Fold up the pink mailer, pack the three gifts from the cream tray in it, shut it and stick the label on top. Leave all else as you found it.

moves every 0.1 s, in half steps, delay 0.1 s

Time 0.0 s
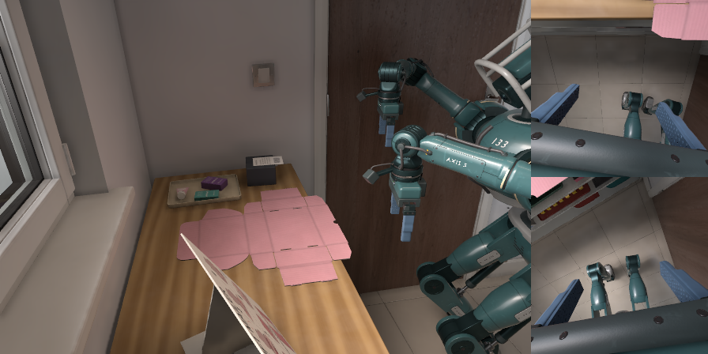C527 R587620553500600500508500600110e625578616 L571636449500600500507500600110e630592403

hold
R500496500 L500496500
R500486500e500486500 L500486500e500486500
R500472500e500472500 L500472500e500472500
R500462500e500462500 L500462500e500462500
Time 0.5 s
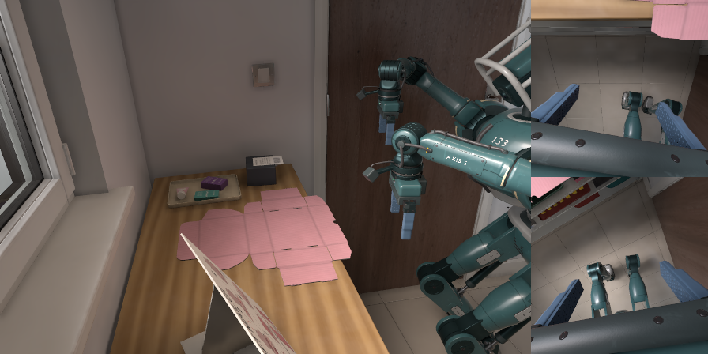C527 R587617553500600500508500600110e625575616 L571633449500600500507500600110e630589403

R500452500e501458497 L500452500e500458500
R500452500e501458497 L500452500e501458502
R500458500e500462500 L500458500e500460500
R500462500e500462500 L500462500e500460500
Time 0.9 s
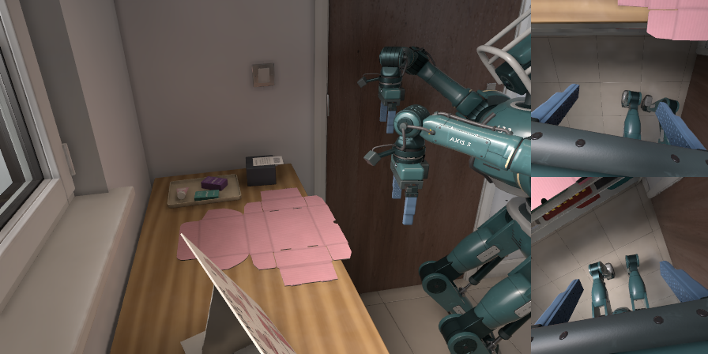C527 R587606553500600500508500600110e625566615 L571623449500600500507500600110e630580403

R500464500e500462500 L500464500e500462500
R500464500e500462500 L500462500e500464500
R500462500e500462500 L500462500e500464500
R500464500e500462500 L500464500e500462500
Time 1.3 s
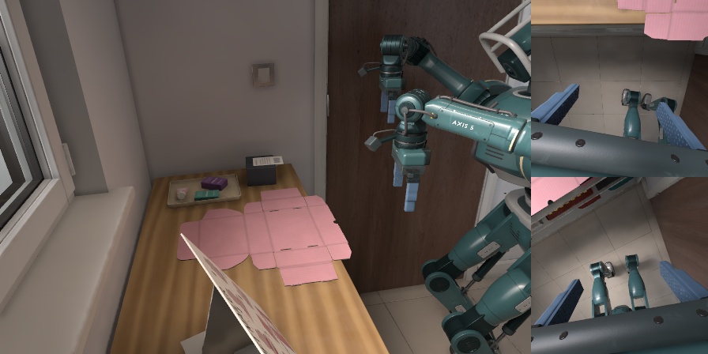C527 R587598553500600500508500600110e626558615 L571614449500600500507500600110e630572403

R500464500e498462501 L500466500e500462500
R500460500e498460501 L500460500e500460500
R500458500e500458500 L500458500e500458500
R500460500e500458500 L500460500e500460500
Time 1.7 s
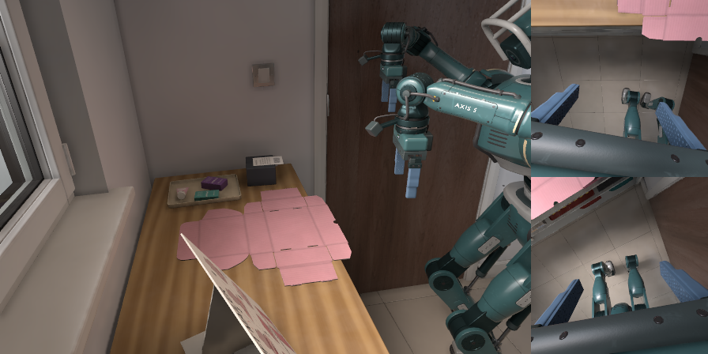C527 R587589553500600500508500600110e625549615 L571606449500600500507500600110e630563403

R500466500e501460502 L500466500e500462500
R500476500e499468503 L500476500e501468497
Le501484497
hold
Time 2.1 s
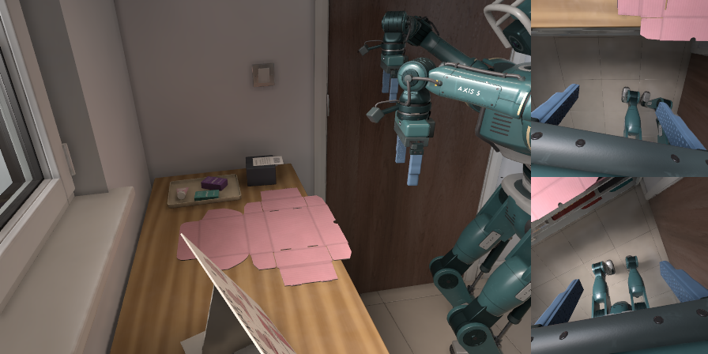C527 R587584553500600500508500600110e625542616 L571601449500600500507500600110e630556403

hold
hold
hold
hold
B506502503
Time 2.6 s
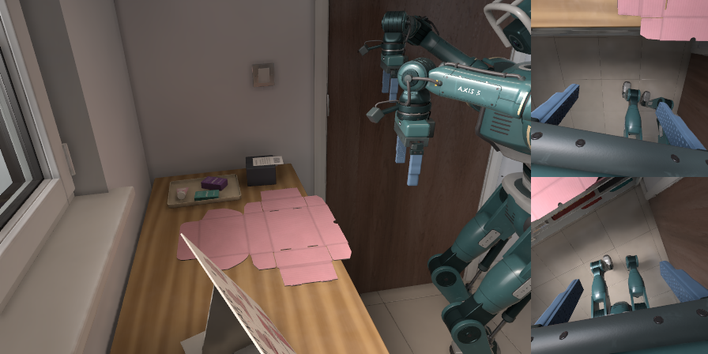C527 R587584553500600500508500600110e625542616 L571601449500600500507500600110e630557403

B516506509
B529511516
B540515521
B548518525
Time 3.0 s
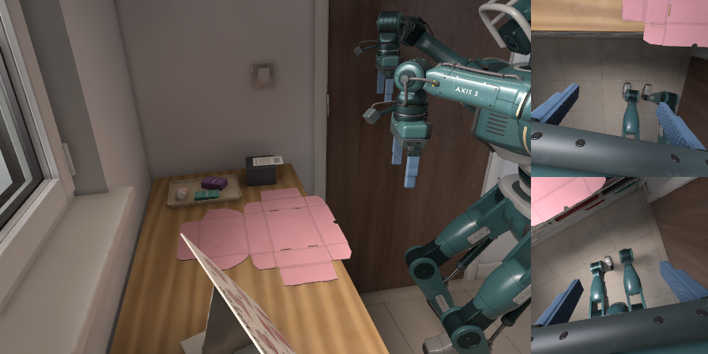C527 R577584547500600500505500600110e610542610 L565600443499600500504500600110e623557397

B554521529
B556523531
B558523532
B555522531
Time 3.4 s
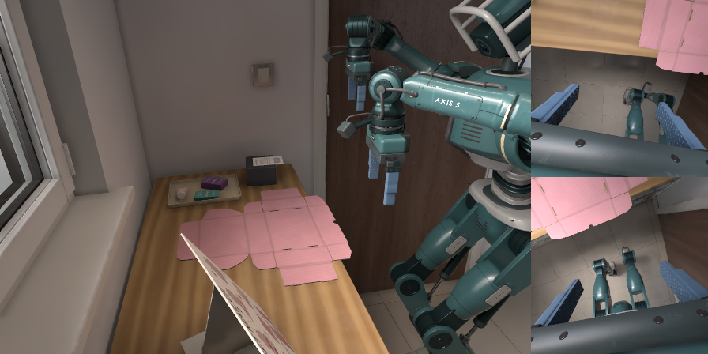C527 R550584529500600500496500600110e576542594 L548600424499600500495500600110e610557383

B549519527
B542516523
B532512517
B520508511
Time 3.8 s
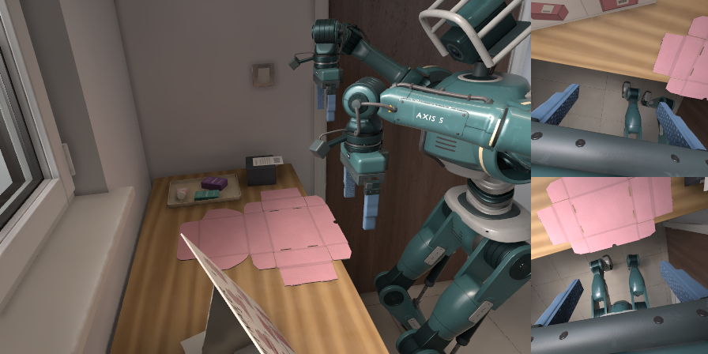C527 R528584511500600501488500599110e552542579 L534601406500600501487499599110e601557372

B509503505
hold
hold
hold
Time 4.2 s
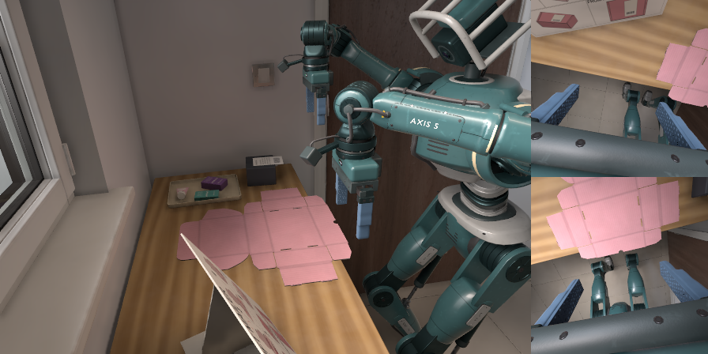C527 R525584508500600500487500599110e549542578 L532601403500600500485500599110e600557371

hold
hold
hold
R475534522500500500460 L475528527500500500460
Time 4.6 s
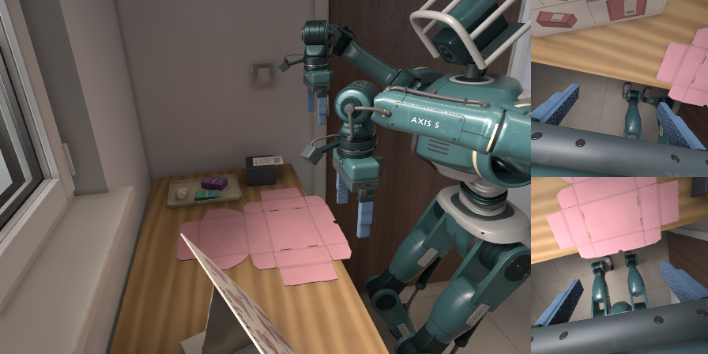C527 R525584508500600500487500599110e549542578 L532601403500600500485500599110e600557371

R448566541500500500460 L450558550500500500460
R437580550499500498460 L438570562499500498460
R440578548500500500460 L440568562500500500460
R442578547499500503460e495540528 L443568560499500503460e432506543
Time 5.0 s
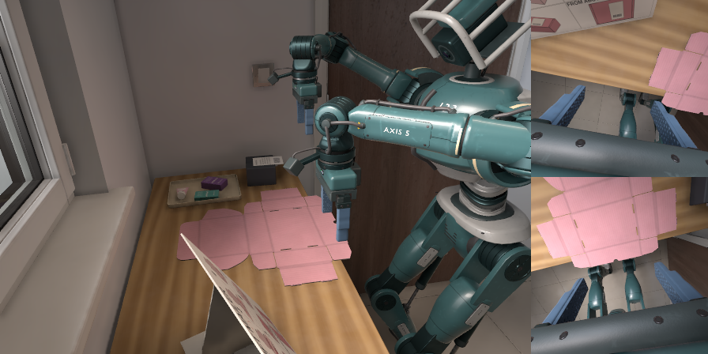C527 R515598517501600500487500599087e546552584 L522613414501600500485500599085e585558377

R440578548498500501460e496538526 L441568559499500503460
R441576550500500500460e494540520 L441568559500500500460
R440578548500500500460e493538514 L442568561500500500460
R440578548500500500460 L443568560501500502460
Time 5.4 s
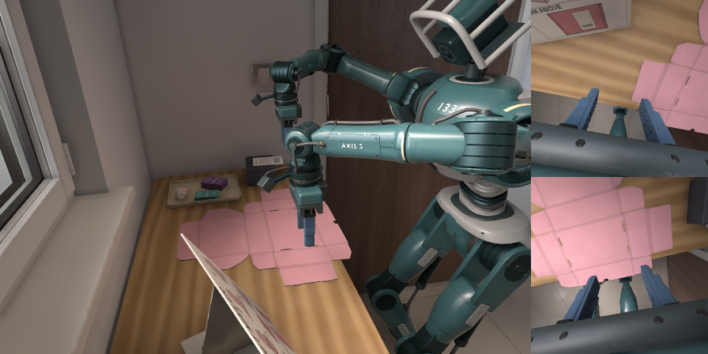C527 R503613526500600500486500599055e545559588 L511626425500600500485500599054e574560386

R440578548501500502460 L442568561501502502460
R440576548501500502463 L441568559500502500464
R440576548 L444568557
R440578548498500501500 L452574550
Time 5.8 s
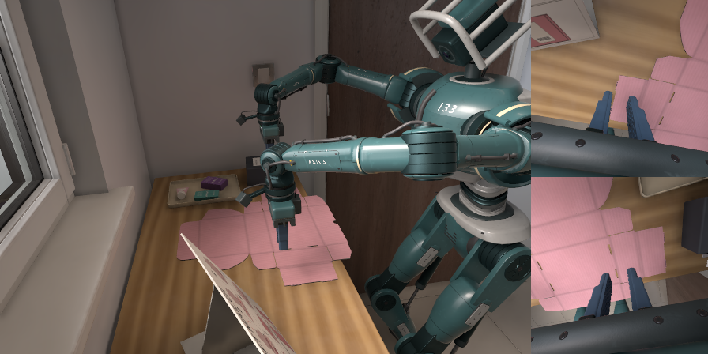C527 R489633539501600500486500599015e543570589 L497643440501600500486500599013e557571404

R441580546 L461580539e468550560
R449582538 L476588524e478552545
R459586531 L489594509e488554527
R476594519 L498578501
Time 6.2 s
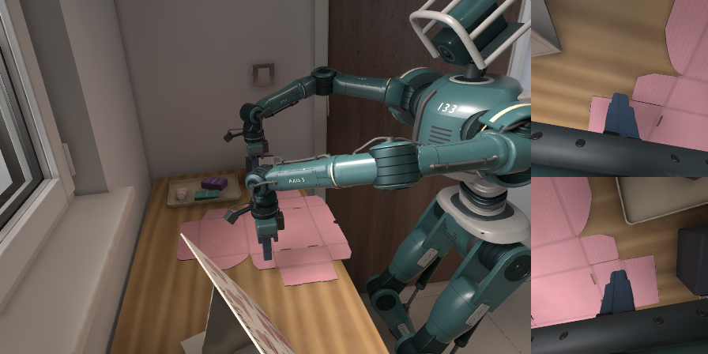C527 R477651548501600500486500599000e539580586 L490661448501600500486500599000e552584415

R488596507 L499552498
R496578502 L499524498
R499554498 L500508500
R499528498
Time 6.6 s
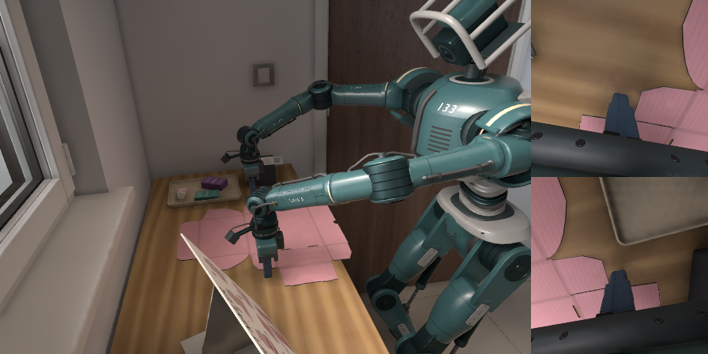C527 R475669550500600500486500599000e538590582 L490670448500600500486500599000e551588416

hold
hold
R501504487 L501504517500498500500
R502502475 L501502532
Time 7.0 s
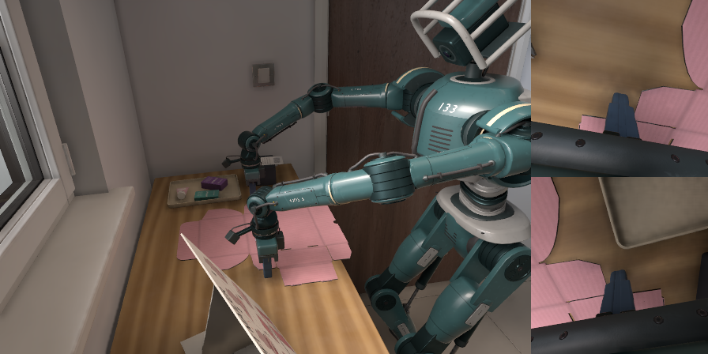C527 R475671550500600500486500599000e538590582 L490670448500600500486500599000e551588416

R502502475 L502500530
R500502485 L500500511
R497500479 L498500490
R496500467 L495500474
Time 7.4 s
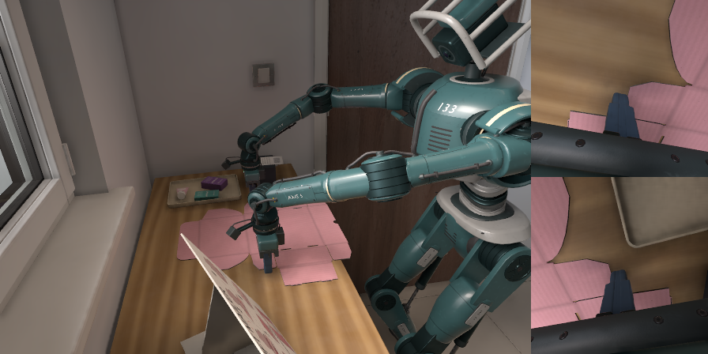C527 R475671547500600501486499599000e537590580 L490670452500600500485500599000e551588417

R493500455 L491500460
R492500447 L490500452
R490500443 L489500450
R491500445 L489500450e503500488
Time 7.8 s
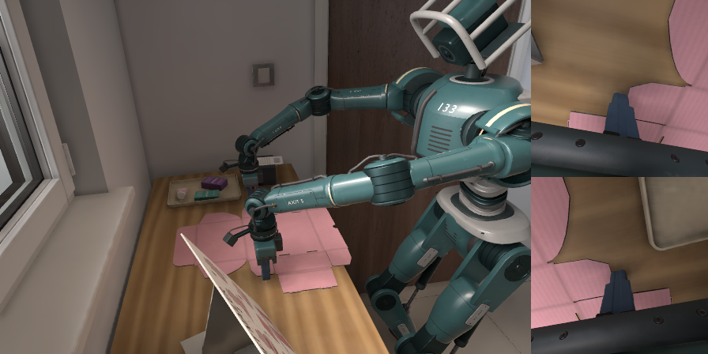C527 R473671538500600501486499599000e534591572 L488670443500600500485500599000e552589413

R492500451 L492500458
R493500459 L494498467
R495492474 L496490482
R501480487 L497480499
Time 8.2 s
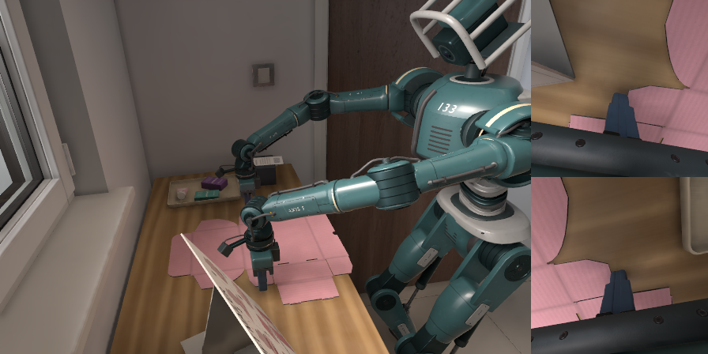C527 R471670529500600501486499599000e533592565 L486670434500600500485500599000e553588411

R502466490 L498470510
R502460486497498499500e497472499 L499462518502500499500
R504458474490498498500 L497458528509500500500
R505460463483500497500 L495462539517500503500
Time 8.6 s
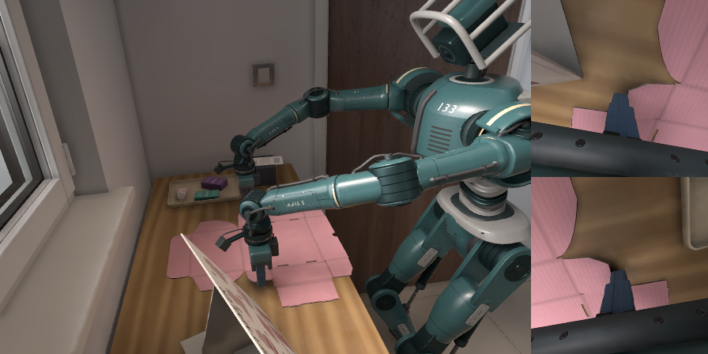C527 R472664528500600500485500599000e533587566 L486663436500600500485500599000e553585410

R509472446472500497500 L492476556528502505500
R511486432464498494500 L491490569537502504500e504512494
R511504432462498493500 L491508569537502504500e503522497
R508504440463500495500 L489506564537500505500e503526497
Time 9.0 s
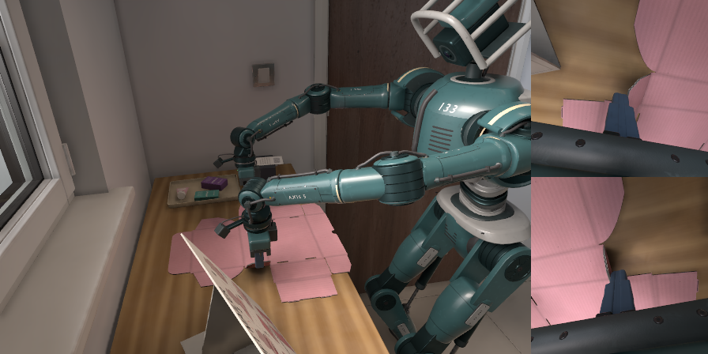C527 R473659516504598479485521597000e533589567 L484658447497598521486479597000e554586409

R510504443468502497500 L492510560533500505500
R508512444477500497500 L490514557524500505500
R507520447486500498500 L490520552514500502500
R506526454 L493526544
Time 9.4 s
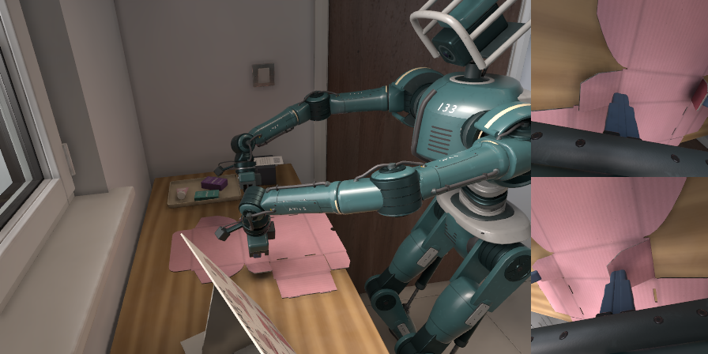C527 R475661504506591459486541590000e533595565 L482661460494591541487459590000e553593412

R506534469 L497534532
R502538484 L498538516
R500528496 L498526505
R499504507502500499500 L499504494498500501500
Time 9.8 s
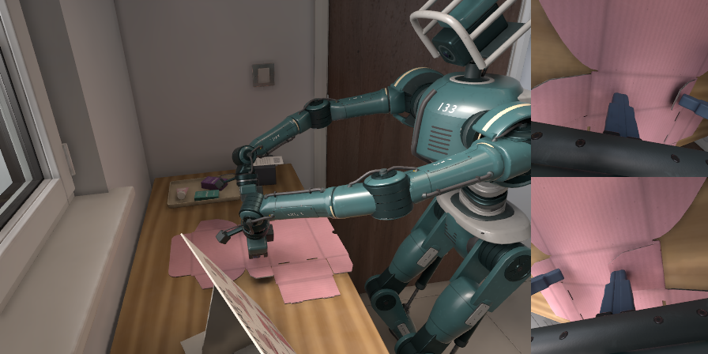C527 R476668498506590458487543590000e533598560 L481668466494590542487457590000e552597417

R496476541509500500500 L506470460491500500500
R492450580519500503500 L515444421481500497500e510440448
R496448605527500506500 L529448402474500496500
R511470613531500506500 L543470396469500494500
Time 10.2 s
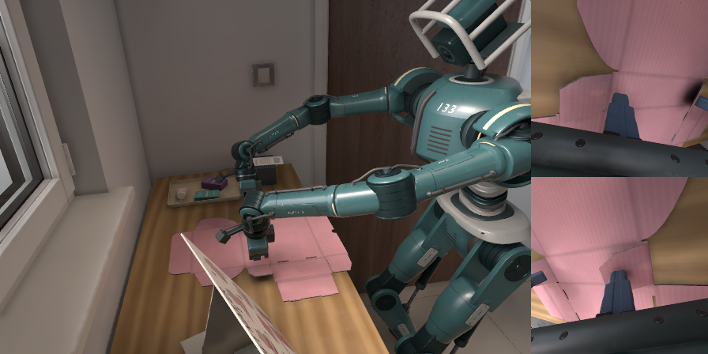C527 R475661509505594467486534593000e534591570 L484660454495594533487466593000e555587407

R530494612529500502500 L561492401472500495500
R546506609525500502500 L576504410476500495500e545460428
R555512609521500504500e539470583 L583512411479500496500e550464430
R556514607519500503500e541476578 L583516415479500496500
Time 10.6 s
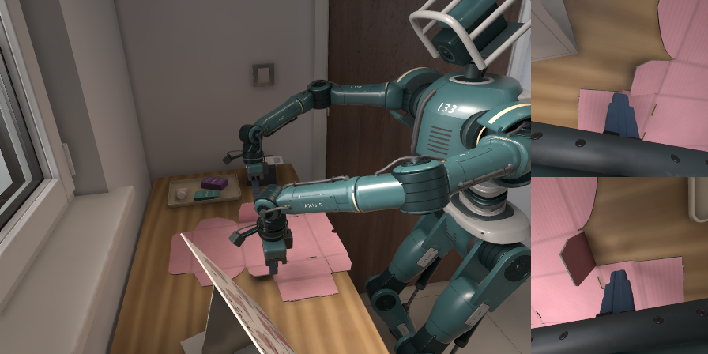C527 R483660534502599487486513598000e540584587 L498659433498599514486486598000e564579391

R550526598519500503500 L577526422481500495500
R542538580516500502500 L564538437483500497500
R524546544511500500500 L536546462490500498500
R508550514 L511548486
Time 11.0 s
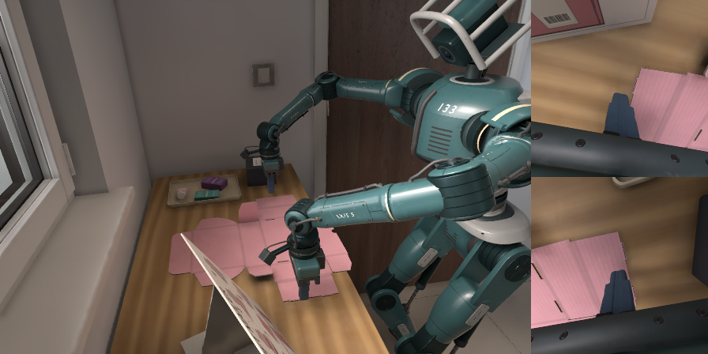C527 R493666553500600499486501599000e547584598 L513666417499600500485499599000e572579383

R498532501 L501532497
hold
R500512500
hold
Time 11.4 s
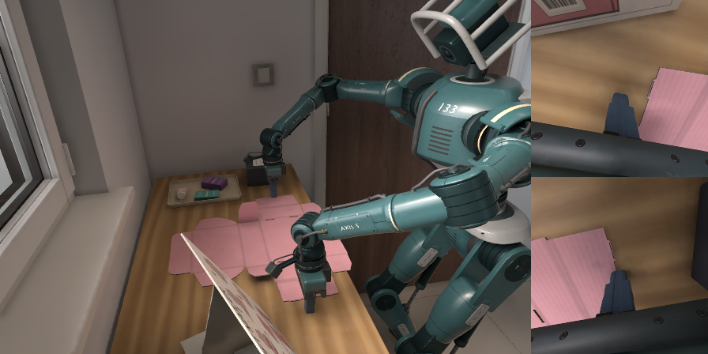C527 R493670554500600500486500599000e546585597 L514670417500600500485500599000e571580383

L495502504
L476480519502500499500
L449458538507500501500e474484529
L428466556512498501500
L414492567516496502500
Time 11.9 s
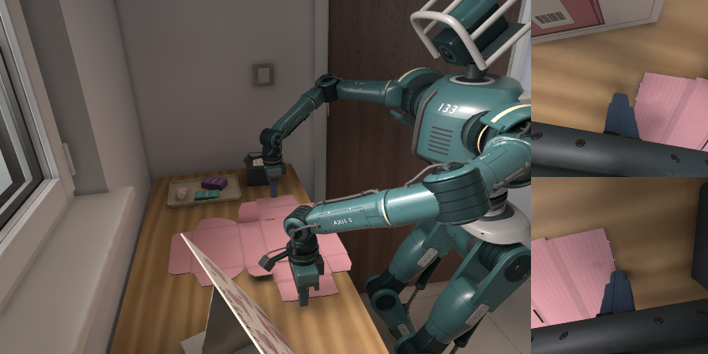C527 R493670554500600500486500599000e546585597 L507665422499600503485496599000e566579389

L411514570519498503500
L419522564519498505500
L451516548512498503500
L479504531
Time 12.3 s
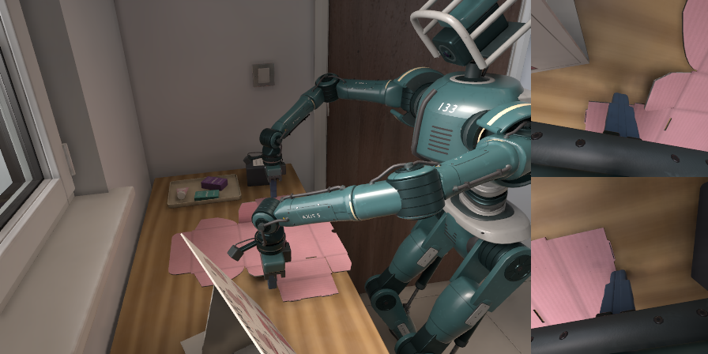C527 R493670554500600500486500599000e546585597 L489667436498599517483483597000e556589403

L492486521
L495476519
L494470522
L492472532e491478515
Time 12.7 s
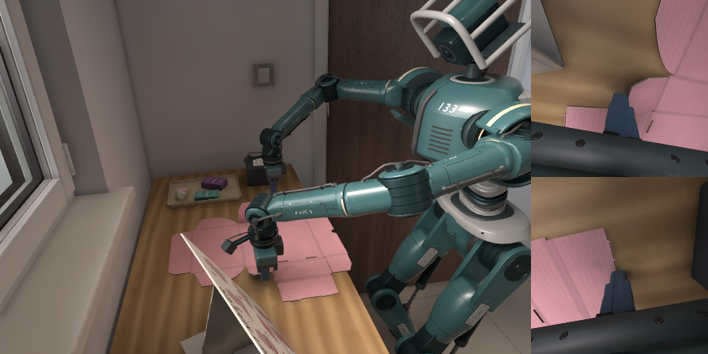C527 R493670554500600500486500599000e546585597 L488664440497599517483483597000e556587404

L491474548504502500500
L490482561512502501500
L488494562521500504500
L489504559530500504500
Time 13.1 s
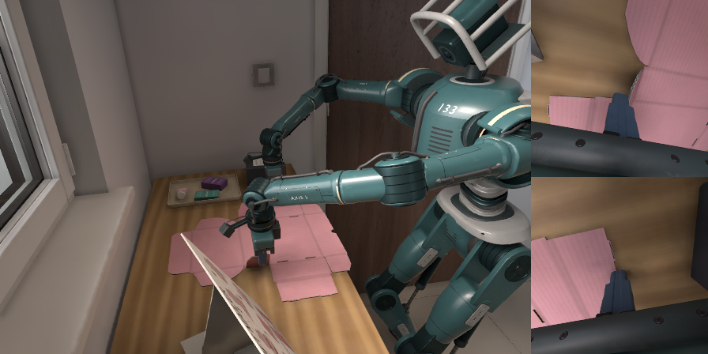C527 R493670554500600500486500599000e546585597 L486658451496597522484477596000e554586408

L488512558530500504500
L488518556524500505500
L490522552512500503500e494520522
L492526545e490516533
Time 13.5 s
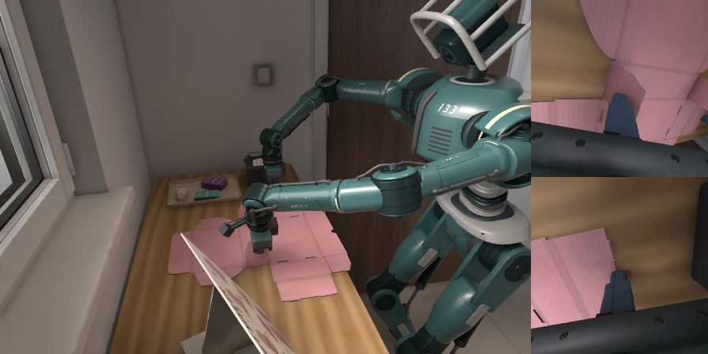C527 R493670554500600500486500599000e546585597 L484661463493591541485459590000e553592411

L493534534e489518535
L495542518
L498528505
L499506494
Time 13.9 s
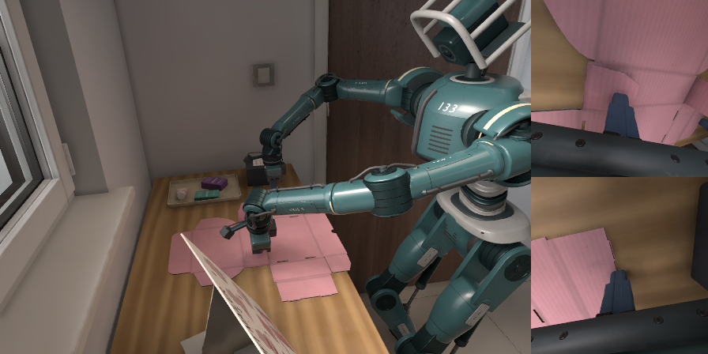C527 R493670554500600500486500599000e546585597 L483667470493591542485458589000e552596417

L506476460490500498500
L516450418481500495500
Re497504499 L530450399474500496500e520438436
L542472398469500494500e525444439
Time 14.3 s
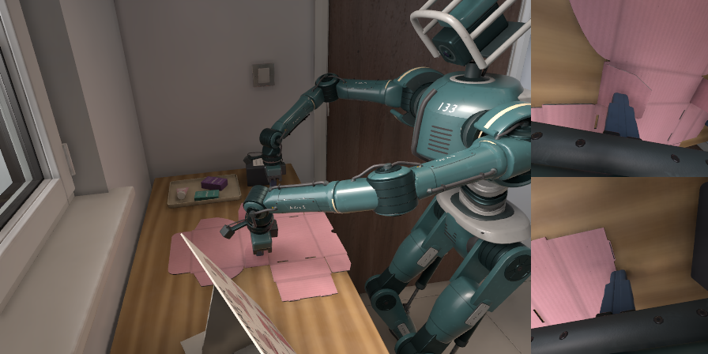C527 R493670554500600500486500599000e546585597 L485660458494594533484466593000e555587407

L561492401471500493500e536454434
L578506409476500495500e543462429
L586514412478500494500e550468430
R499510503 L584514417481500495500e548472440
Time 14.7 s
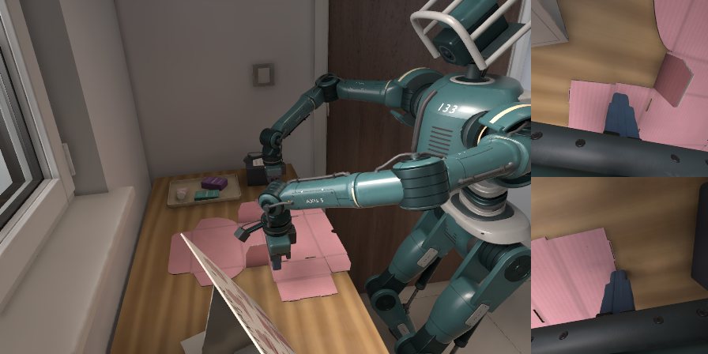C527 R493670554500600500486500599000e546585597 L500659437497599513483486598000e564578392

R498498516500496500500 L578526424481500495500
R496490530500494500500 L564538437483500497500
R495500524 L537548464
R499514507 L512548488497500499500
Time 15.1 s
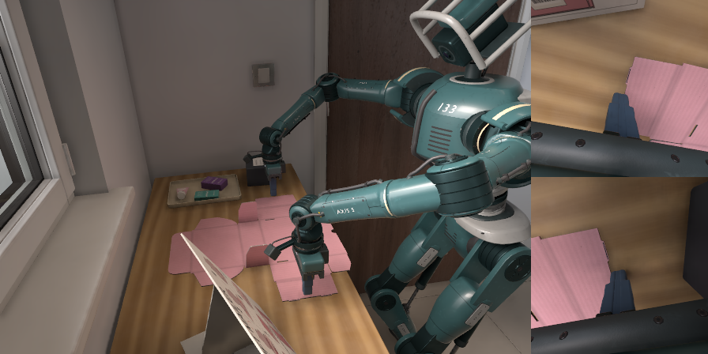C527 R493669558500600500483500599000e548585599 L516666422499600500483499599000e571577383

R500516500 L502532499
L499510503
hold
hold
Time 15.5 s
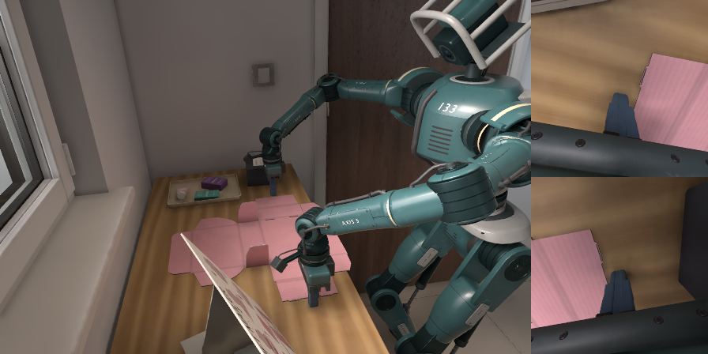C527 R493671558500600500483500599000e548585599 L517670421499600500483500599000e571579384

R501504488 L494504516
R501502478 L491502528
R502502479 L492502526
R501500488 L496500511
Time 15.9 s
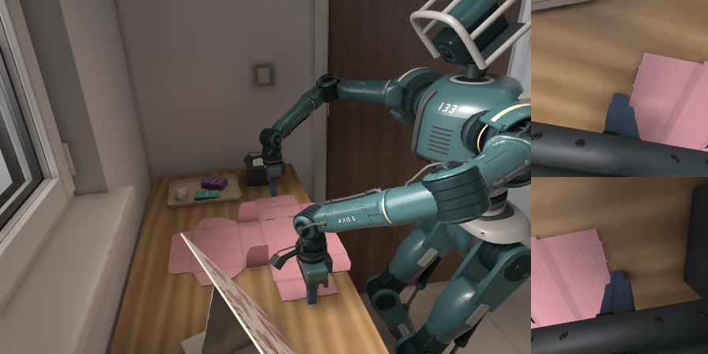C527 R493671556500600501483499599000e547585598 L516670424500600500483500599000e569579386

R501494493 L498494505
R499486494 L498484505
R500462491 L496462511e501476502
R503440483 L495440518e502464504
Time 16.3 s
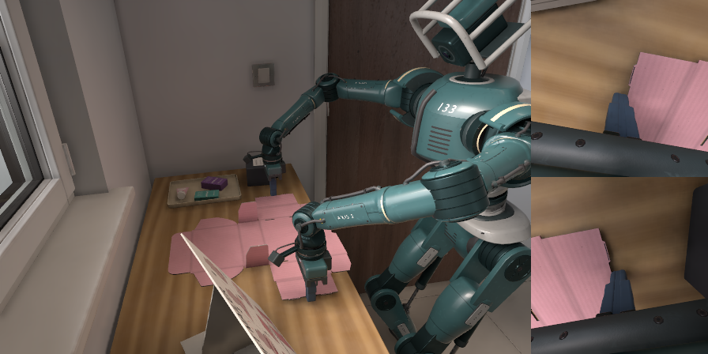C527 R493669556500600501483499599000e547585598 L515668425500600499483501599000e569579385

R507420466 L494418536
R510408449 L490406552500500500500
R513410431507500501500e481452467 L488408571493500499500
R515422419519500503500e467448440 L484420583483500497500
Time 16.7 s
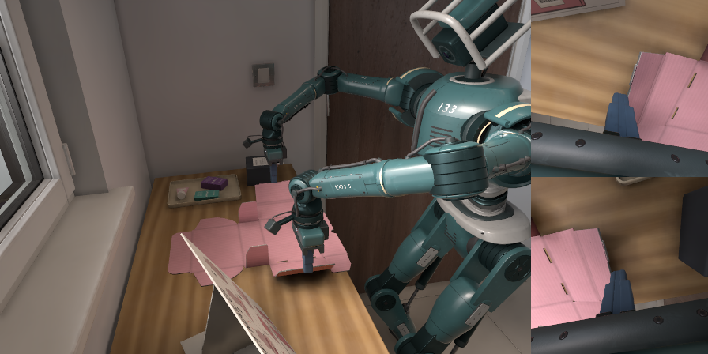C527 R495649545499600503484497599000e546575596 L514648435500600497483503599000e567568390

R515440410526500504500e459454417 L483436591476500495500
R517456409528500503500 L485452594473500494500
R512474438519500503500 L490474566483500497500
hold
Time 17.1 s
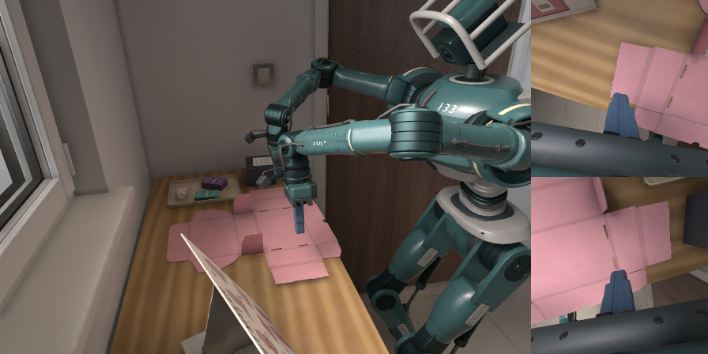C527 R498638528497598521484479596000e538568579 L511638452504598480484521597000e557562410

R495508533 L505508467e510496478
R486524576 L514524422500500500500e526500445
R483542591 L515540406e530512434
R483554586 L515554410
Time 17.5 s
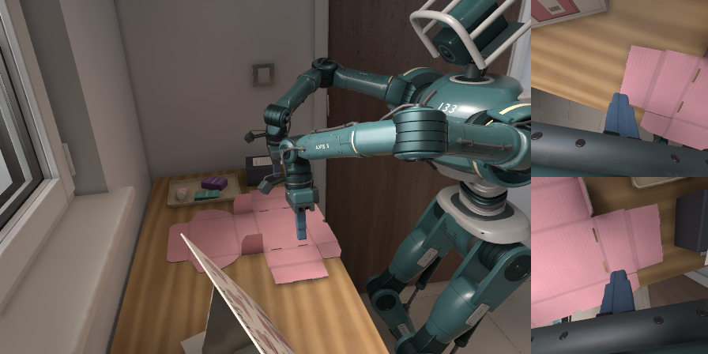C527 R496643541497598521484479596000e541570587 L513643440504598480484521596000e561562401

R485556581 L514558417
R497548567 L519550435498500501500
R546530550503500501500 L560530471496500500500e529514457
R596514530 L599514506496500500500e535504456
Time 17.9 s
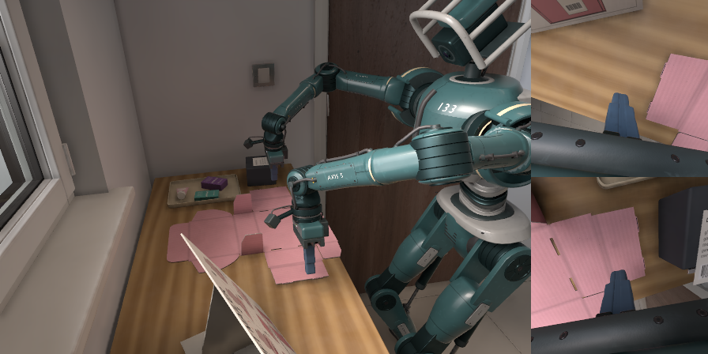C527 R498654556497598521484479596000e547575597 L520653426504598479484522596000e567567390

R616514506496500500500 L610516532503500501500
R606530484486500498500 L592532549514500502500
R567556453473500494500e515524520 L544558566528500505500
R529574432466500493500e490530493 L506576574535500504500
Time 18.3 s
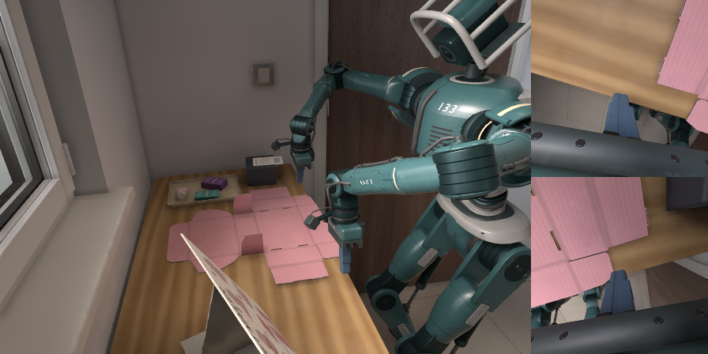C527 R519660552498599511483489598000e555578607 L539660437501599489483511598000e571571384

R508568448475500493500 L491568550523500503500
R501548478 L492548521510500502500
R500524496 L498526505
hold
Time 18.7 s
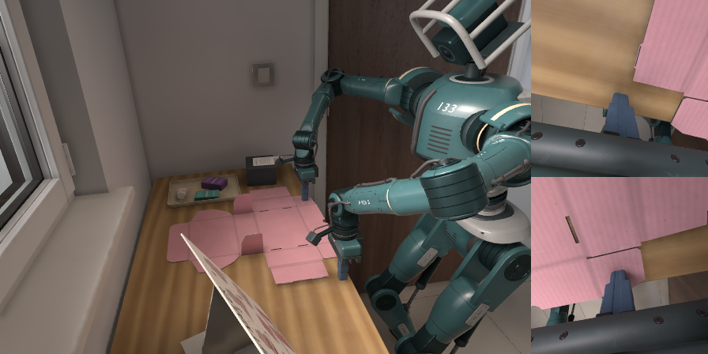C527 R520670546500600500483500599000e552582605 L538670443499600500483500599000e569578386

L500508500
R501512497
R498508496 L497504499
R493490488 L487486490
R483470472497500499500 L471468480
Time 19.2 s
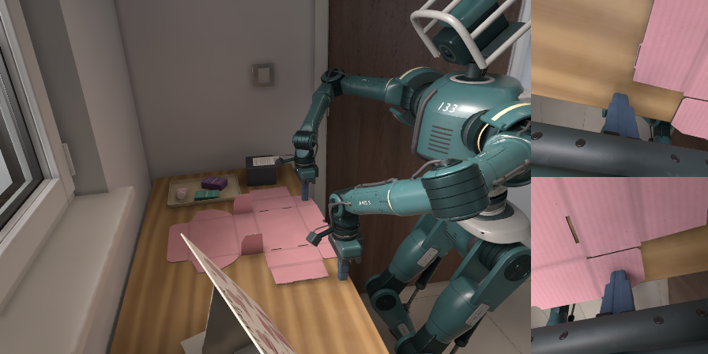C527 R520669544500600500483500599000e552582604 L537669443500600500483500599000e569578385

R466470447490500498500 L444472477
R453486429481498497500 L420490476500498500500e481496521
R448500422477498497500 L408502480
R453504429479498496500 L413504482500498500500
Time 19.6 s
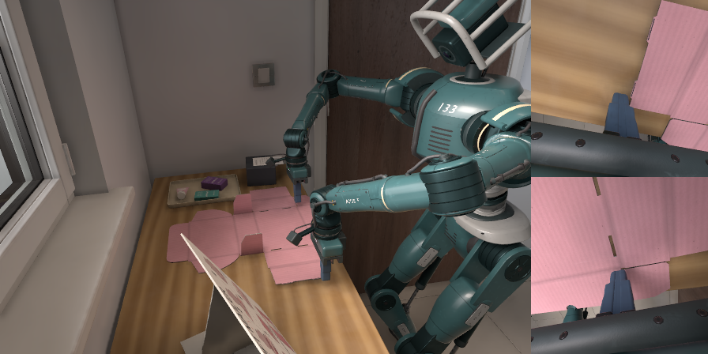C527 R510666531502599488482512598000e546583596 L520666438500600500482500598000e567577388

R474520457 L447520489
R491534484496500500500e491516484 L478534494
R499526498e498508496 L496524500
R501510502e500502500 L500508500
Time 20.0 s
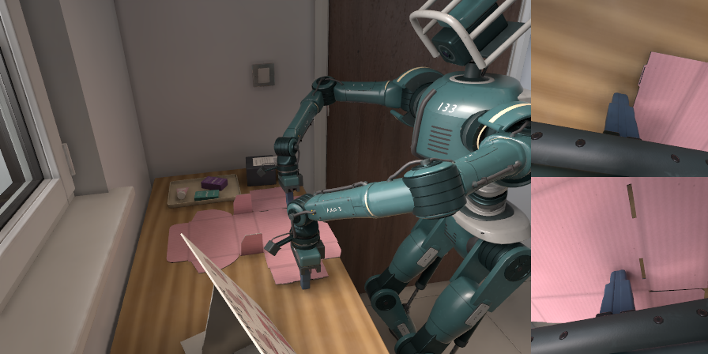C527 R507670525503598483482517597000e543586592 L513670436500600500482500598000e563581392

Re501500502
hold
hold
L497504512
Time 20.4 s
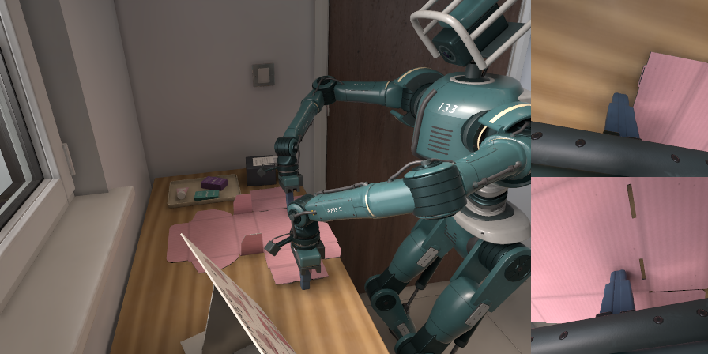C527 R507670525503598483482518597000e543586592 L513670436499600500482500598000e564581392

L493502523
L492502521
L498500510
L498494505
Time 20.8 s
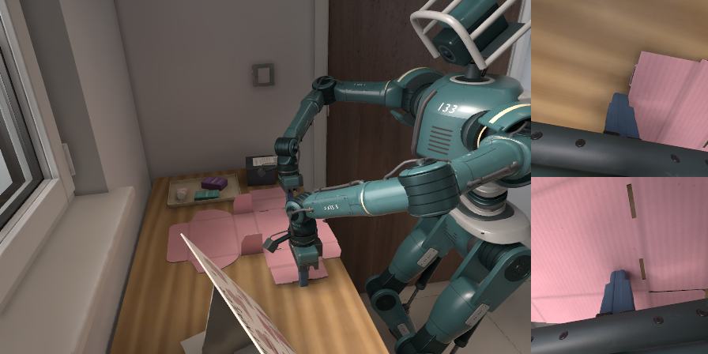C527 R507670525503598483482517597000e543586592 L512670439500600500482500598000e562582394

L499484507
L499462512
L497442517
L495420533e498456510
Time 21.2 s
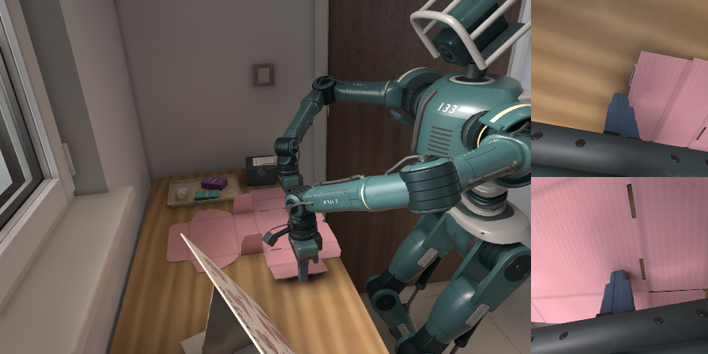C527 R507670525503598483482517597000e543586592 L512663440500600499482501598000e562578393

L491406550e491448524
L489410568492500497500e475452553
L485420581482500495500e461456585
L483436595474500496500e454464614
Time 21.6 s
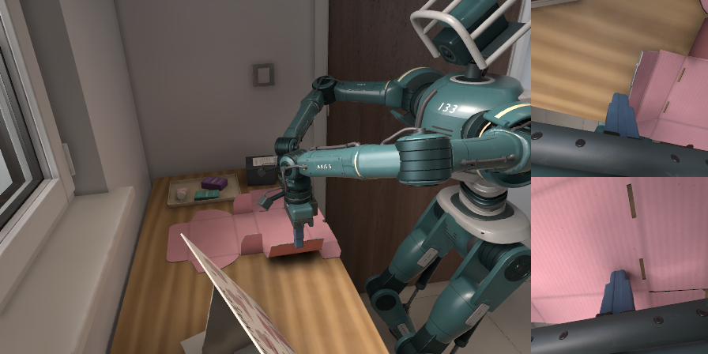C527 R507670525503599483482517597000e543586592 L509644453502600493482507598000e558568404

L482454598472500495500e460476627
L490474570483500497500
L497492528
L505510467500500500500
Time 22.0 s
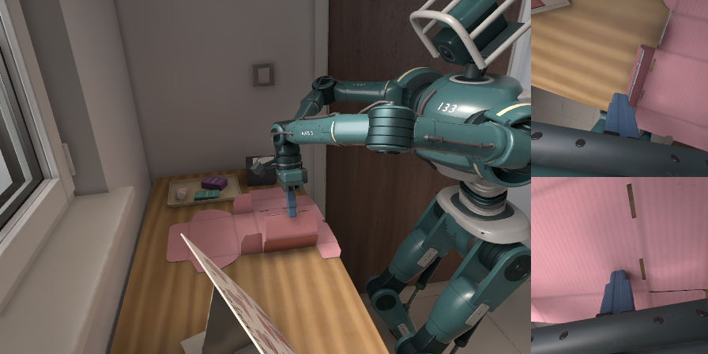C527 R507670525503598483482518597000e543586592 L507638467504598480482521596000e552565422

L514524422
L516542408
L516556412e520516436
L514556422
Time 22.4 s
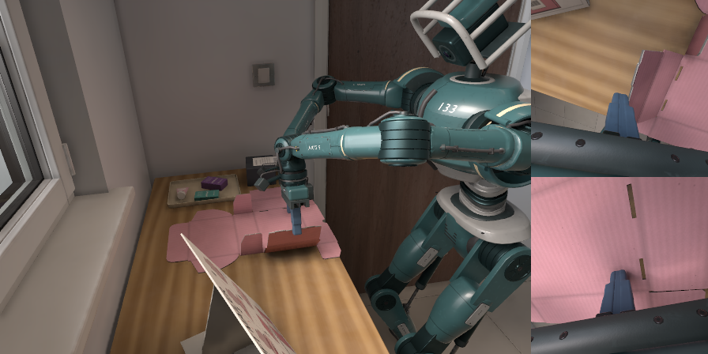C527 R507670525503598483482517597000e543586592 L510644451504598480482520596000e555566411

L519548435
L559530470496500500500
L596516505e520484471
L605516535503500501500e518484477
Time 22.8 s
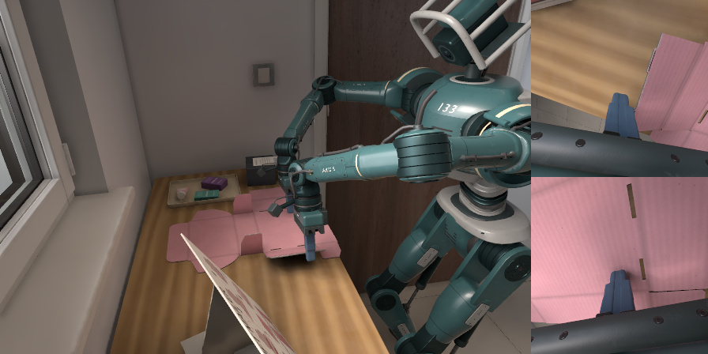C527 R507670525503598483482517597000e543586592 L523653442503598478482522596000e561568398

L593532551514500502500
L547558567526500504500
L504574573533500505500
L490568551526500504500
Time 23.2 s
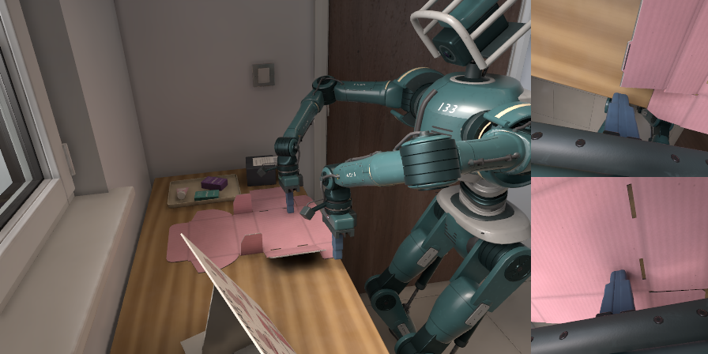C527 R507670525503598483482517597000e543586592 L535664455501600495482505598000e561574396

L492550521
L496528506
hold
hold
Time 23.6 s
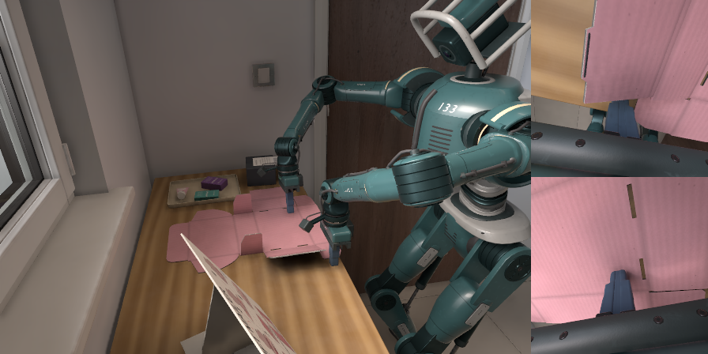C527 R507670525503598483482517597000e543586592 L534670458500600500482500598000e560579397

L497504517e490496517
L494502531500502500500
L493500529
L495498513
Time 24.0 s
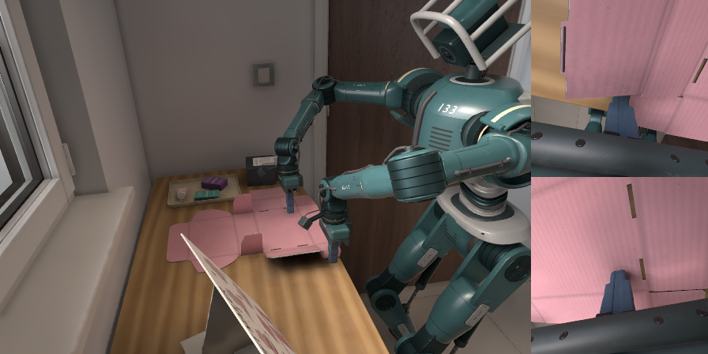C527 R507670525503598483482517597000e543586592 L534670461500600499483501598000e558578401

L496490506
L497478508
L497466512
L494460516503500501500
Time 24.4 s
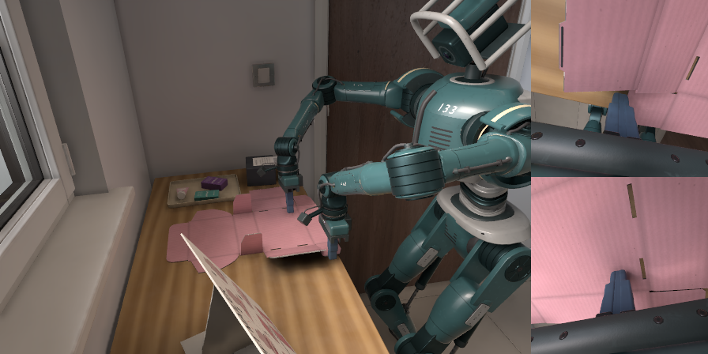C527 R507670525503599483482517597000e543586592 L534666462500600499482501598000e558576401

L492460526510500502500
L490462537517500503500
R504510498 L490472551528500505500
L487488560536502506500
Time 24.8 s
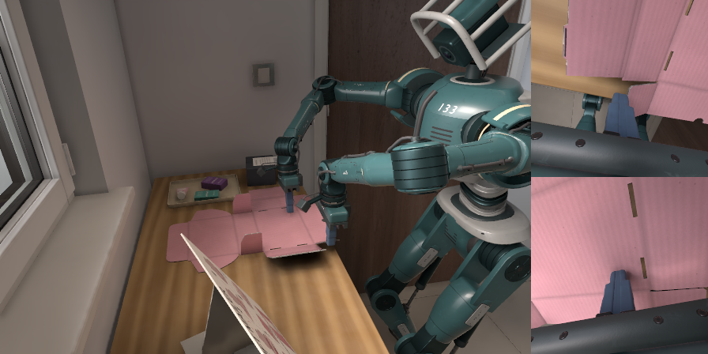C527 R506670525502599484482517597000e543586592 L533658468498599510482490598000e560574398

L485504566538502507500e502528490
L485506559536500508500e505528487
L488510556531500506500e500532496
L489516555524500505500e492534508
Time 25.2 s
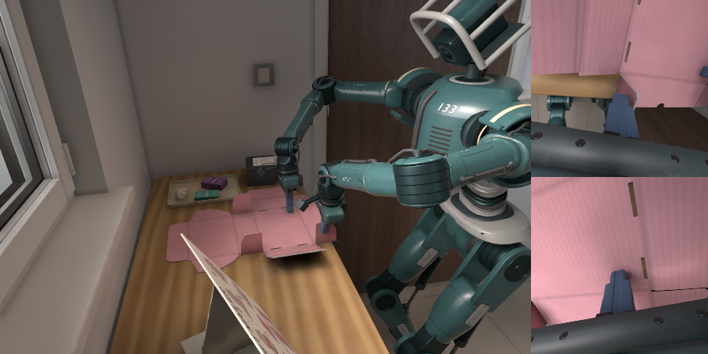C527 R506670525503599483482517597000e543586592 L530659482494593536484464592000e560581397

L489520553514500502500e485526524
L492526545
L494534531
L497536517
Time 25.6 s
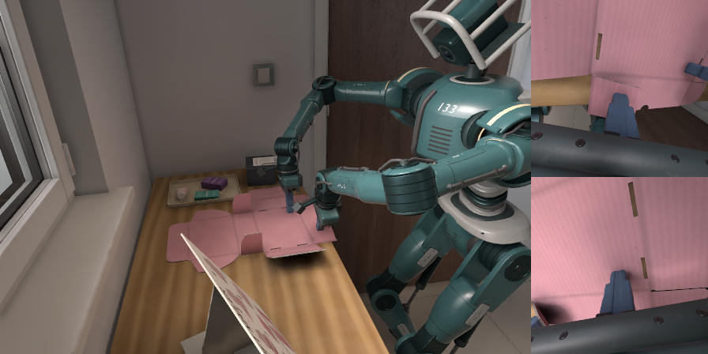C527 R506670525503599483482517597000e543586592 L528664492493591541484458589000e556587403

L498526505
L498506495497500499500
L488476464483500497500
L473456440467500495500
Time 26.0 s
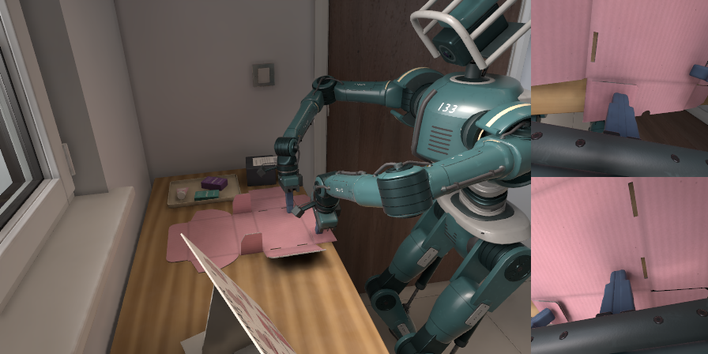C527 R506670525503599483482517597000e543586592 L527665489494593537484463591000e556586404

L447478464466500493500
L431518502471500493500e468500580
L450542516483500497500e475518568
L480546509e490520533
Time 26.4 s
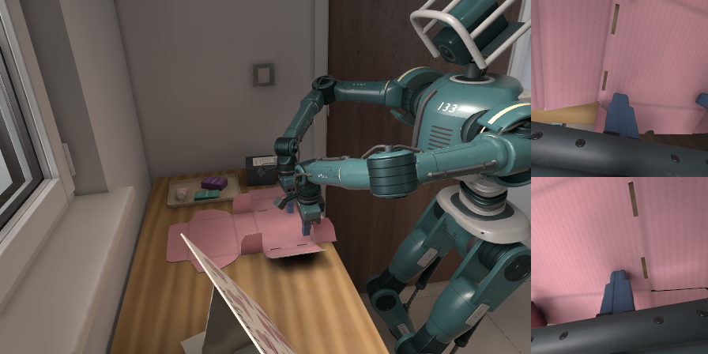C527 R506670525503598483482517597000e543586592 L516666487497598517483483597000e551584416

R503508497 L496530500e498514510
R503508492 L498510496e501504497
R507510482499502498500 L500510485
R510510467 L504508470
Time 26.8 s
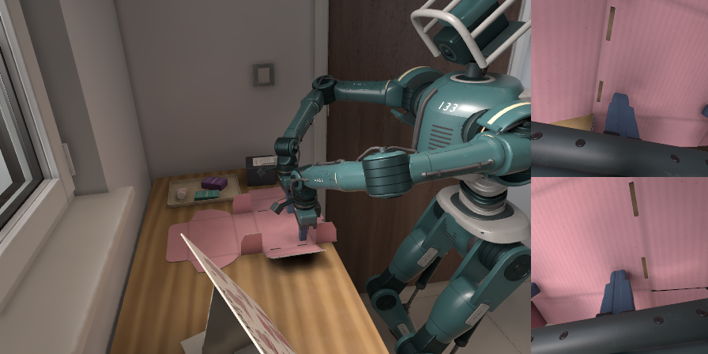C527 R507670524503599483483517597000e542586591 L515669486497598517483482597000e551586416

R514510452 L508510455
R517510444 L512510444
R520510436 L515510434499502498500
R520510432497502499500 L514510428
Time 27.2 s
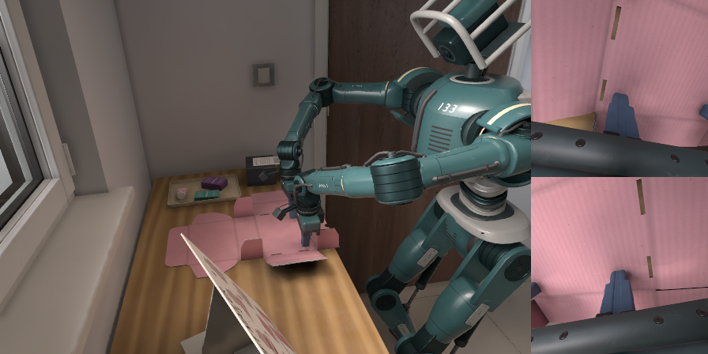C527 R509670513503599484483517597000e538586584 L517669476497598518484482597000e555585407

R519510430 L515512426497502499500e525494447
R518510433499502498500 L517512429e528490450
R517510435 L516510432499502498500e529494452
R516510443500502500500 L516512436
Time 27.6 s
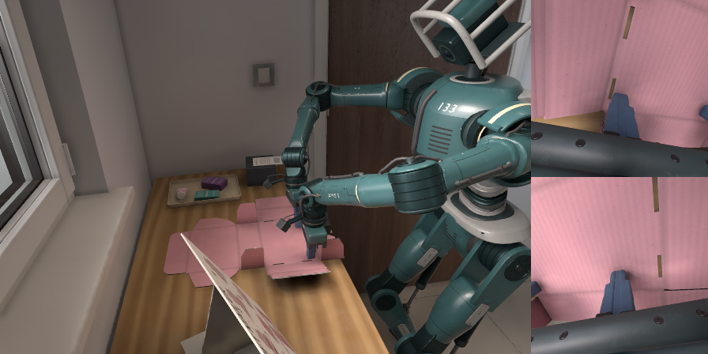C527 R513670499503599483485517597000e535587573 L520669462497598518485482597000e560583396

R515510450 L511510447
R511506460 L509512457
R507488475 L506510473
R499468498 L505510487
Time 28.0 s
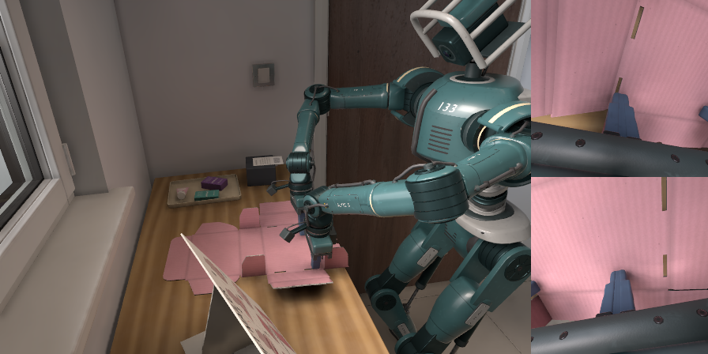C527 R515669491503599483485517597000e533587567 L521669454497598518485482597000e565583390

R480466548504500500500
R464478592510500502500
R458488613512500501500e521478567 L503510497e501502502
R455488616512500501500e524478564 Le500500500
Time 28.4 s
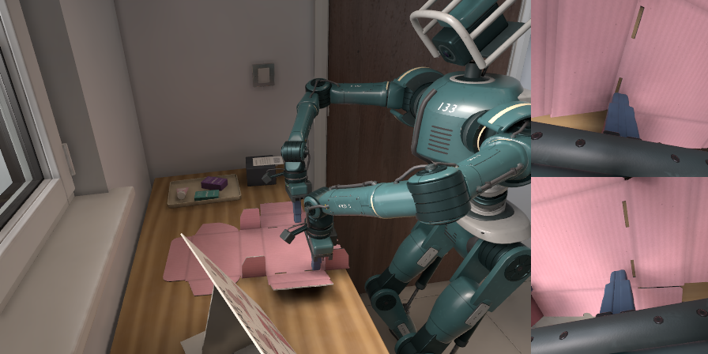C527 R509663508502599489485511598000e536582578 L522669453497598518485482597000e565583390

R455488612512500501500e526482559
R455494612512500501500
R456512603512500501500
R461534585512500501500
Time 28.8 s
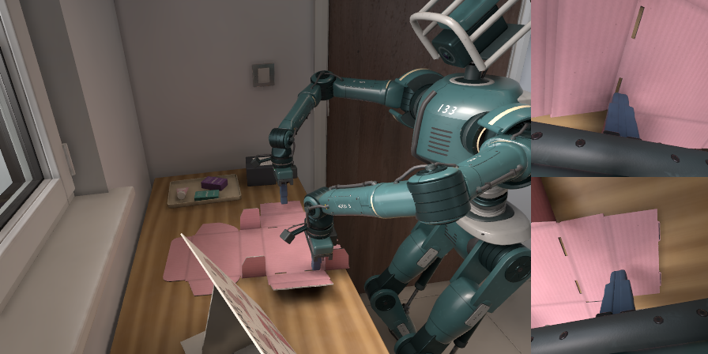C527 R499662532501600497485503599000e541581589 L522669453497598517485482597000e565583390

R474548551
R491548515
R500530500
R499512498
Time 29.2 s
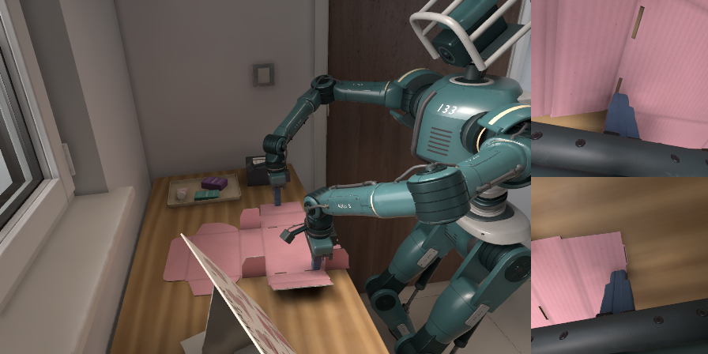C527 R496670539500600500485500599000e542585590 L522669453497598517485482597000e565583390

hold
hold
R501496502 L503512497
R500482509500502500500 L503514497
R502482530500506500500
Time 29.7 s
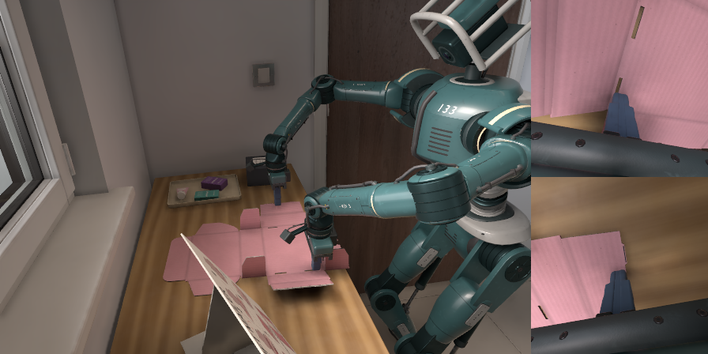C527 R496668540500600500485500599000e542584591 L522669453497598518485482597000e565583390

R507496545500510500500
R506516534500508500500e514500522
R502526510e501504502 L503514497
R501518487
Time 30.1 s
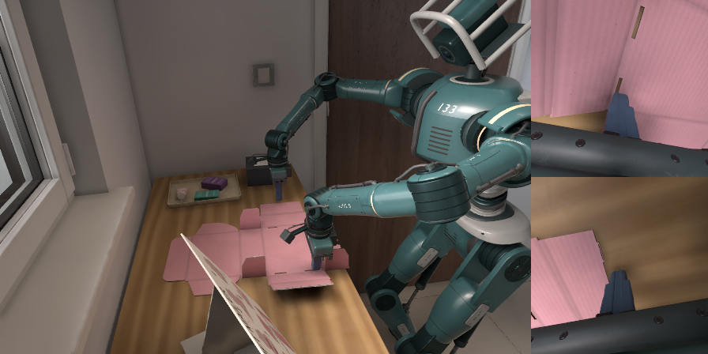C527 R498670546500600500490500600000e545584595 L522669453497598517485482597000e565583390

R499506474
R501502478
R501500487
R500494491
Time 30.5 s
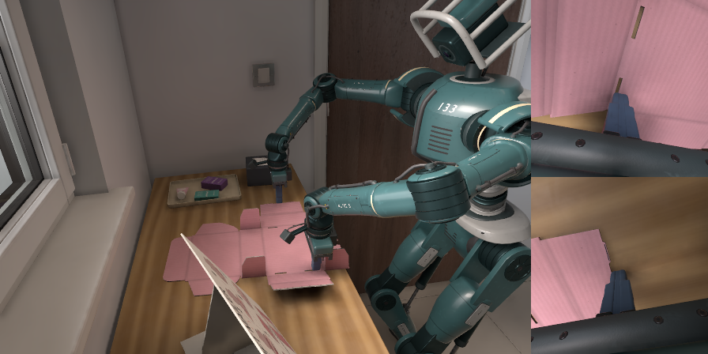C527 R498671544500600501491499600000e543584593 L522669453497598517485483597000e565583390

R500484489
R501462487
R502440479
R504420465
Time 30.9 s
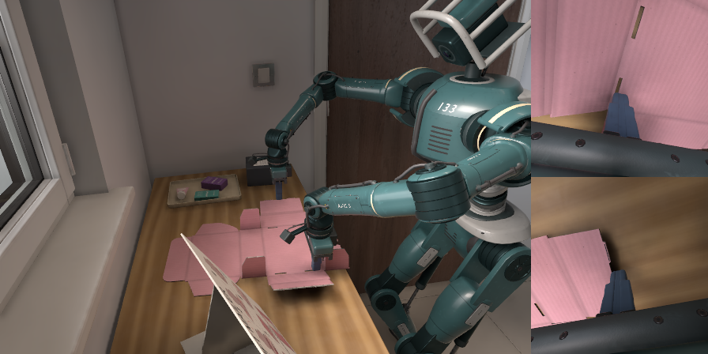C527 R498663542500600501491499600000e544581594 L522669453497598517485483597000e565583390

R505408447500500500500 L504514498500502500500
R509412431509498500500e480450454
R509424417518498501500e469446424
R511438406525500502500
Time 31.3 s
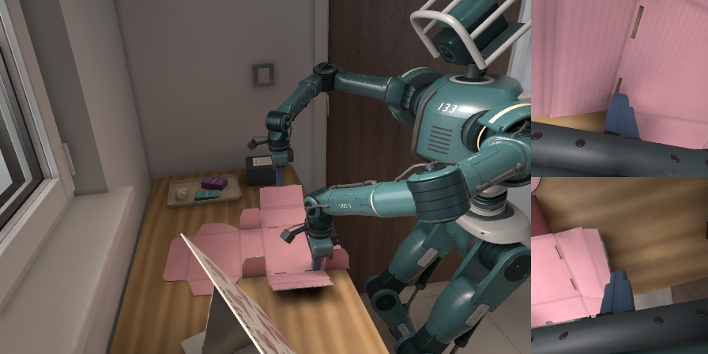C527 R499645529499600508490492599000e540571584 L522669453497598517486483597000e565583390

R511456406527500501500
R507476431518500501500
hold
R495510533
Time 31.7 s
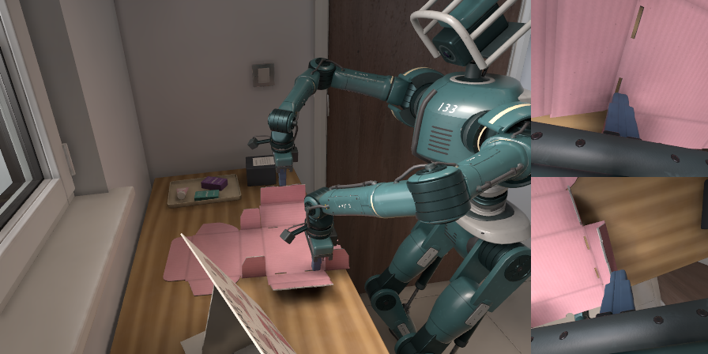C527 R501638515498598521491479597000e535566568 L522669453497598517486482597000e565583390

R490524577
R488542591
R489556588
R491558578
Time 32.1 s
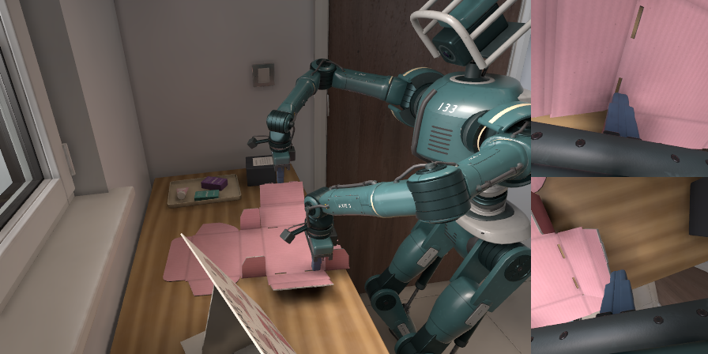C527 R499646533498598520491480597000e539571582 L522669453497598517486483597000e565583390

R501550567
R548530544504500500500e524498544
R596514523
R616516499497500499500
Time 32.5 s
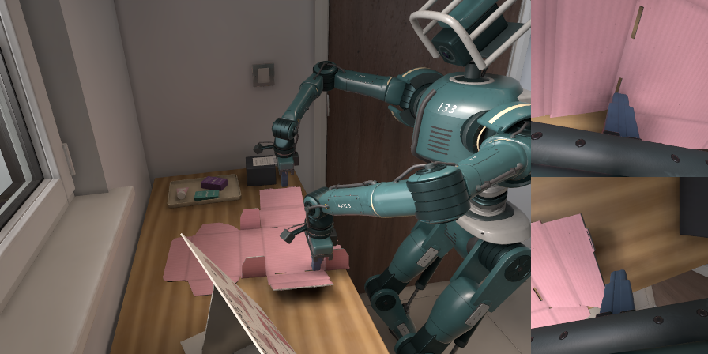C527 R509654543497598522491478597000e544572592 L522669453497598517486483597000e565583390

R604532478486500498500
R564556448472500495500
R526572430465500496500
R503566448477500497500e487538486
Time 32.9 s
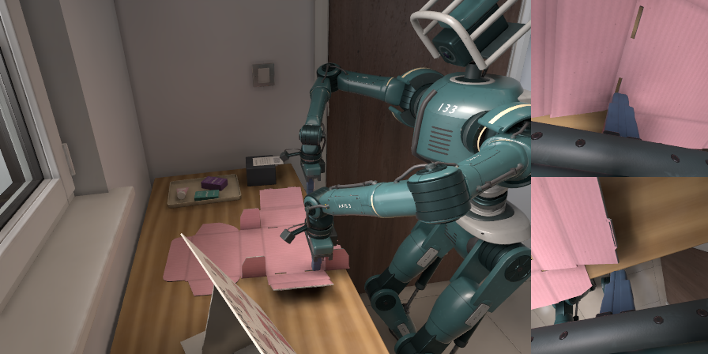C527 R524665534499600504490496599000e546579596 L522669453497598517486483597000e565583390

R498548477490500498500e487522486
R497526493
hold
hold
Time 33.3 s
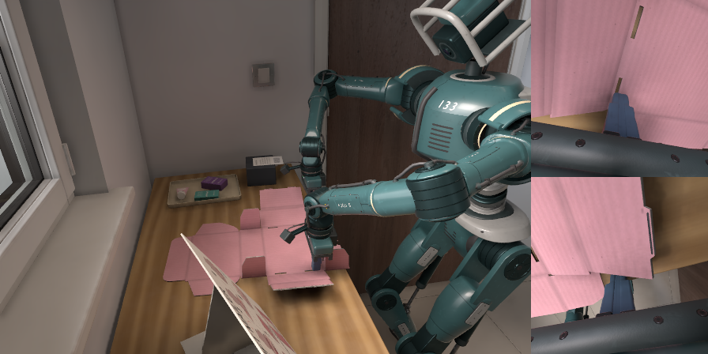C527 R524671531500600500490500600000e544581595 L522669453497598517486483597000e564582390

R503504481
R504502465500502500500
R504502470
R501500487 L503514497
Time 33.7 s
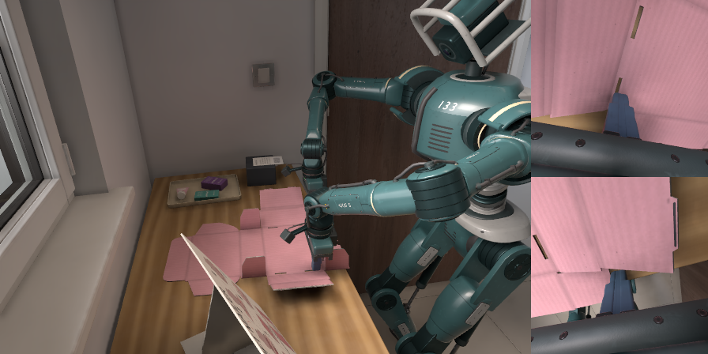C527 R525671527500600501491499600000e542582591 L522669453497598517486483597000e564582390

R500500480 L504514485
R501498469 L506514473
R501490473 L506516478
R500480485
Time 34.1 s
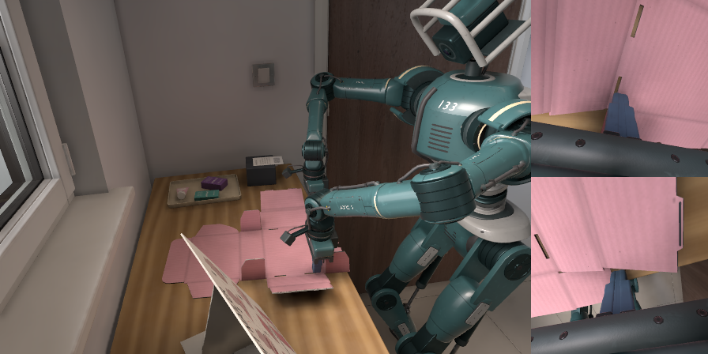C527 R526670523500600501491499600000e541582588 L522669450497598517486482597000e566582388

R499468487
R499462483496500500500
R499460474491498500500
R501460462482498499500
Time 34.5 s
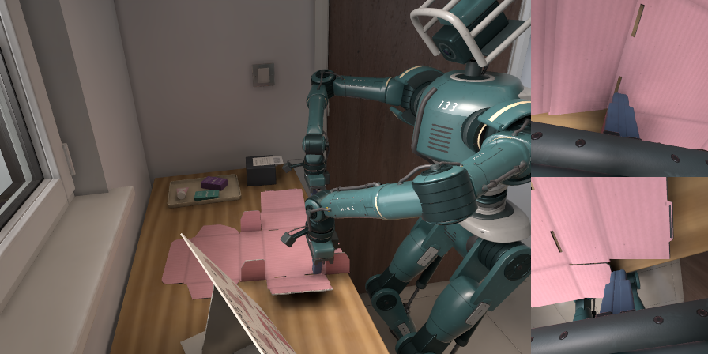C527 R526663521500600499491501600000e541579589 L522669450497599517486483598000e566582388

R502472449472500497500
R504486439465500496500
R504500435463498495500e505522511
R504502439462500497500e504524509
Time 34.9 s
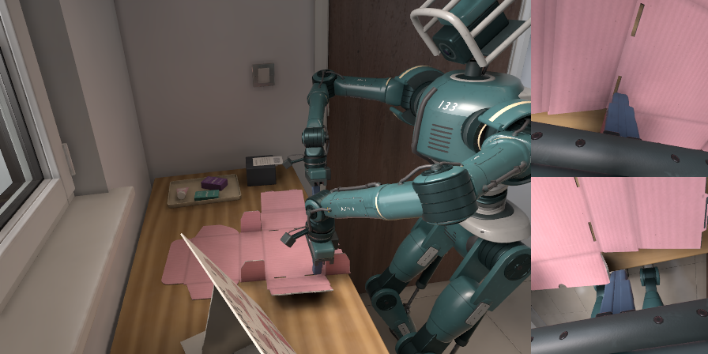C527 R527659509503597476491525596000e542581591 L522669449497599517486483598000e566582388

R503508442468500497500
R504514444475500498500
R504522446486500498500
R503526453
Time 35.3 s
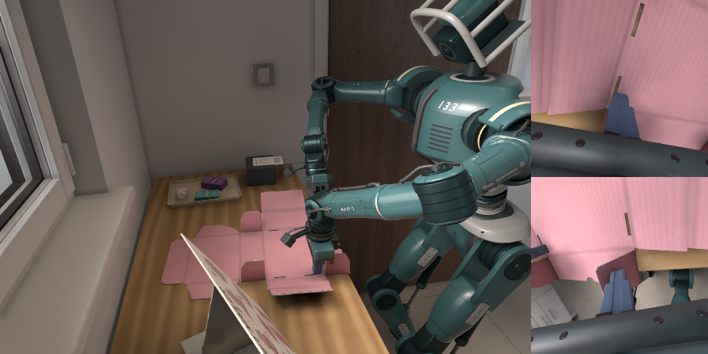C527 R528662497504591458492542590000e541587589 L522669449497599517486483598000e566582388

R501534469
R502538484
R500528496
R498506505
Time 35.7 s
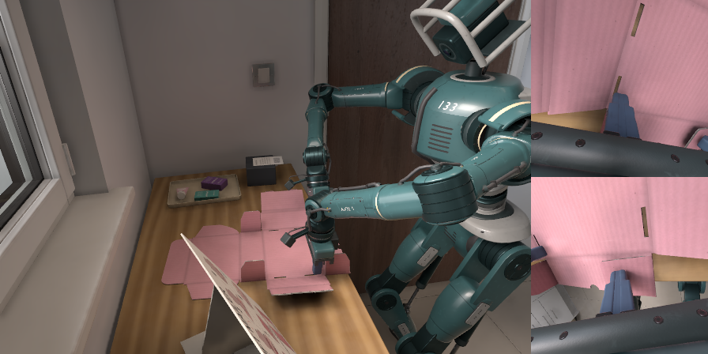C527 R528668492504591458492542590000e539591584 L522669449497599517486483598000e566582388

R497472532507500501500
R494440560514500502500 L501506502
R498422564521500502500e517436534 L488460507e499504498
R505422555524500505530e512432521 L473412514500502500500e497460508
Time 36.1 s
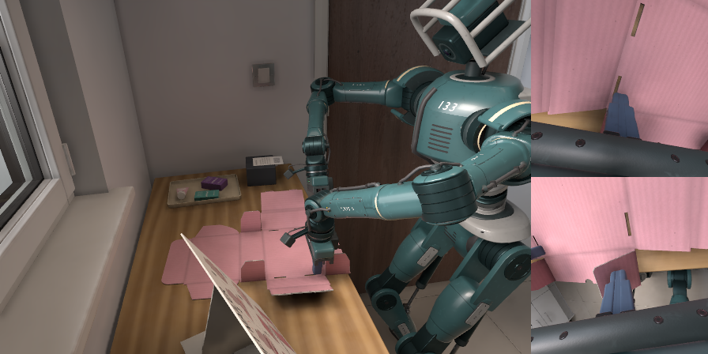C527 R528657502503594466491534594000e542583590 L521666450498599517486483598000e567582388

R514442536524502520500 L473410508495520504500e493440514
R518470521522506536500 L480438500491542509540
R521492508522508549500 L484464494485558511540
R523502498521508556500 L487476490482568514540
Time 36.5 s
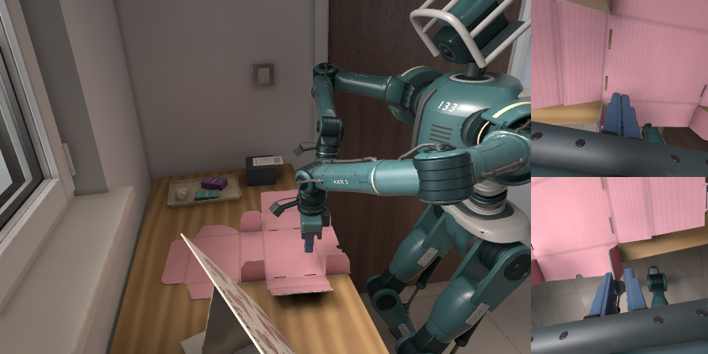C527 R531649507478596484489514598025e541572588 L516651450496599511515490598009e565573391

R524508496517506558500 L489482490480572515540e497480508
R522508495514506557500 L488482488479574516540e499478507
R513504494507506536500 L490484487478574514540e503482501
L491486489480572513534e505484498
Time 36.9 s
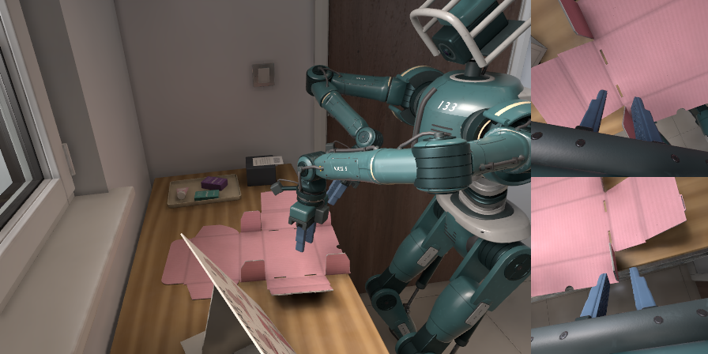C527 R536650506443582495491500600030e534574569 L513647448486599500565509576045e565569392

R500500500 L489486490480572515500
L489484490480572515500
L490484487480574513500
L490486487481568513500e514488487
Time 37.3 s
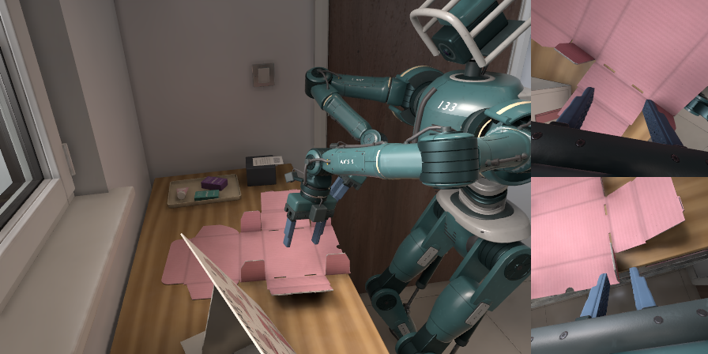C527 R536650506443582495491500600030e534574569 L511644445474596497592526528070e567567389

L495492493489542509500
L499498498495516504500
hold
hold
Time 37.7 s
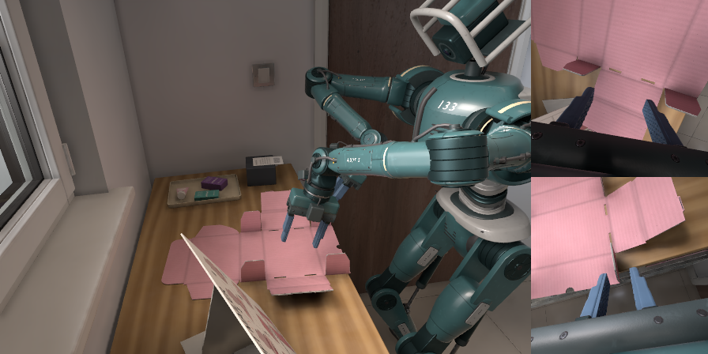C527 R536650506443582495491500600030e534574569 L510643444469595497595531508070e569565388

R482526495
R466550487500502500496
R464554488
R471544493500502500485
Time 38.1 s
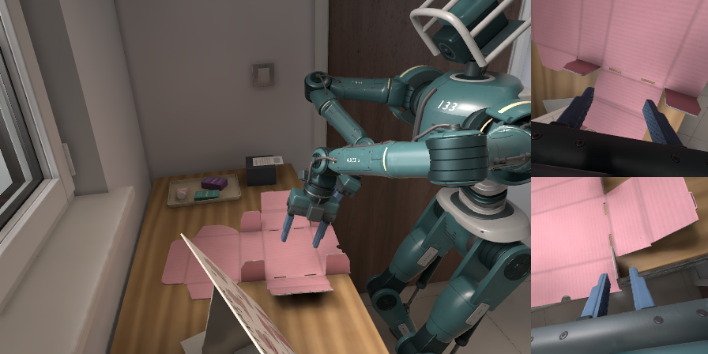C527 R530658504443582496492500600026e533579567 L510643444469595497595531508070e569565388

R483526497
R491510495500500500483
hold
hold
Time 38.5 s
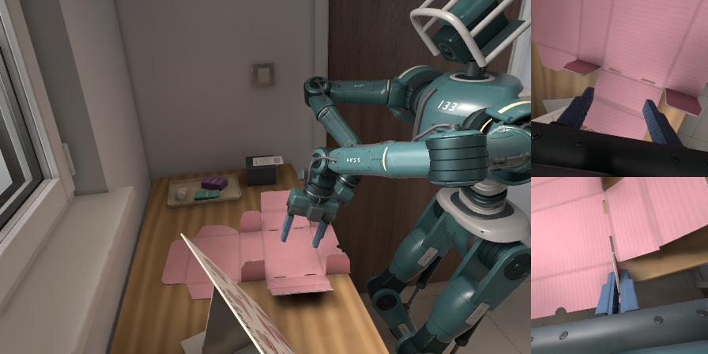C527 R527662503443582496493500600003e533581567 L510643444469595497595531508070e569565388

hold
R500500500499500498500
R496498500503500481500
R488494499505500461500
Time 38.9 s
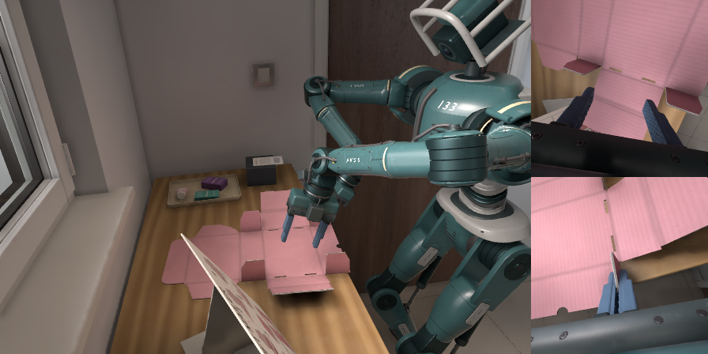C527 R527661503448585497492499600002e533579568 L510643444469595497595531508070e569565388

R482494499505500447500
R478496499505500441500
R475500498505500437500
R474504496504500435500
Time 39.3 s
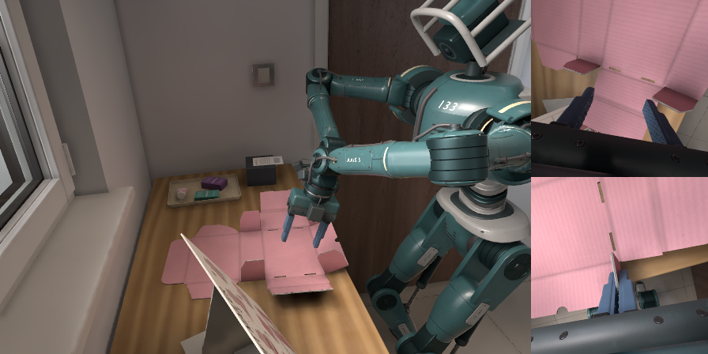C527 R522659503487599500492499600002e535575572 L511643444469595497595531508070e569565388

R477510497504500435500
R477516497504500439500
R479524496504500446500
R481530495504500455500
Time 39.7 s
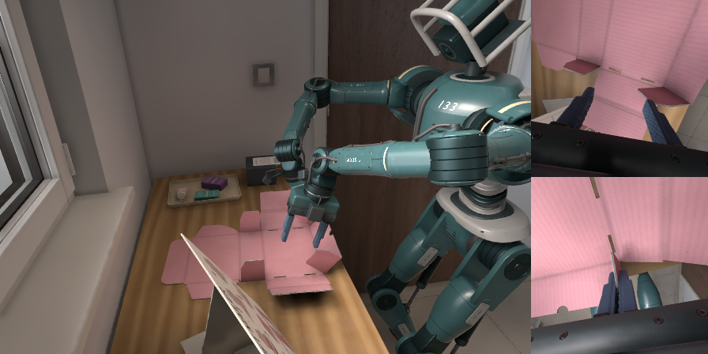C527 R517659503535594503493500600002e532584564 L511643444469595497595531508070e569565388

R479536496502500475500
R474544496
R470550496498502505500
R472550495 L496502500
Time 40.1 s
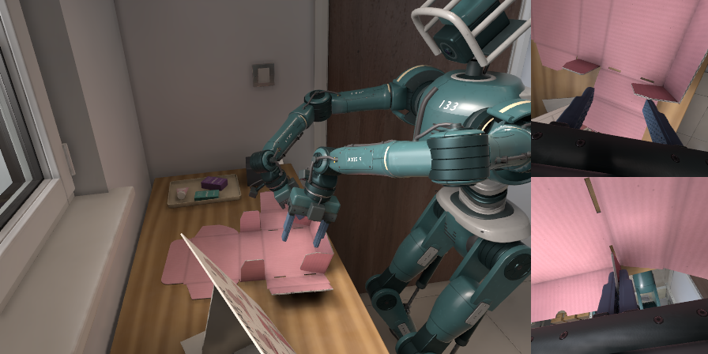C527 R513662502548587504492499600003e532591554 L511642444469595497595531508070e569565388

R476546495
R481540497
R488532497
hold
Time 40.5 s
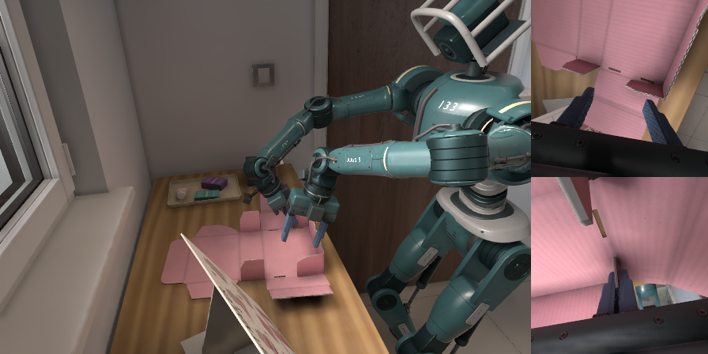C527 R509666502548587504492500600002e532593550 L511642444469595497595531508070e569565388

hold
hold
hold
hold
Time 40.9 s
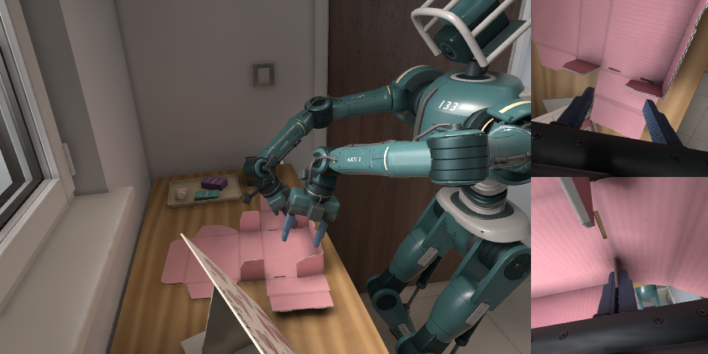C527 R509666502548588504492500600002e532593550 L511642444469595497595531508070e569565388

L490530502
L485554506
L487554506
R496522500499500507524 L495534502
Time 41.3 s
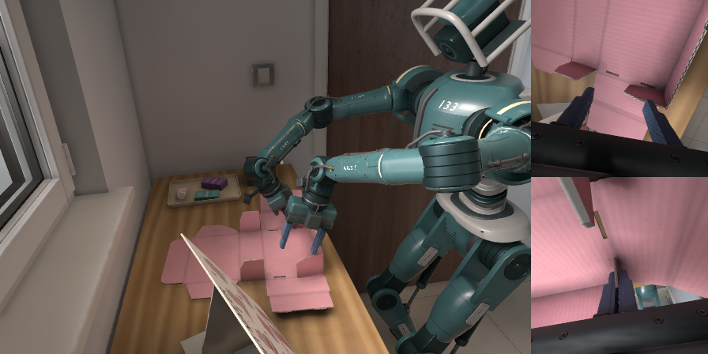C527 R509666502548588504492500600002e532593550 L509650445469595497595531508070e566570390

R496516500 L497518499
R496502500499500507527
R489450500498500516500 L497514499
R478410499497498528500
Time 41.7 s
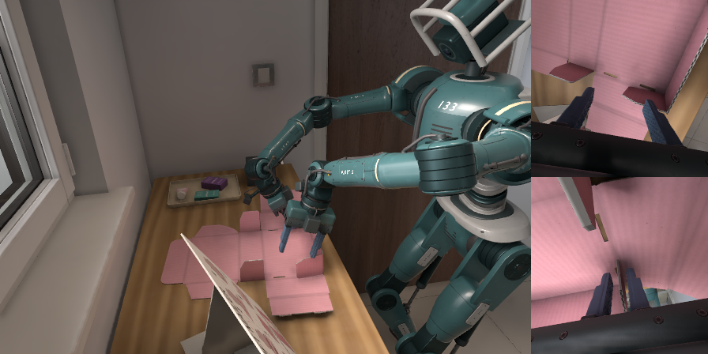C527 R508663502542591504492500600029e532590554 L509651445470595497595530508070e566570390

R455414498496500530500
R432438495498500529500
R408462495498500529500
R394480492496500530500 L497514499501500502500
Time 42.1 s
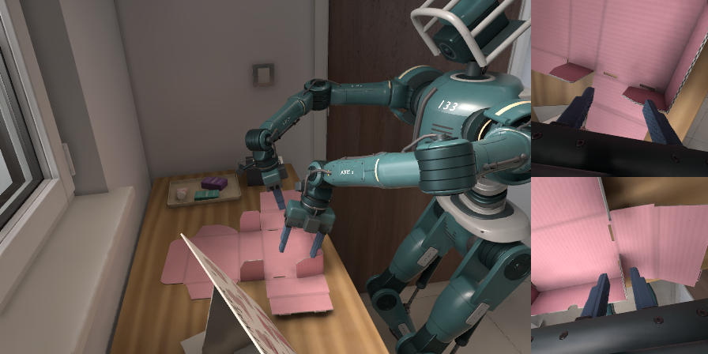C527 R494648501520598502491500600030e532580556 L509651445470595497595530508070e566570390

R387498491497500532500
R395512490498500529500
R434514494499500518500
hold
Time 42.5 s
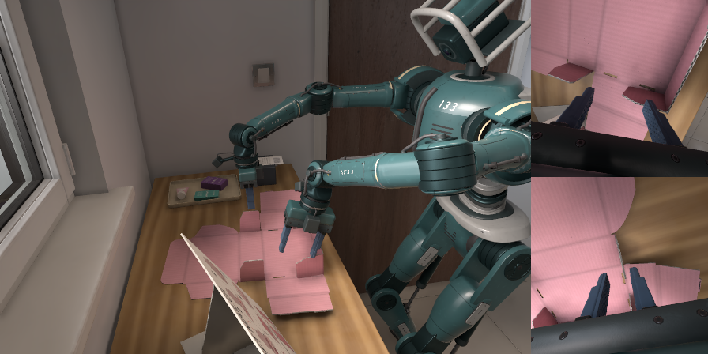C527 R474648500501600500491501600030e532582546 L509651445471596497595530508070e566570390

hold
hold
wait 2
R497504499
hold
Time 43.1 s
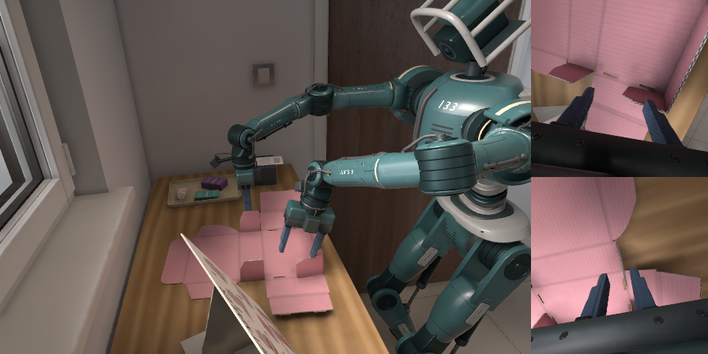C527 R474648500500600500491500600030e532582546 L509651445471596497595530508070e566570390

R497504499
hold
hold
hold
R493528505
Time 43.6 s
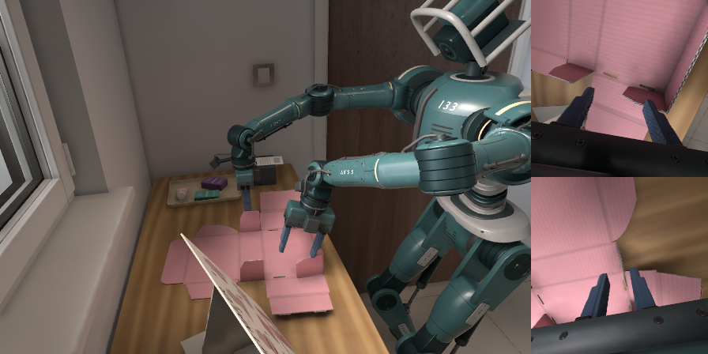C527 R474648500500600500491500600030e532582546 L509651445471596497595530508070e566570390

R489554509500500500496
R492560506
R496552502500500500485
R497534499
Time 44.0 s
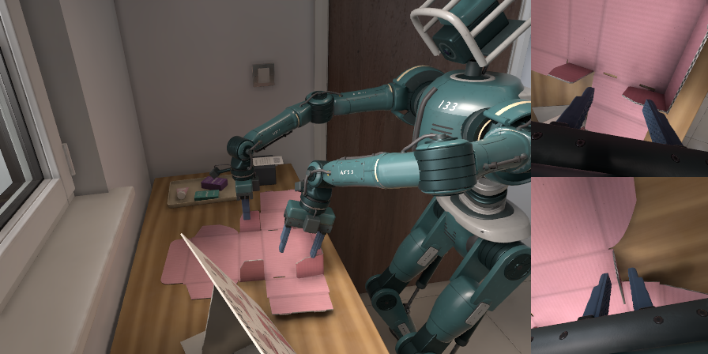C527 R473660501500600500491500600017e532589544 L509651445471596497595530508070e566570390

R498516496500500500483
hold
hold
hold
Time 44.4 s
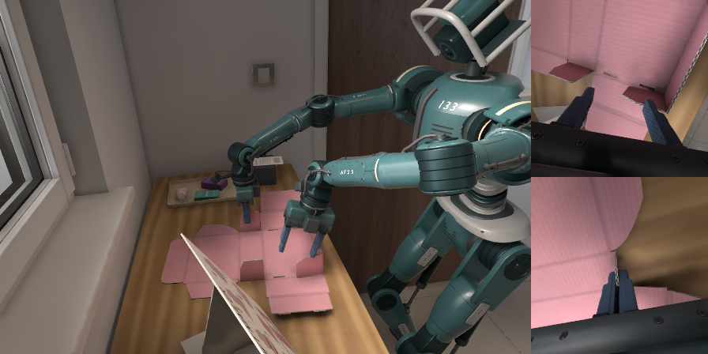C527 R473661500500600499492501600002e532590543 L509651446470595498595530508070e566570390

R497502503502500504500
R500498504502500514500
R504494505501498526500e495458563
R509492505498498536500
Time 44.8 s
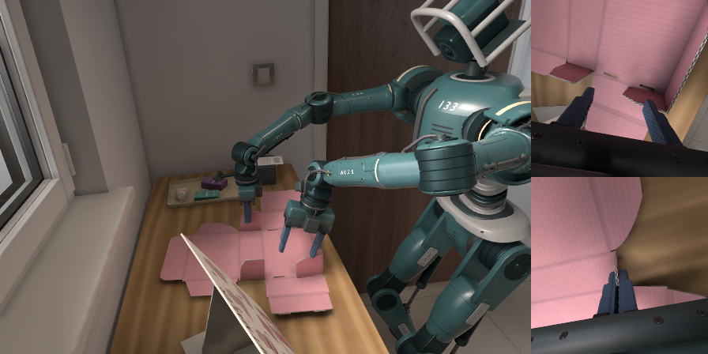C527 R474660500490600499492500600002e532586550 L509651446470595498595530508070e566570390

R514492507498500545500
R518494507498500551500
R523502507497498554500 L499514498
R526510508496498556500
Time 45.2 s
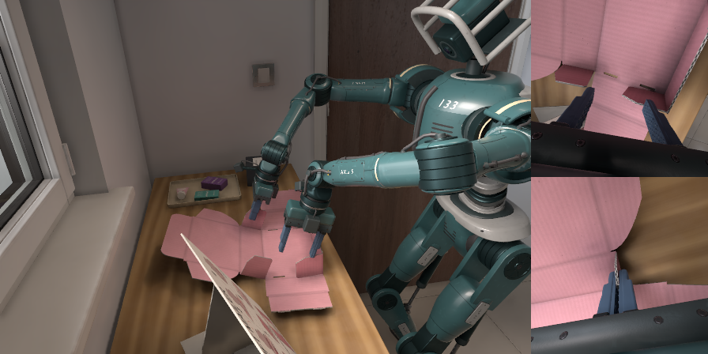C527 R477658500454589496492500600002e532575562 L509651446470595498595530508070e566570390

R534522507495498539500
R541536508
R548546509503500497500
R554556509
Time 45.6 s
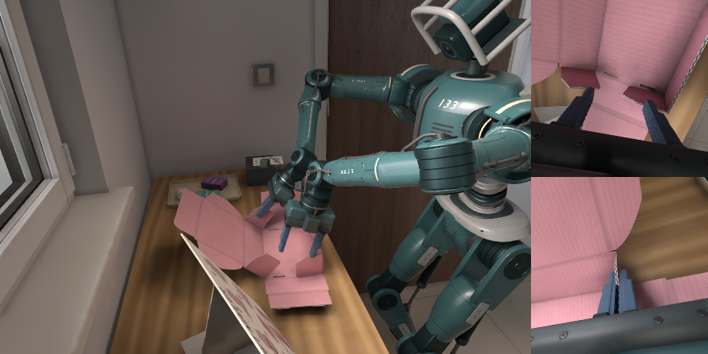C527 R482657501434575494493501600002e533575566 L509651446470595497595530508070e566570391

R554564504
R555572506
R548572505
R537568505
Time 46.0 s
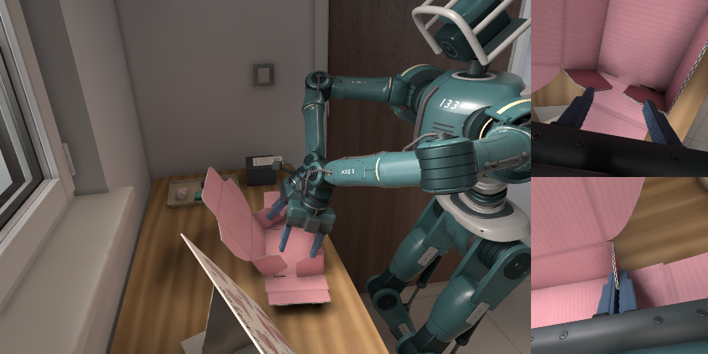C527 R490661502433574495492500600003e533578566 L509651446469595497595531508070e566570391

R524558505
hold
hold
hold
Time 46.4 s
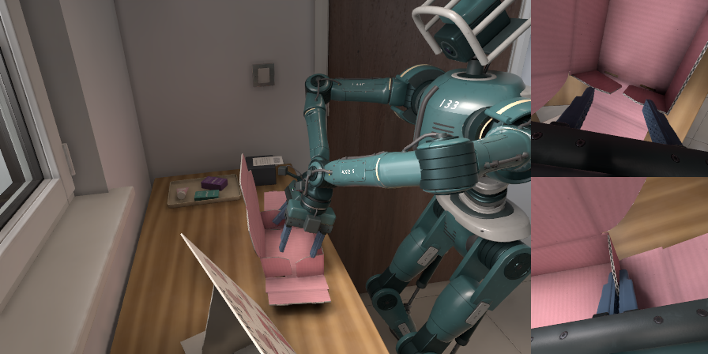C527 R493664502435575495491500600002e533579566 L509651446469595497595531508070e566570391

hold
L493524499502502479500
L492530501504506459500
L494532501502506455500
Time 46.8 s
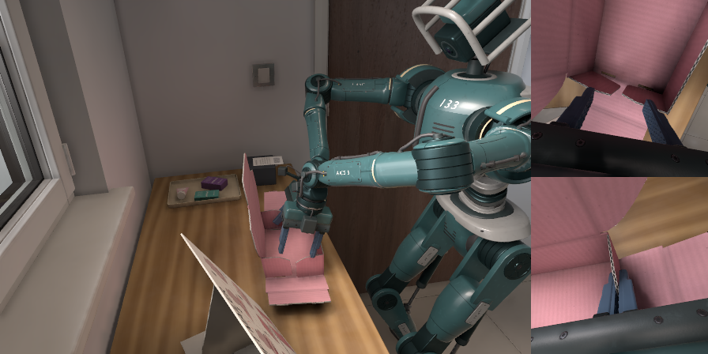C527 R493664502435576495491500600002e533579566 L508652446485599499599515506070e563572394

R502530504500500489524 L497532499504502463500
R508524503500504489500 L499526498502500479500
R512506503500506489500 L499526498
R506444499500504496500
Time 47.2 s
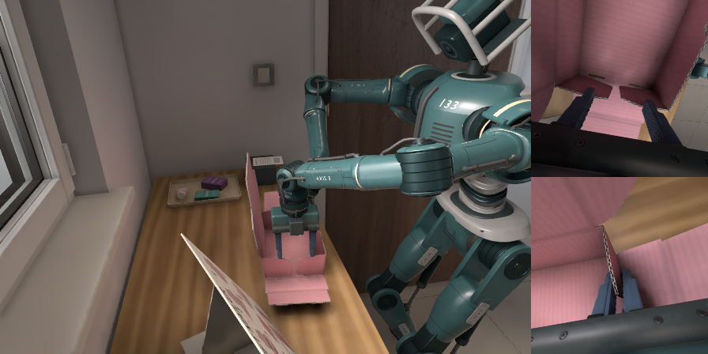C527 R495665502438578496494500600020e533580566 L508653446500600500600500506069e560574398

R504404505500502496500
R517412528492498486500
R533444555483494477474
R544474579475490469500
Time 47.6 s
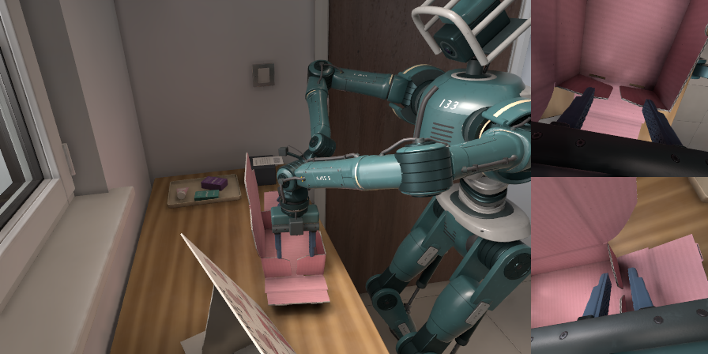C527 R500648508445583490493507599024e538568580 L508653446500600500600500506069e560574398

R543492592470488463500
R520506599470488461500e592532634
R494514599470488461500e585544604 Le496508506
R473524593470488463500
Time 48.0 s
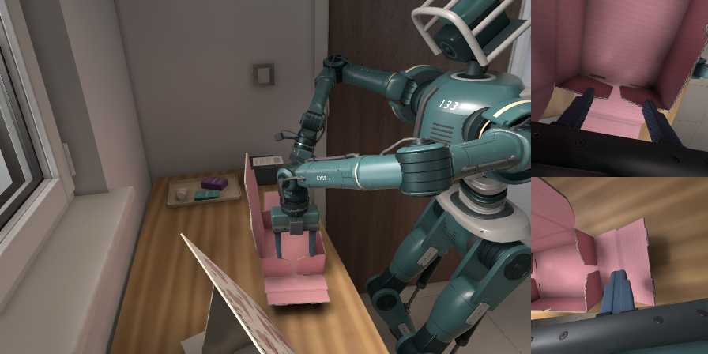C527 R505648530472590467490532594000e557572608 L508653446499600500600501506069e560574398

R466536576470488463512
R476568539468488462500
R489590505469488465500
R497564493481492478500
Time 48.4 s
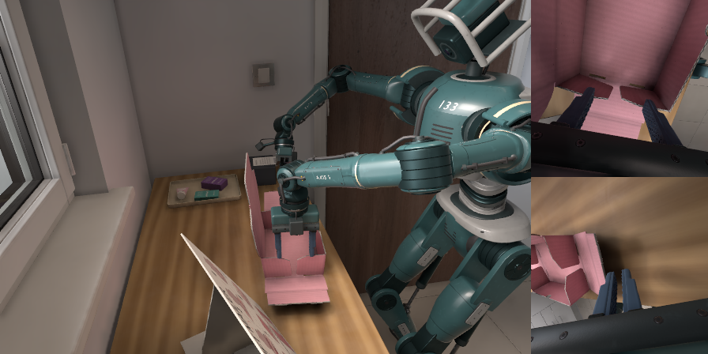C527 R501661540500583445494555583012e557585609 L508653446500600499600501506070e560574398

R498522495
hold
hold
hold
hold
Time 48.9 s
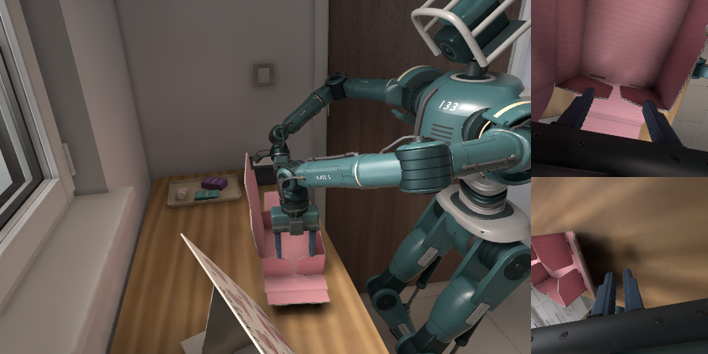C527 R501663539503582443495558582012e556587608 L508653446499600499600501506069e560574398

R504508479500502500504
R511506456499504498522 L501526497502500495494
R510478443 L503526497
R504446439502500499530e483466486 L503524497500502496493
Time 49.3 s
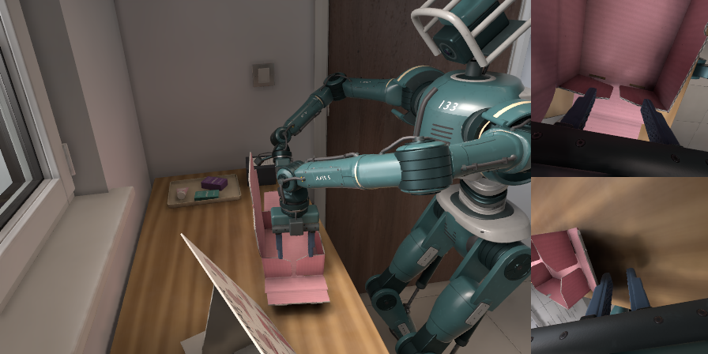C527 R503662532502582442497558581030e554586607 L508654446500600500600500506063e560574398

R504442435502500499500e480464478 L504524498
R504456426500500500529e474472470 L504522500
R503482422e468484462
R502494425500498500508e465488454
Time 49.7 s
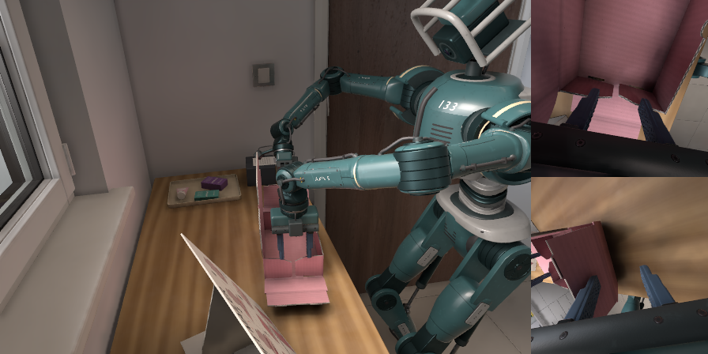C527 R503652517501582442497558582067e549579601 L508654446500600500600500505057e560574398

R502506431e467498455
R501512438501500497490e470504456
R502514449e478500464 L505522498501500497500
R501514458500500500493
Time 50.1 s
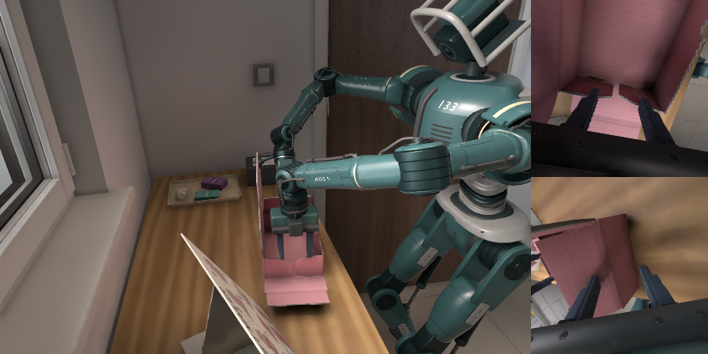C527 R504653504502582443497557582056e543579592 L508654446500600500600500505057e560574398

R501508462503500501500
R501506467511500500500
R501516478529500500500
R499526487544498500500
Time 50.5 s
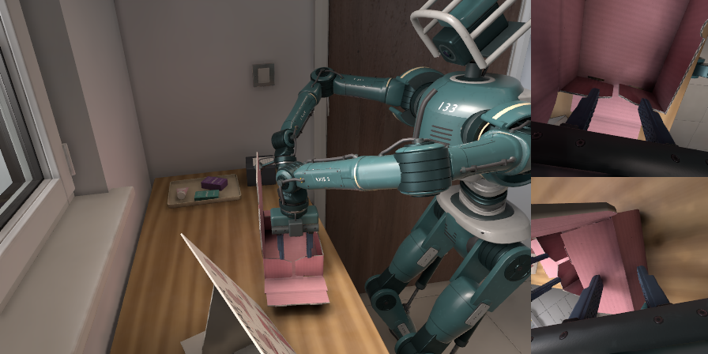C527 R504655498502587451497549587050e539575583 L508654446500600500600500505057e560575398

R499530494551498502500
R497532499551500506497
R488536503548504520500e485476411
R476538504540506537500e489500435
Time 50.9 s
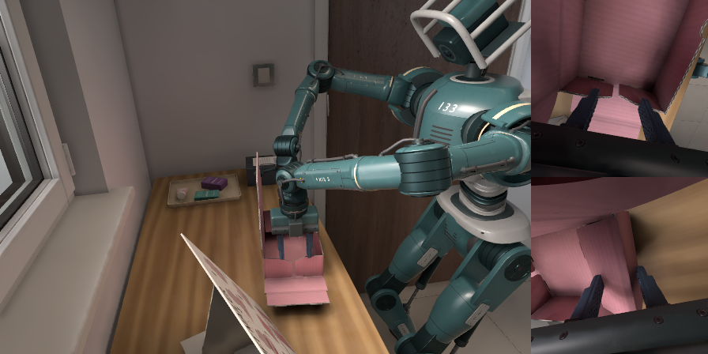C527 R503661497494599485496514599047e534568563 L508654446500600500600500505057e560574398

R466536508527506551500e493510459
R461528511515504559489e497506473
R464512514504502553500e498510495
R472502515498500540482e498516516
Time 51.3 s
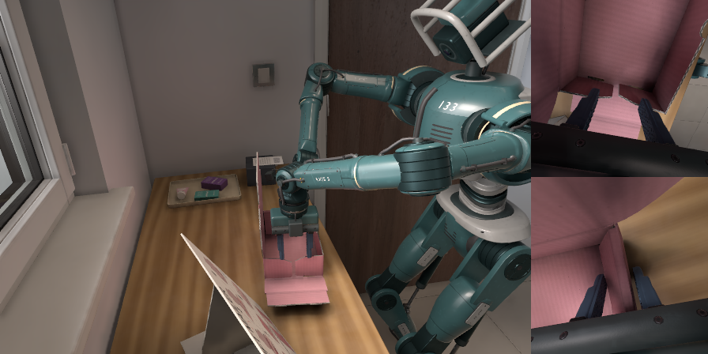C527 R497666498460592499496500600036e533569557 L508654446500600500600500505057e560574398

R482500514498500525500e499520522
R487500519502502510471e500518524
R492502517e500508515 L505522496
hold
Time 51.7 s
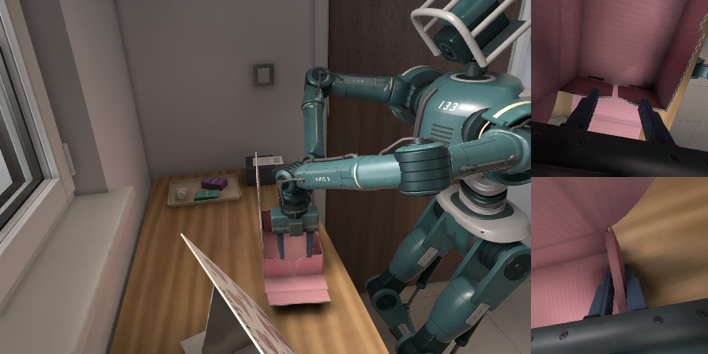C527 R495665501447585497496501600009e533573562 L508654446501600500600499505057e560574398

hold
hold
hold
R496518502499502498508e498526505
R496528500e498544514
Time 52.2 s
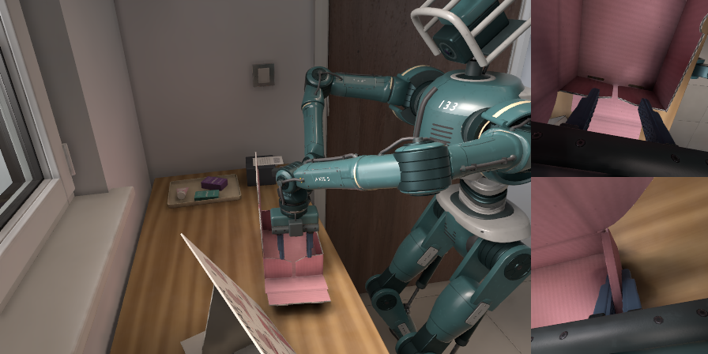C527 R495665501447585498496499600009e533574562 L508654446501600500600499505057e560574398

R496540500e497542503
R496542500499502498508
R498534501
R496528502500502500510
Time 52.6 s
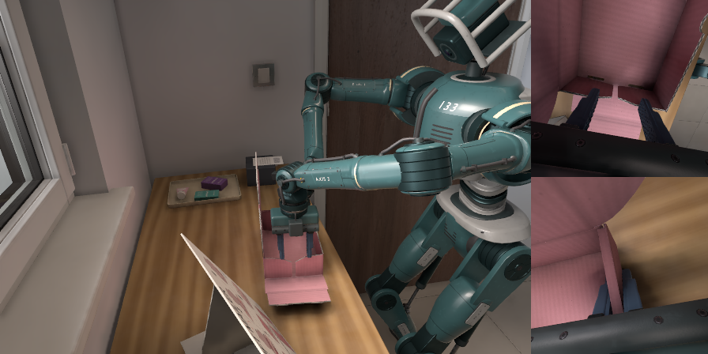C527 R495668501447585498496500600010e532578562 L508654446500600500600500505057e560575398

R496528500500500500505
hold
R495528502
hold
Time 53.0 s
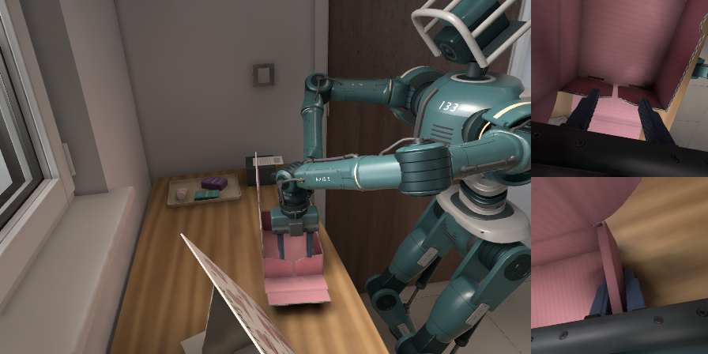C527 R495668501449586497496501600015e532578563 L508654446500600500600500505057e560575398

R495528502502502504500
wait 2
R496520502502498504500 L509480490502494495500
R498512501502496504500 L517446479506484493460
L530448458511464491460e539474450
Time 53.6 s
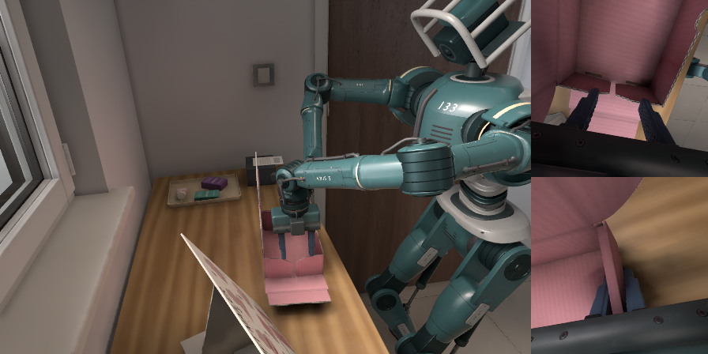C527 R495668501449586497494501600015e533577563 L510649444503600502599497511058e562572395

R498512501501498506485 L546478436518446486460e555490432
L545498423521438482460
L534502419522436481460
L518506418522436481500
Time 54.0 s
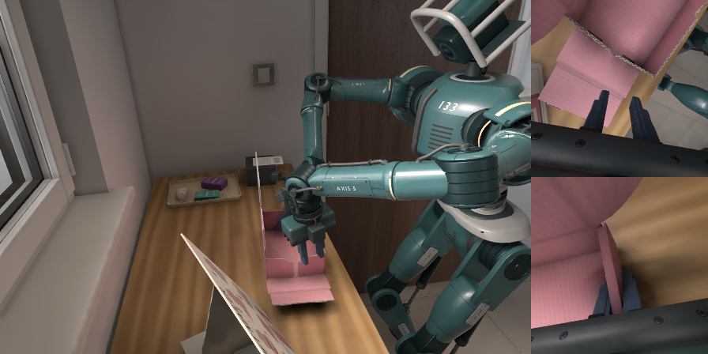C527 R495668501448585497494500600009e533577563 L519646428511597520584481551022e575573380

L505510412522436480500
L496514412520436480500e534522472
L490520419521436482508e526520480
L490538443521436482500e522526486
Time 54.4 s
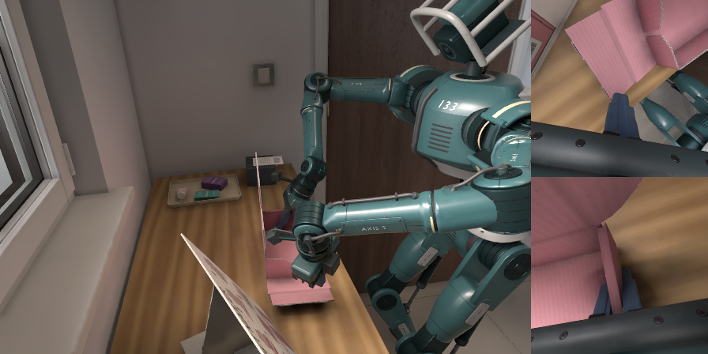C527 R495668501448585497493500600009e532577563 L518648410509591541546460579000e584578373

L493560468521436482500e515536489
L494576492519436483500
L496582506517442484500
L499554507511464491500
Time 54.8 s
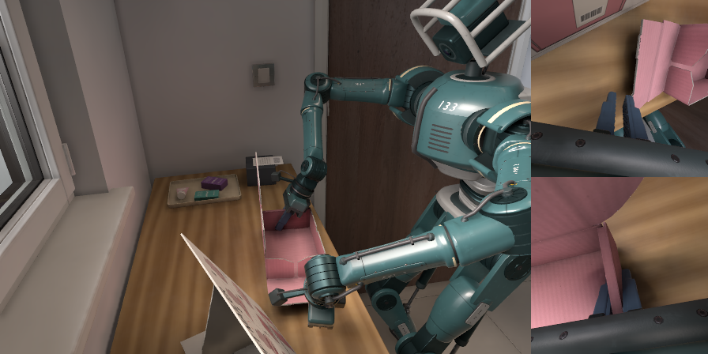C527 R495668501448585497493500600009e532577563 L518661406500584555505446584012e586584371

hold
L498500501
hold
hold
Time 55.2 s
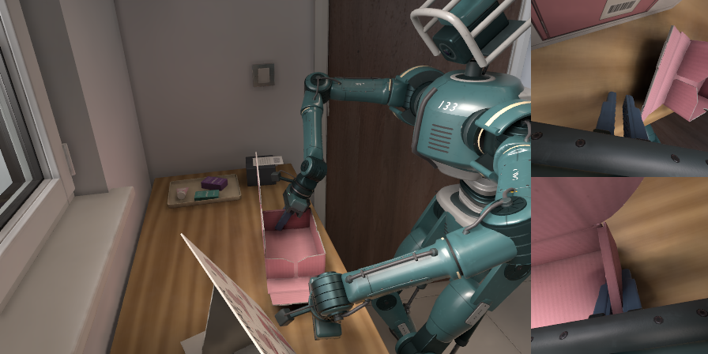C527 R495668501448586497493500600009e532577563 L517666407496582557495443582012e587588371

hold
L498502501
hold
L498502501
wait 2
L502504510500498500504
L505502522502496499522
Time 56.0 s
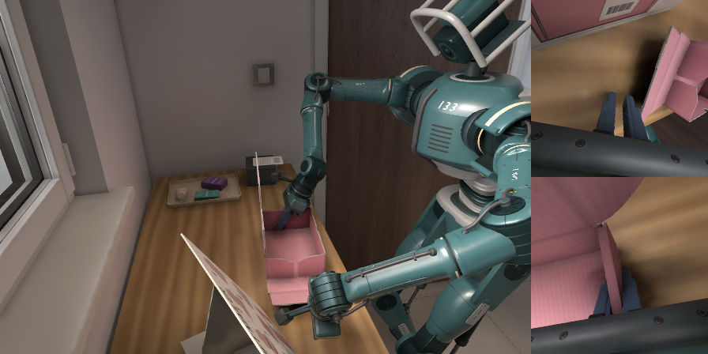C527 R495668501449586497493500600009e532577563 L517666407496582557495443582012e587588371

L503480531
L497454538
L496442541e501466497
L494442546499500498519
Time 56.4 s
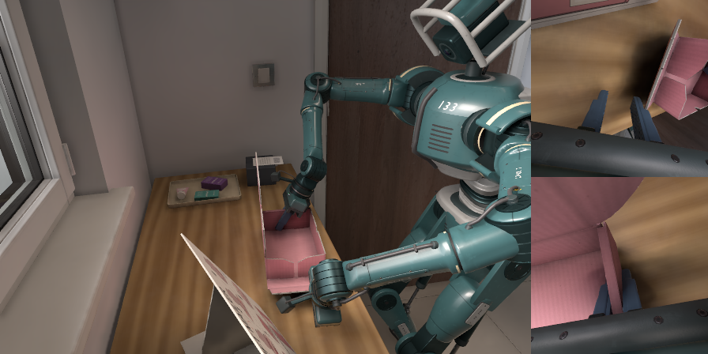C527 R495668501449586497493500600009e532577563 L518659414495582558494442581034e589584370

L485448559
L477458571500500500526
L473478582
L473496582500500500506e455490531
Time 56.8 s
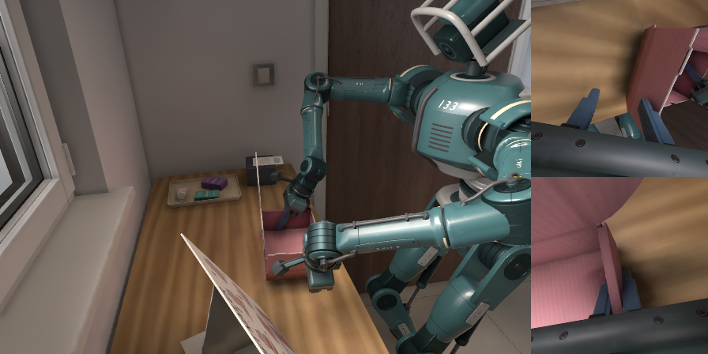C527 R495668501449586497494500600009e532577563 L515649428495582557493443582065e583580373

L473514569
L474526551500500500491
L477526541
L477520537498498501492
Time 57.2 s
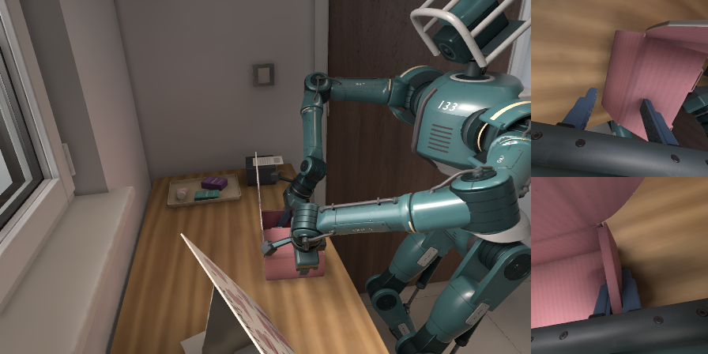C527 R495668501449586498494499600009e532577563 L510651442496582558494442581057e575581380

L480510535496498500500
L489508529489498500500
L496514521473500499500e468462536
L499524512456500495500e456450554
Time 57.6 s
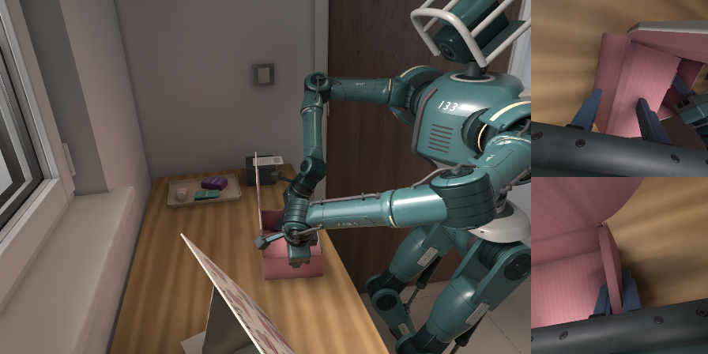C527 R495668501449586498494499600009e532577563 L507653448496585552493448585050e569578386

L497528503450500496500e454452564
L497530497449498498500e461466561
L487532495450496516497e471484548
L475536493454496534500e479496536
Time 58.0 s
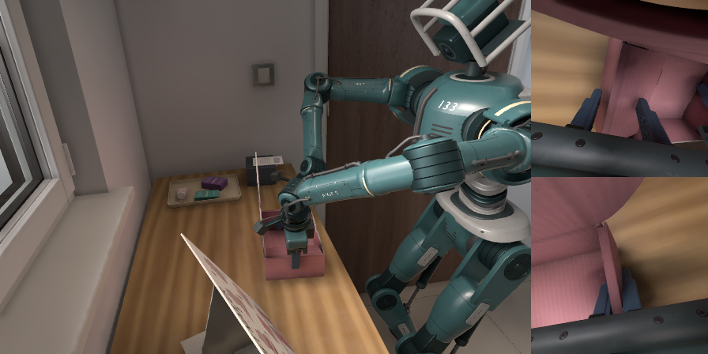C527 R495668501449586497494499600009e532577563 L507659449496598518492481598050e560570398

L466532487465494550500e488492523
L460524483479496557489e494486516
L465510480489498553500e502494499
L476500480494500542482e511516475
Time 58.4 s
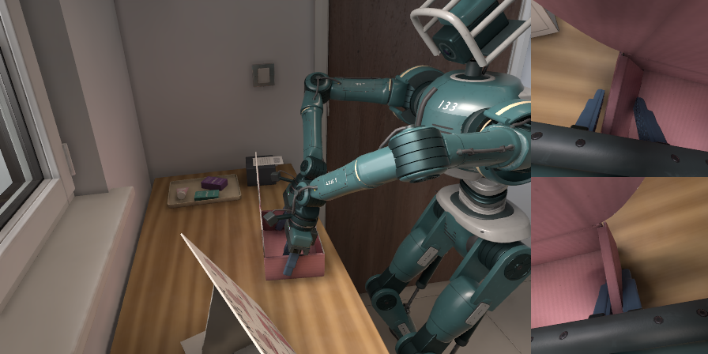C527 R495668501449586497494499600009e532577562 L500665447461592497492500600036e559569401

L485498480498500525500e514526468
L489500476498498510472e510520478
Le506510489
hold
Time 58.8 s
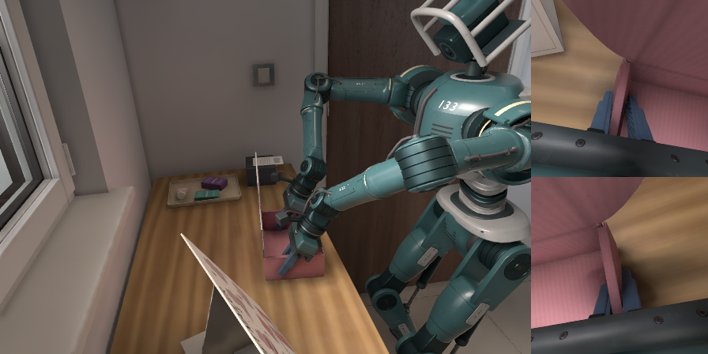C527 R495668501449586498495499600009e532577562 L498664445447585498493498600010e561572396

L496504491
hold
hold
L496518495496496500508e497522499
L496530500e497542497
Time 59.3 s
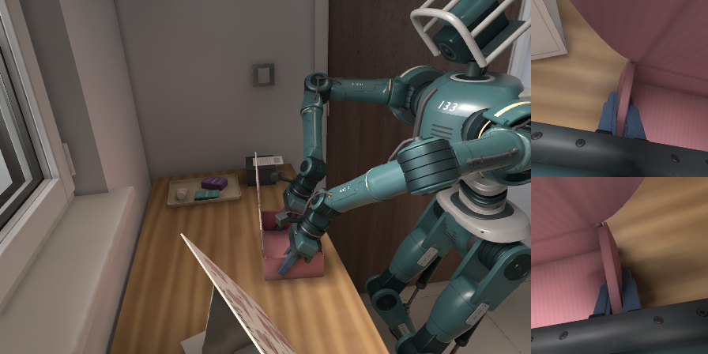C527 R495668501449586498495499600009e532577562 L498664445447585498494499600009e561574396

L496538500497496499508e496546500
L497542499e493542505
L500530500e495534504
L499526498497496497510e497526503
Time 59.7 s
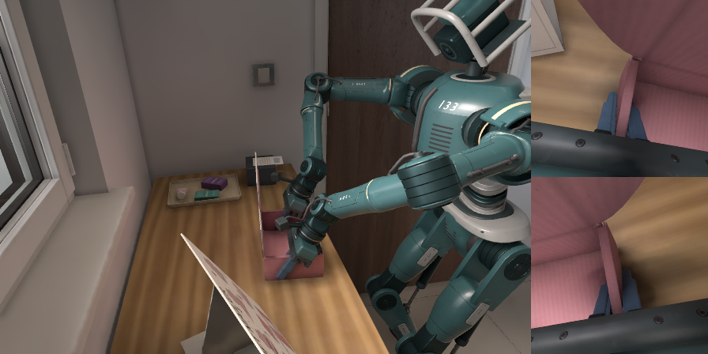C527 R495668501449586498495499600009e532577562 L498667445447584498494499600010e562580394

L499526498497496499505
hold
L497524499
hold
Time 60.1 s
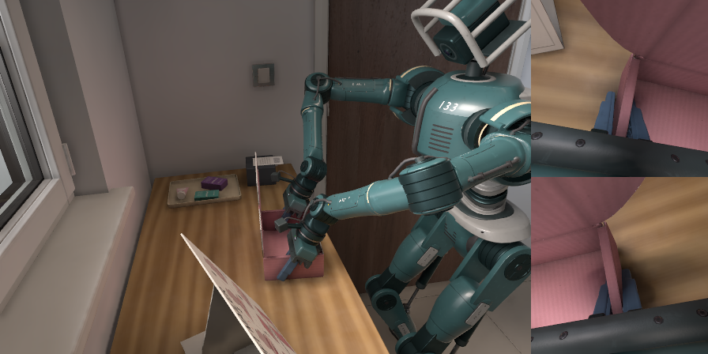C527 R495668501449586498495499600009e532577562 L498668445448585498493499600015e562581394

hold
hold
R500506500497496503500 L498512501
R496500500497494503500 L495500502497496503497
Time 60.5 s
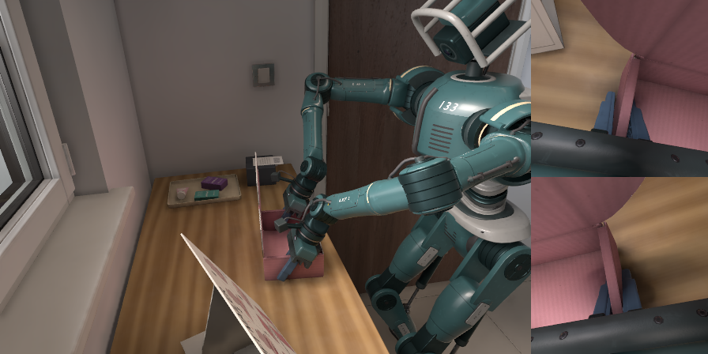C527 R495668501449586498495499600009e532577562 L498668445448586497493499600015e562581394

R479500503 L476498506
R461500506497496503500 L455502507498500501497
R452500506497498503500 L445504509498502501500
R451500504497500503500e500518511 L444502507498502501500
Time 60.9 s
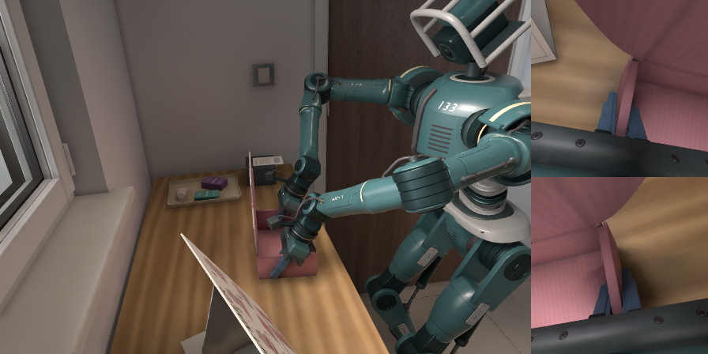C527 R488668503448586498495499600009e533578563 L491667447447585497494499600010e559582398

R452500506e500524511 L444502507
R450500507497500503500e501520506 L444502507498500501500e479506536
R451500504497500503500 L446502506498502501500e478504540
R452498506497500503521 L449502507498502501520e483512536
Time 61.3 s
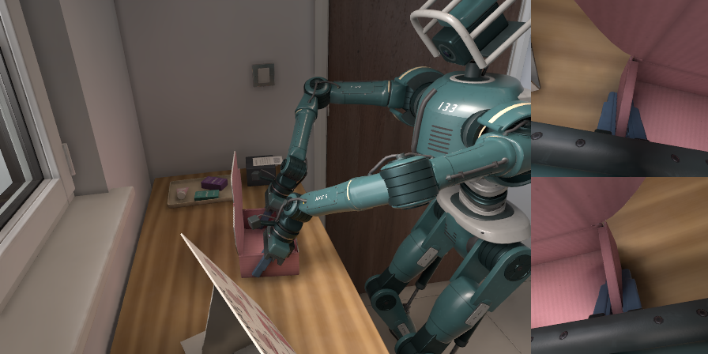C527 R478668504448586499497499600009e532581563 L479667448447585499496499600010e555583405

R463496501 L470498500e491508519
R475486498497498499500 L490486493498498496500
R497446499500500476500 L510456493499498478500
R524404505502502449500e502476514 L526424499501498458500
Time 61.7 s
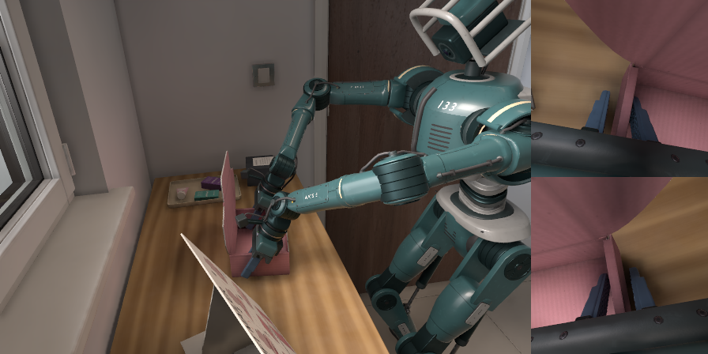C527 R473663505455589499497500600030e532579562 L476663448453588498496500600030e555581407

R539400520497512444500e504480524 L534408503503500448500
R539422544495526454540e506476528 L536410506504500446500
R529448570494548472540e516472550 L527442506504502463500
R523472597494568487540 L512478503
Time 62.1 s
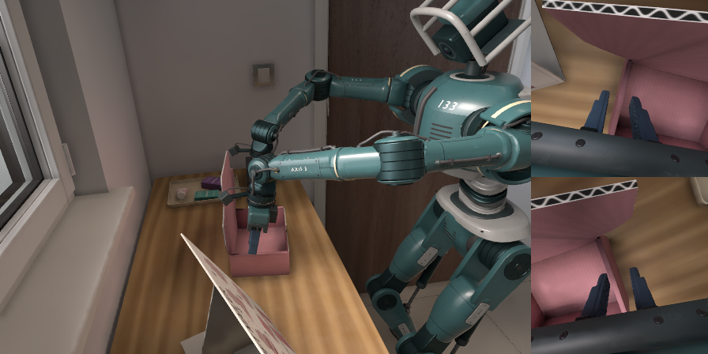C527 R481645514486599500518502598039e534574570 L482646448485599500496500600030e553575411

R522484608495576493540
R520486609496578495540
R520488609496578495540
R520488609494578496535
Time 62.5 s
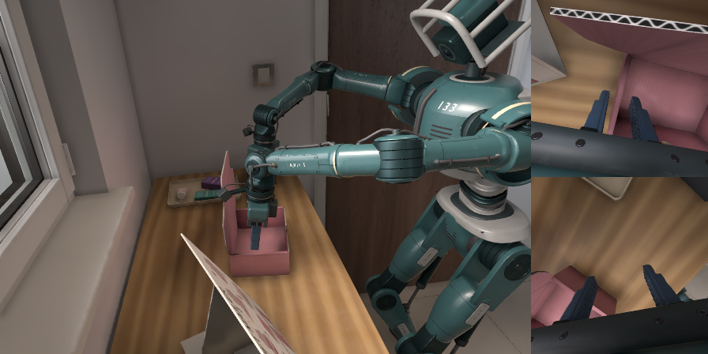C527 R485642534490599503564504577070e539571584 L482645448486599500497500600030e553575411

R519488607494578496500
R517486608496576495500e545494561
R519486607496576495500e547494558
R520486609494578496500e552500558
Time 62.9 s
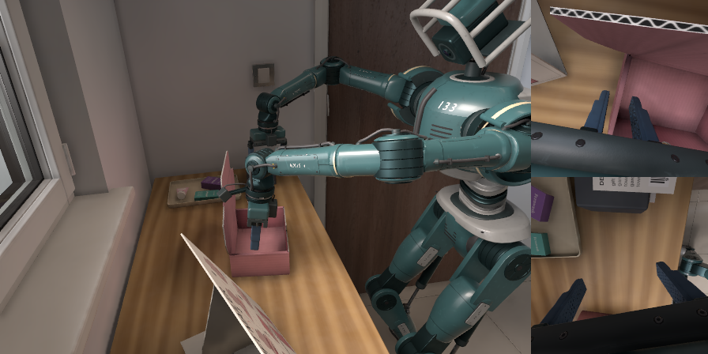C527 R490639561495600503598504521101e552570603 L482645448486599500497500600030e553574411

R520486609494578496500
R519486607496576495500
R520488609496576495500
R517488604497572497500
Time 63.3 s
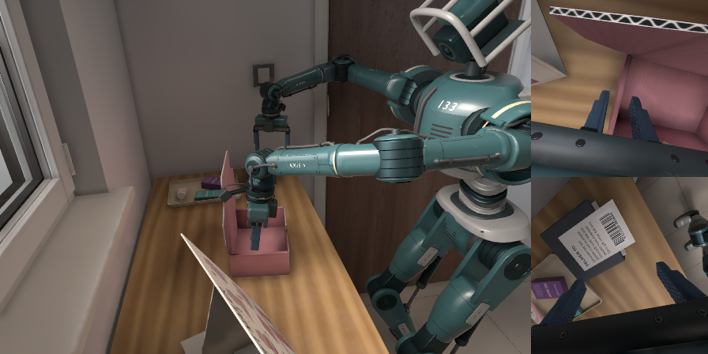C527 R494636582499600501595502469101e561571612 L482646448485599500497500600030e553574411

R512492567497548499500
R503496523
hold
hold
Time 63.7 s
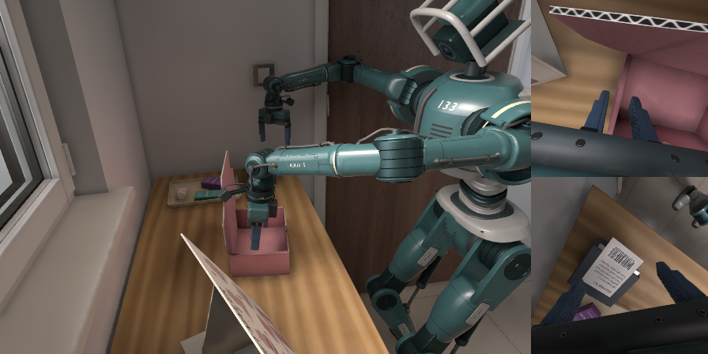C527 R496635594499600500583500444101e568573617 L482646448486599500497500600030e553574411

hold
hold
R500500500
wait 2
B500499502
B501496510
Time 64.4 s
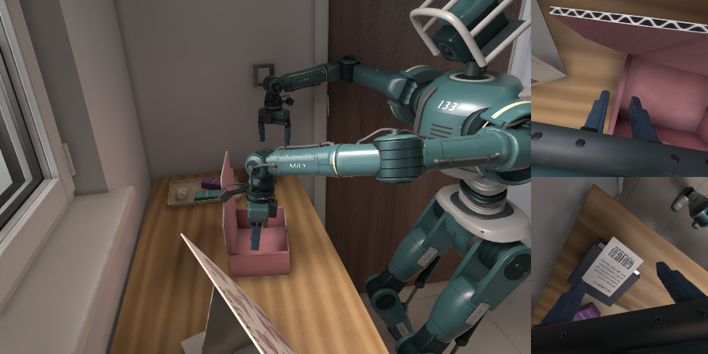C527 R496635594499600500583501444101e567573617 L482646448485599499497500600030e553574411

B502491523
R500500500 L500500500 B504487536
B506482547
B507479556
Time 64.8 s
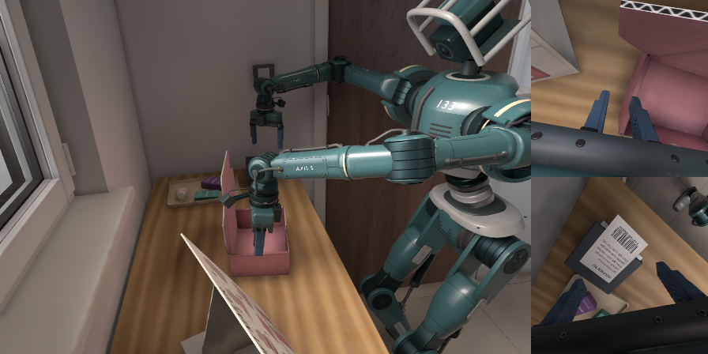C527 R485635585499600500588501453101e553573615 L486645438486599498486500599030e560574409

B508476564
B509474571
B509473573
B509473574
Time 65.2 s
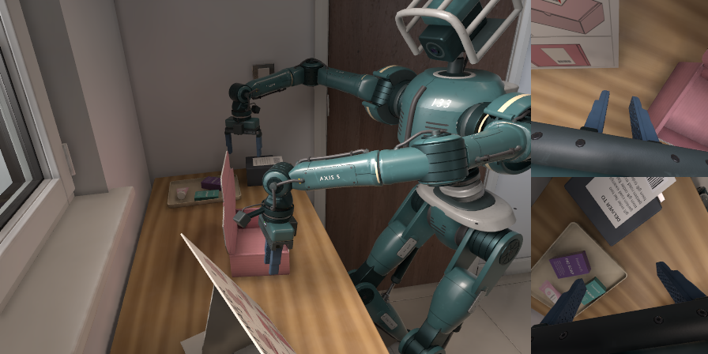C527 R463635563499600500596500473101e524573607 L495645420486599495466500594030e575574406

B509473573
B509474571
B509476566
B508478558
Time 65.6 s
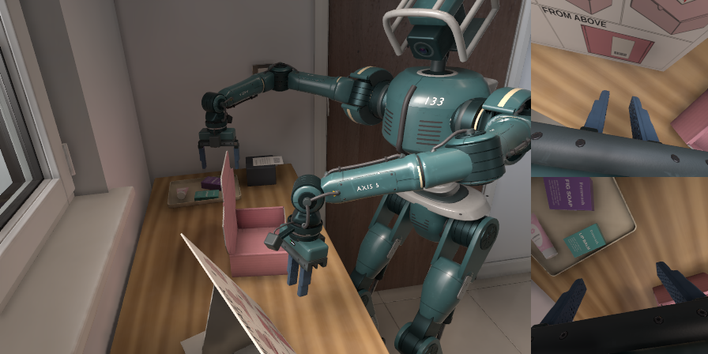C527 R447635536500600500600500494101e497573592 L509645403488599492447500584030e589574407

B506481550
B504486539
B503491526
B502495514
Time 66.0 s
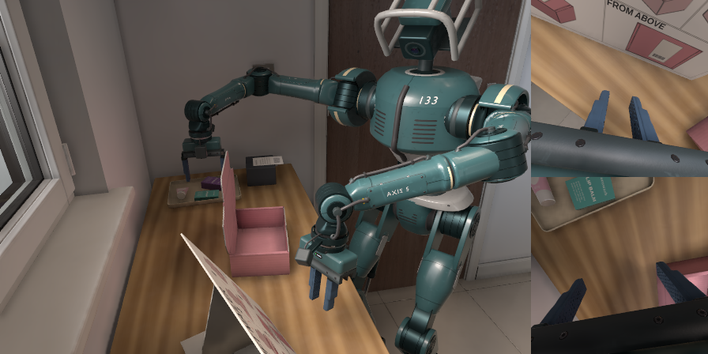C527 R441635519500600500600500506101e483573581 L519645395489599491436500577030e598574409

hold
hold
hold
L500500500
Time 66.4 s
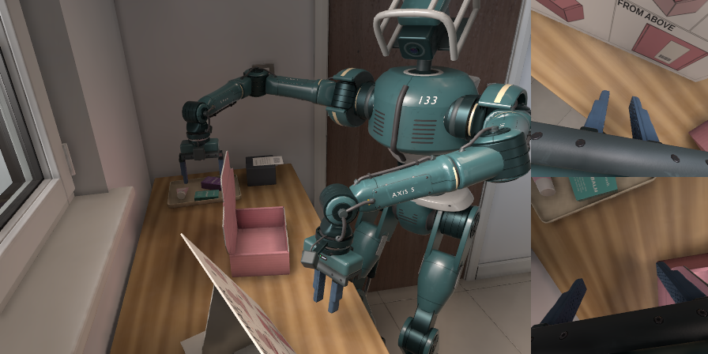C527 R440635518500600500600501507101e482573580 L519645395489599491436500577030e598574409

hold
hold
R493524543
R483546586
R481556605500498500500
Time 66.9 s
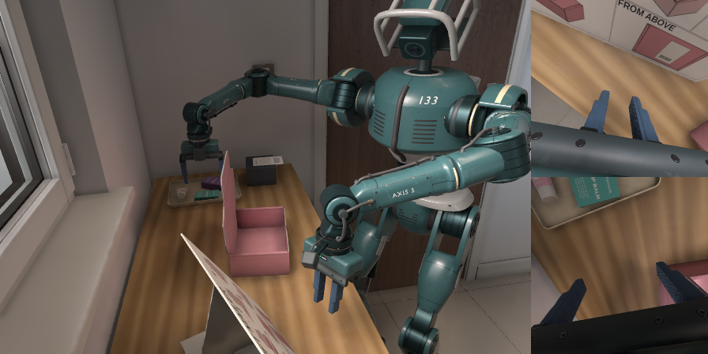C527 R439640527500600500600501507101e485576586 L519645395489599491436500577030e598574409

R481556605
R481556600500498500500
R482552593
R489532559
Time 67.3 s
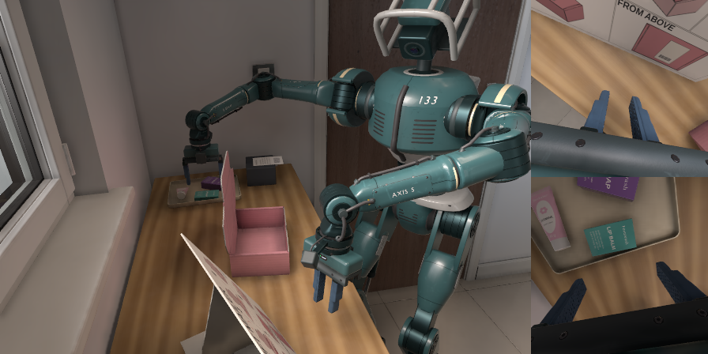C527 R435652549500600500600500509101e490581597 L519645395489599491436500577030e598574409

R495510519
hold
hold
hold
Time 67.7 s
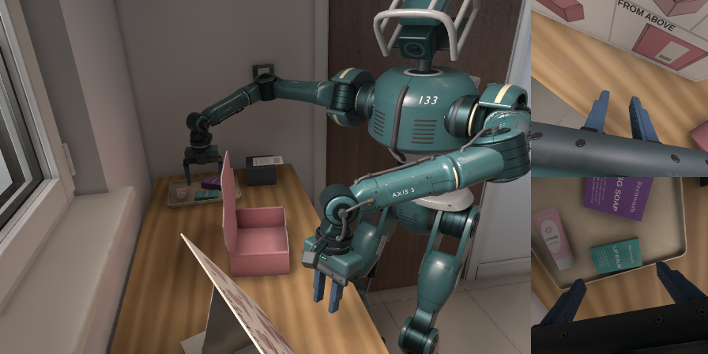C527 R434653552500600500600500509101e491582598 L519645395489599491436500577030e598574409

hold
R496536511500500500497
R494570520500502500500
R495576518500502500497
R497558508500502500500
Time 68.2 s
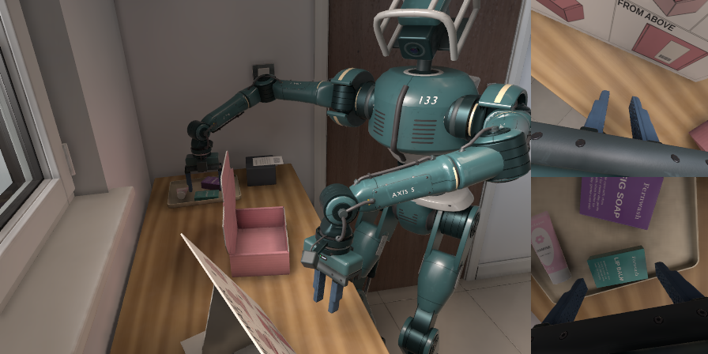C527 R433665555500600500600500508094e490583597 L519645395489599491436500577030e598574409

R500530500500500500497
R500510500
R500500500500500500497
hold
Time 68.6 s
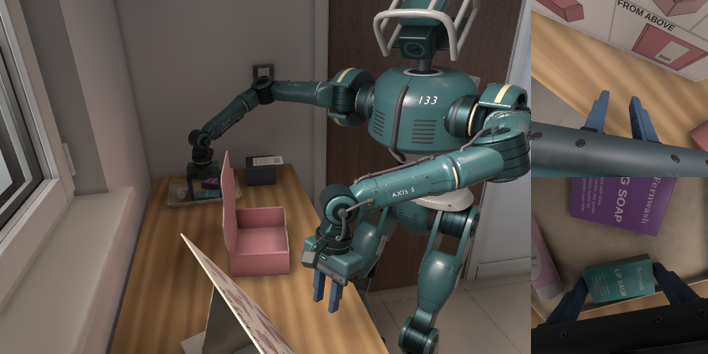C527 R433668555500600500600500508088e489584595 L519645395489599491436500577030e598574409

R500500500500500500497
hold
R500500500500500500497
hold
hold
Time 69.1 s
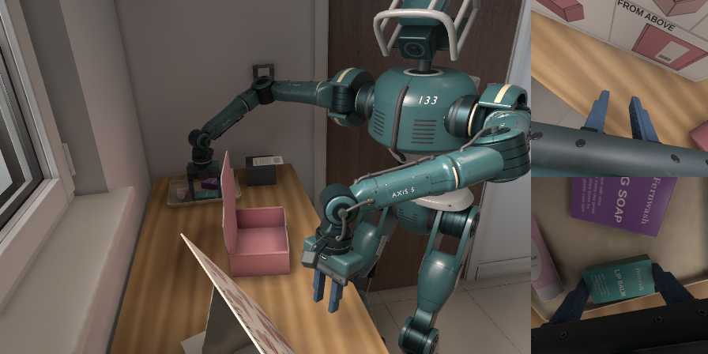C527 R433668555500600500600500508084e489584595 L519645395489599491436500577030e598574409

hold
R500500500500500500497
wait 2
R505448498
R515400494
R543396483
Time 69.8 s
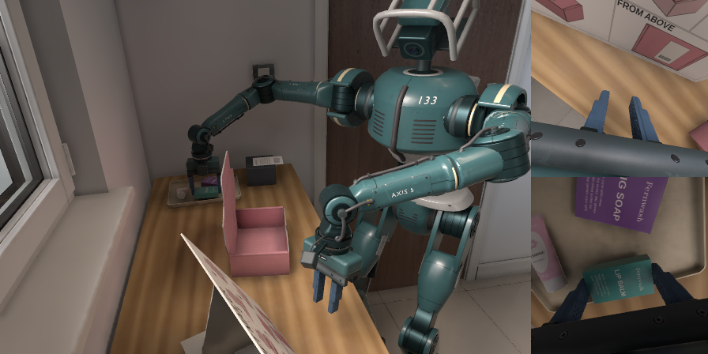C527 R435658554500600500600500508083e492583599 L519645395489599491436500577030e598574409

R573414472
R590426462
R597430457
R597436453
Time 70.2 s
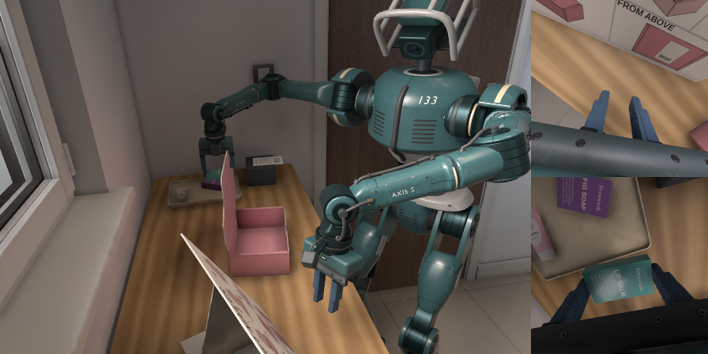C527 R453641546500600500600500508083e498584607 L519645395489599491436500577030e598574409

R597440446502502499500
R599444441
R598448435
R595454427
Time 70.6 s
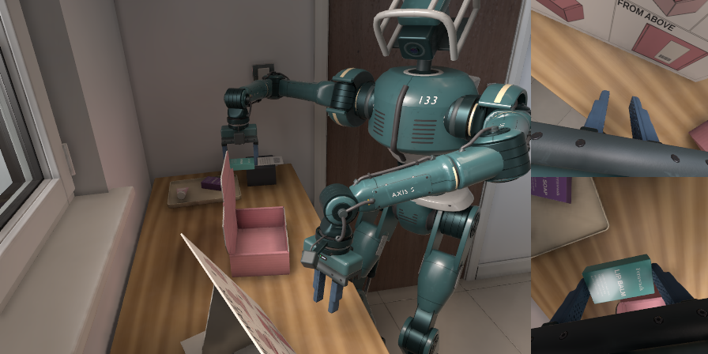C527 R473628533499600500600501507083e496582604 L519645395489599491436500577030e598574409

R592460422e463462446
R589468415499502498500e457448427
R581476407499502498500e456442410
R571488399e458444394
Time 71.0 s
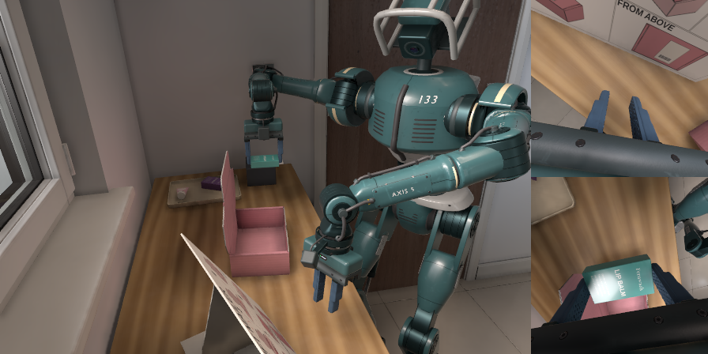C527 R492621515499600500600501506083e486572589 L519646395489599491436500577030e598574409

R560498393e464450380
R544516387499502498500e472462372
R523530383e482476375
R496546388499502498500
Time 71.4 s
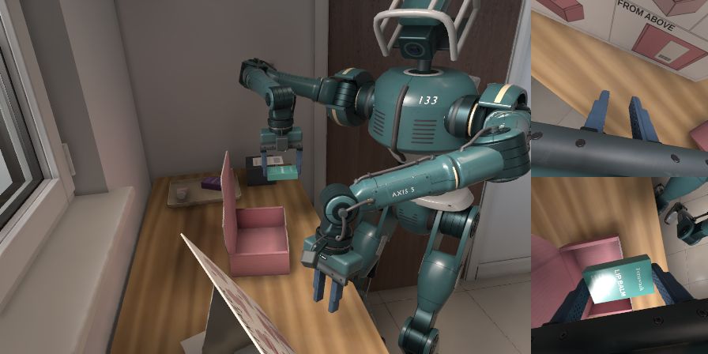C527 R501623490499600501600501505083e480563562 L519645395489599491436500577030e598574409

R475558395
R456566406
R441572417497500499500
R439582431
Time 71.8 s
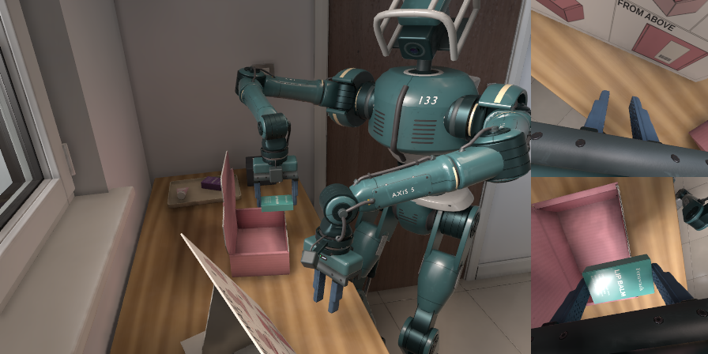C527 R492637470500600501600500504083e480569542 L519645395489599491436500577030e598574409

R443584444
R465554470498502501500
hold
R497502499498500501500
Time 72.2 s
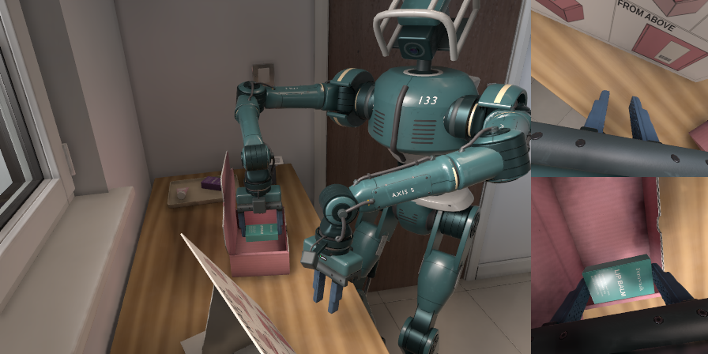C527 R485649463500600500600500503083e480575535 L519645395489599491436500577030e598574409

hold
R499506498
R498534495500502500500
R497566493500504500500e502526486
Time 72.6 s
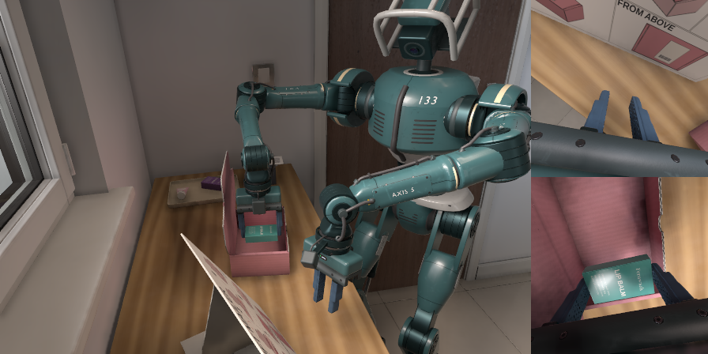C527 R485652462500600500600500503083e480577535 L519645395489599491436500577030e598574409

R498580496e502532486
R499574498e502534486
R500554500e503526488
R500534500
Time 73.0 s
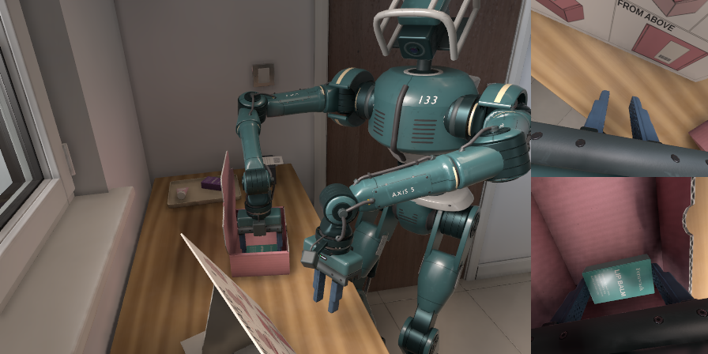C527 R484667462500600500600500502083e481584531 L519645395489599491436500577030e598574409

R500514500
R500504500
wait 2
R500500500499500498507
R500490500
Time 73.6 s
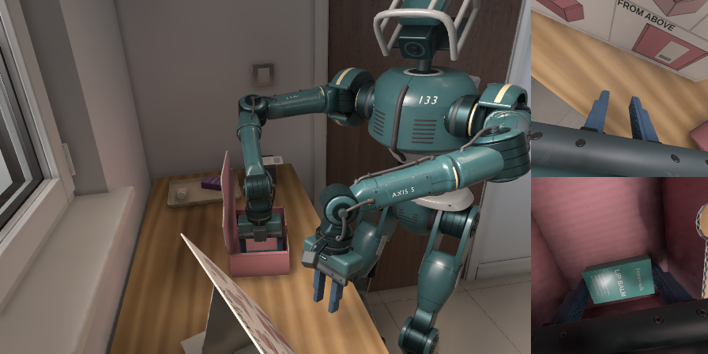C527 R484669462500600500600500502083e481584531 L519645395489599491436500577030e598574409

R500446500
R501400502
R506388519501502502500
R514402542503502501511
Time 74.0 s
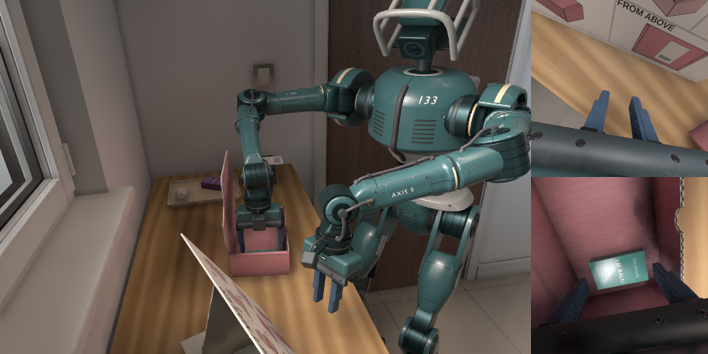C527 R484654463500600500600500502090e480576536 L519645395489599491436500577030e598574409

R524424575504504498500
R531444600504506498500e493468593
R530454612504506500500e498474604
R522460615504504500500e505486605
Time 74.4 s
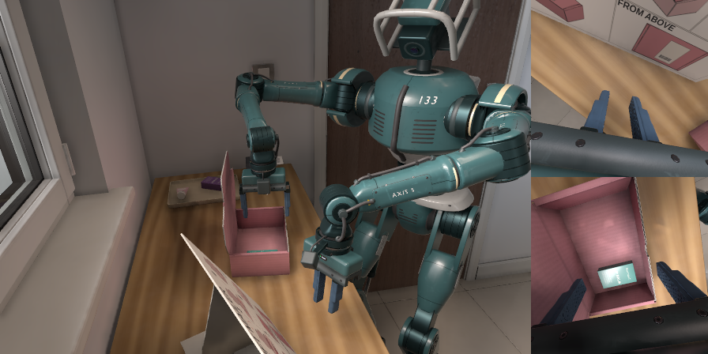C527 R490638480500600501600500498101e479569555 L519645395489599491436500577030e598574409

R508470617505506498500
R496478620505508498500
R481486620506508499500
R466496616506508499500
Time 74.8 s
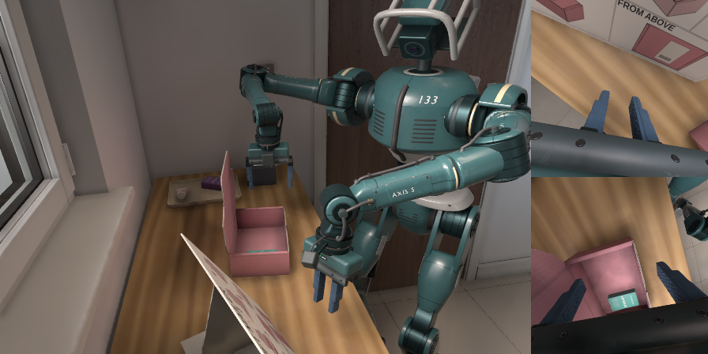C527 R491632506501600504600500493101e483572581 L519645395489599491436500577030e598574409

R448506610506508499500
R437514604506508499500
R427524598506508499500
R419530595506508499500
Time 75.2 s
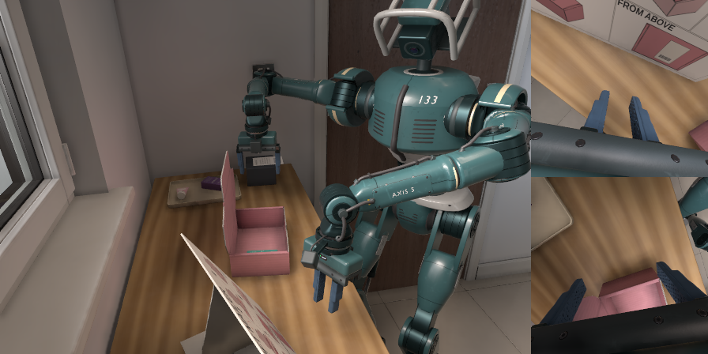C527 R480633529502600507599499487101e493580601 L519645395489599491436500577030e598574409

R413534589506508499500
R410538583506508499500
R408542578506508499500
R406546574506508499500
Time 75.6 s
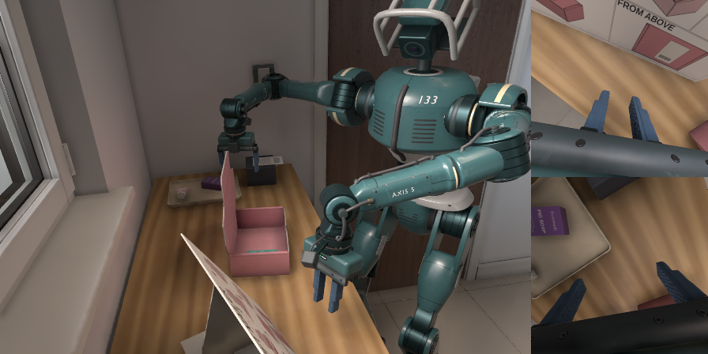C527 R461641548504599511598499481101e498584607 L519645395489599491436500577030e598574409

R405546573507510501500
R409544575507512501500
R422538585509514500500
R438530587511516500500
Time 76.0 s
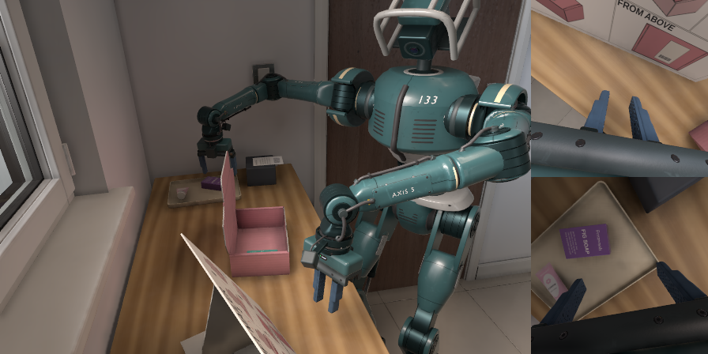C527 R442650565506599516596499473101e495583604 L519645395489599491436500577030e598574409

R464516557
R488506518503504501500
hold
hold
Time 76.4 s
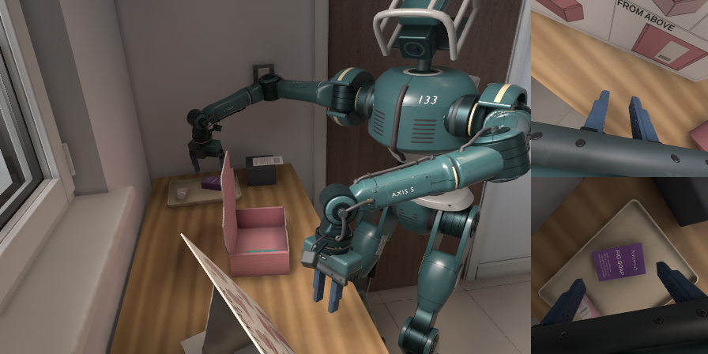C527 R436653575507598519594499467101e495583603 L519645395489599491436500577030e598574409

R498500501
hold
R502518504500502500497
R507552510500506500500
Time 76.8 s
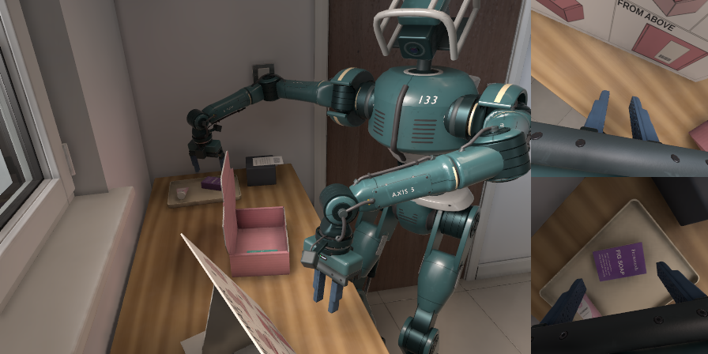C527 R436654575507598519594500467101e494583603 L519645395489599491436500577030e598574409

R507570516
R506564515500502500497
R503542507
R502518504500500500497
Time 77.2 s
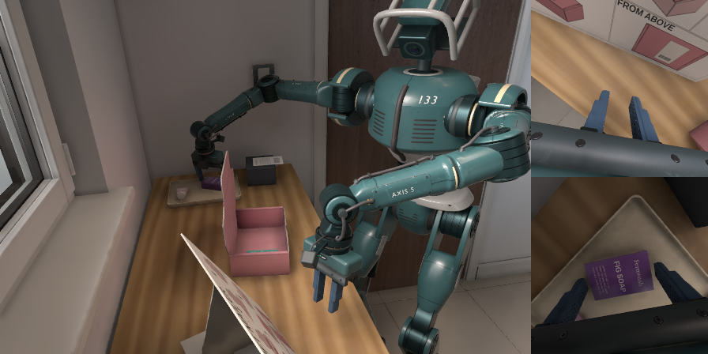C527 R437666578508598519593500464095e494584602 L519645395489599491436500577030e598574409

hold
R500498500500500500497
hold
R499500498501500502497
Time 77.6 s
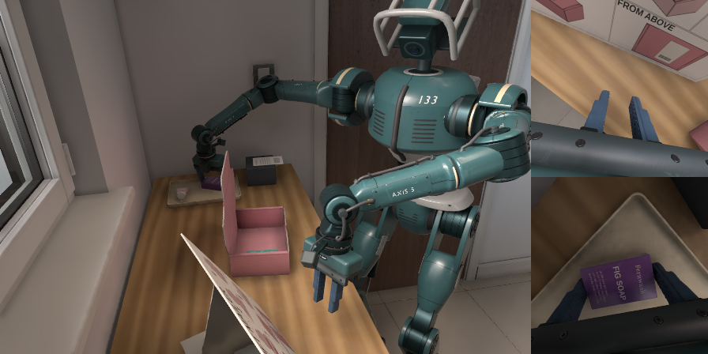C527 R437668578508598519593500464089e493585601 L519645395489599491436500577030e598574409

hold
R500500500500500500497
hold
hold
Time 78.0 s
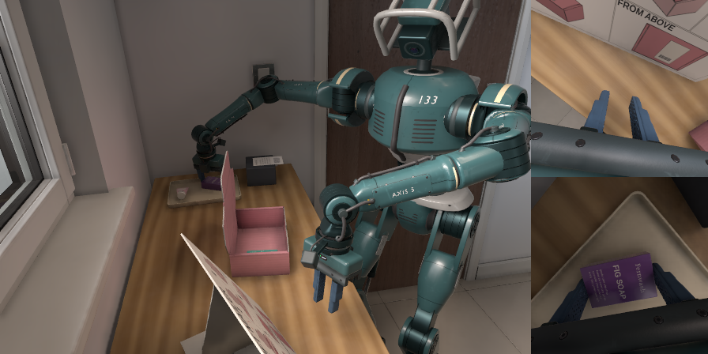C527 R437668578507598520593500464085e493585602 L519645395489599491436500577030e598574409

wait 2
R502450486
R510404469
R542408446500496500500
R573438428500494500500
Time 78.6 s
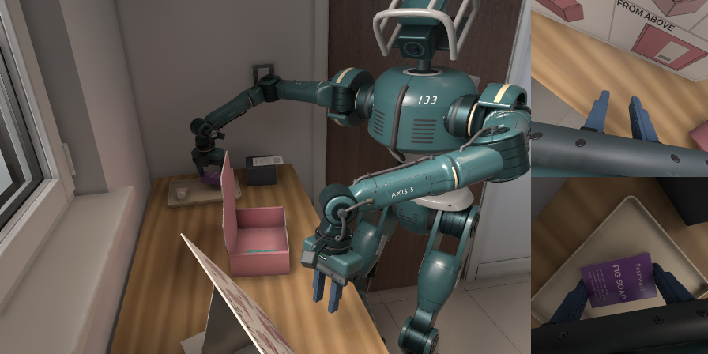C527 R439655573507598519593500464085e496584605 L519645395489599491436500577030e598574409

R590458421500494500500
R597462418500494500500
R601462418501492497500
R603462417501490497500
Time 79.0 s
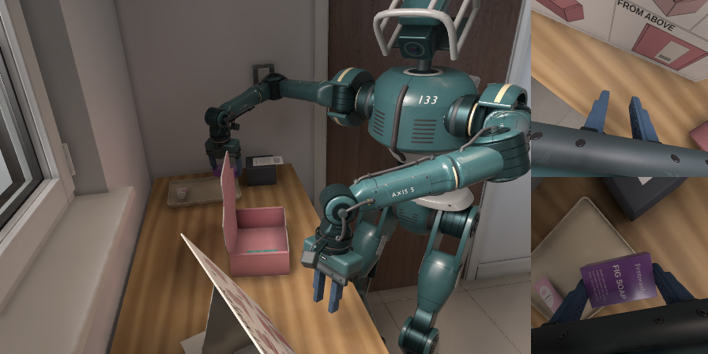C527 R456647558505598520595501469085e498584607 L519645395489599491436500577030e598574409

R604464419499488498500
R604466419499488498500
R600470414501486497500e458480444 Le498500501
R590476406501482497500e448472422
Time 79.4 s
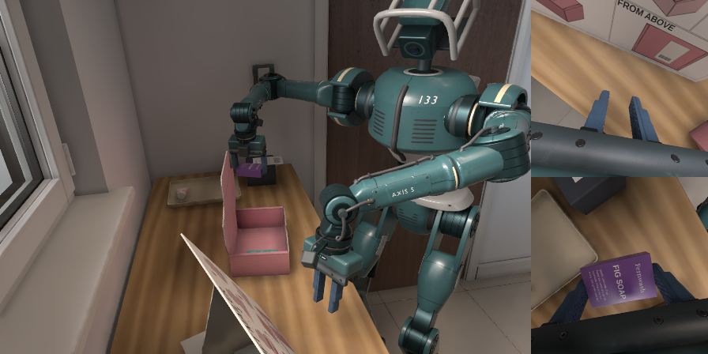C527 R481638538504598520598501478085e491581598 L519645395489599491436500577030e598574409

R559492395499480498500e445470395
R529514382499478498500
R497528374499480498500
R477538374499484498500
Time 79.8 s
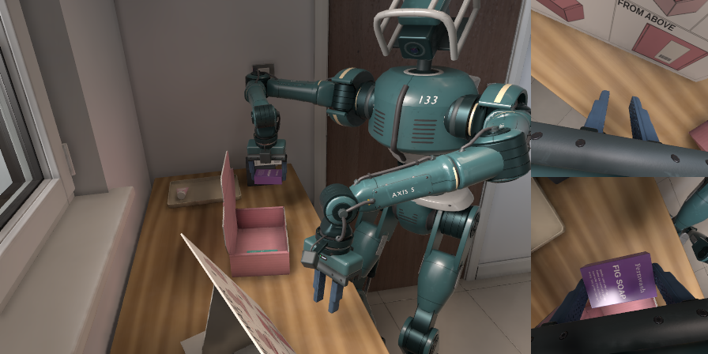C527 R491637518501598521600501491085e482577581 L519645395489599491436500577030e598574409

R468550387499488498500
R470556406499492498500
R482538445498496501500
R494514481498498501500
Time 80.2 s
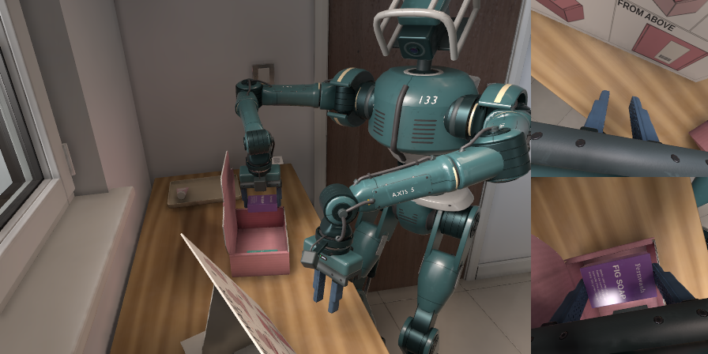C527 R484648492500598522600500501085e478579553 L519646395489599491436500577030e598574409

hold
hold
R500528520e500502515
R499556538500498500500
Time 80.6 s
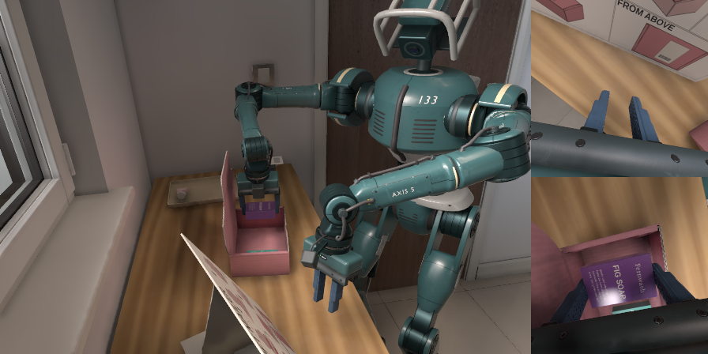C527 R484649492500598521600500501085e477580554 L519645395489599491436500577030e598574409

R500574529
R500576509
R502560499
R501536497
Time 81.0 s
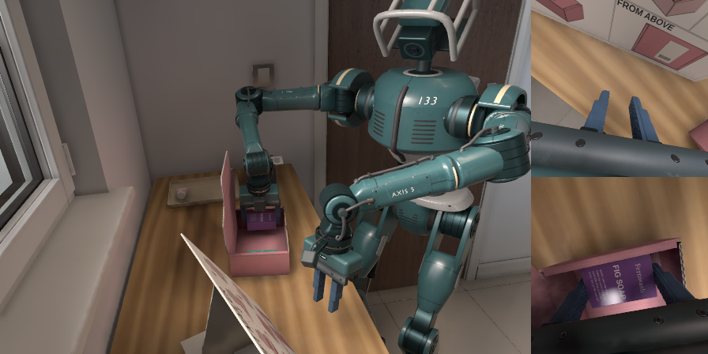C527 R484665497500598521600500502085e477586555 L519645395489599491436500577030e598575409

R500516500
hold
R500500500
hold
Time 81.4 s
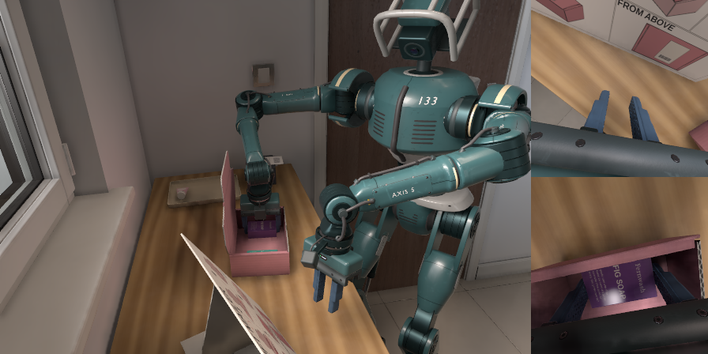C527 R484668497499598521600500502085e477587554 L519645395489599491436500577030e598575409

R500500500500500500507
hold
R500490500
R500442500
R500396504
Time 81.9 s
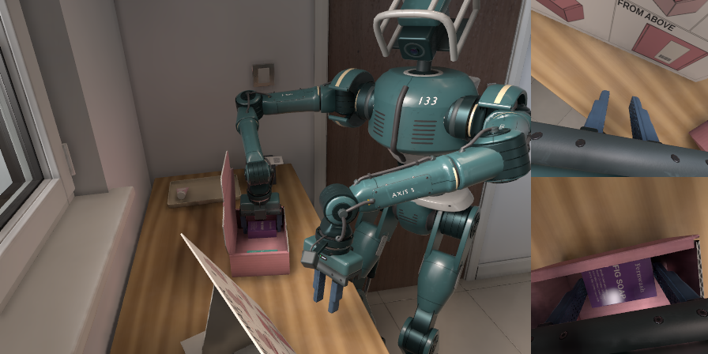C527 R484666497499598521600500502092e477585556 L519646395489599491436500577030e598575409

R505392526
R509410555500500500497e508462567
R512434587
R512452611502498499500
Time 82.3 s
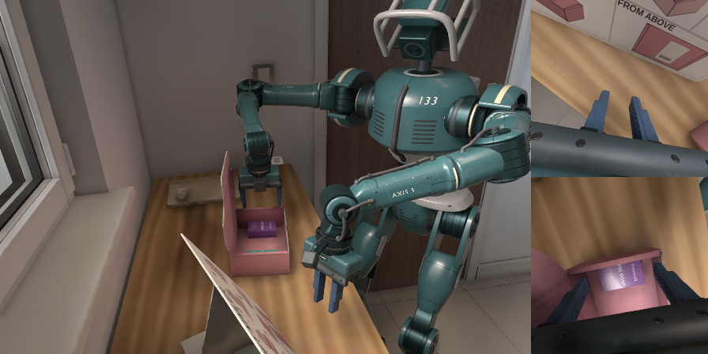C527 R485644505499598520600501502089e479577570 L519645395489599491436500577030e598574409

R498468619502498499497
R478476619
R453488611502498499497
R430500599
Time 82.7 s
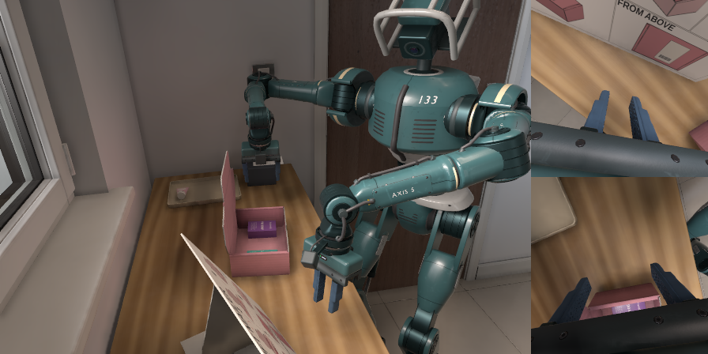C527 R483637530499598520600500503083e490580596 L519645395489599491436500577030e598574409

R408510584503498501497
R393518569501498502500
R386526553500498500497
R382532544
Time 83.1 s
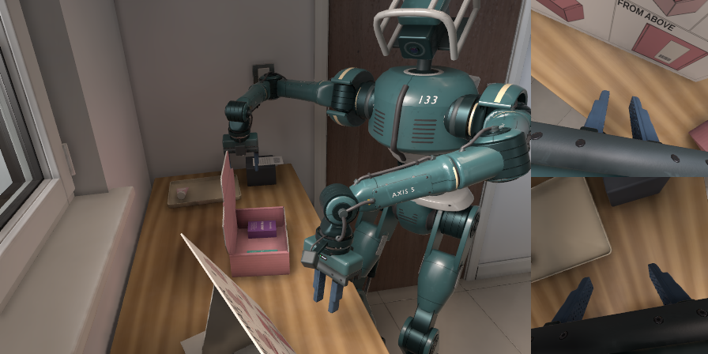C527 R462640547499598520600500505077e495583603 L519645395489599491436500577030e598574409

R379534532501498502497
R376536526
R374538521501498502497e458490435 Le498500501
R376538516
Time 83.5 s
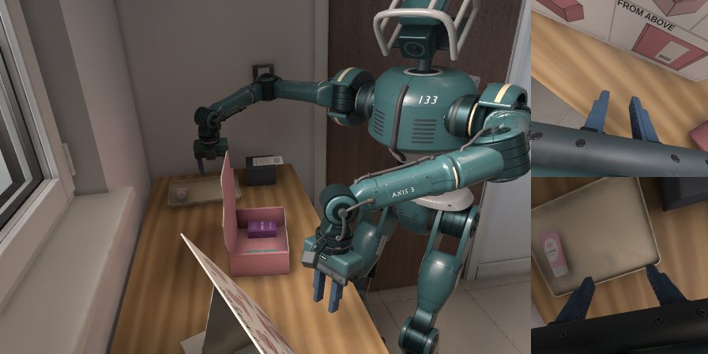C527 R436647555500598520600499506071e488582593 L519645395489599491436500577030e598574409

R392528513499496503497
R412522515
R421518515502498504497
R447514508502498504500
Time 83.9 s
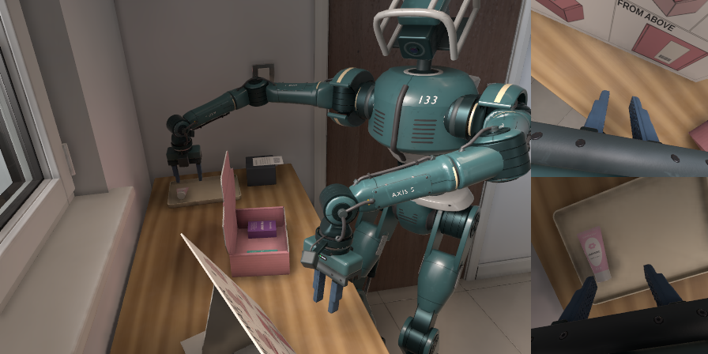C527 R415653559500598520600499508065e481583577 L519645395489599491436500577030e598574409

R478506499501498502497
hold
R499500498500500500497
hold
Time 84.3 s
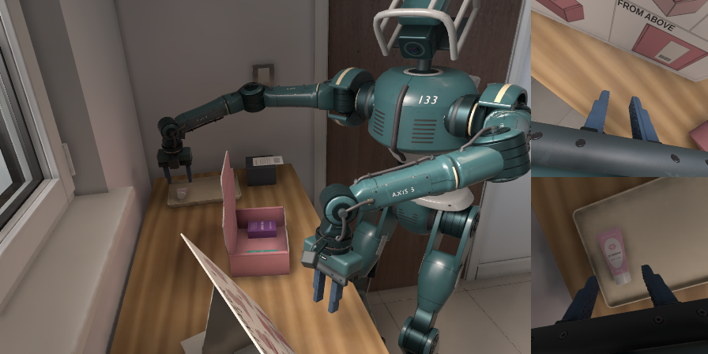C527 R410654559499598521600500509059e480584573 L519645395489599491436500577030e598574409

R500502500500500500497
R500500500
R500502500501500502497
R497528508499490503500
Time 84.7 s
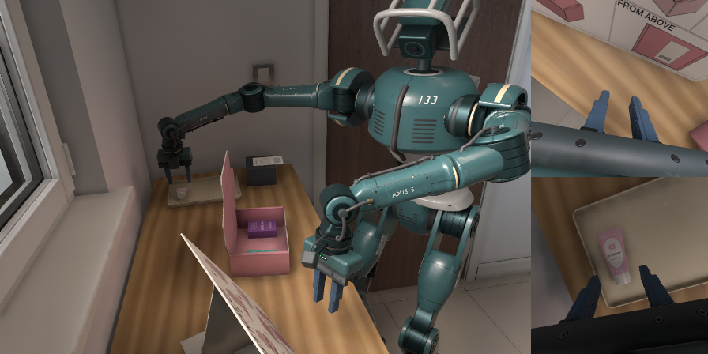C527 R410654559499598521600500509053e480584573 L519645395489599491436500577030e598574409

R495560518500480500497
R495570519500484500500
R497560512500492500497
R499534507
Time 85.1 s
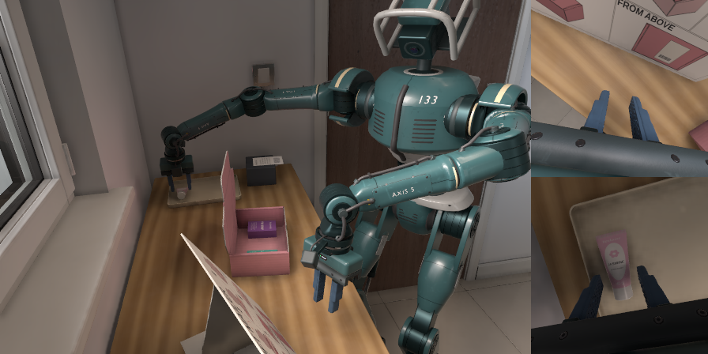C527 R409666563496598521598500519047e480590572 L519645395489599491436500577030e598574409

R499512503500500500497
hold
R500500500500500500497
hold
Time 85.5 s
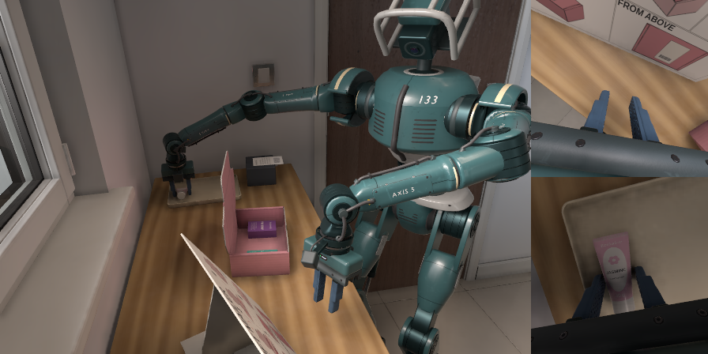C527 R409669563496598521598500519041e480591571 L519645395489599491436500577030e598574409

R500500500500500500497
hold
R500500500500500500497
hold
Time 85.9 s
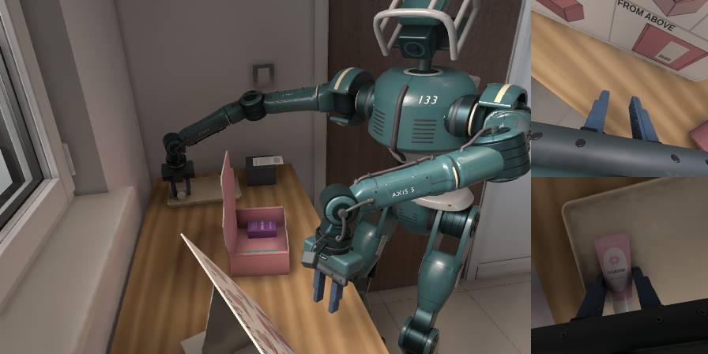C527 R409669563496598521598500519036e480591571 L519645395489599491436500577030e598574409

R500500500500500500497
hold
hold
R500500500500500500497
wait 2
R506452489
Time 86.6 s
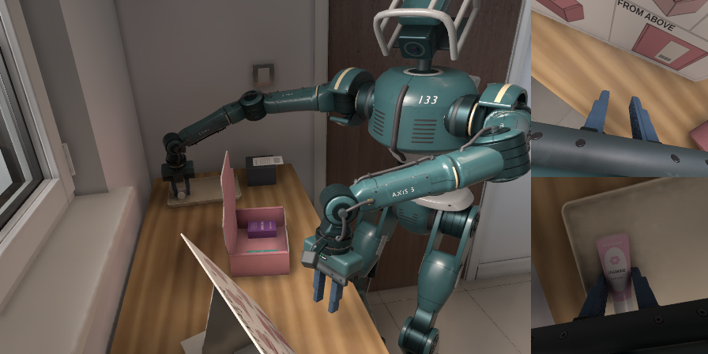C527 R409669563496598521598500519033e480591571 L519645395489599491436500577030e598574409

R518410477
R543418474500490500500
R565450474500478500500
R580466473500472500500
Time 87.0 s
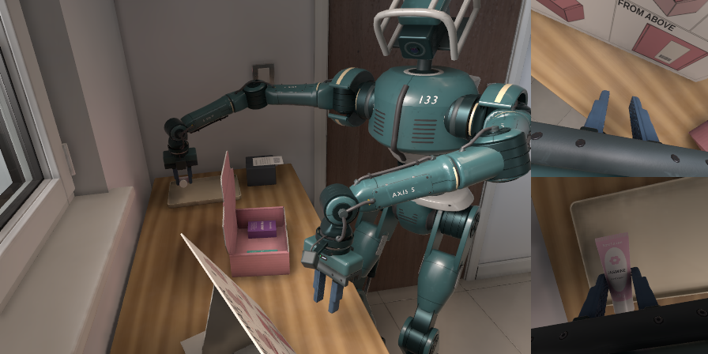C527 R418653558494598520596500527033e483583584 L519645395489599491436500577030e598574409

R595466467500468500500
R608464463500466500500
R612462461500464500500
R611464460499462498500
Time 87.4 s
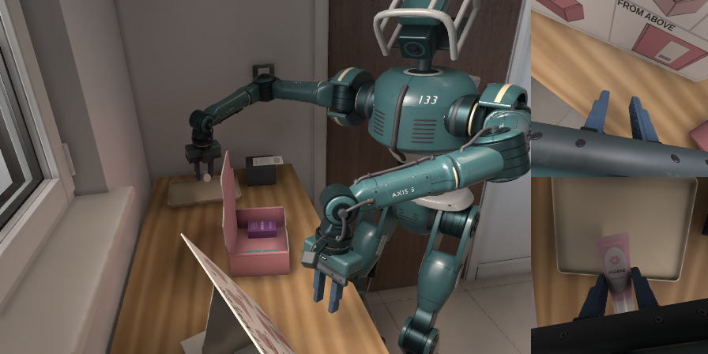C527 R437646551489598518588501547033e490582596 L519645395489599491436500577030e598574409

R610464456501460497500
R609466450501458497500
R606468442501458497500
R602472433502456499500
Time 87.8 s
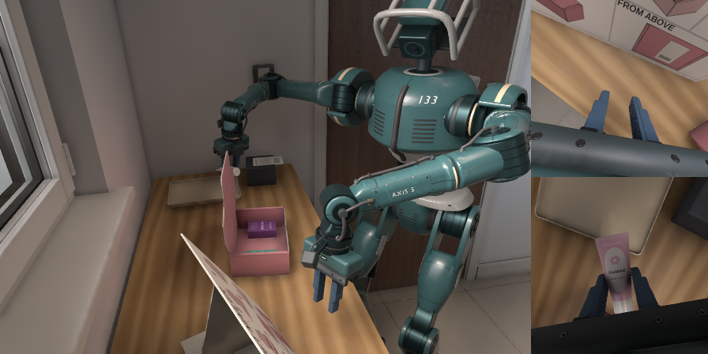C527 R463638539484598514567500574033e494582603 L519645395489599491436500577030e598574409

R592480422499454498500e471482460 Le501500502
R583490411501454497500
R569498399501456497500
R556508390501458497500
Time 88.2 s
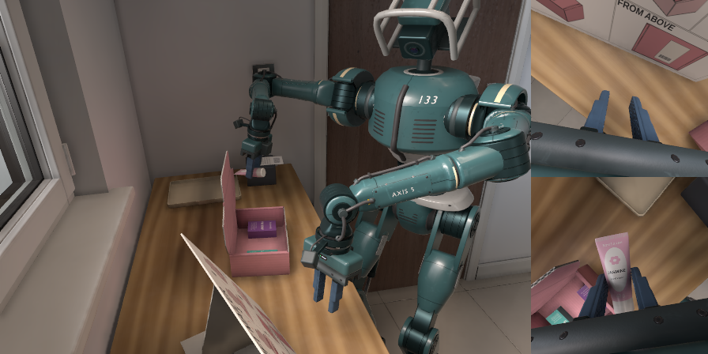C527 R479634523480598509542500591033e489579595 L519645395489599491436500577030e598574409

R538516383499460498500
R524526380499462498500
R513534381499466498500e476492386
R504540385497470499500
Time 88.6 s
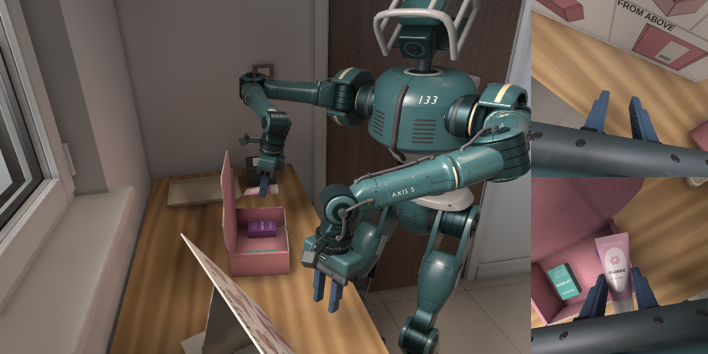C527 R487640494479598503511499599033e478575564 L519645395489599491436500577030e598574409

R499550398498476501500
R498550420500480500500
R497530460
R499510487
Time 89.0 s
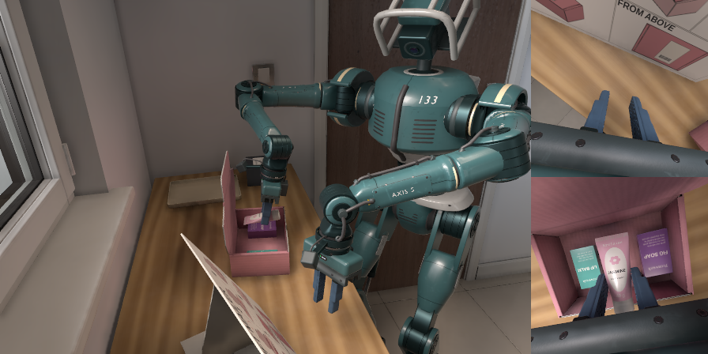C527 R486649477479598500497499600033e478578548 L519646395489599491436500577030e598574409

hold
hold
R494534496
R491568491497502499500
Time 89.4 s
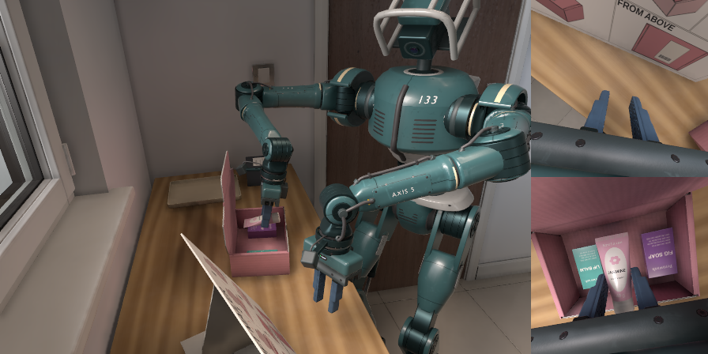C527 R486651477479598500497500600033e478579547 L519645395489599491436500577030e598574409

R495582493
R498576496
R500554500
R500532500
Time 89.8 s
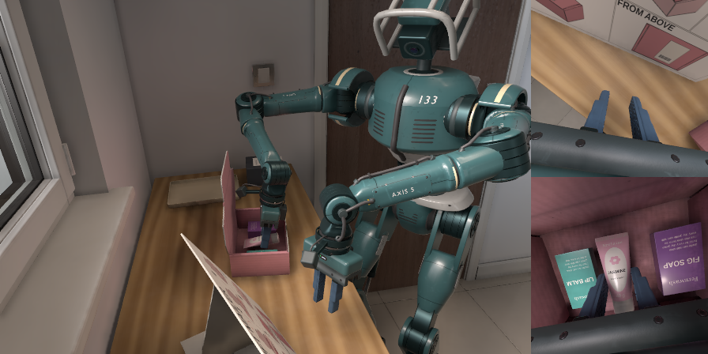C527 R485667476480598499497500600033e478587544 L519645395489599491436500577030e598574409

R500514500
R500504500
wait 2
R500498500502500499507
R500488500
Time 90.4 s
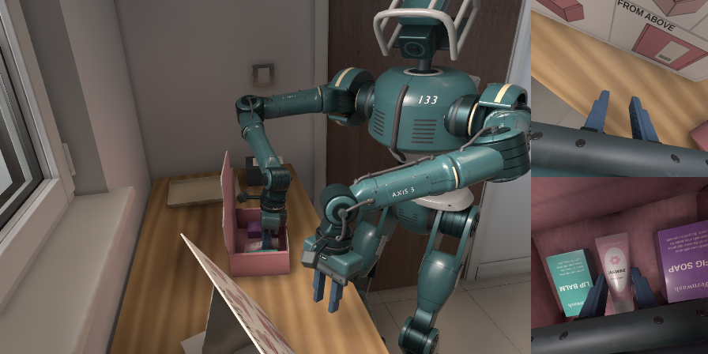C527 R485669476479598499497500600033e478588544 L519645395489599491436500577030e598574409

R503444501e497466508
R505402507499502503500
R504406514501516502500
R502434519502534499540
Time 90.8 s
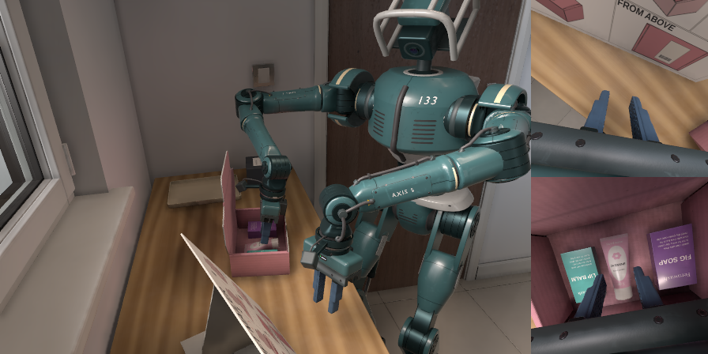C527 R486655477479598499500501600040e478580547 L519645395489599491436500577030e598574409

R500462524501554497540
R501480526500568500540
R501490526500574500540
R499496527500574500500
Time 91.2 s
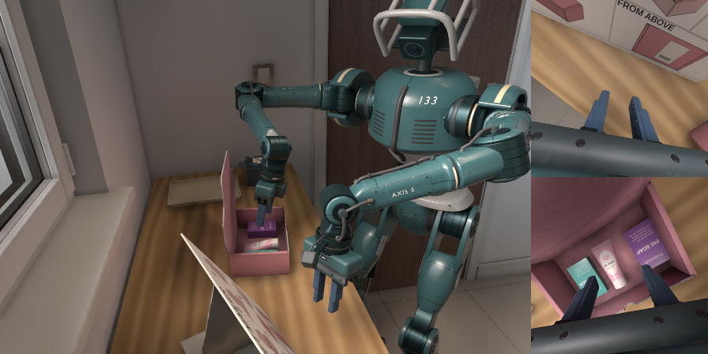C527 R486647482481598508542500591071e478578549 L519645395489599491436500577030e598574409

R497500528502574499500e500498504
R496504526502574499500
R495510524500574500500
R493514525500574500500
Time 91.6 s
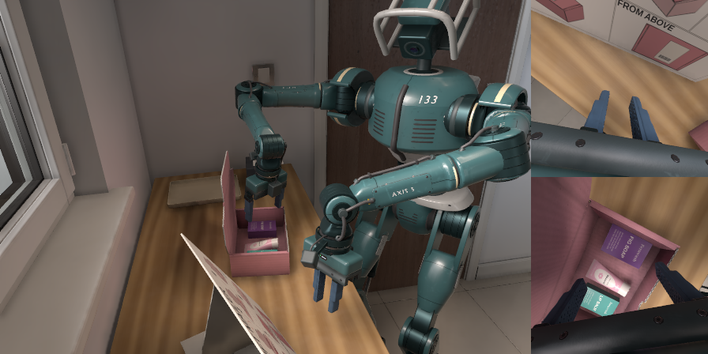C527 R486647488489598518584500554098e478579551 L519645395489599491436500577030e598574409

R493516523500574500500
R494516520500570500500
R497510512500542500500
R499502503500514500500
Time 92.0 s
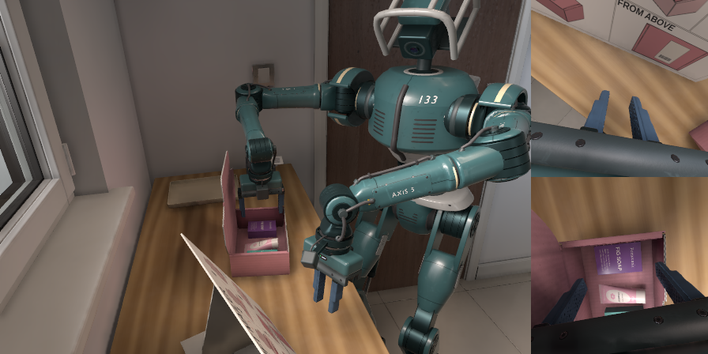C527 R484651493499598521600500505098e477581554 L519645395489599491436500577030e598574409

hold
R500500500
R499508503500498500497
R497542508
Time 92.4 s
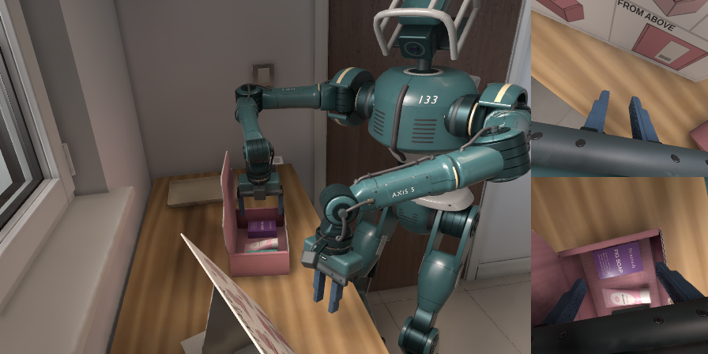C527 R484651493499598521600500502098e477581554 L519645395489599491436500577030e598574409

R496574515e500522504
R497580517500500500497
R499564513
R501534506500500500497
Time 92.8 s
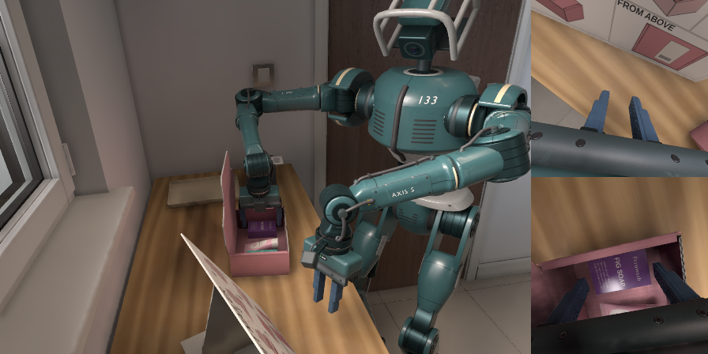C527 R483665496499598521600500503092e478587555 L519645395489599491436500577030e598574409

R499510503
R500500500498500501497
R500500500
R500500500500500500497
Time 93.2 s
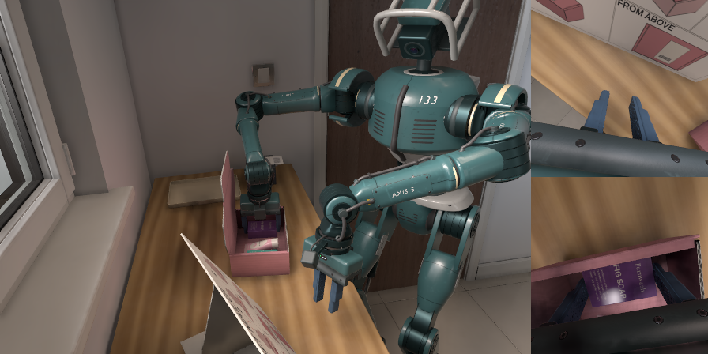C527 R484668497499598521600501503086e478587555 L519645395489599491436500577030e598574409

hold
hold
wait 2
R499496494
R500494485
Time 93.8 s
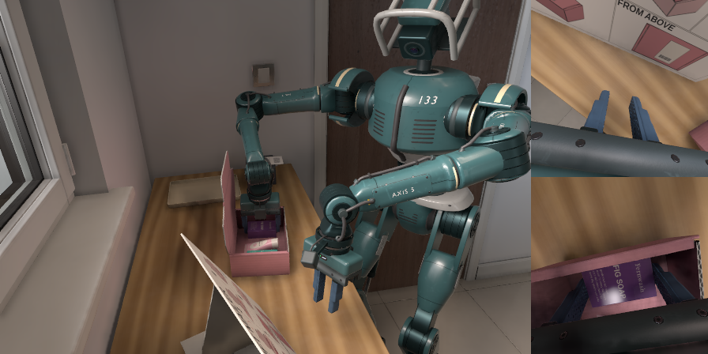C527 R483668497499598521600501503085e478587555 L519645395489599491436500577030e598574409

R499496478
R499500478
R500504485
R499506494
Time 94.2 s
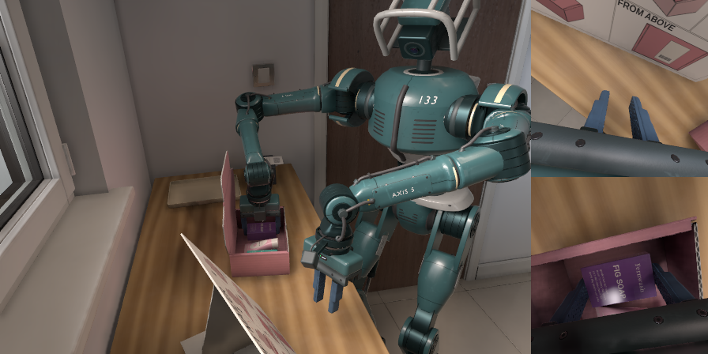C527 R483668492499598521600501503085e478588551 L519645395489599491436500577030e598574409

R500504500
hold
hold
R500504500500500500507 L513482505501532502500
R500494500 L526462510500564504500
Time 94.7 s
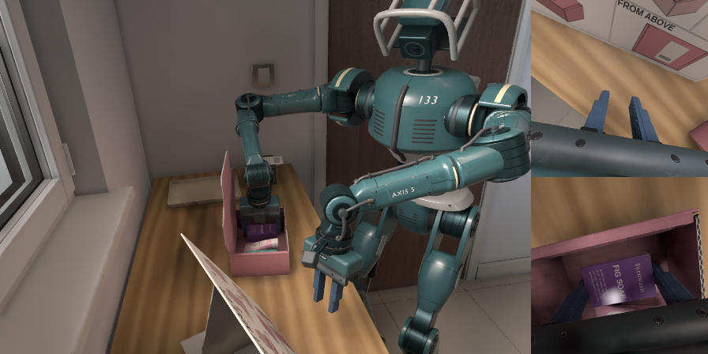C527 R483668492499598521600501503085e478588550 L519645395489599491438500579030e600574408

R498448501 L533452510501576506500
R502398499499498498500 L531452510502578505500e550482480
R517386495491488495500 L529454511502576504500
R535394485483476492497 L530454513500576504500
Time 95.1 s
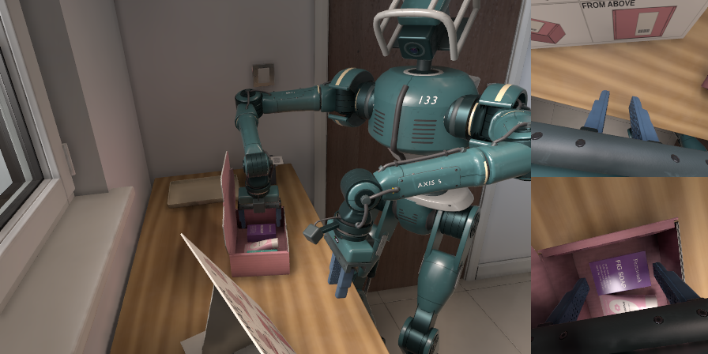C527 R484654491499598519600500504092e477581554 L526635397481598500491498600030e612570403

R546398475473462488500 L532454512501576506500
R550398465462448484497e504472538 L532454512502576505500
R536396458459442481500e504478533 L532456512502578504500
R514394448458442479497e504482518 L529458511500572504500
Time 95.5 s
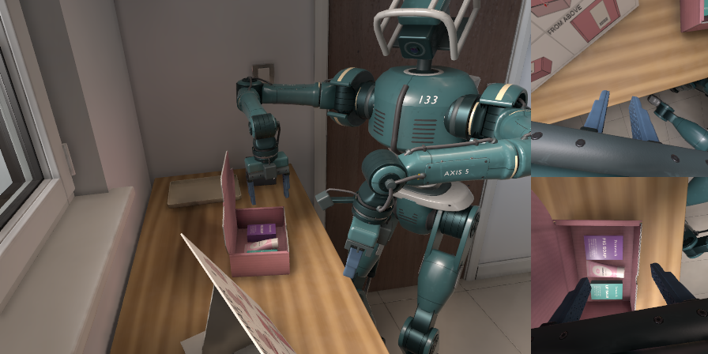C527 R494631485507600497593495537086e478575562 L533624400480597512547499588030e619569401

R488410429459444481500 L516474506500544504500
R473430418461448482497
R479462444475466489500 L500500500
R492490482492490497497
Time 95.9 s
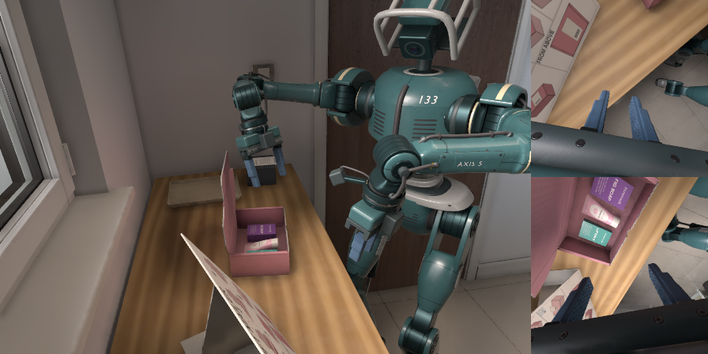C527 R491613470526593475571499571080e478574558 L536620401482597517569501572030e621569401

R499498498
R500500500500500500497
hold
R500502500500500500497
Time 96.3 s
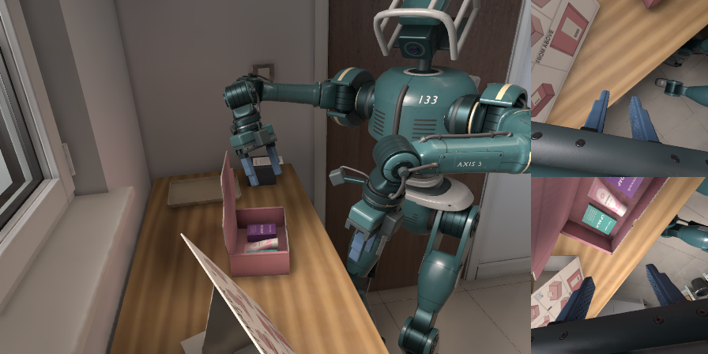C527 R490612469527593474569500572074e478574557 L536620401482597517569500572030e621569401

hold
R500500500500500500497
hold
R500500500500500500497
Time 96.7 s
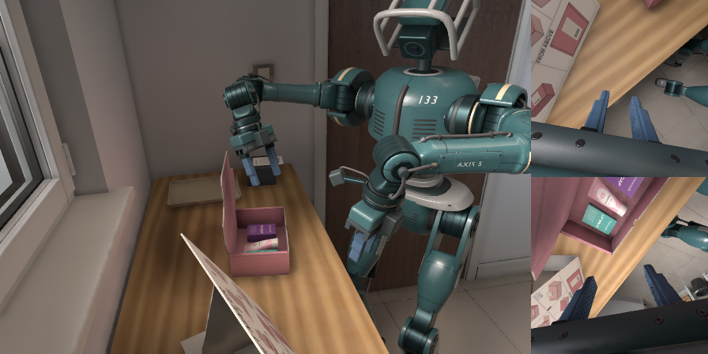C527 R490612469527593474569500572068e478574557 L536620401482597517569500573030e621569401

hold
R500500500500500500497 B500501498
B500504491
R500500500500500500497 B501508480
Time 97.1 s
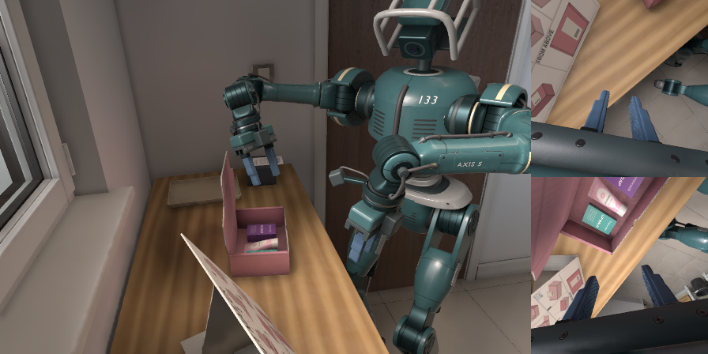C527 R490612469527593474569500572062e479575558 L536620401482597517569500572030e620569400

B502512468
R500500500500500500497 B502516457
B502520448
R500500500500500500497 L500500500 B503523441
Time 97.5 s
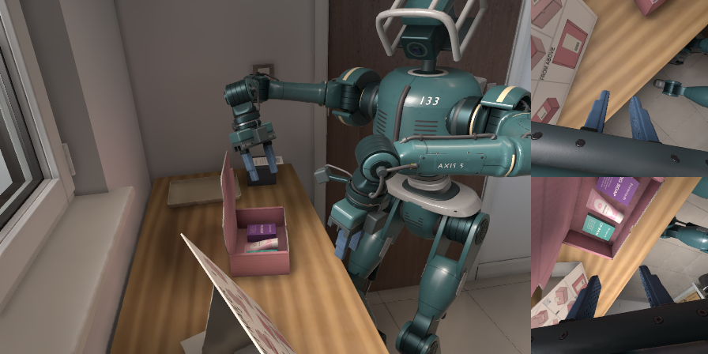C527 R489612478524593471577500564056e488575568 L527620405484597519577500564030e609569394

B504526434
R500502500500500500497 B504528428
B505529424
R500498500500500500497 B505529423
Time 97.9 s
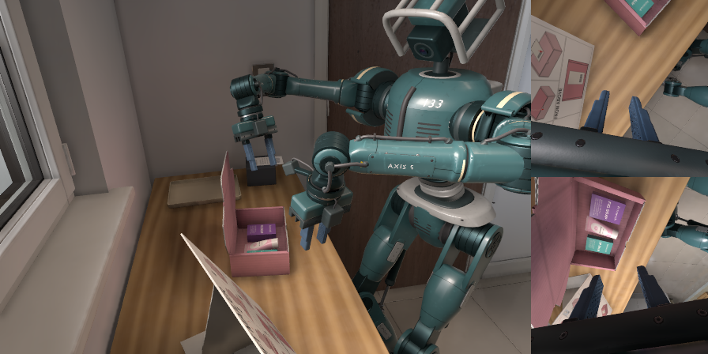C527 R489612493518593466588500547050e508575583 L510620414488597521588500547030e587569386

B505529424
R500500500500500500497 B504529426
B504528428
R500500500502500499497 B504526432
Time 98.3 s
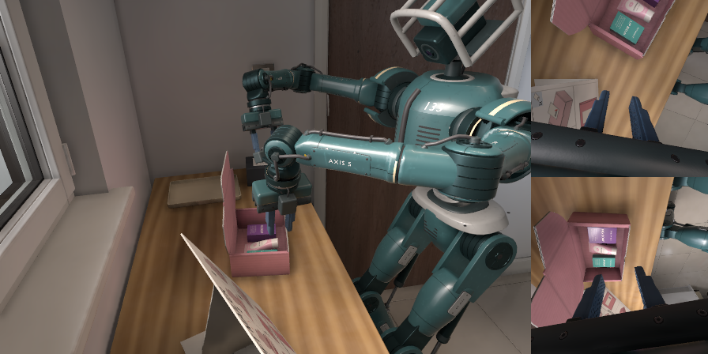C527 R492612510509592463597500525044e531575593 L495620428494597524597500525030e564569383

B504523439
R500500500500500500497 B503520446
B502517455
R500500500500500500497 B502513466
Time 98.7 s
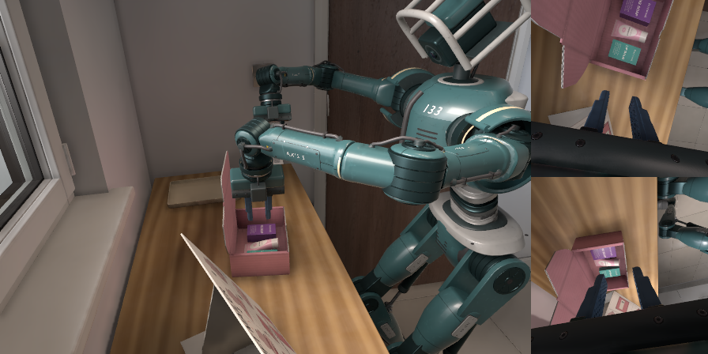C527 R497612523503593462600500507038e549575597 L485620442498597524600500507030e546569385

B501509476
R500502500500500500497 B500505488
hold
hold
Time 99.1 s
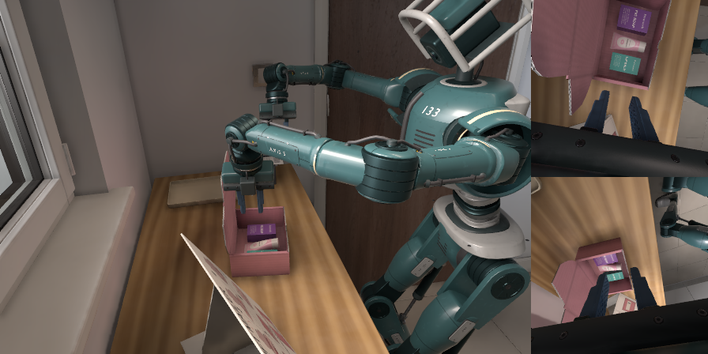C527 R500612527500593462600500501032e554575597 L483620447499597524600500501030e541569386

hold
hold
hold
R454506494
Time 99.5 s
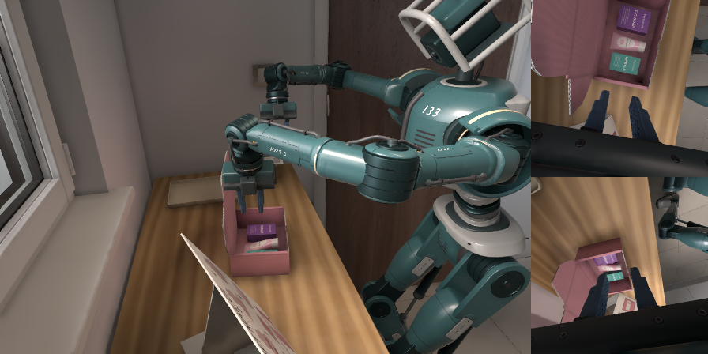C527 R500612527500593462600500501032e554575597 L483620446499597524600500501030e542569385

R406512489 L498496495
R389516486500498500500 L478478466
R391516487 L458460440
R398514488 L441464445500498500500
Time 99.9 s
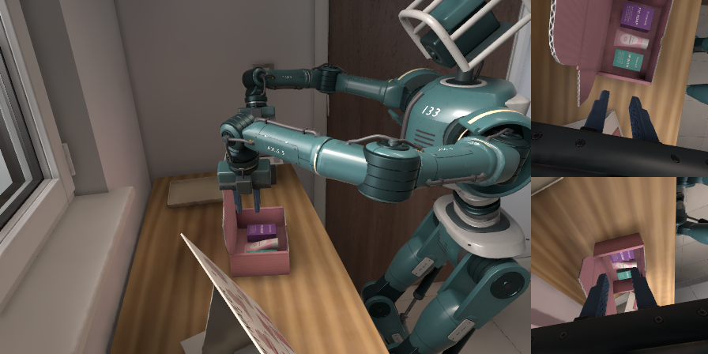C527 R481615524501593462600500502032e545575587 L480616441499597524600500502030e542569385

R404514490501498502500 L426480461499498498500
R430512494 L441492476
R471506498 L476498491
L497498499
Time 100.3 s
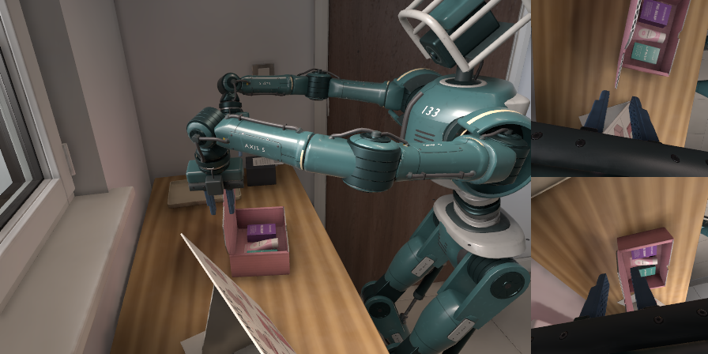C527 R464618523501593462600500503032e534576568 L467612434500597524600499502030e537568395

hold
hold
hold
hold
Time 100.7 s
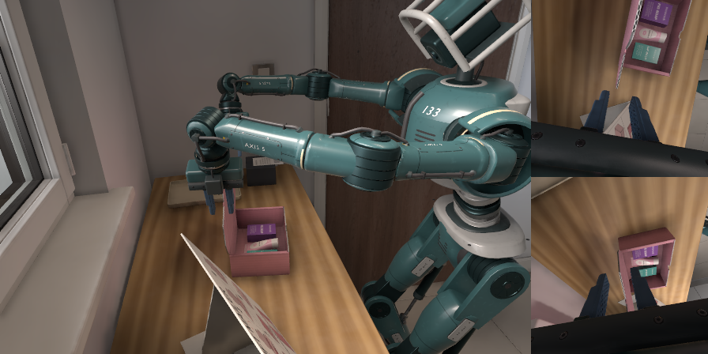C527 R464617523501593463600500503032e534576568 L467612434500597524600500502030e537568395

L499500498
hold
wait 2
R498532486499500498500 L495534509
R499562472501502497494 L490568517500500500496e490524511
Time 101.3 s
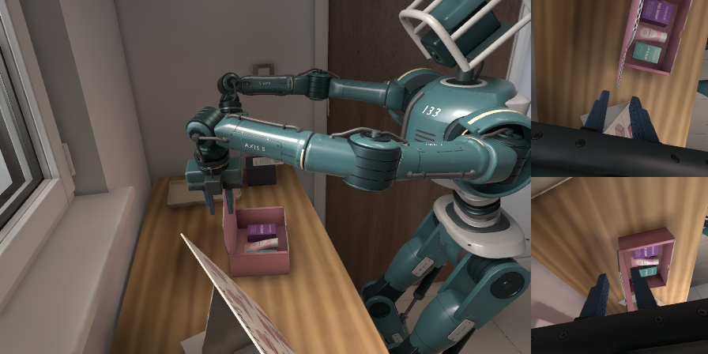C527 R464618523501593462600501503032e533577568 L467613434499597524600500502030e537570395

R499574468 L491580519
R499562474500500500472 L496566515500500500474
R502536486 L500538511
hold
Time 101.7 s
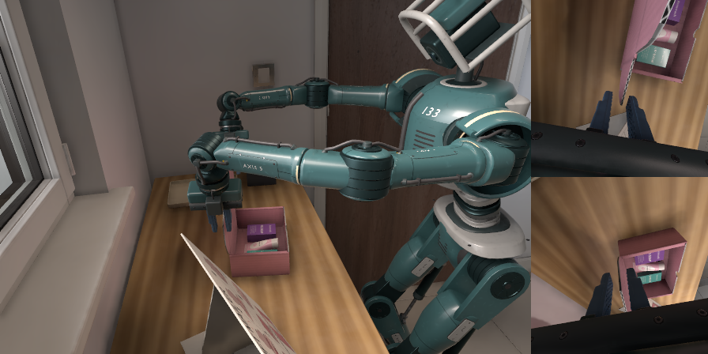C527 R464632516502593463600499503012e532583565 L465628437500597524600499502012e535575396

R500500500 L500500500
hold
hold
hold
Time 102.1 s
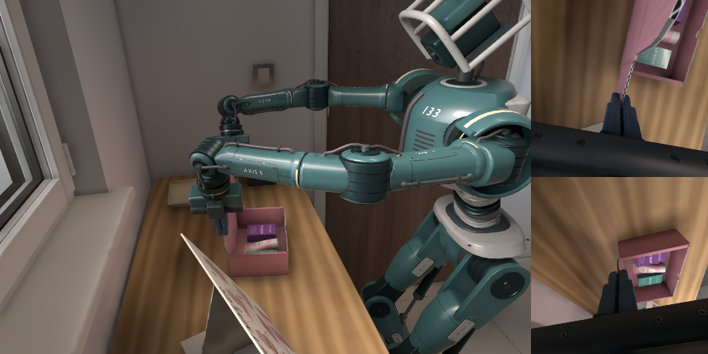C527 R464633516502593463600499502002e532583565 L465629438500597524600500502002e535575396

hold
R513500499499526503500e518492545 L513500501501474502500
R528500499498554505500 L525500502501446506500
R537500495499562507500 L531502506501436506500
R535500491496562506500 L530502509501436506500
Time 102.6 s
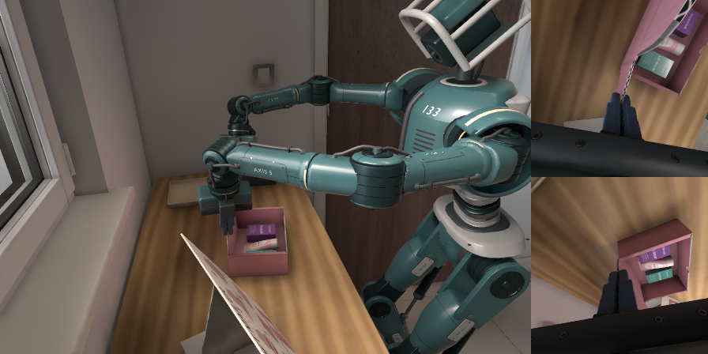C527 R469633516486592465596503471002e538581578 L470629439489597523594503533002e540573387

R532502488495562504500 L527502512501436506500e525480467
R530502484495564504500 L526502515502436505500e516476482
R529504481495564504500 L523504516502436505500e511478491
R526504480493562505500 L521504517503436507500e505480498
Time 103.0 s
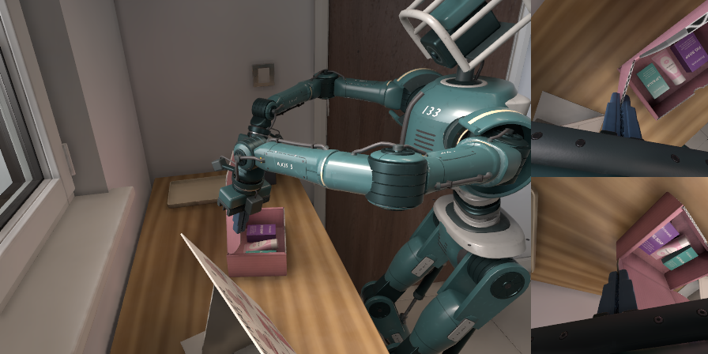C527 R475633512466590473572506430002e542578584 L476629442475595517568505573002e544569381

R523506479493562503500 L518504521503436507500
R520506476491564504500 L517504523505438507500
R517506475491564504500 L513504525505438507500
R514506472491562504500 L511504524508436508500
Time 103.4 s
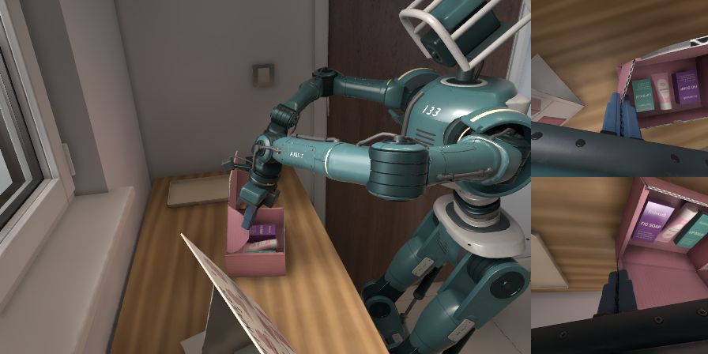C527 R479634507452587488531505405002e540576580 L480630447464593507527503596002e543566383

R509506472488562503500 L506504524508436508500e484486533
R508508474489558505500 L506506524507440512500e483486536
R514518487492534521500 L514514511502466525500
R522528501496510535500 L522524501498490540500
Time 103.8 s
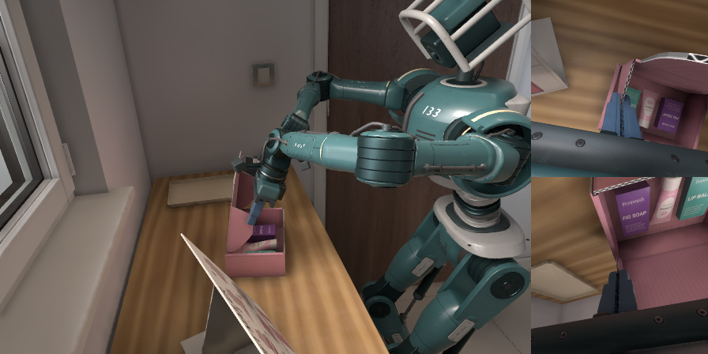C527 R481636502441580502494499400002e535578572 L482632451454589497490497599002e541564388

R526532508500496539500e507524516 L528530494493504544500e505506491
R519530509503490536500 L523530492492510541500e503520488
R514524511506486528500 L515524489488514532500
R511518510506484519500 L510518489487514521515
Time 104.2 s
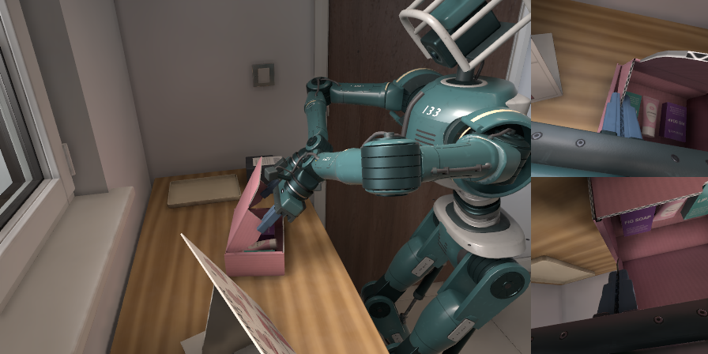C527 R486642503420560499502501400002e536584575 L488638451430572500499499600002e543568384

R508510508503490507500 L505510491490508511500
hold
hold
L504500500
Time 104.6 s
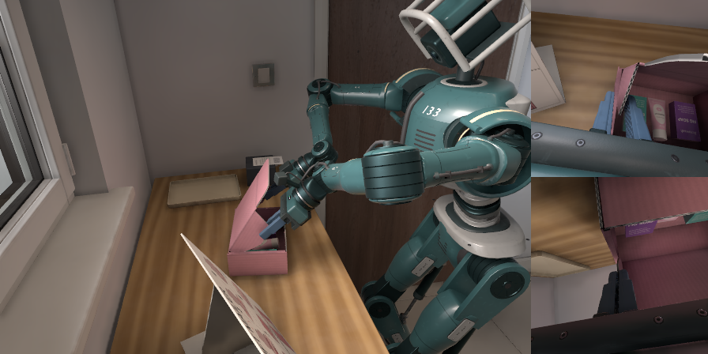C527 R487643504418557496506503400002e537585576 L488639450427568500502503600017e543569383

L529500500498502496500
L552498494496506491500
L537482464496510482500e540472456
L507466438497516473500e566454436
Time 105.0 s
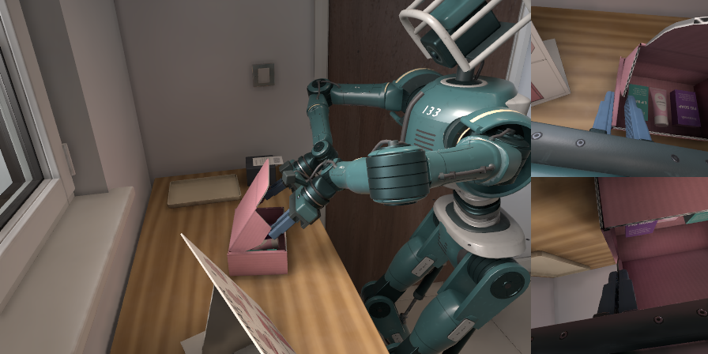C527 R487643504418557496507503400002e537585576 L496637446432573501507505600017e547566378

L485452447492530471500
L474444470488544473500e545446478
L469438490486552473500
L471438500486554473500
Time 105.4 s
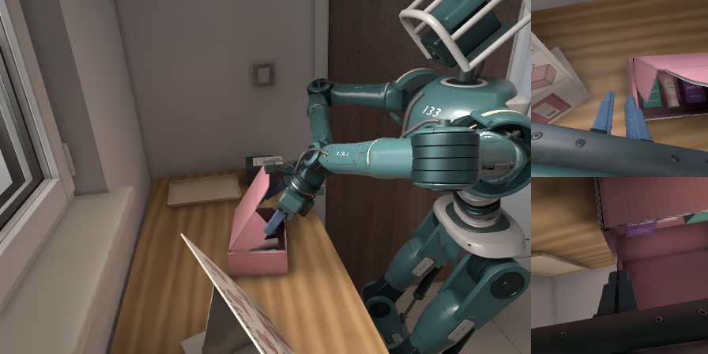C527 R487643504418557496507503400002e537585576 L492627438447584511532508594017e557558372

L473438512485556472540
L478440529484560470540
L482446547484564468540
L482458558483564471536
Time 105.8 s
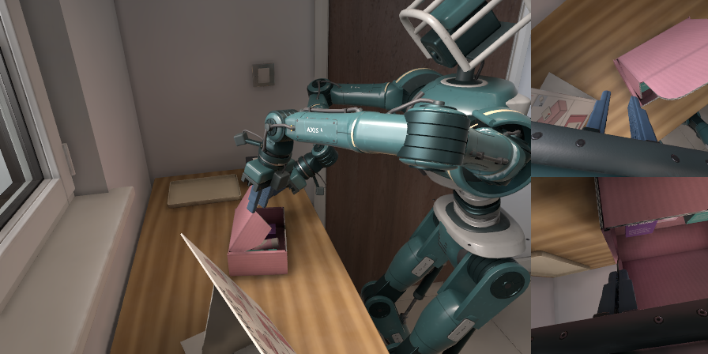C527 R487643504418557496507503400002e537585576 L485612444477596518575506566036e551552381

L481476565483564471500
L480496572484562470500
L479510571485558472500
L480516564487552475500
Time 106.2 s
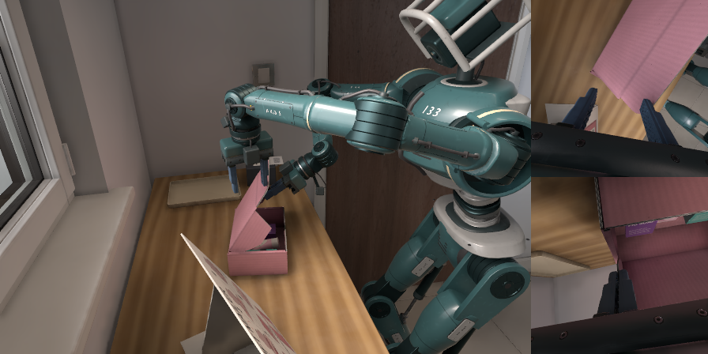C527 R487643504418557496507503400002e537585576 L481610459506599509597492525063e536556407

L481516556489546481500
L496520541492532486500
L520524520496514495500
L529528502e504492465
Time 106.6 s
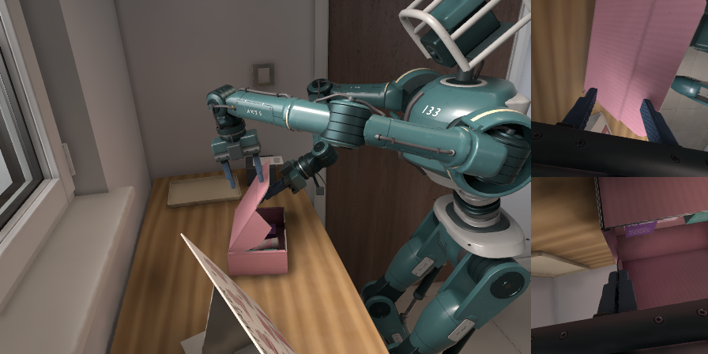C527 R487643504418557496507503400002e537585576 L481615468518598500598482502063e532562424

L529534496
L521540497
L512544497
L501546497
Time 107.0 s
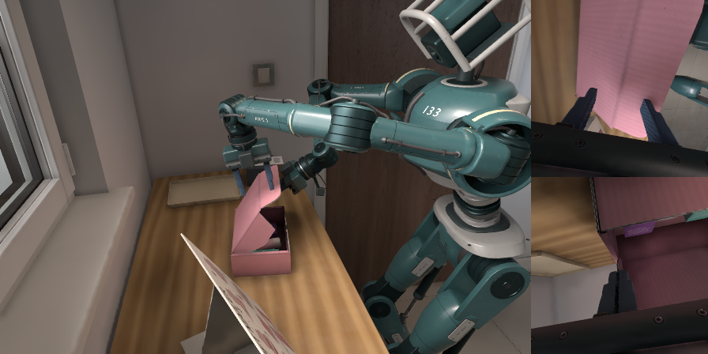C527 R487643504418557496507503400002e537585576 L487621468518598501598482502063e532563417

L492544497499498503490
L490538498498500501500
L488534499
L486528498499498512500
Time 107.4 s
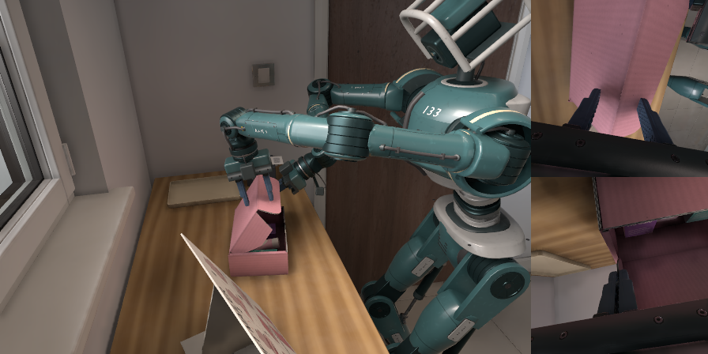C527 R487643504418557497506504400002e537585576 L486628468519598500598481502054e531567418

L484522498500498529489e509480470
L484516498498500540500
L484512498498500545487
L481510497500498544500
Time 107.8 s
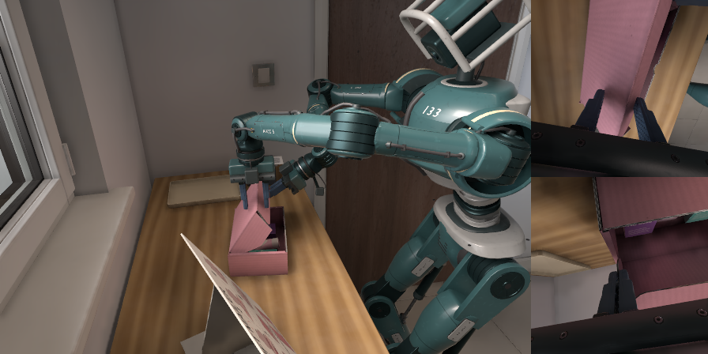C527 R487643504418557497506504400002e537585576 L484631468495600499600505502034e534561411

L479506498499498542487
L484504498499500531500
hold
hold
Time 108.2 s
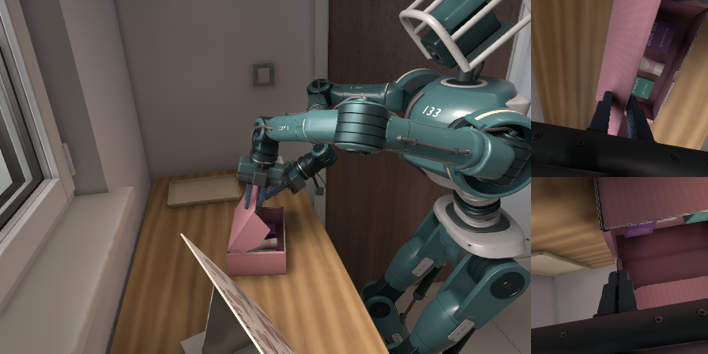C527 R486643504418557498506504400002e537585576 L482631468474597499597526501022e535558408

hold
hold
L500500500500500500500
hold
hold
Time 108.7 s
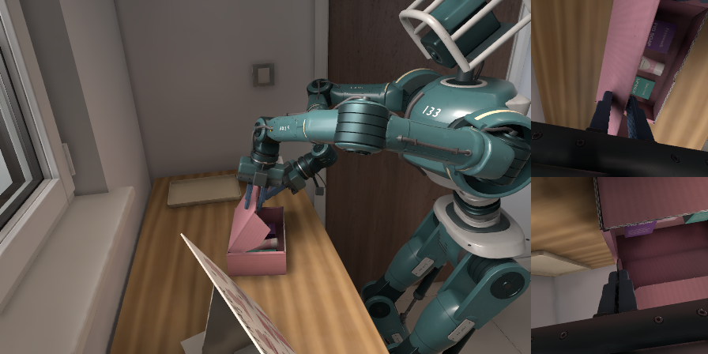C527 R487643504418557498506504400002e537585576 L482631468475597499597525501022e535558408

hold
R504502500497502499515 L498500501500500500503
R509504500
R527510501500500496500
R543516509506492493500 L500504500
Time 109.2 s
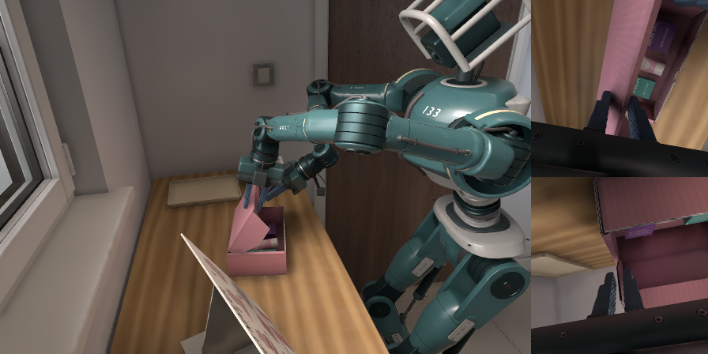C527 R488644504419558498505504400017e537586576 L482631468475597499597525501025e535558408

R532506534517470488500 L504508498500502504500
R513490555528450483519e553436581 L510514498500504509500
R500474550538444477500 L516522497498502521500
R493466534546446471500 L521530497499500531500
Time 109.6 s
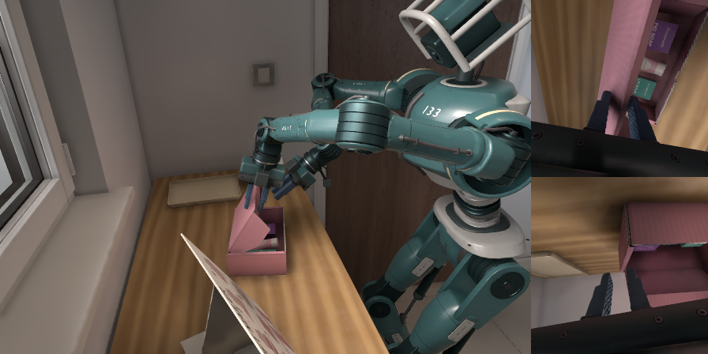C527 R494644513427568488531517407030e546574588 L483632468469595500595531500026e537556406

R490462526549448467500 L523536498499500538500
R491464528547448468500 L521536497499500538503
R496468541545450473500 L519538498499500533500
R505474555540456482500 L520538500500500524506
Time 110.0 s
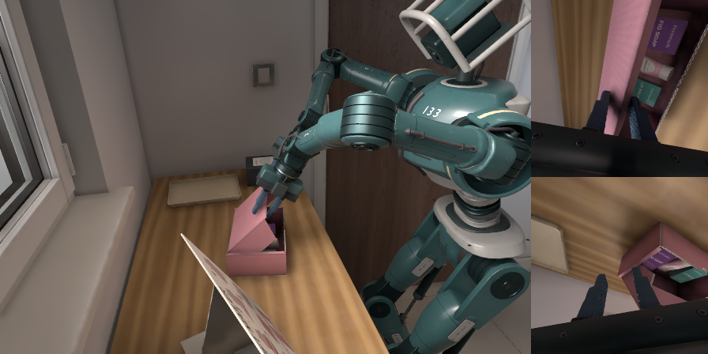C527 R492635520450586491569534436036e550558587 L488638468444583500583556500029e537555406

R519484581530468498500e548506553 L520536500501502506500e492514508
R530490607519478513500e581548595 L520532500500502489508e495506504
R538494621516482521500e611570608 L519528498499500468500e498502501
R539494623515482524500e632578597 L520520500501498452519
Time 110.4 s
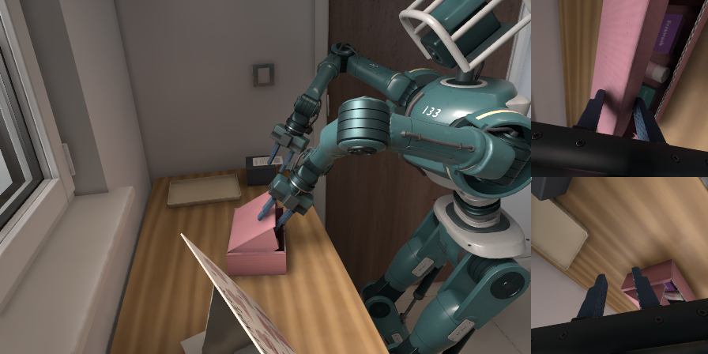C527 R497632539450586498580546461036e566565604 L492645467443582500582557499045e536557406

R539494623514482522500e650582578 L524520500502500449500
R540494625516482521500 L529526500499502454500
R540494625516482521500 L522528501500500461500
R540498625514482522500e670586504 L515528500500500465500
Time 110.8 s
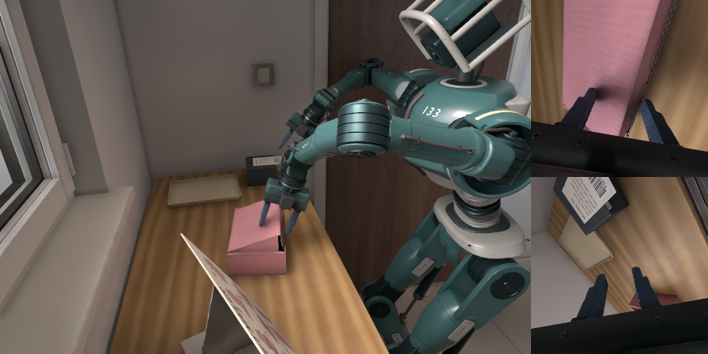C527 R507630566436577499575562478036e602584617 L497649468474597500597526499064e535561406

R534506616514482522500 L509528500499500474500
R520520600516484521500 L506528499501500482500
R492552567516484521500e549520487 L504522498500500489500
R470578531513484520500e496500502 L499506498
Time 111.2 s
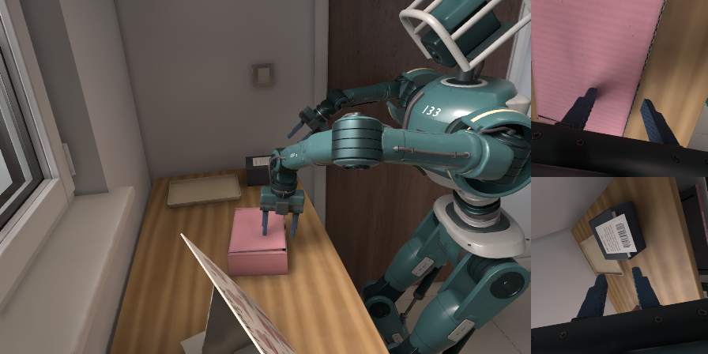C527 R513633589424565497565575495036e625594614 L498654468490599501599510500064e533566407

R475556509509488511500 L485462496
R493520499 L468422486505500498466
L456428460528502494500e524494430
L447456434552502490500e535532391
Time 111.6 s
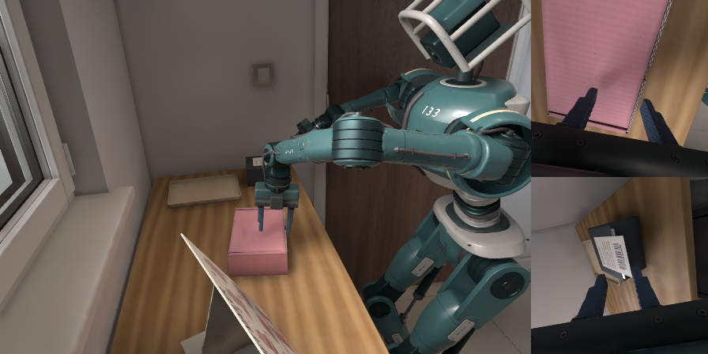C527 R509643592420560495560580504036e623593615 L493643466492600504600508499053e536564400

L441478417562502488500
L443484416559504489500
L466490447537502495500
L488496483
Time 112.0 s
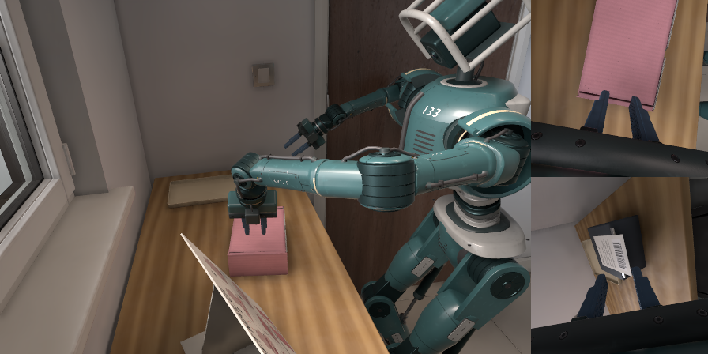C527 R509643591421561495560580504036e623593615 L481638449500589545600500500030e543577382

hold
L501500502500500500500
hold
R495504502
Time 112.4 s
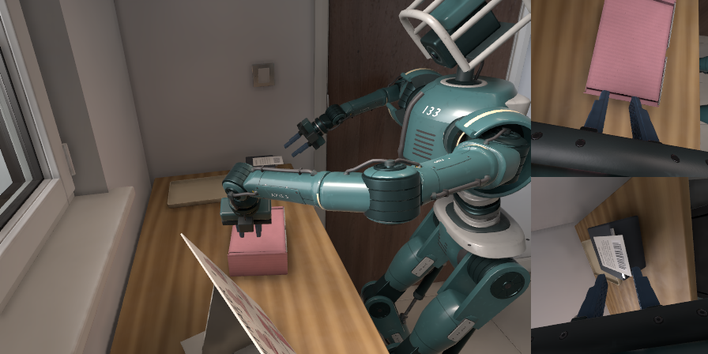C527 R509643591421561495560580504036e623593615 L481638448500588547600500500030e543577382

R472524510e461480511
R448544516500498500500e426466515
R447544508e420468511
R463530501498498501500e441478504
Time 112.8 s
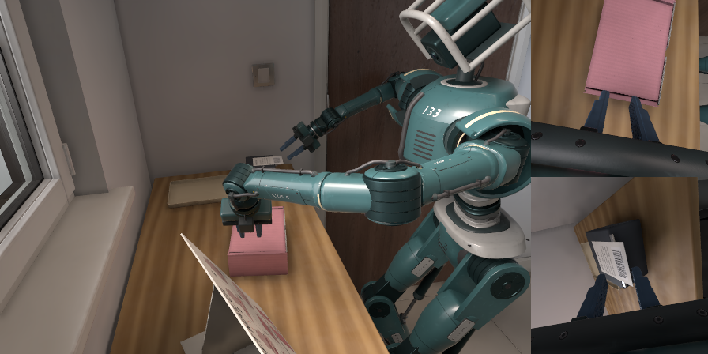C527 R501649594421561494560580505036e610588617 L481638448500588547600500500030e543577382

R482510499
R497496499500500500464
R503488501
R504488500
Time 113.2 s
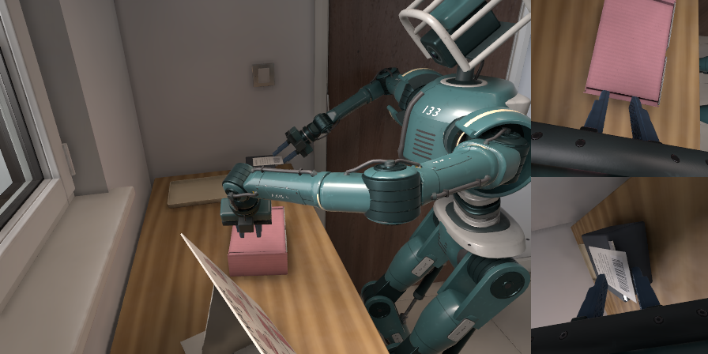C527 R498651593420560493560580505032e607586617 L481638448500588547600500500030e543577382

hold
hold
R500500500
hold
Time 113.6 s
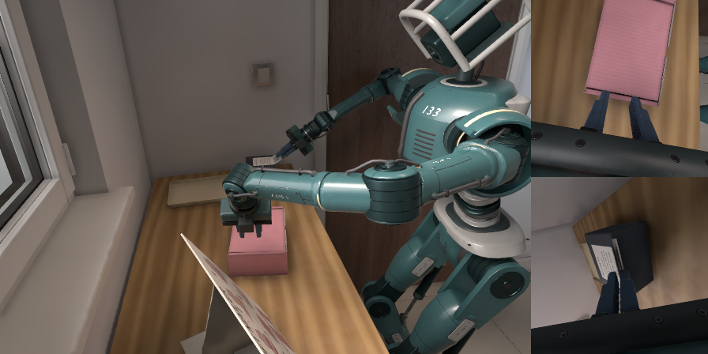C527 R498649593420560494559580505000e608587617 L481638448500588547600500500030e543577382

hold
hold
R502456499
R501410493
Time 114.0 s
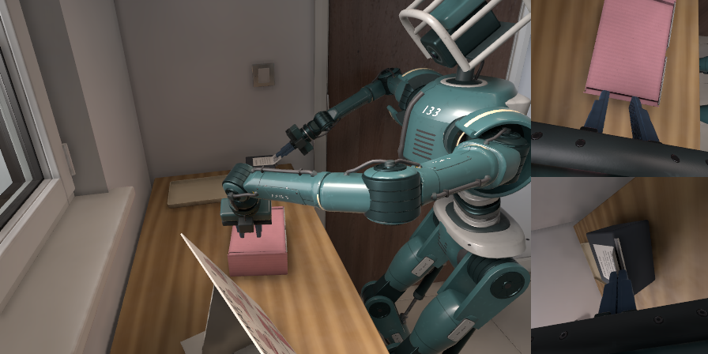C527 R497645593420560493559580505000e609587617 L481638448500588547600500500030e543577382

R504414465
R500438435500502500500
R493470409
R492488392500502500500
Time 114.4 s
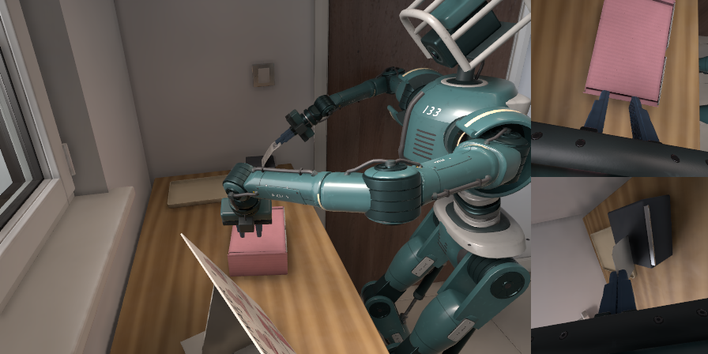C527 R497632580420560494560580504000e607585617 L481638448500588547600500500030e543577382

R494496382500502500500
R493500381500502500500
R493500381500502500500
R493500381499502498500
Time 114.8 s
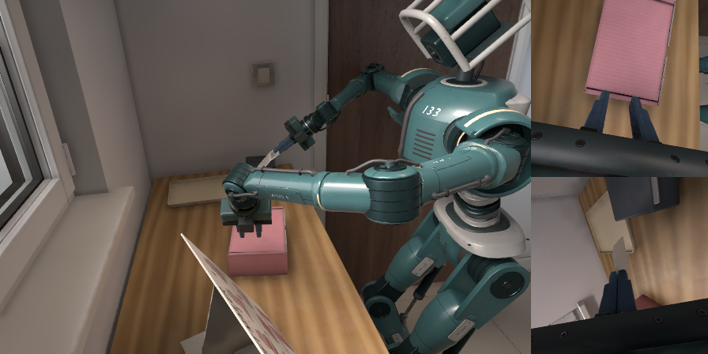C527 R496631554420560496560580504000e584580614 L481638448500588547600500500030e543577382

R492500379499502498500e368478443
R492498379500502500500e370480428
R493498381500502500500e378488412
R493500381500502500500e388492405
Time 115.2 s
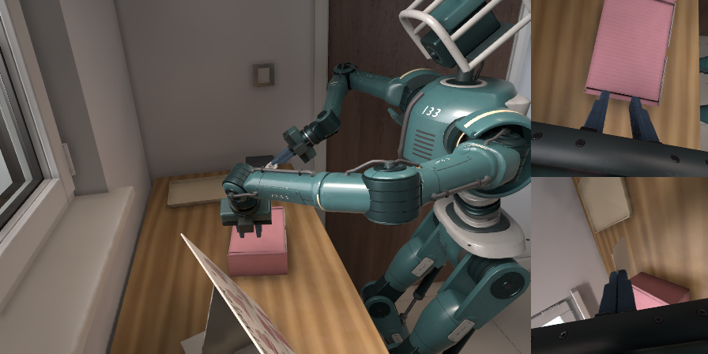C527 R494630528420560498560580502000e556577599 L481638448500588547600500500030e543577382

R493498381500502500500e400496393
R493498381e415498387
R493500381499502498500e429504385
R493500381e442506384
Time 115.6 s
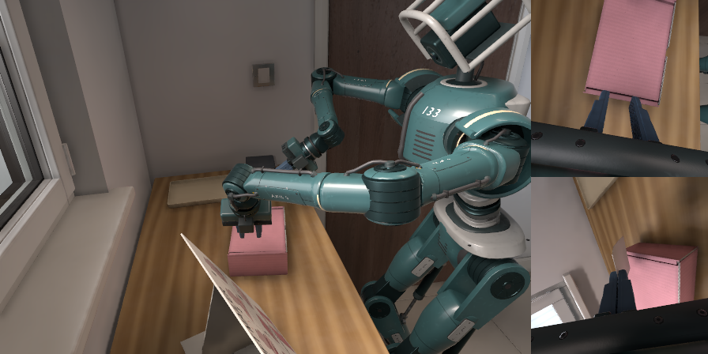C527 R492630501420560499560580501000e536577574 L481638448500588547600500500030e543577382

R491512395500502500500e458514394
R485522412e471520406
R489518450
hold
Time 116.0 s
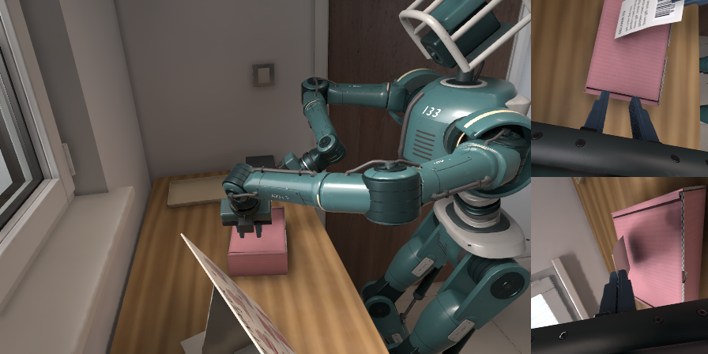C527 R489633483420560500560580500000e530580555 L481638448500588547600500500030e543577382

R501498502498500501500
hold
R500500500
R500506500 L499500507500500500470
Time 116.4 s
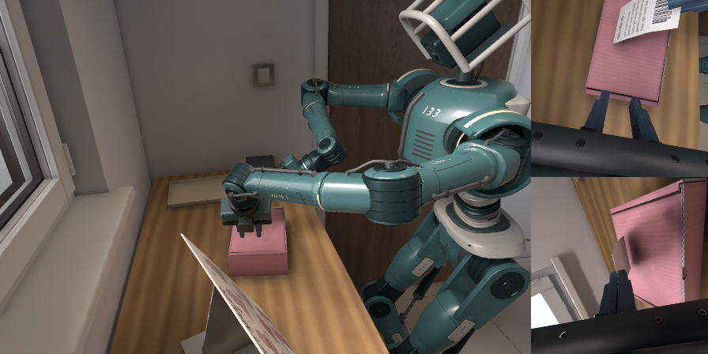C527 R489633483420560500560580500000e530580555 L481638448500588547600500500030e543577382

R496530502 L492502545e481496530
R497552503 L483504586e465498559
R503556503 L479504606e458500578
R510548502 L479506606e462504582
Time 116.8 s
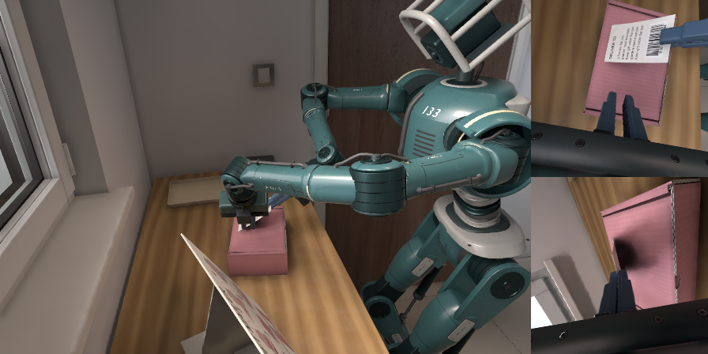C527 R489641483420560500560580500000e530583555 L478638461500588547600500500007e539577388

R513540499 L482510598e468506582
R511534500 L485518590
R504520500 L489544559
L494566531
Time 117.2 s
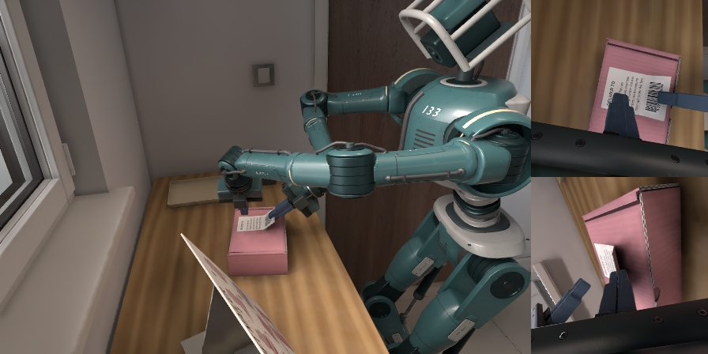C527 R491649484420560500560580500000e530589553 L475643482501588547600499500000e531580409

L496560511
R500498500500500500510 L499540503
L499518498
hold
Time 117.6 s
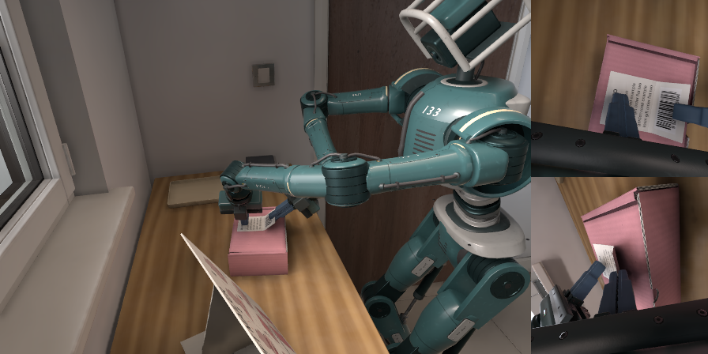C527 R491649483420560500560580500009e530589553 L474651484500588547600500500000e531586411

hold
hold
R500500500
R504494500
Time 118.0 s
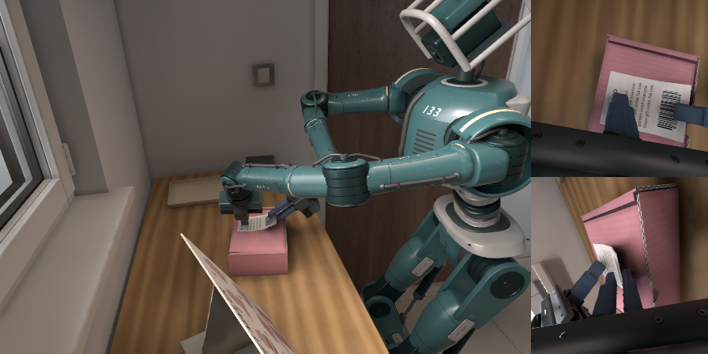C527 R492649483420560500560580500010e530589553 L474651484500588548600500500000e531586411

R531474506
R553456516500500496540 L504510500
R536458547501500482540 L530496500
R507470580500500471540 L556484499
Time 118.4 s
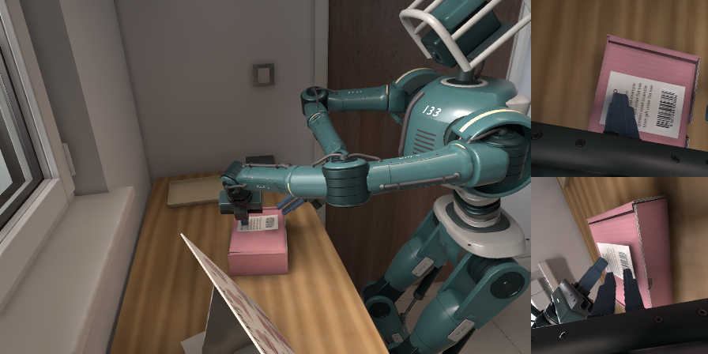C527 R499642488424565500565576500021e531584559 L477651484500588547600500500000e531585409

R492472595501500467538e519476564 L544496500e508474468
R489472599501500467500e550460609 L524522500
R484474601498498466500e559464605 L507524501
R485478594499498468500e558474586 L505512502
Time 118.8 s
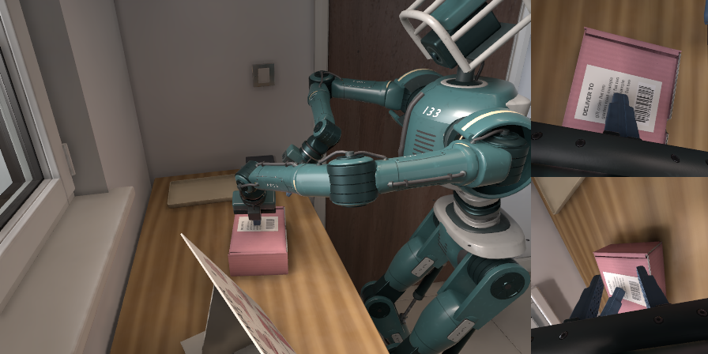C527 R497636510442581500581558500057e541576582 L483652483499588547600500500000e532582405

R492488556500500480500e534486546 L518496501
R497496517e511496515 L533480501
Re500496500 L539482500
R500500500 L542502501
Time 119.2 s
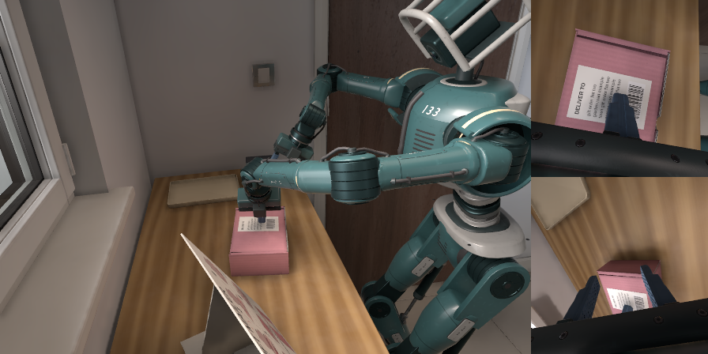C527 R496634517450586500586550500059e546575588 L488649484500588547600500500000e533579403

R500500500500500500500 L527520501
R500502500 L509528500500500500500
L501520497
L499508498
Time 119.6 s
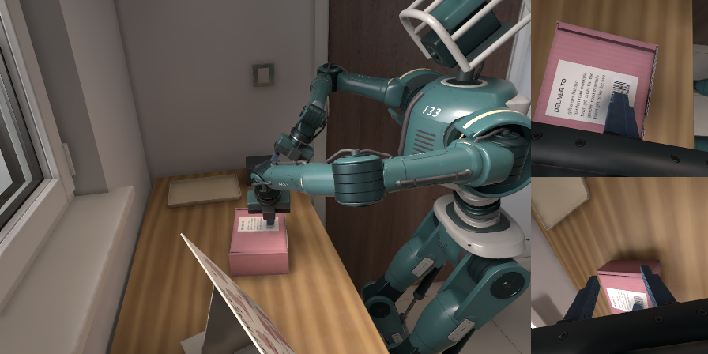C527 R497634517449586500586551500059e546574588 L493652484500588548600500500000e534579400

R498502501 L498476496
L500440491
L499424474
L500438450500500500540e520468461
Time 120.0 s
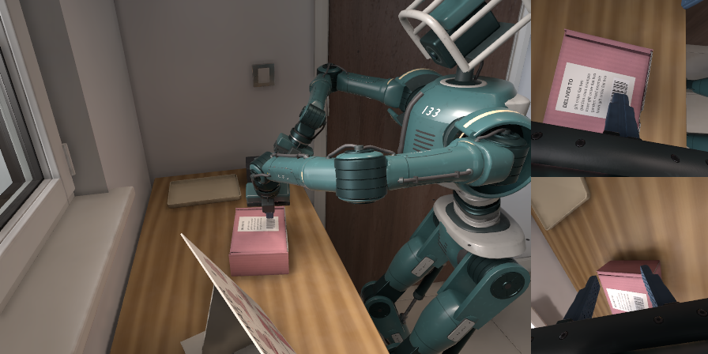C527 R496634517450586500586550500059e546574588 L493642481500588547600500500000e535575396

L497456429500500500540e528474448
L496466417500500500540e533484442
L498468411500500500540e537492440
L498470411500500500540e537496444
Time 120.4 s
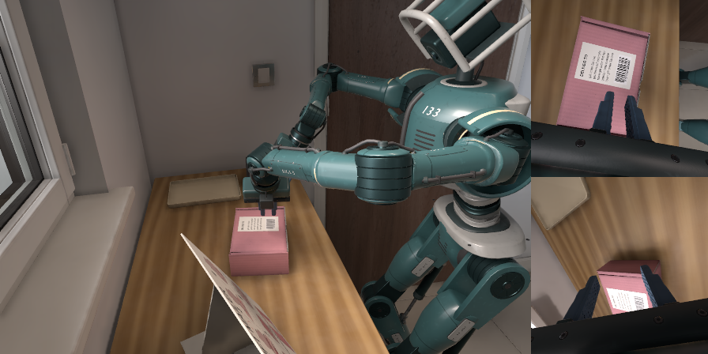C527 R496634517450586500586550500059e546574588 L492633464499588547600500500026e543571384

L498470411499500498534e535496452
L498472416e532496459
L497484449
L499494483
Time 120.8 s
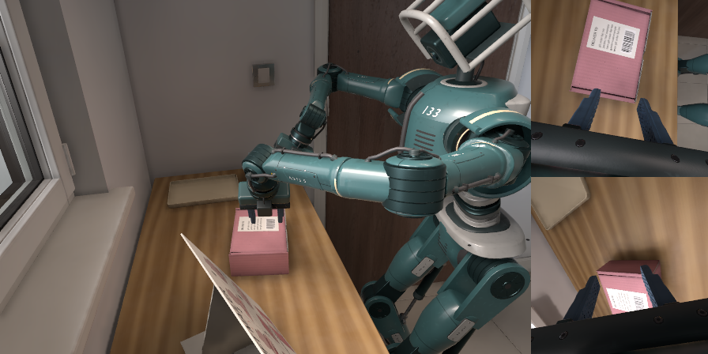C527 R496634517450586500586550500059e546574588 L491628447500588547600500500060e549570375

hold
hold
hold
hold
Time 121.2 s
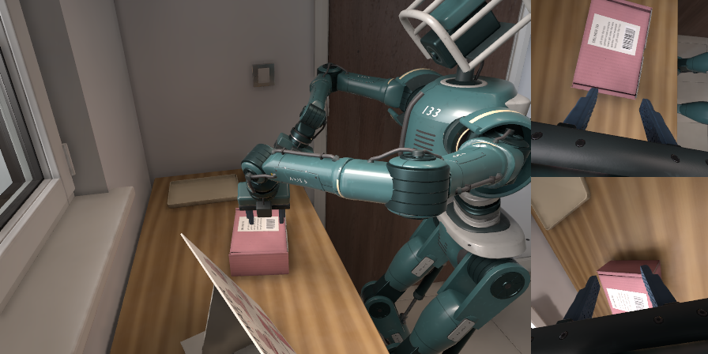C527 R496634517450586500586550500059e546574588 L491628447500588547600500500060e549570375

hold
hold
hold
hold
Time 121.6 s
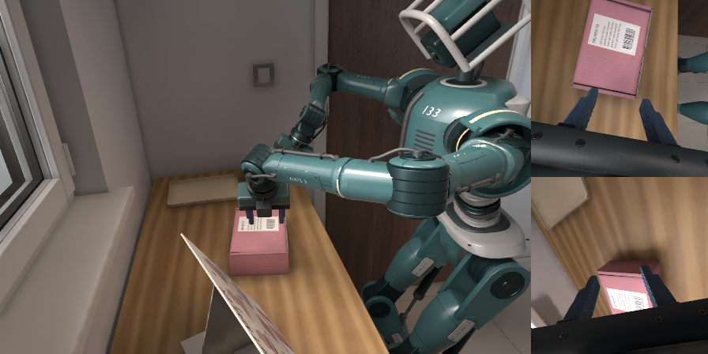C527 R496634517450586500586550500059e546574588 L491628447500588547600500500060e549570375

hold
hold
hold
hold
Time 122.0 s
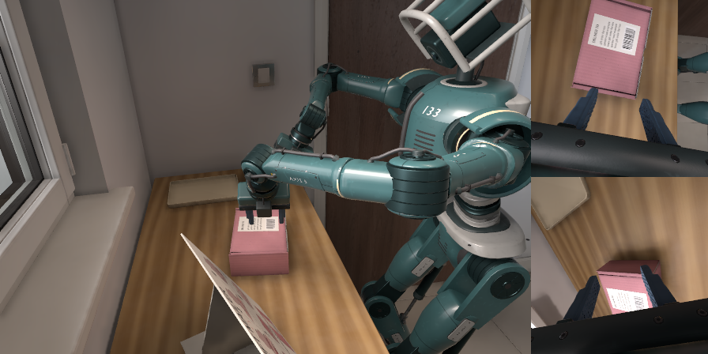C527 R496634517450586500586550500059e546574588 L491628447500588547600500500060e549570375

done
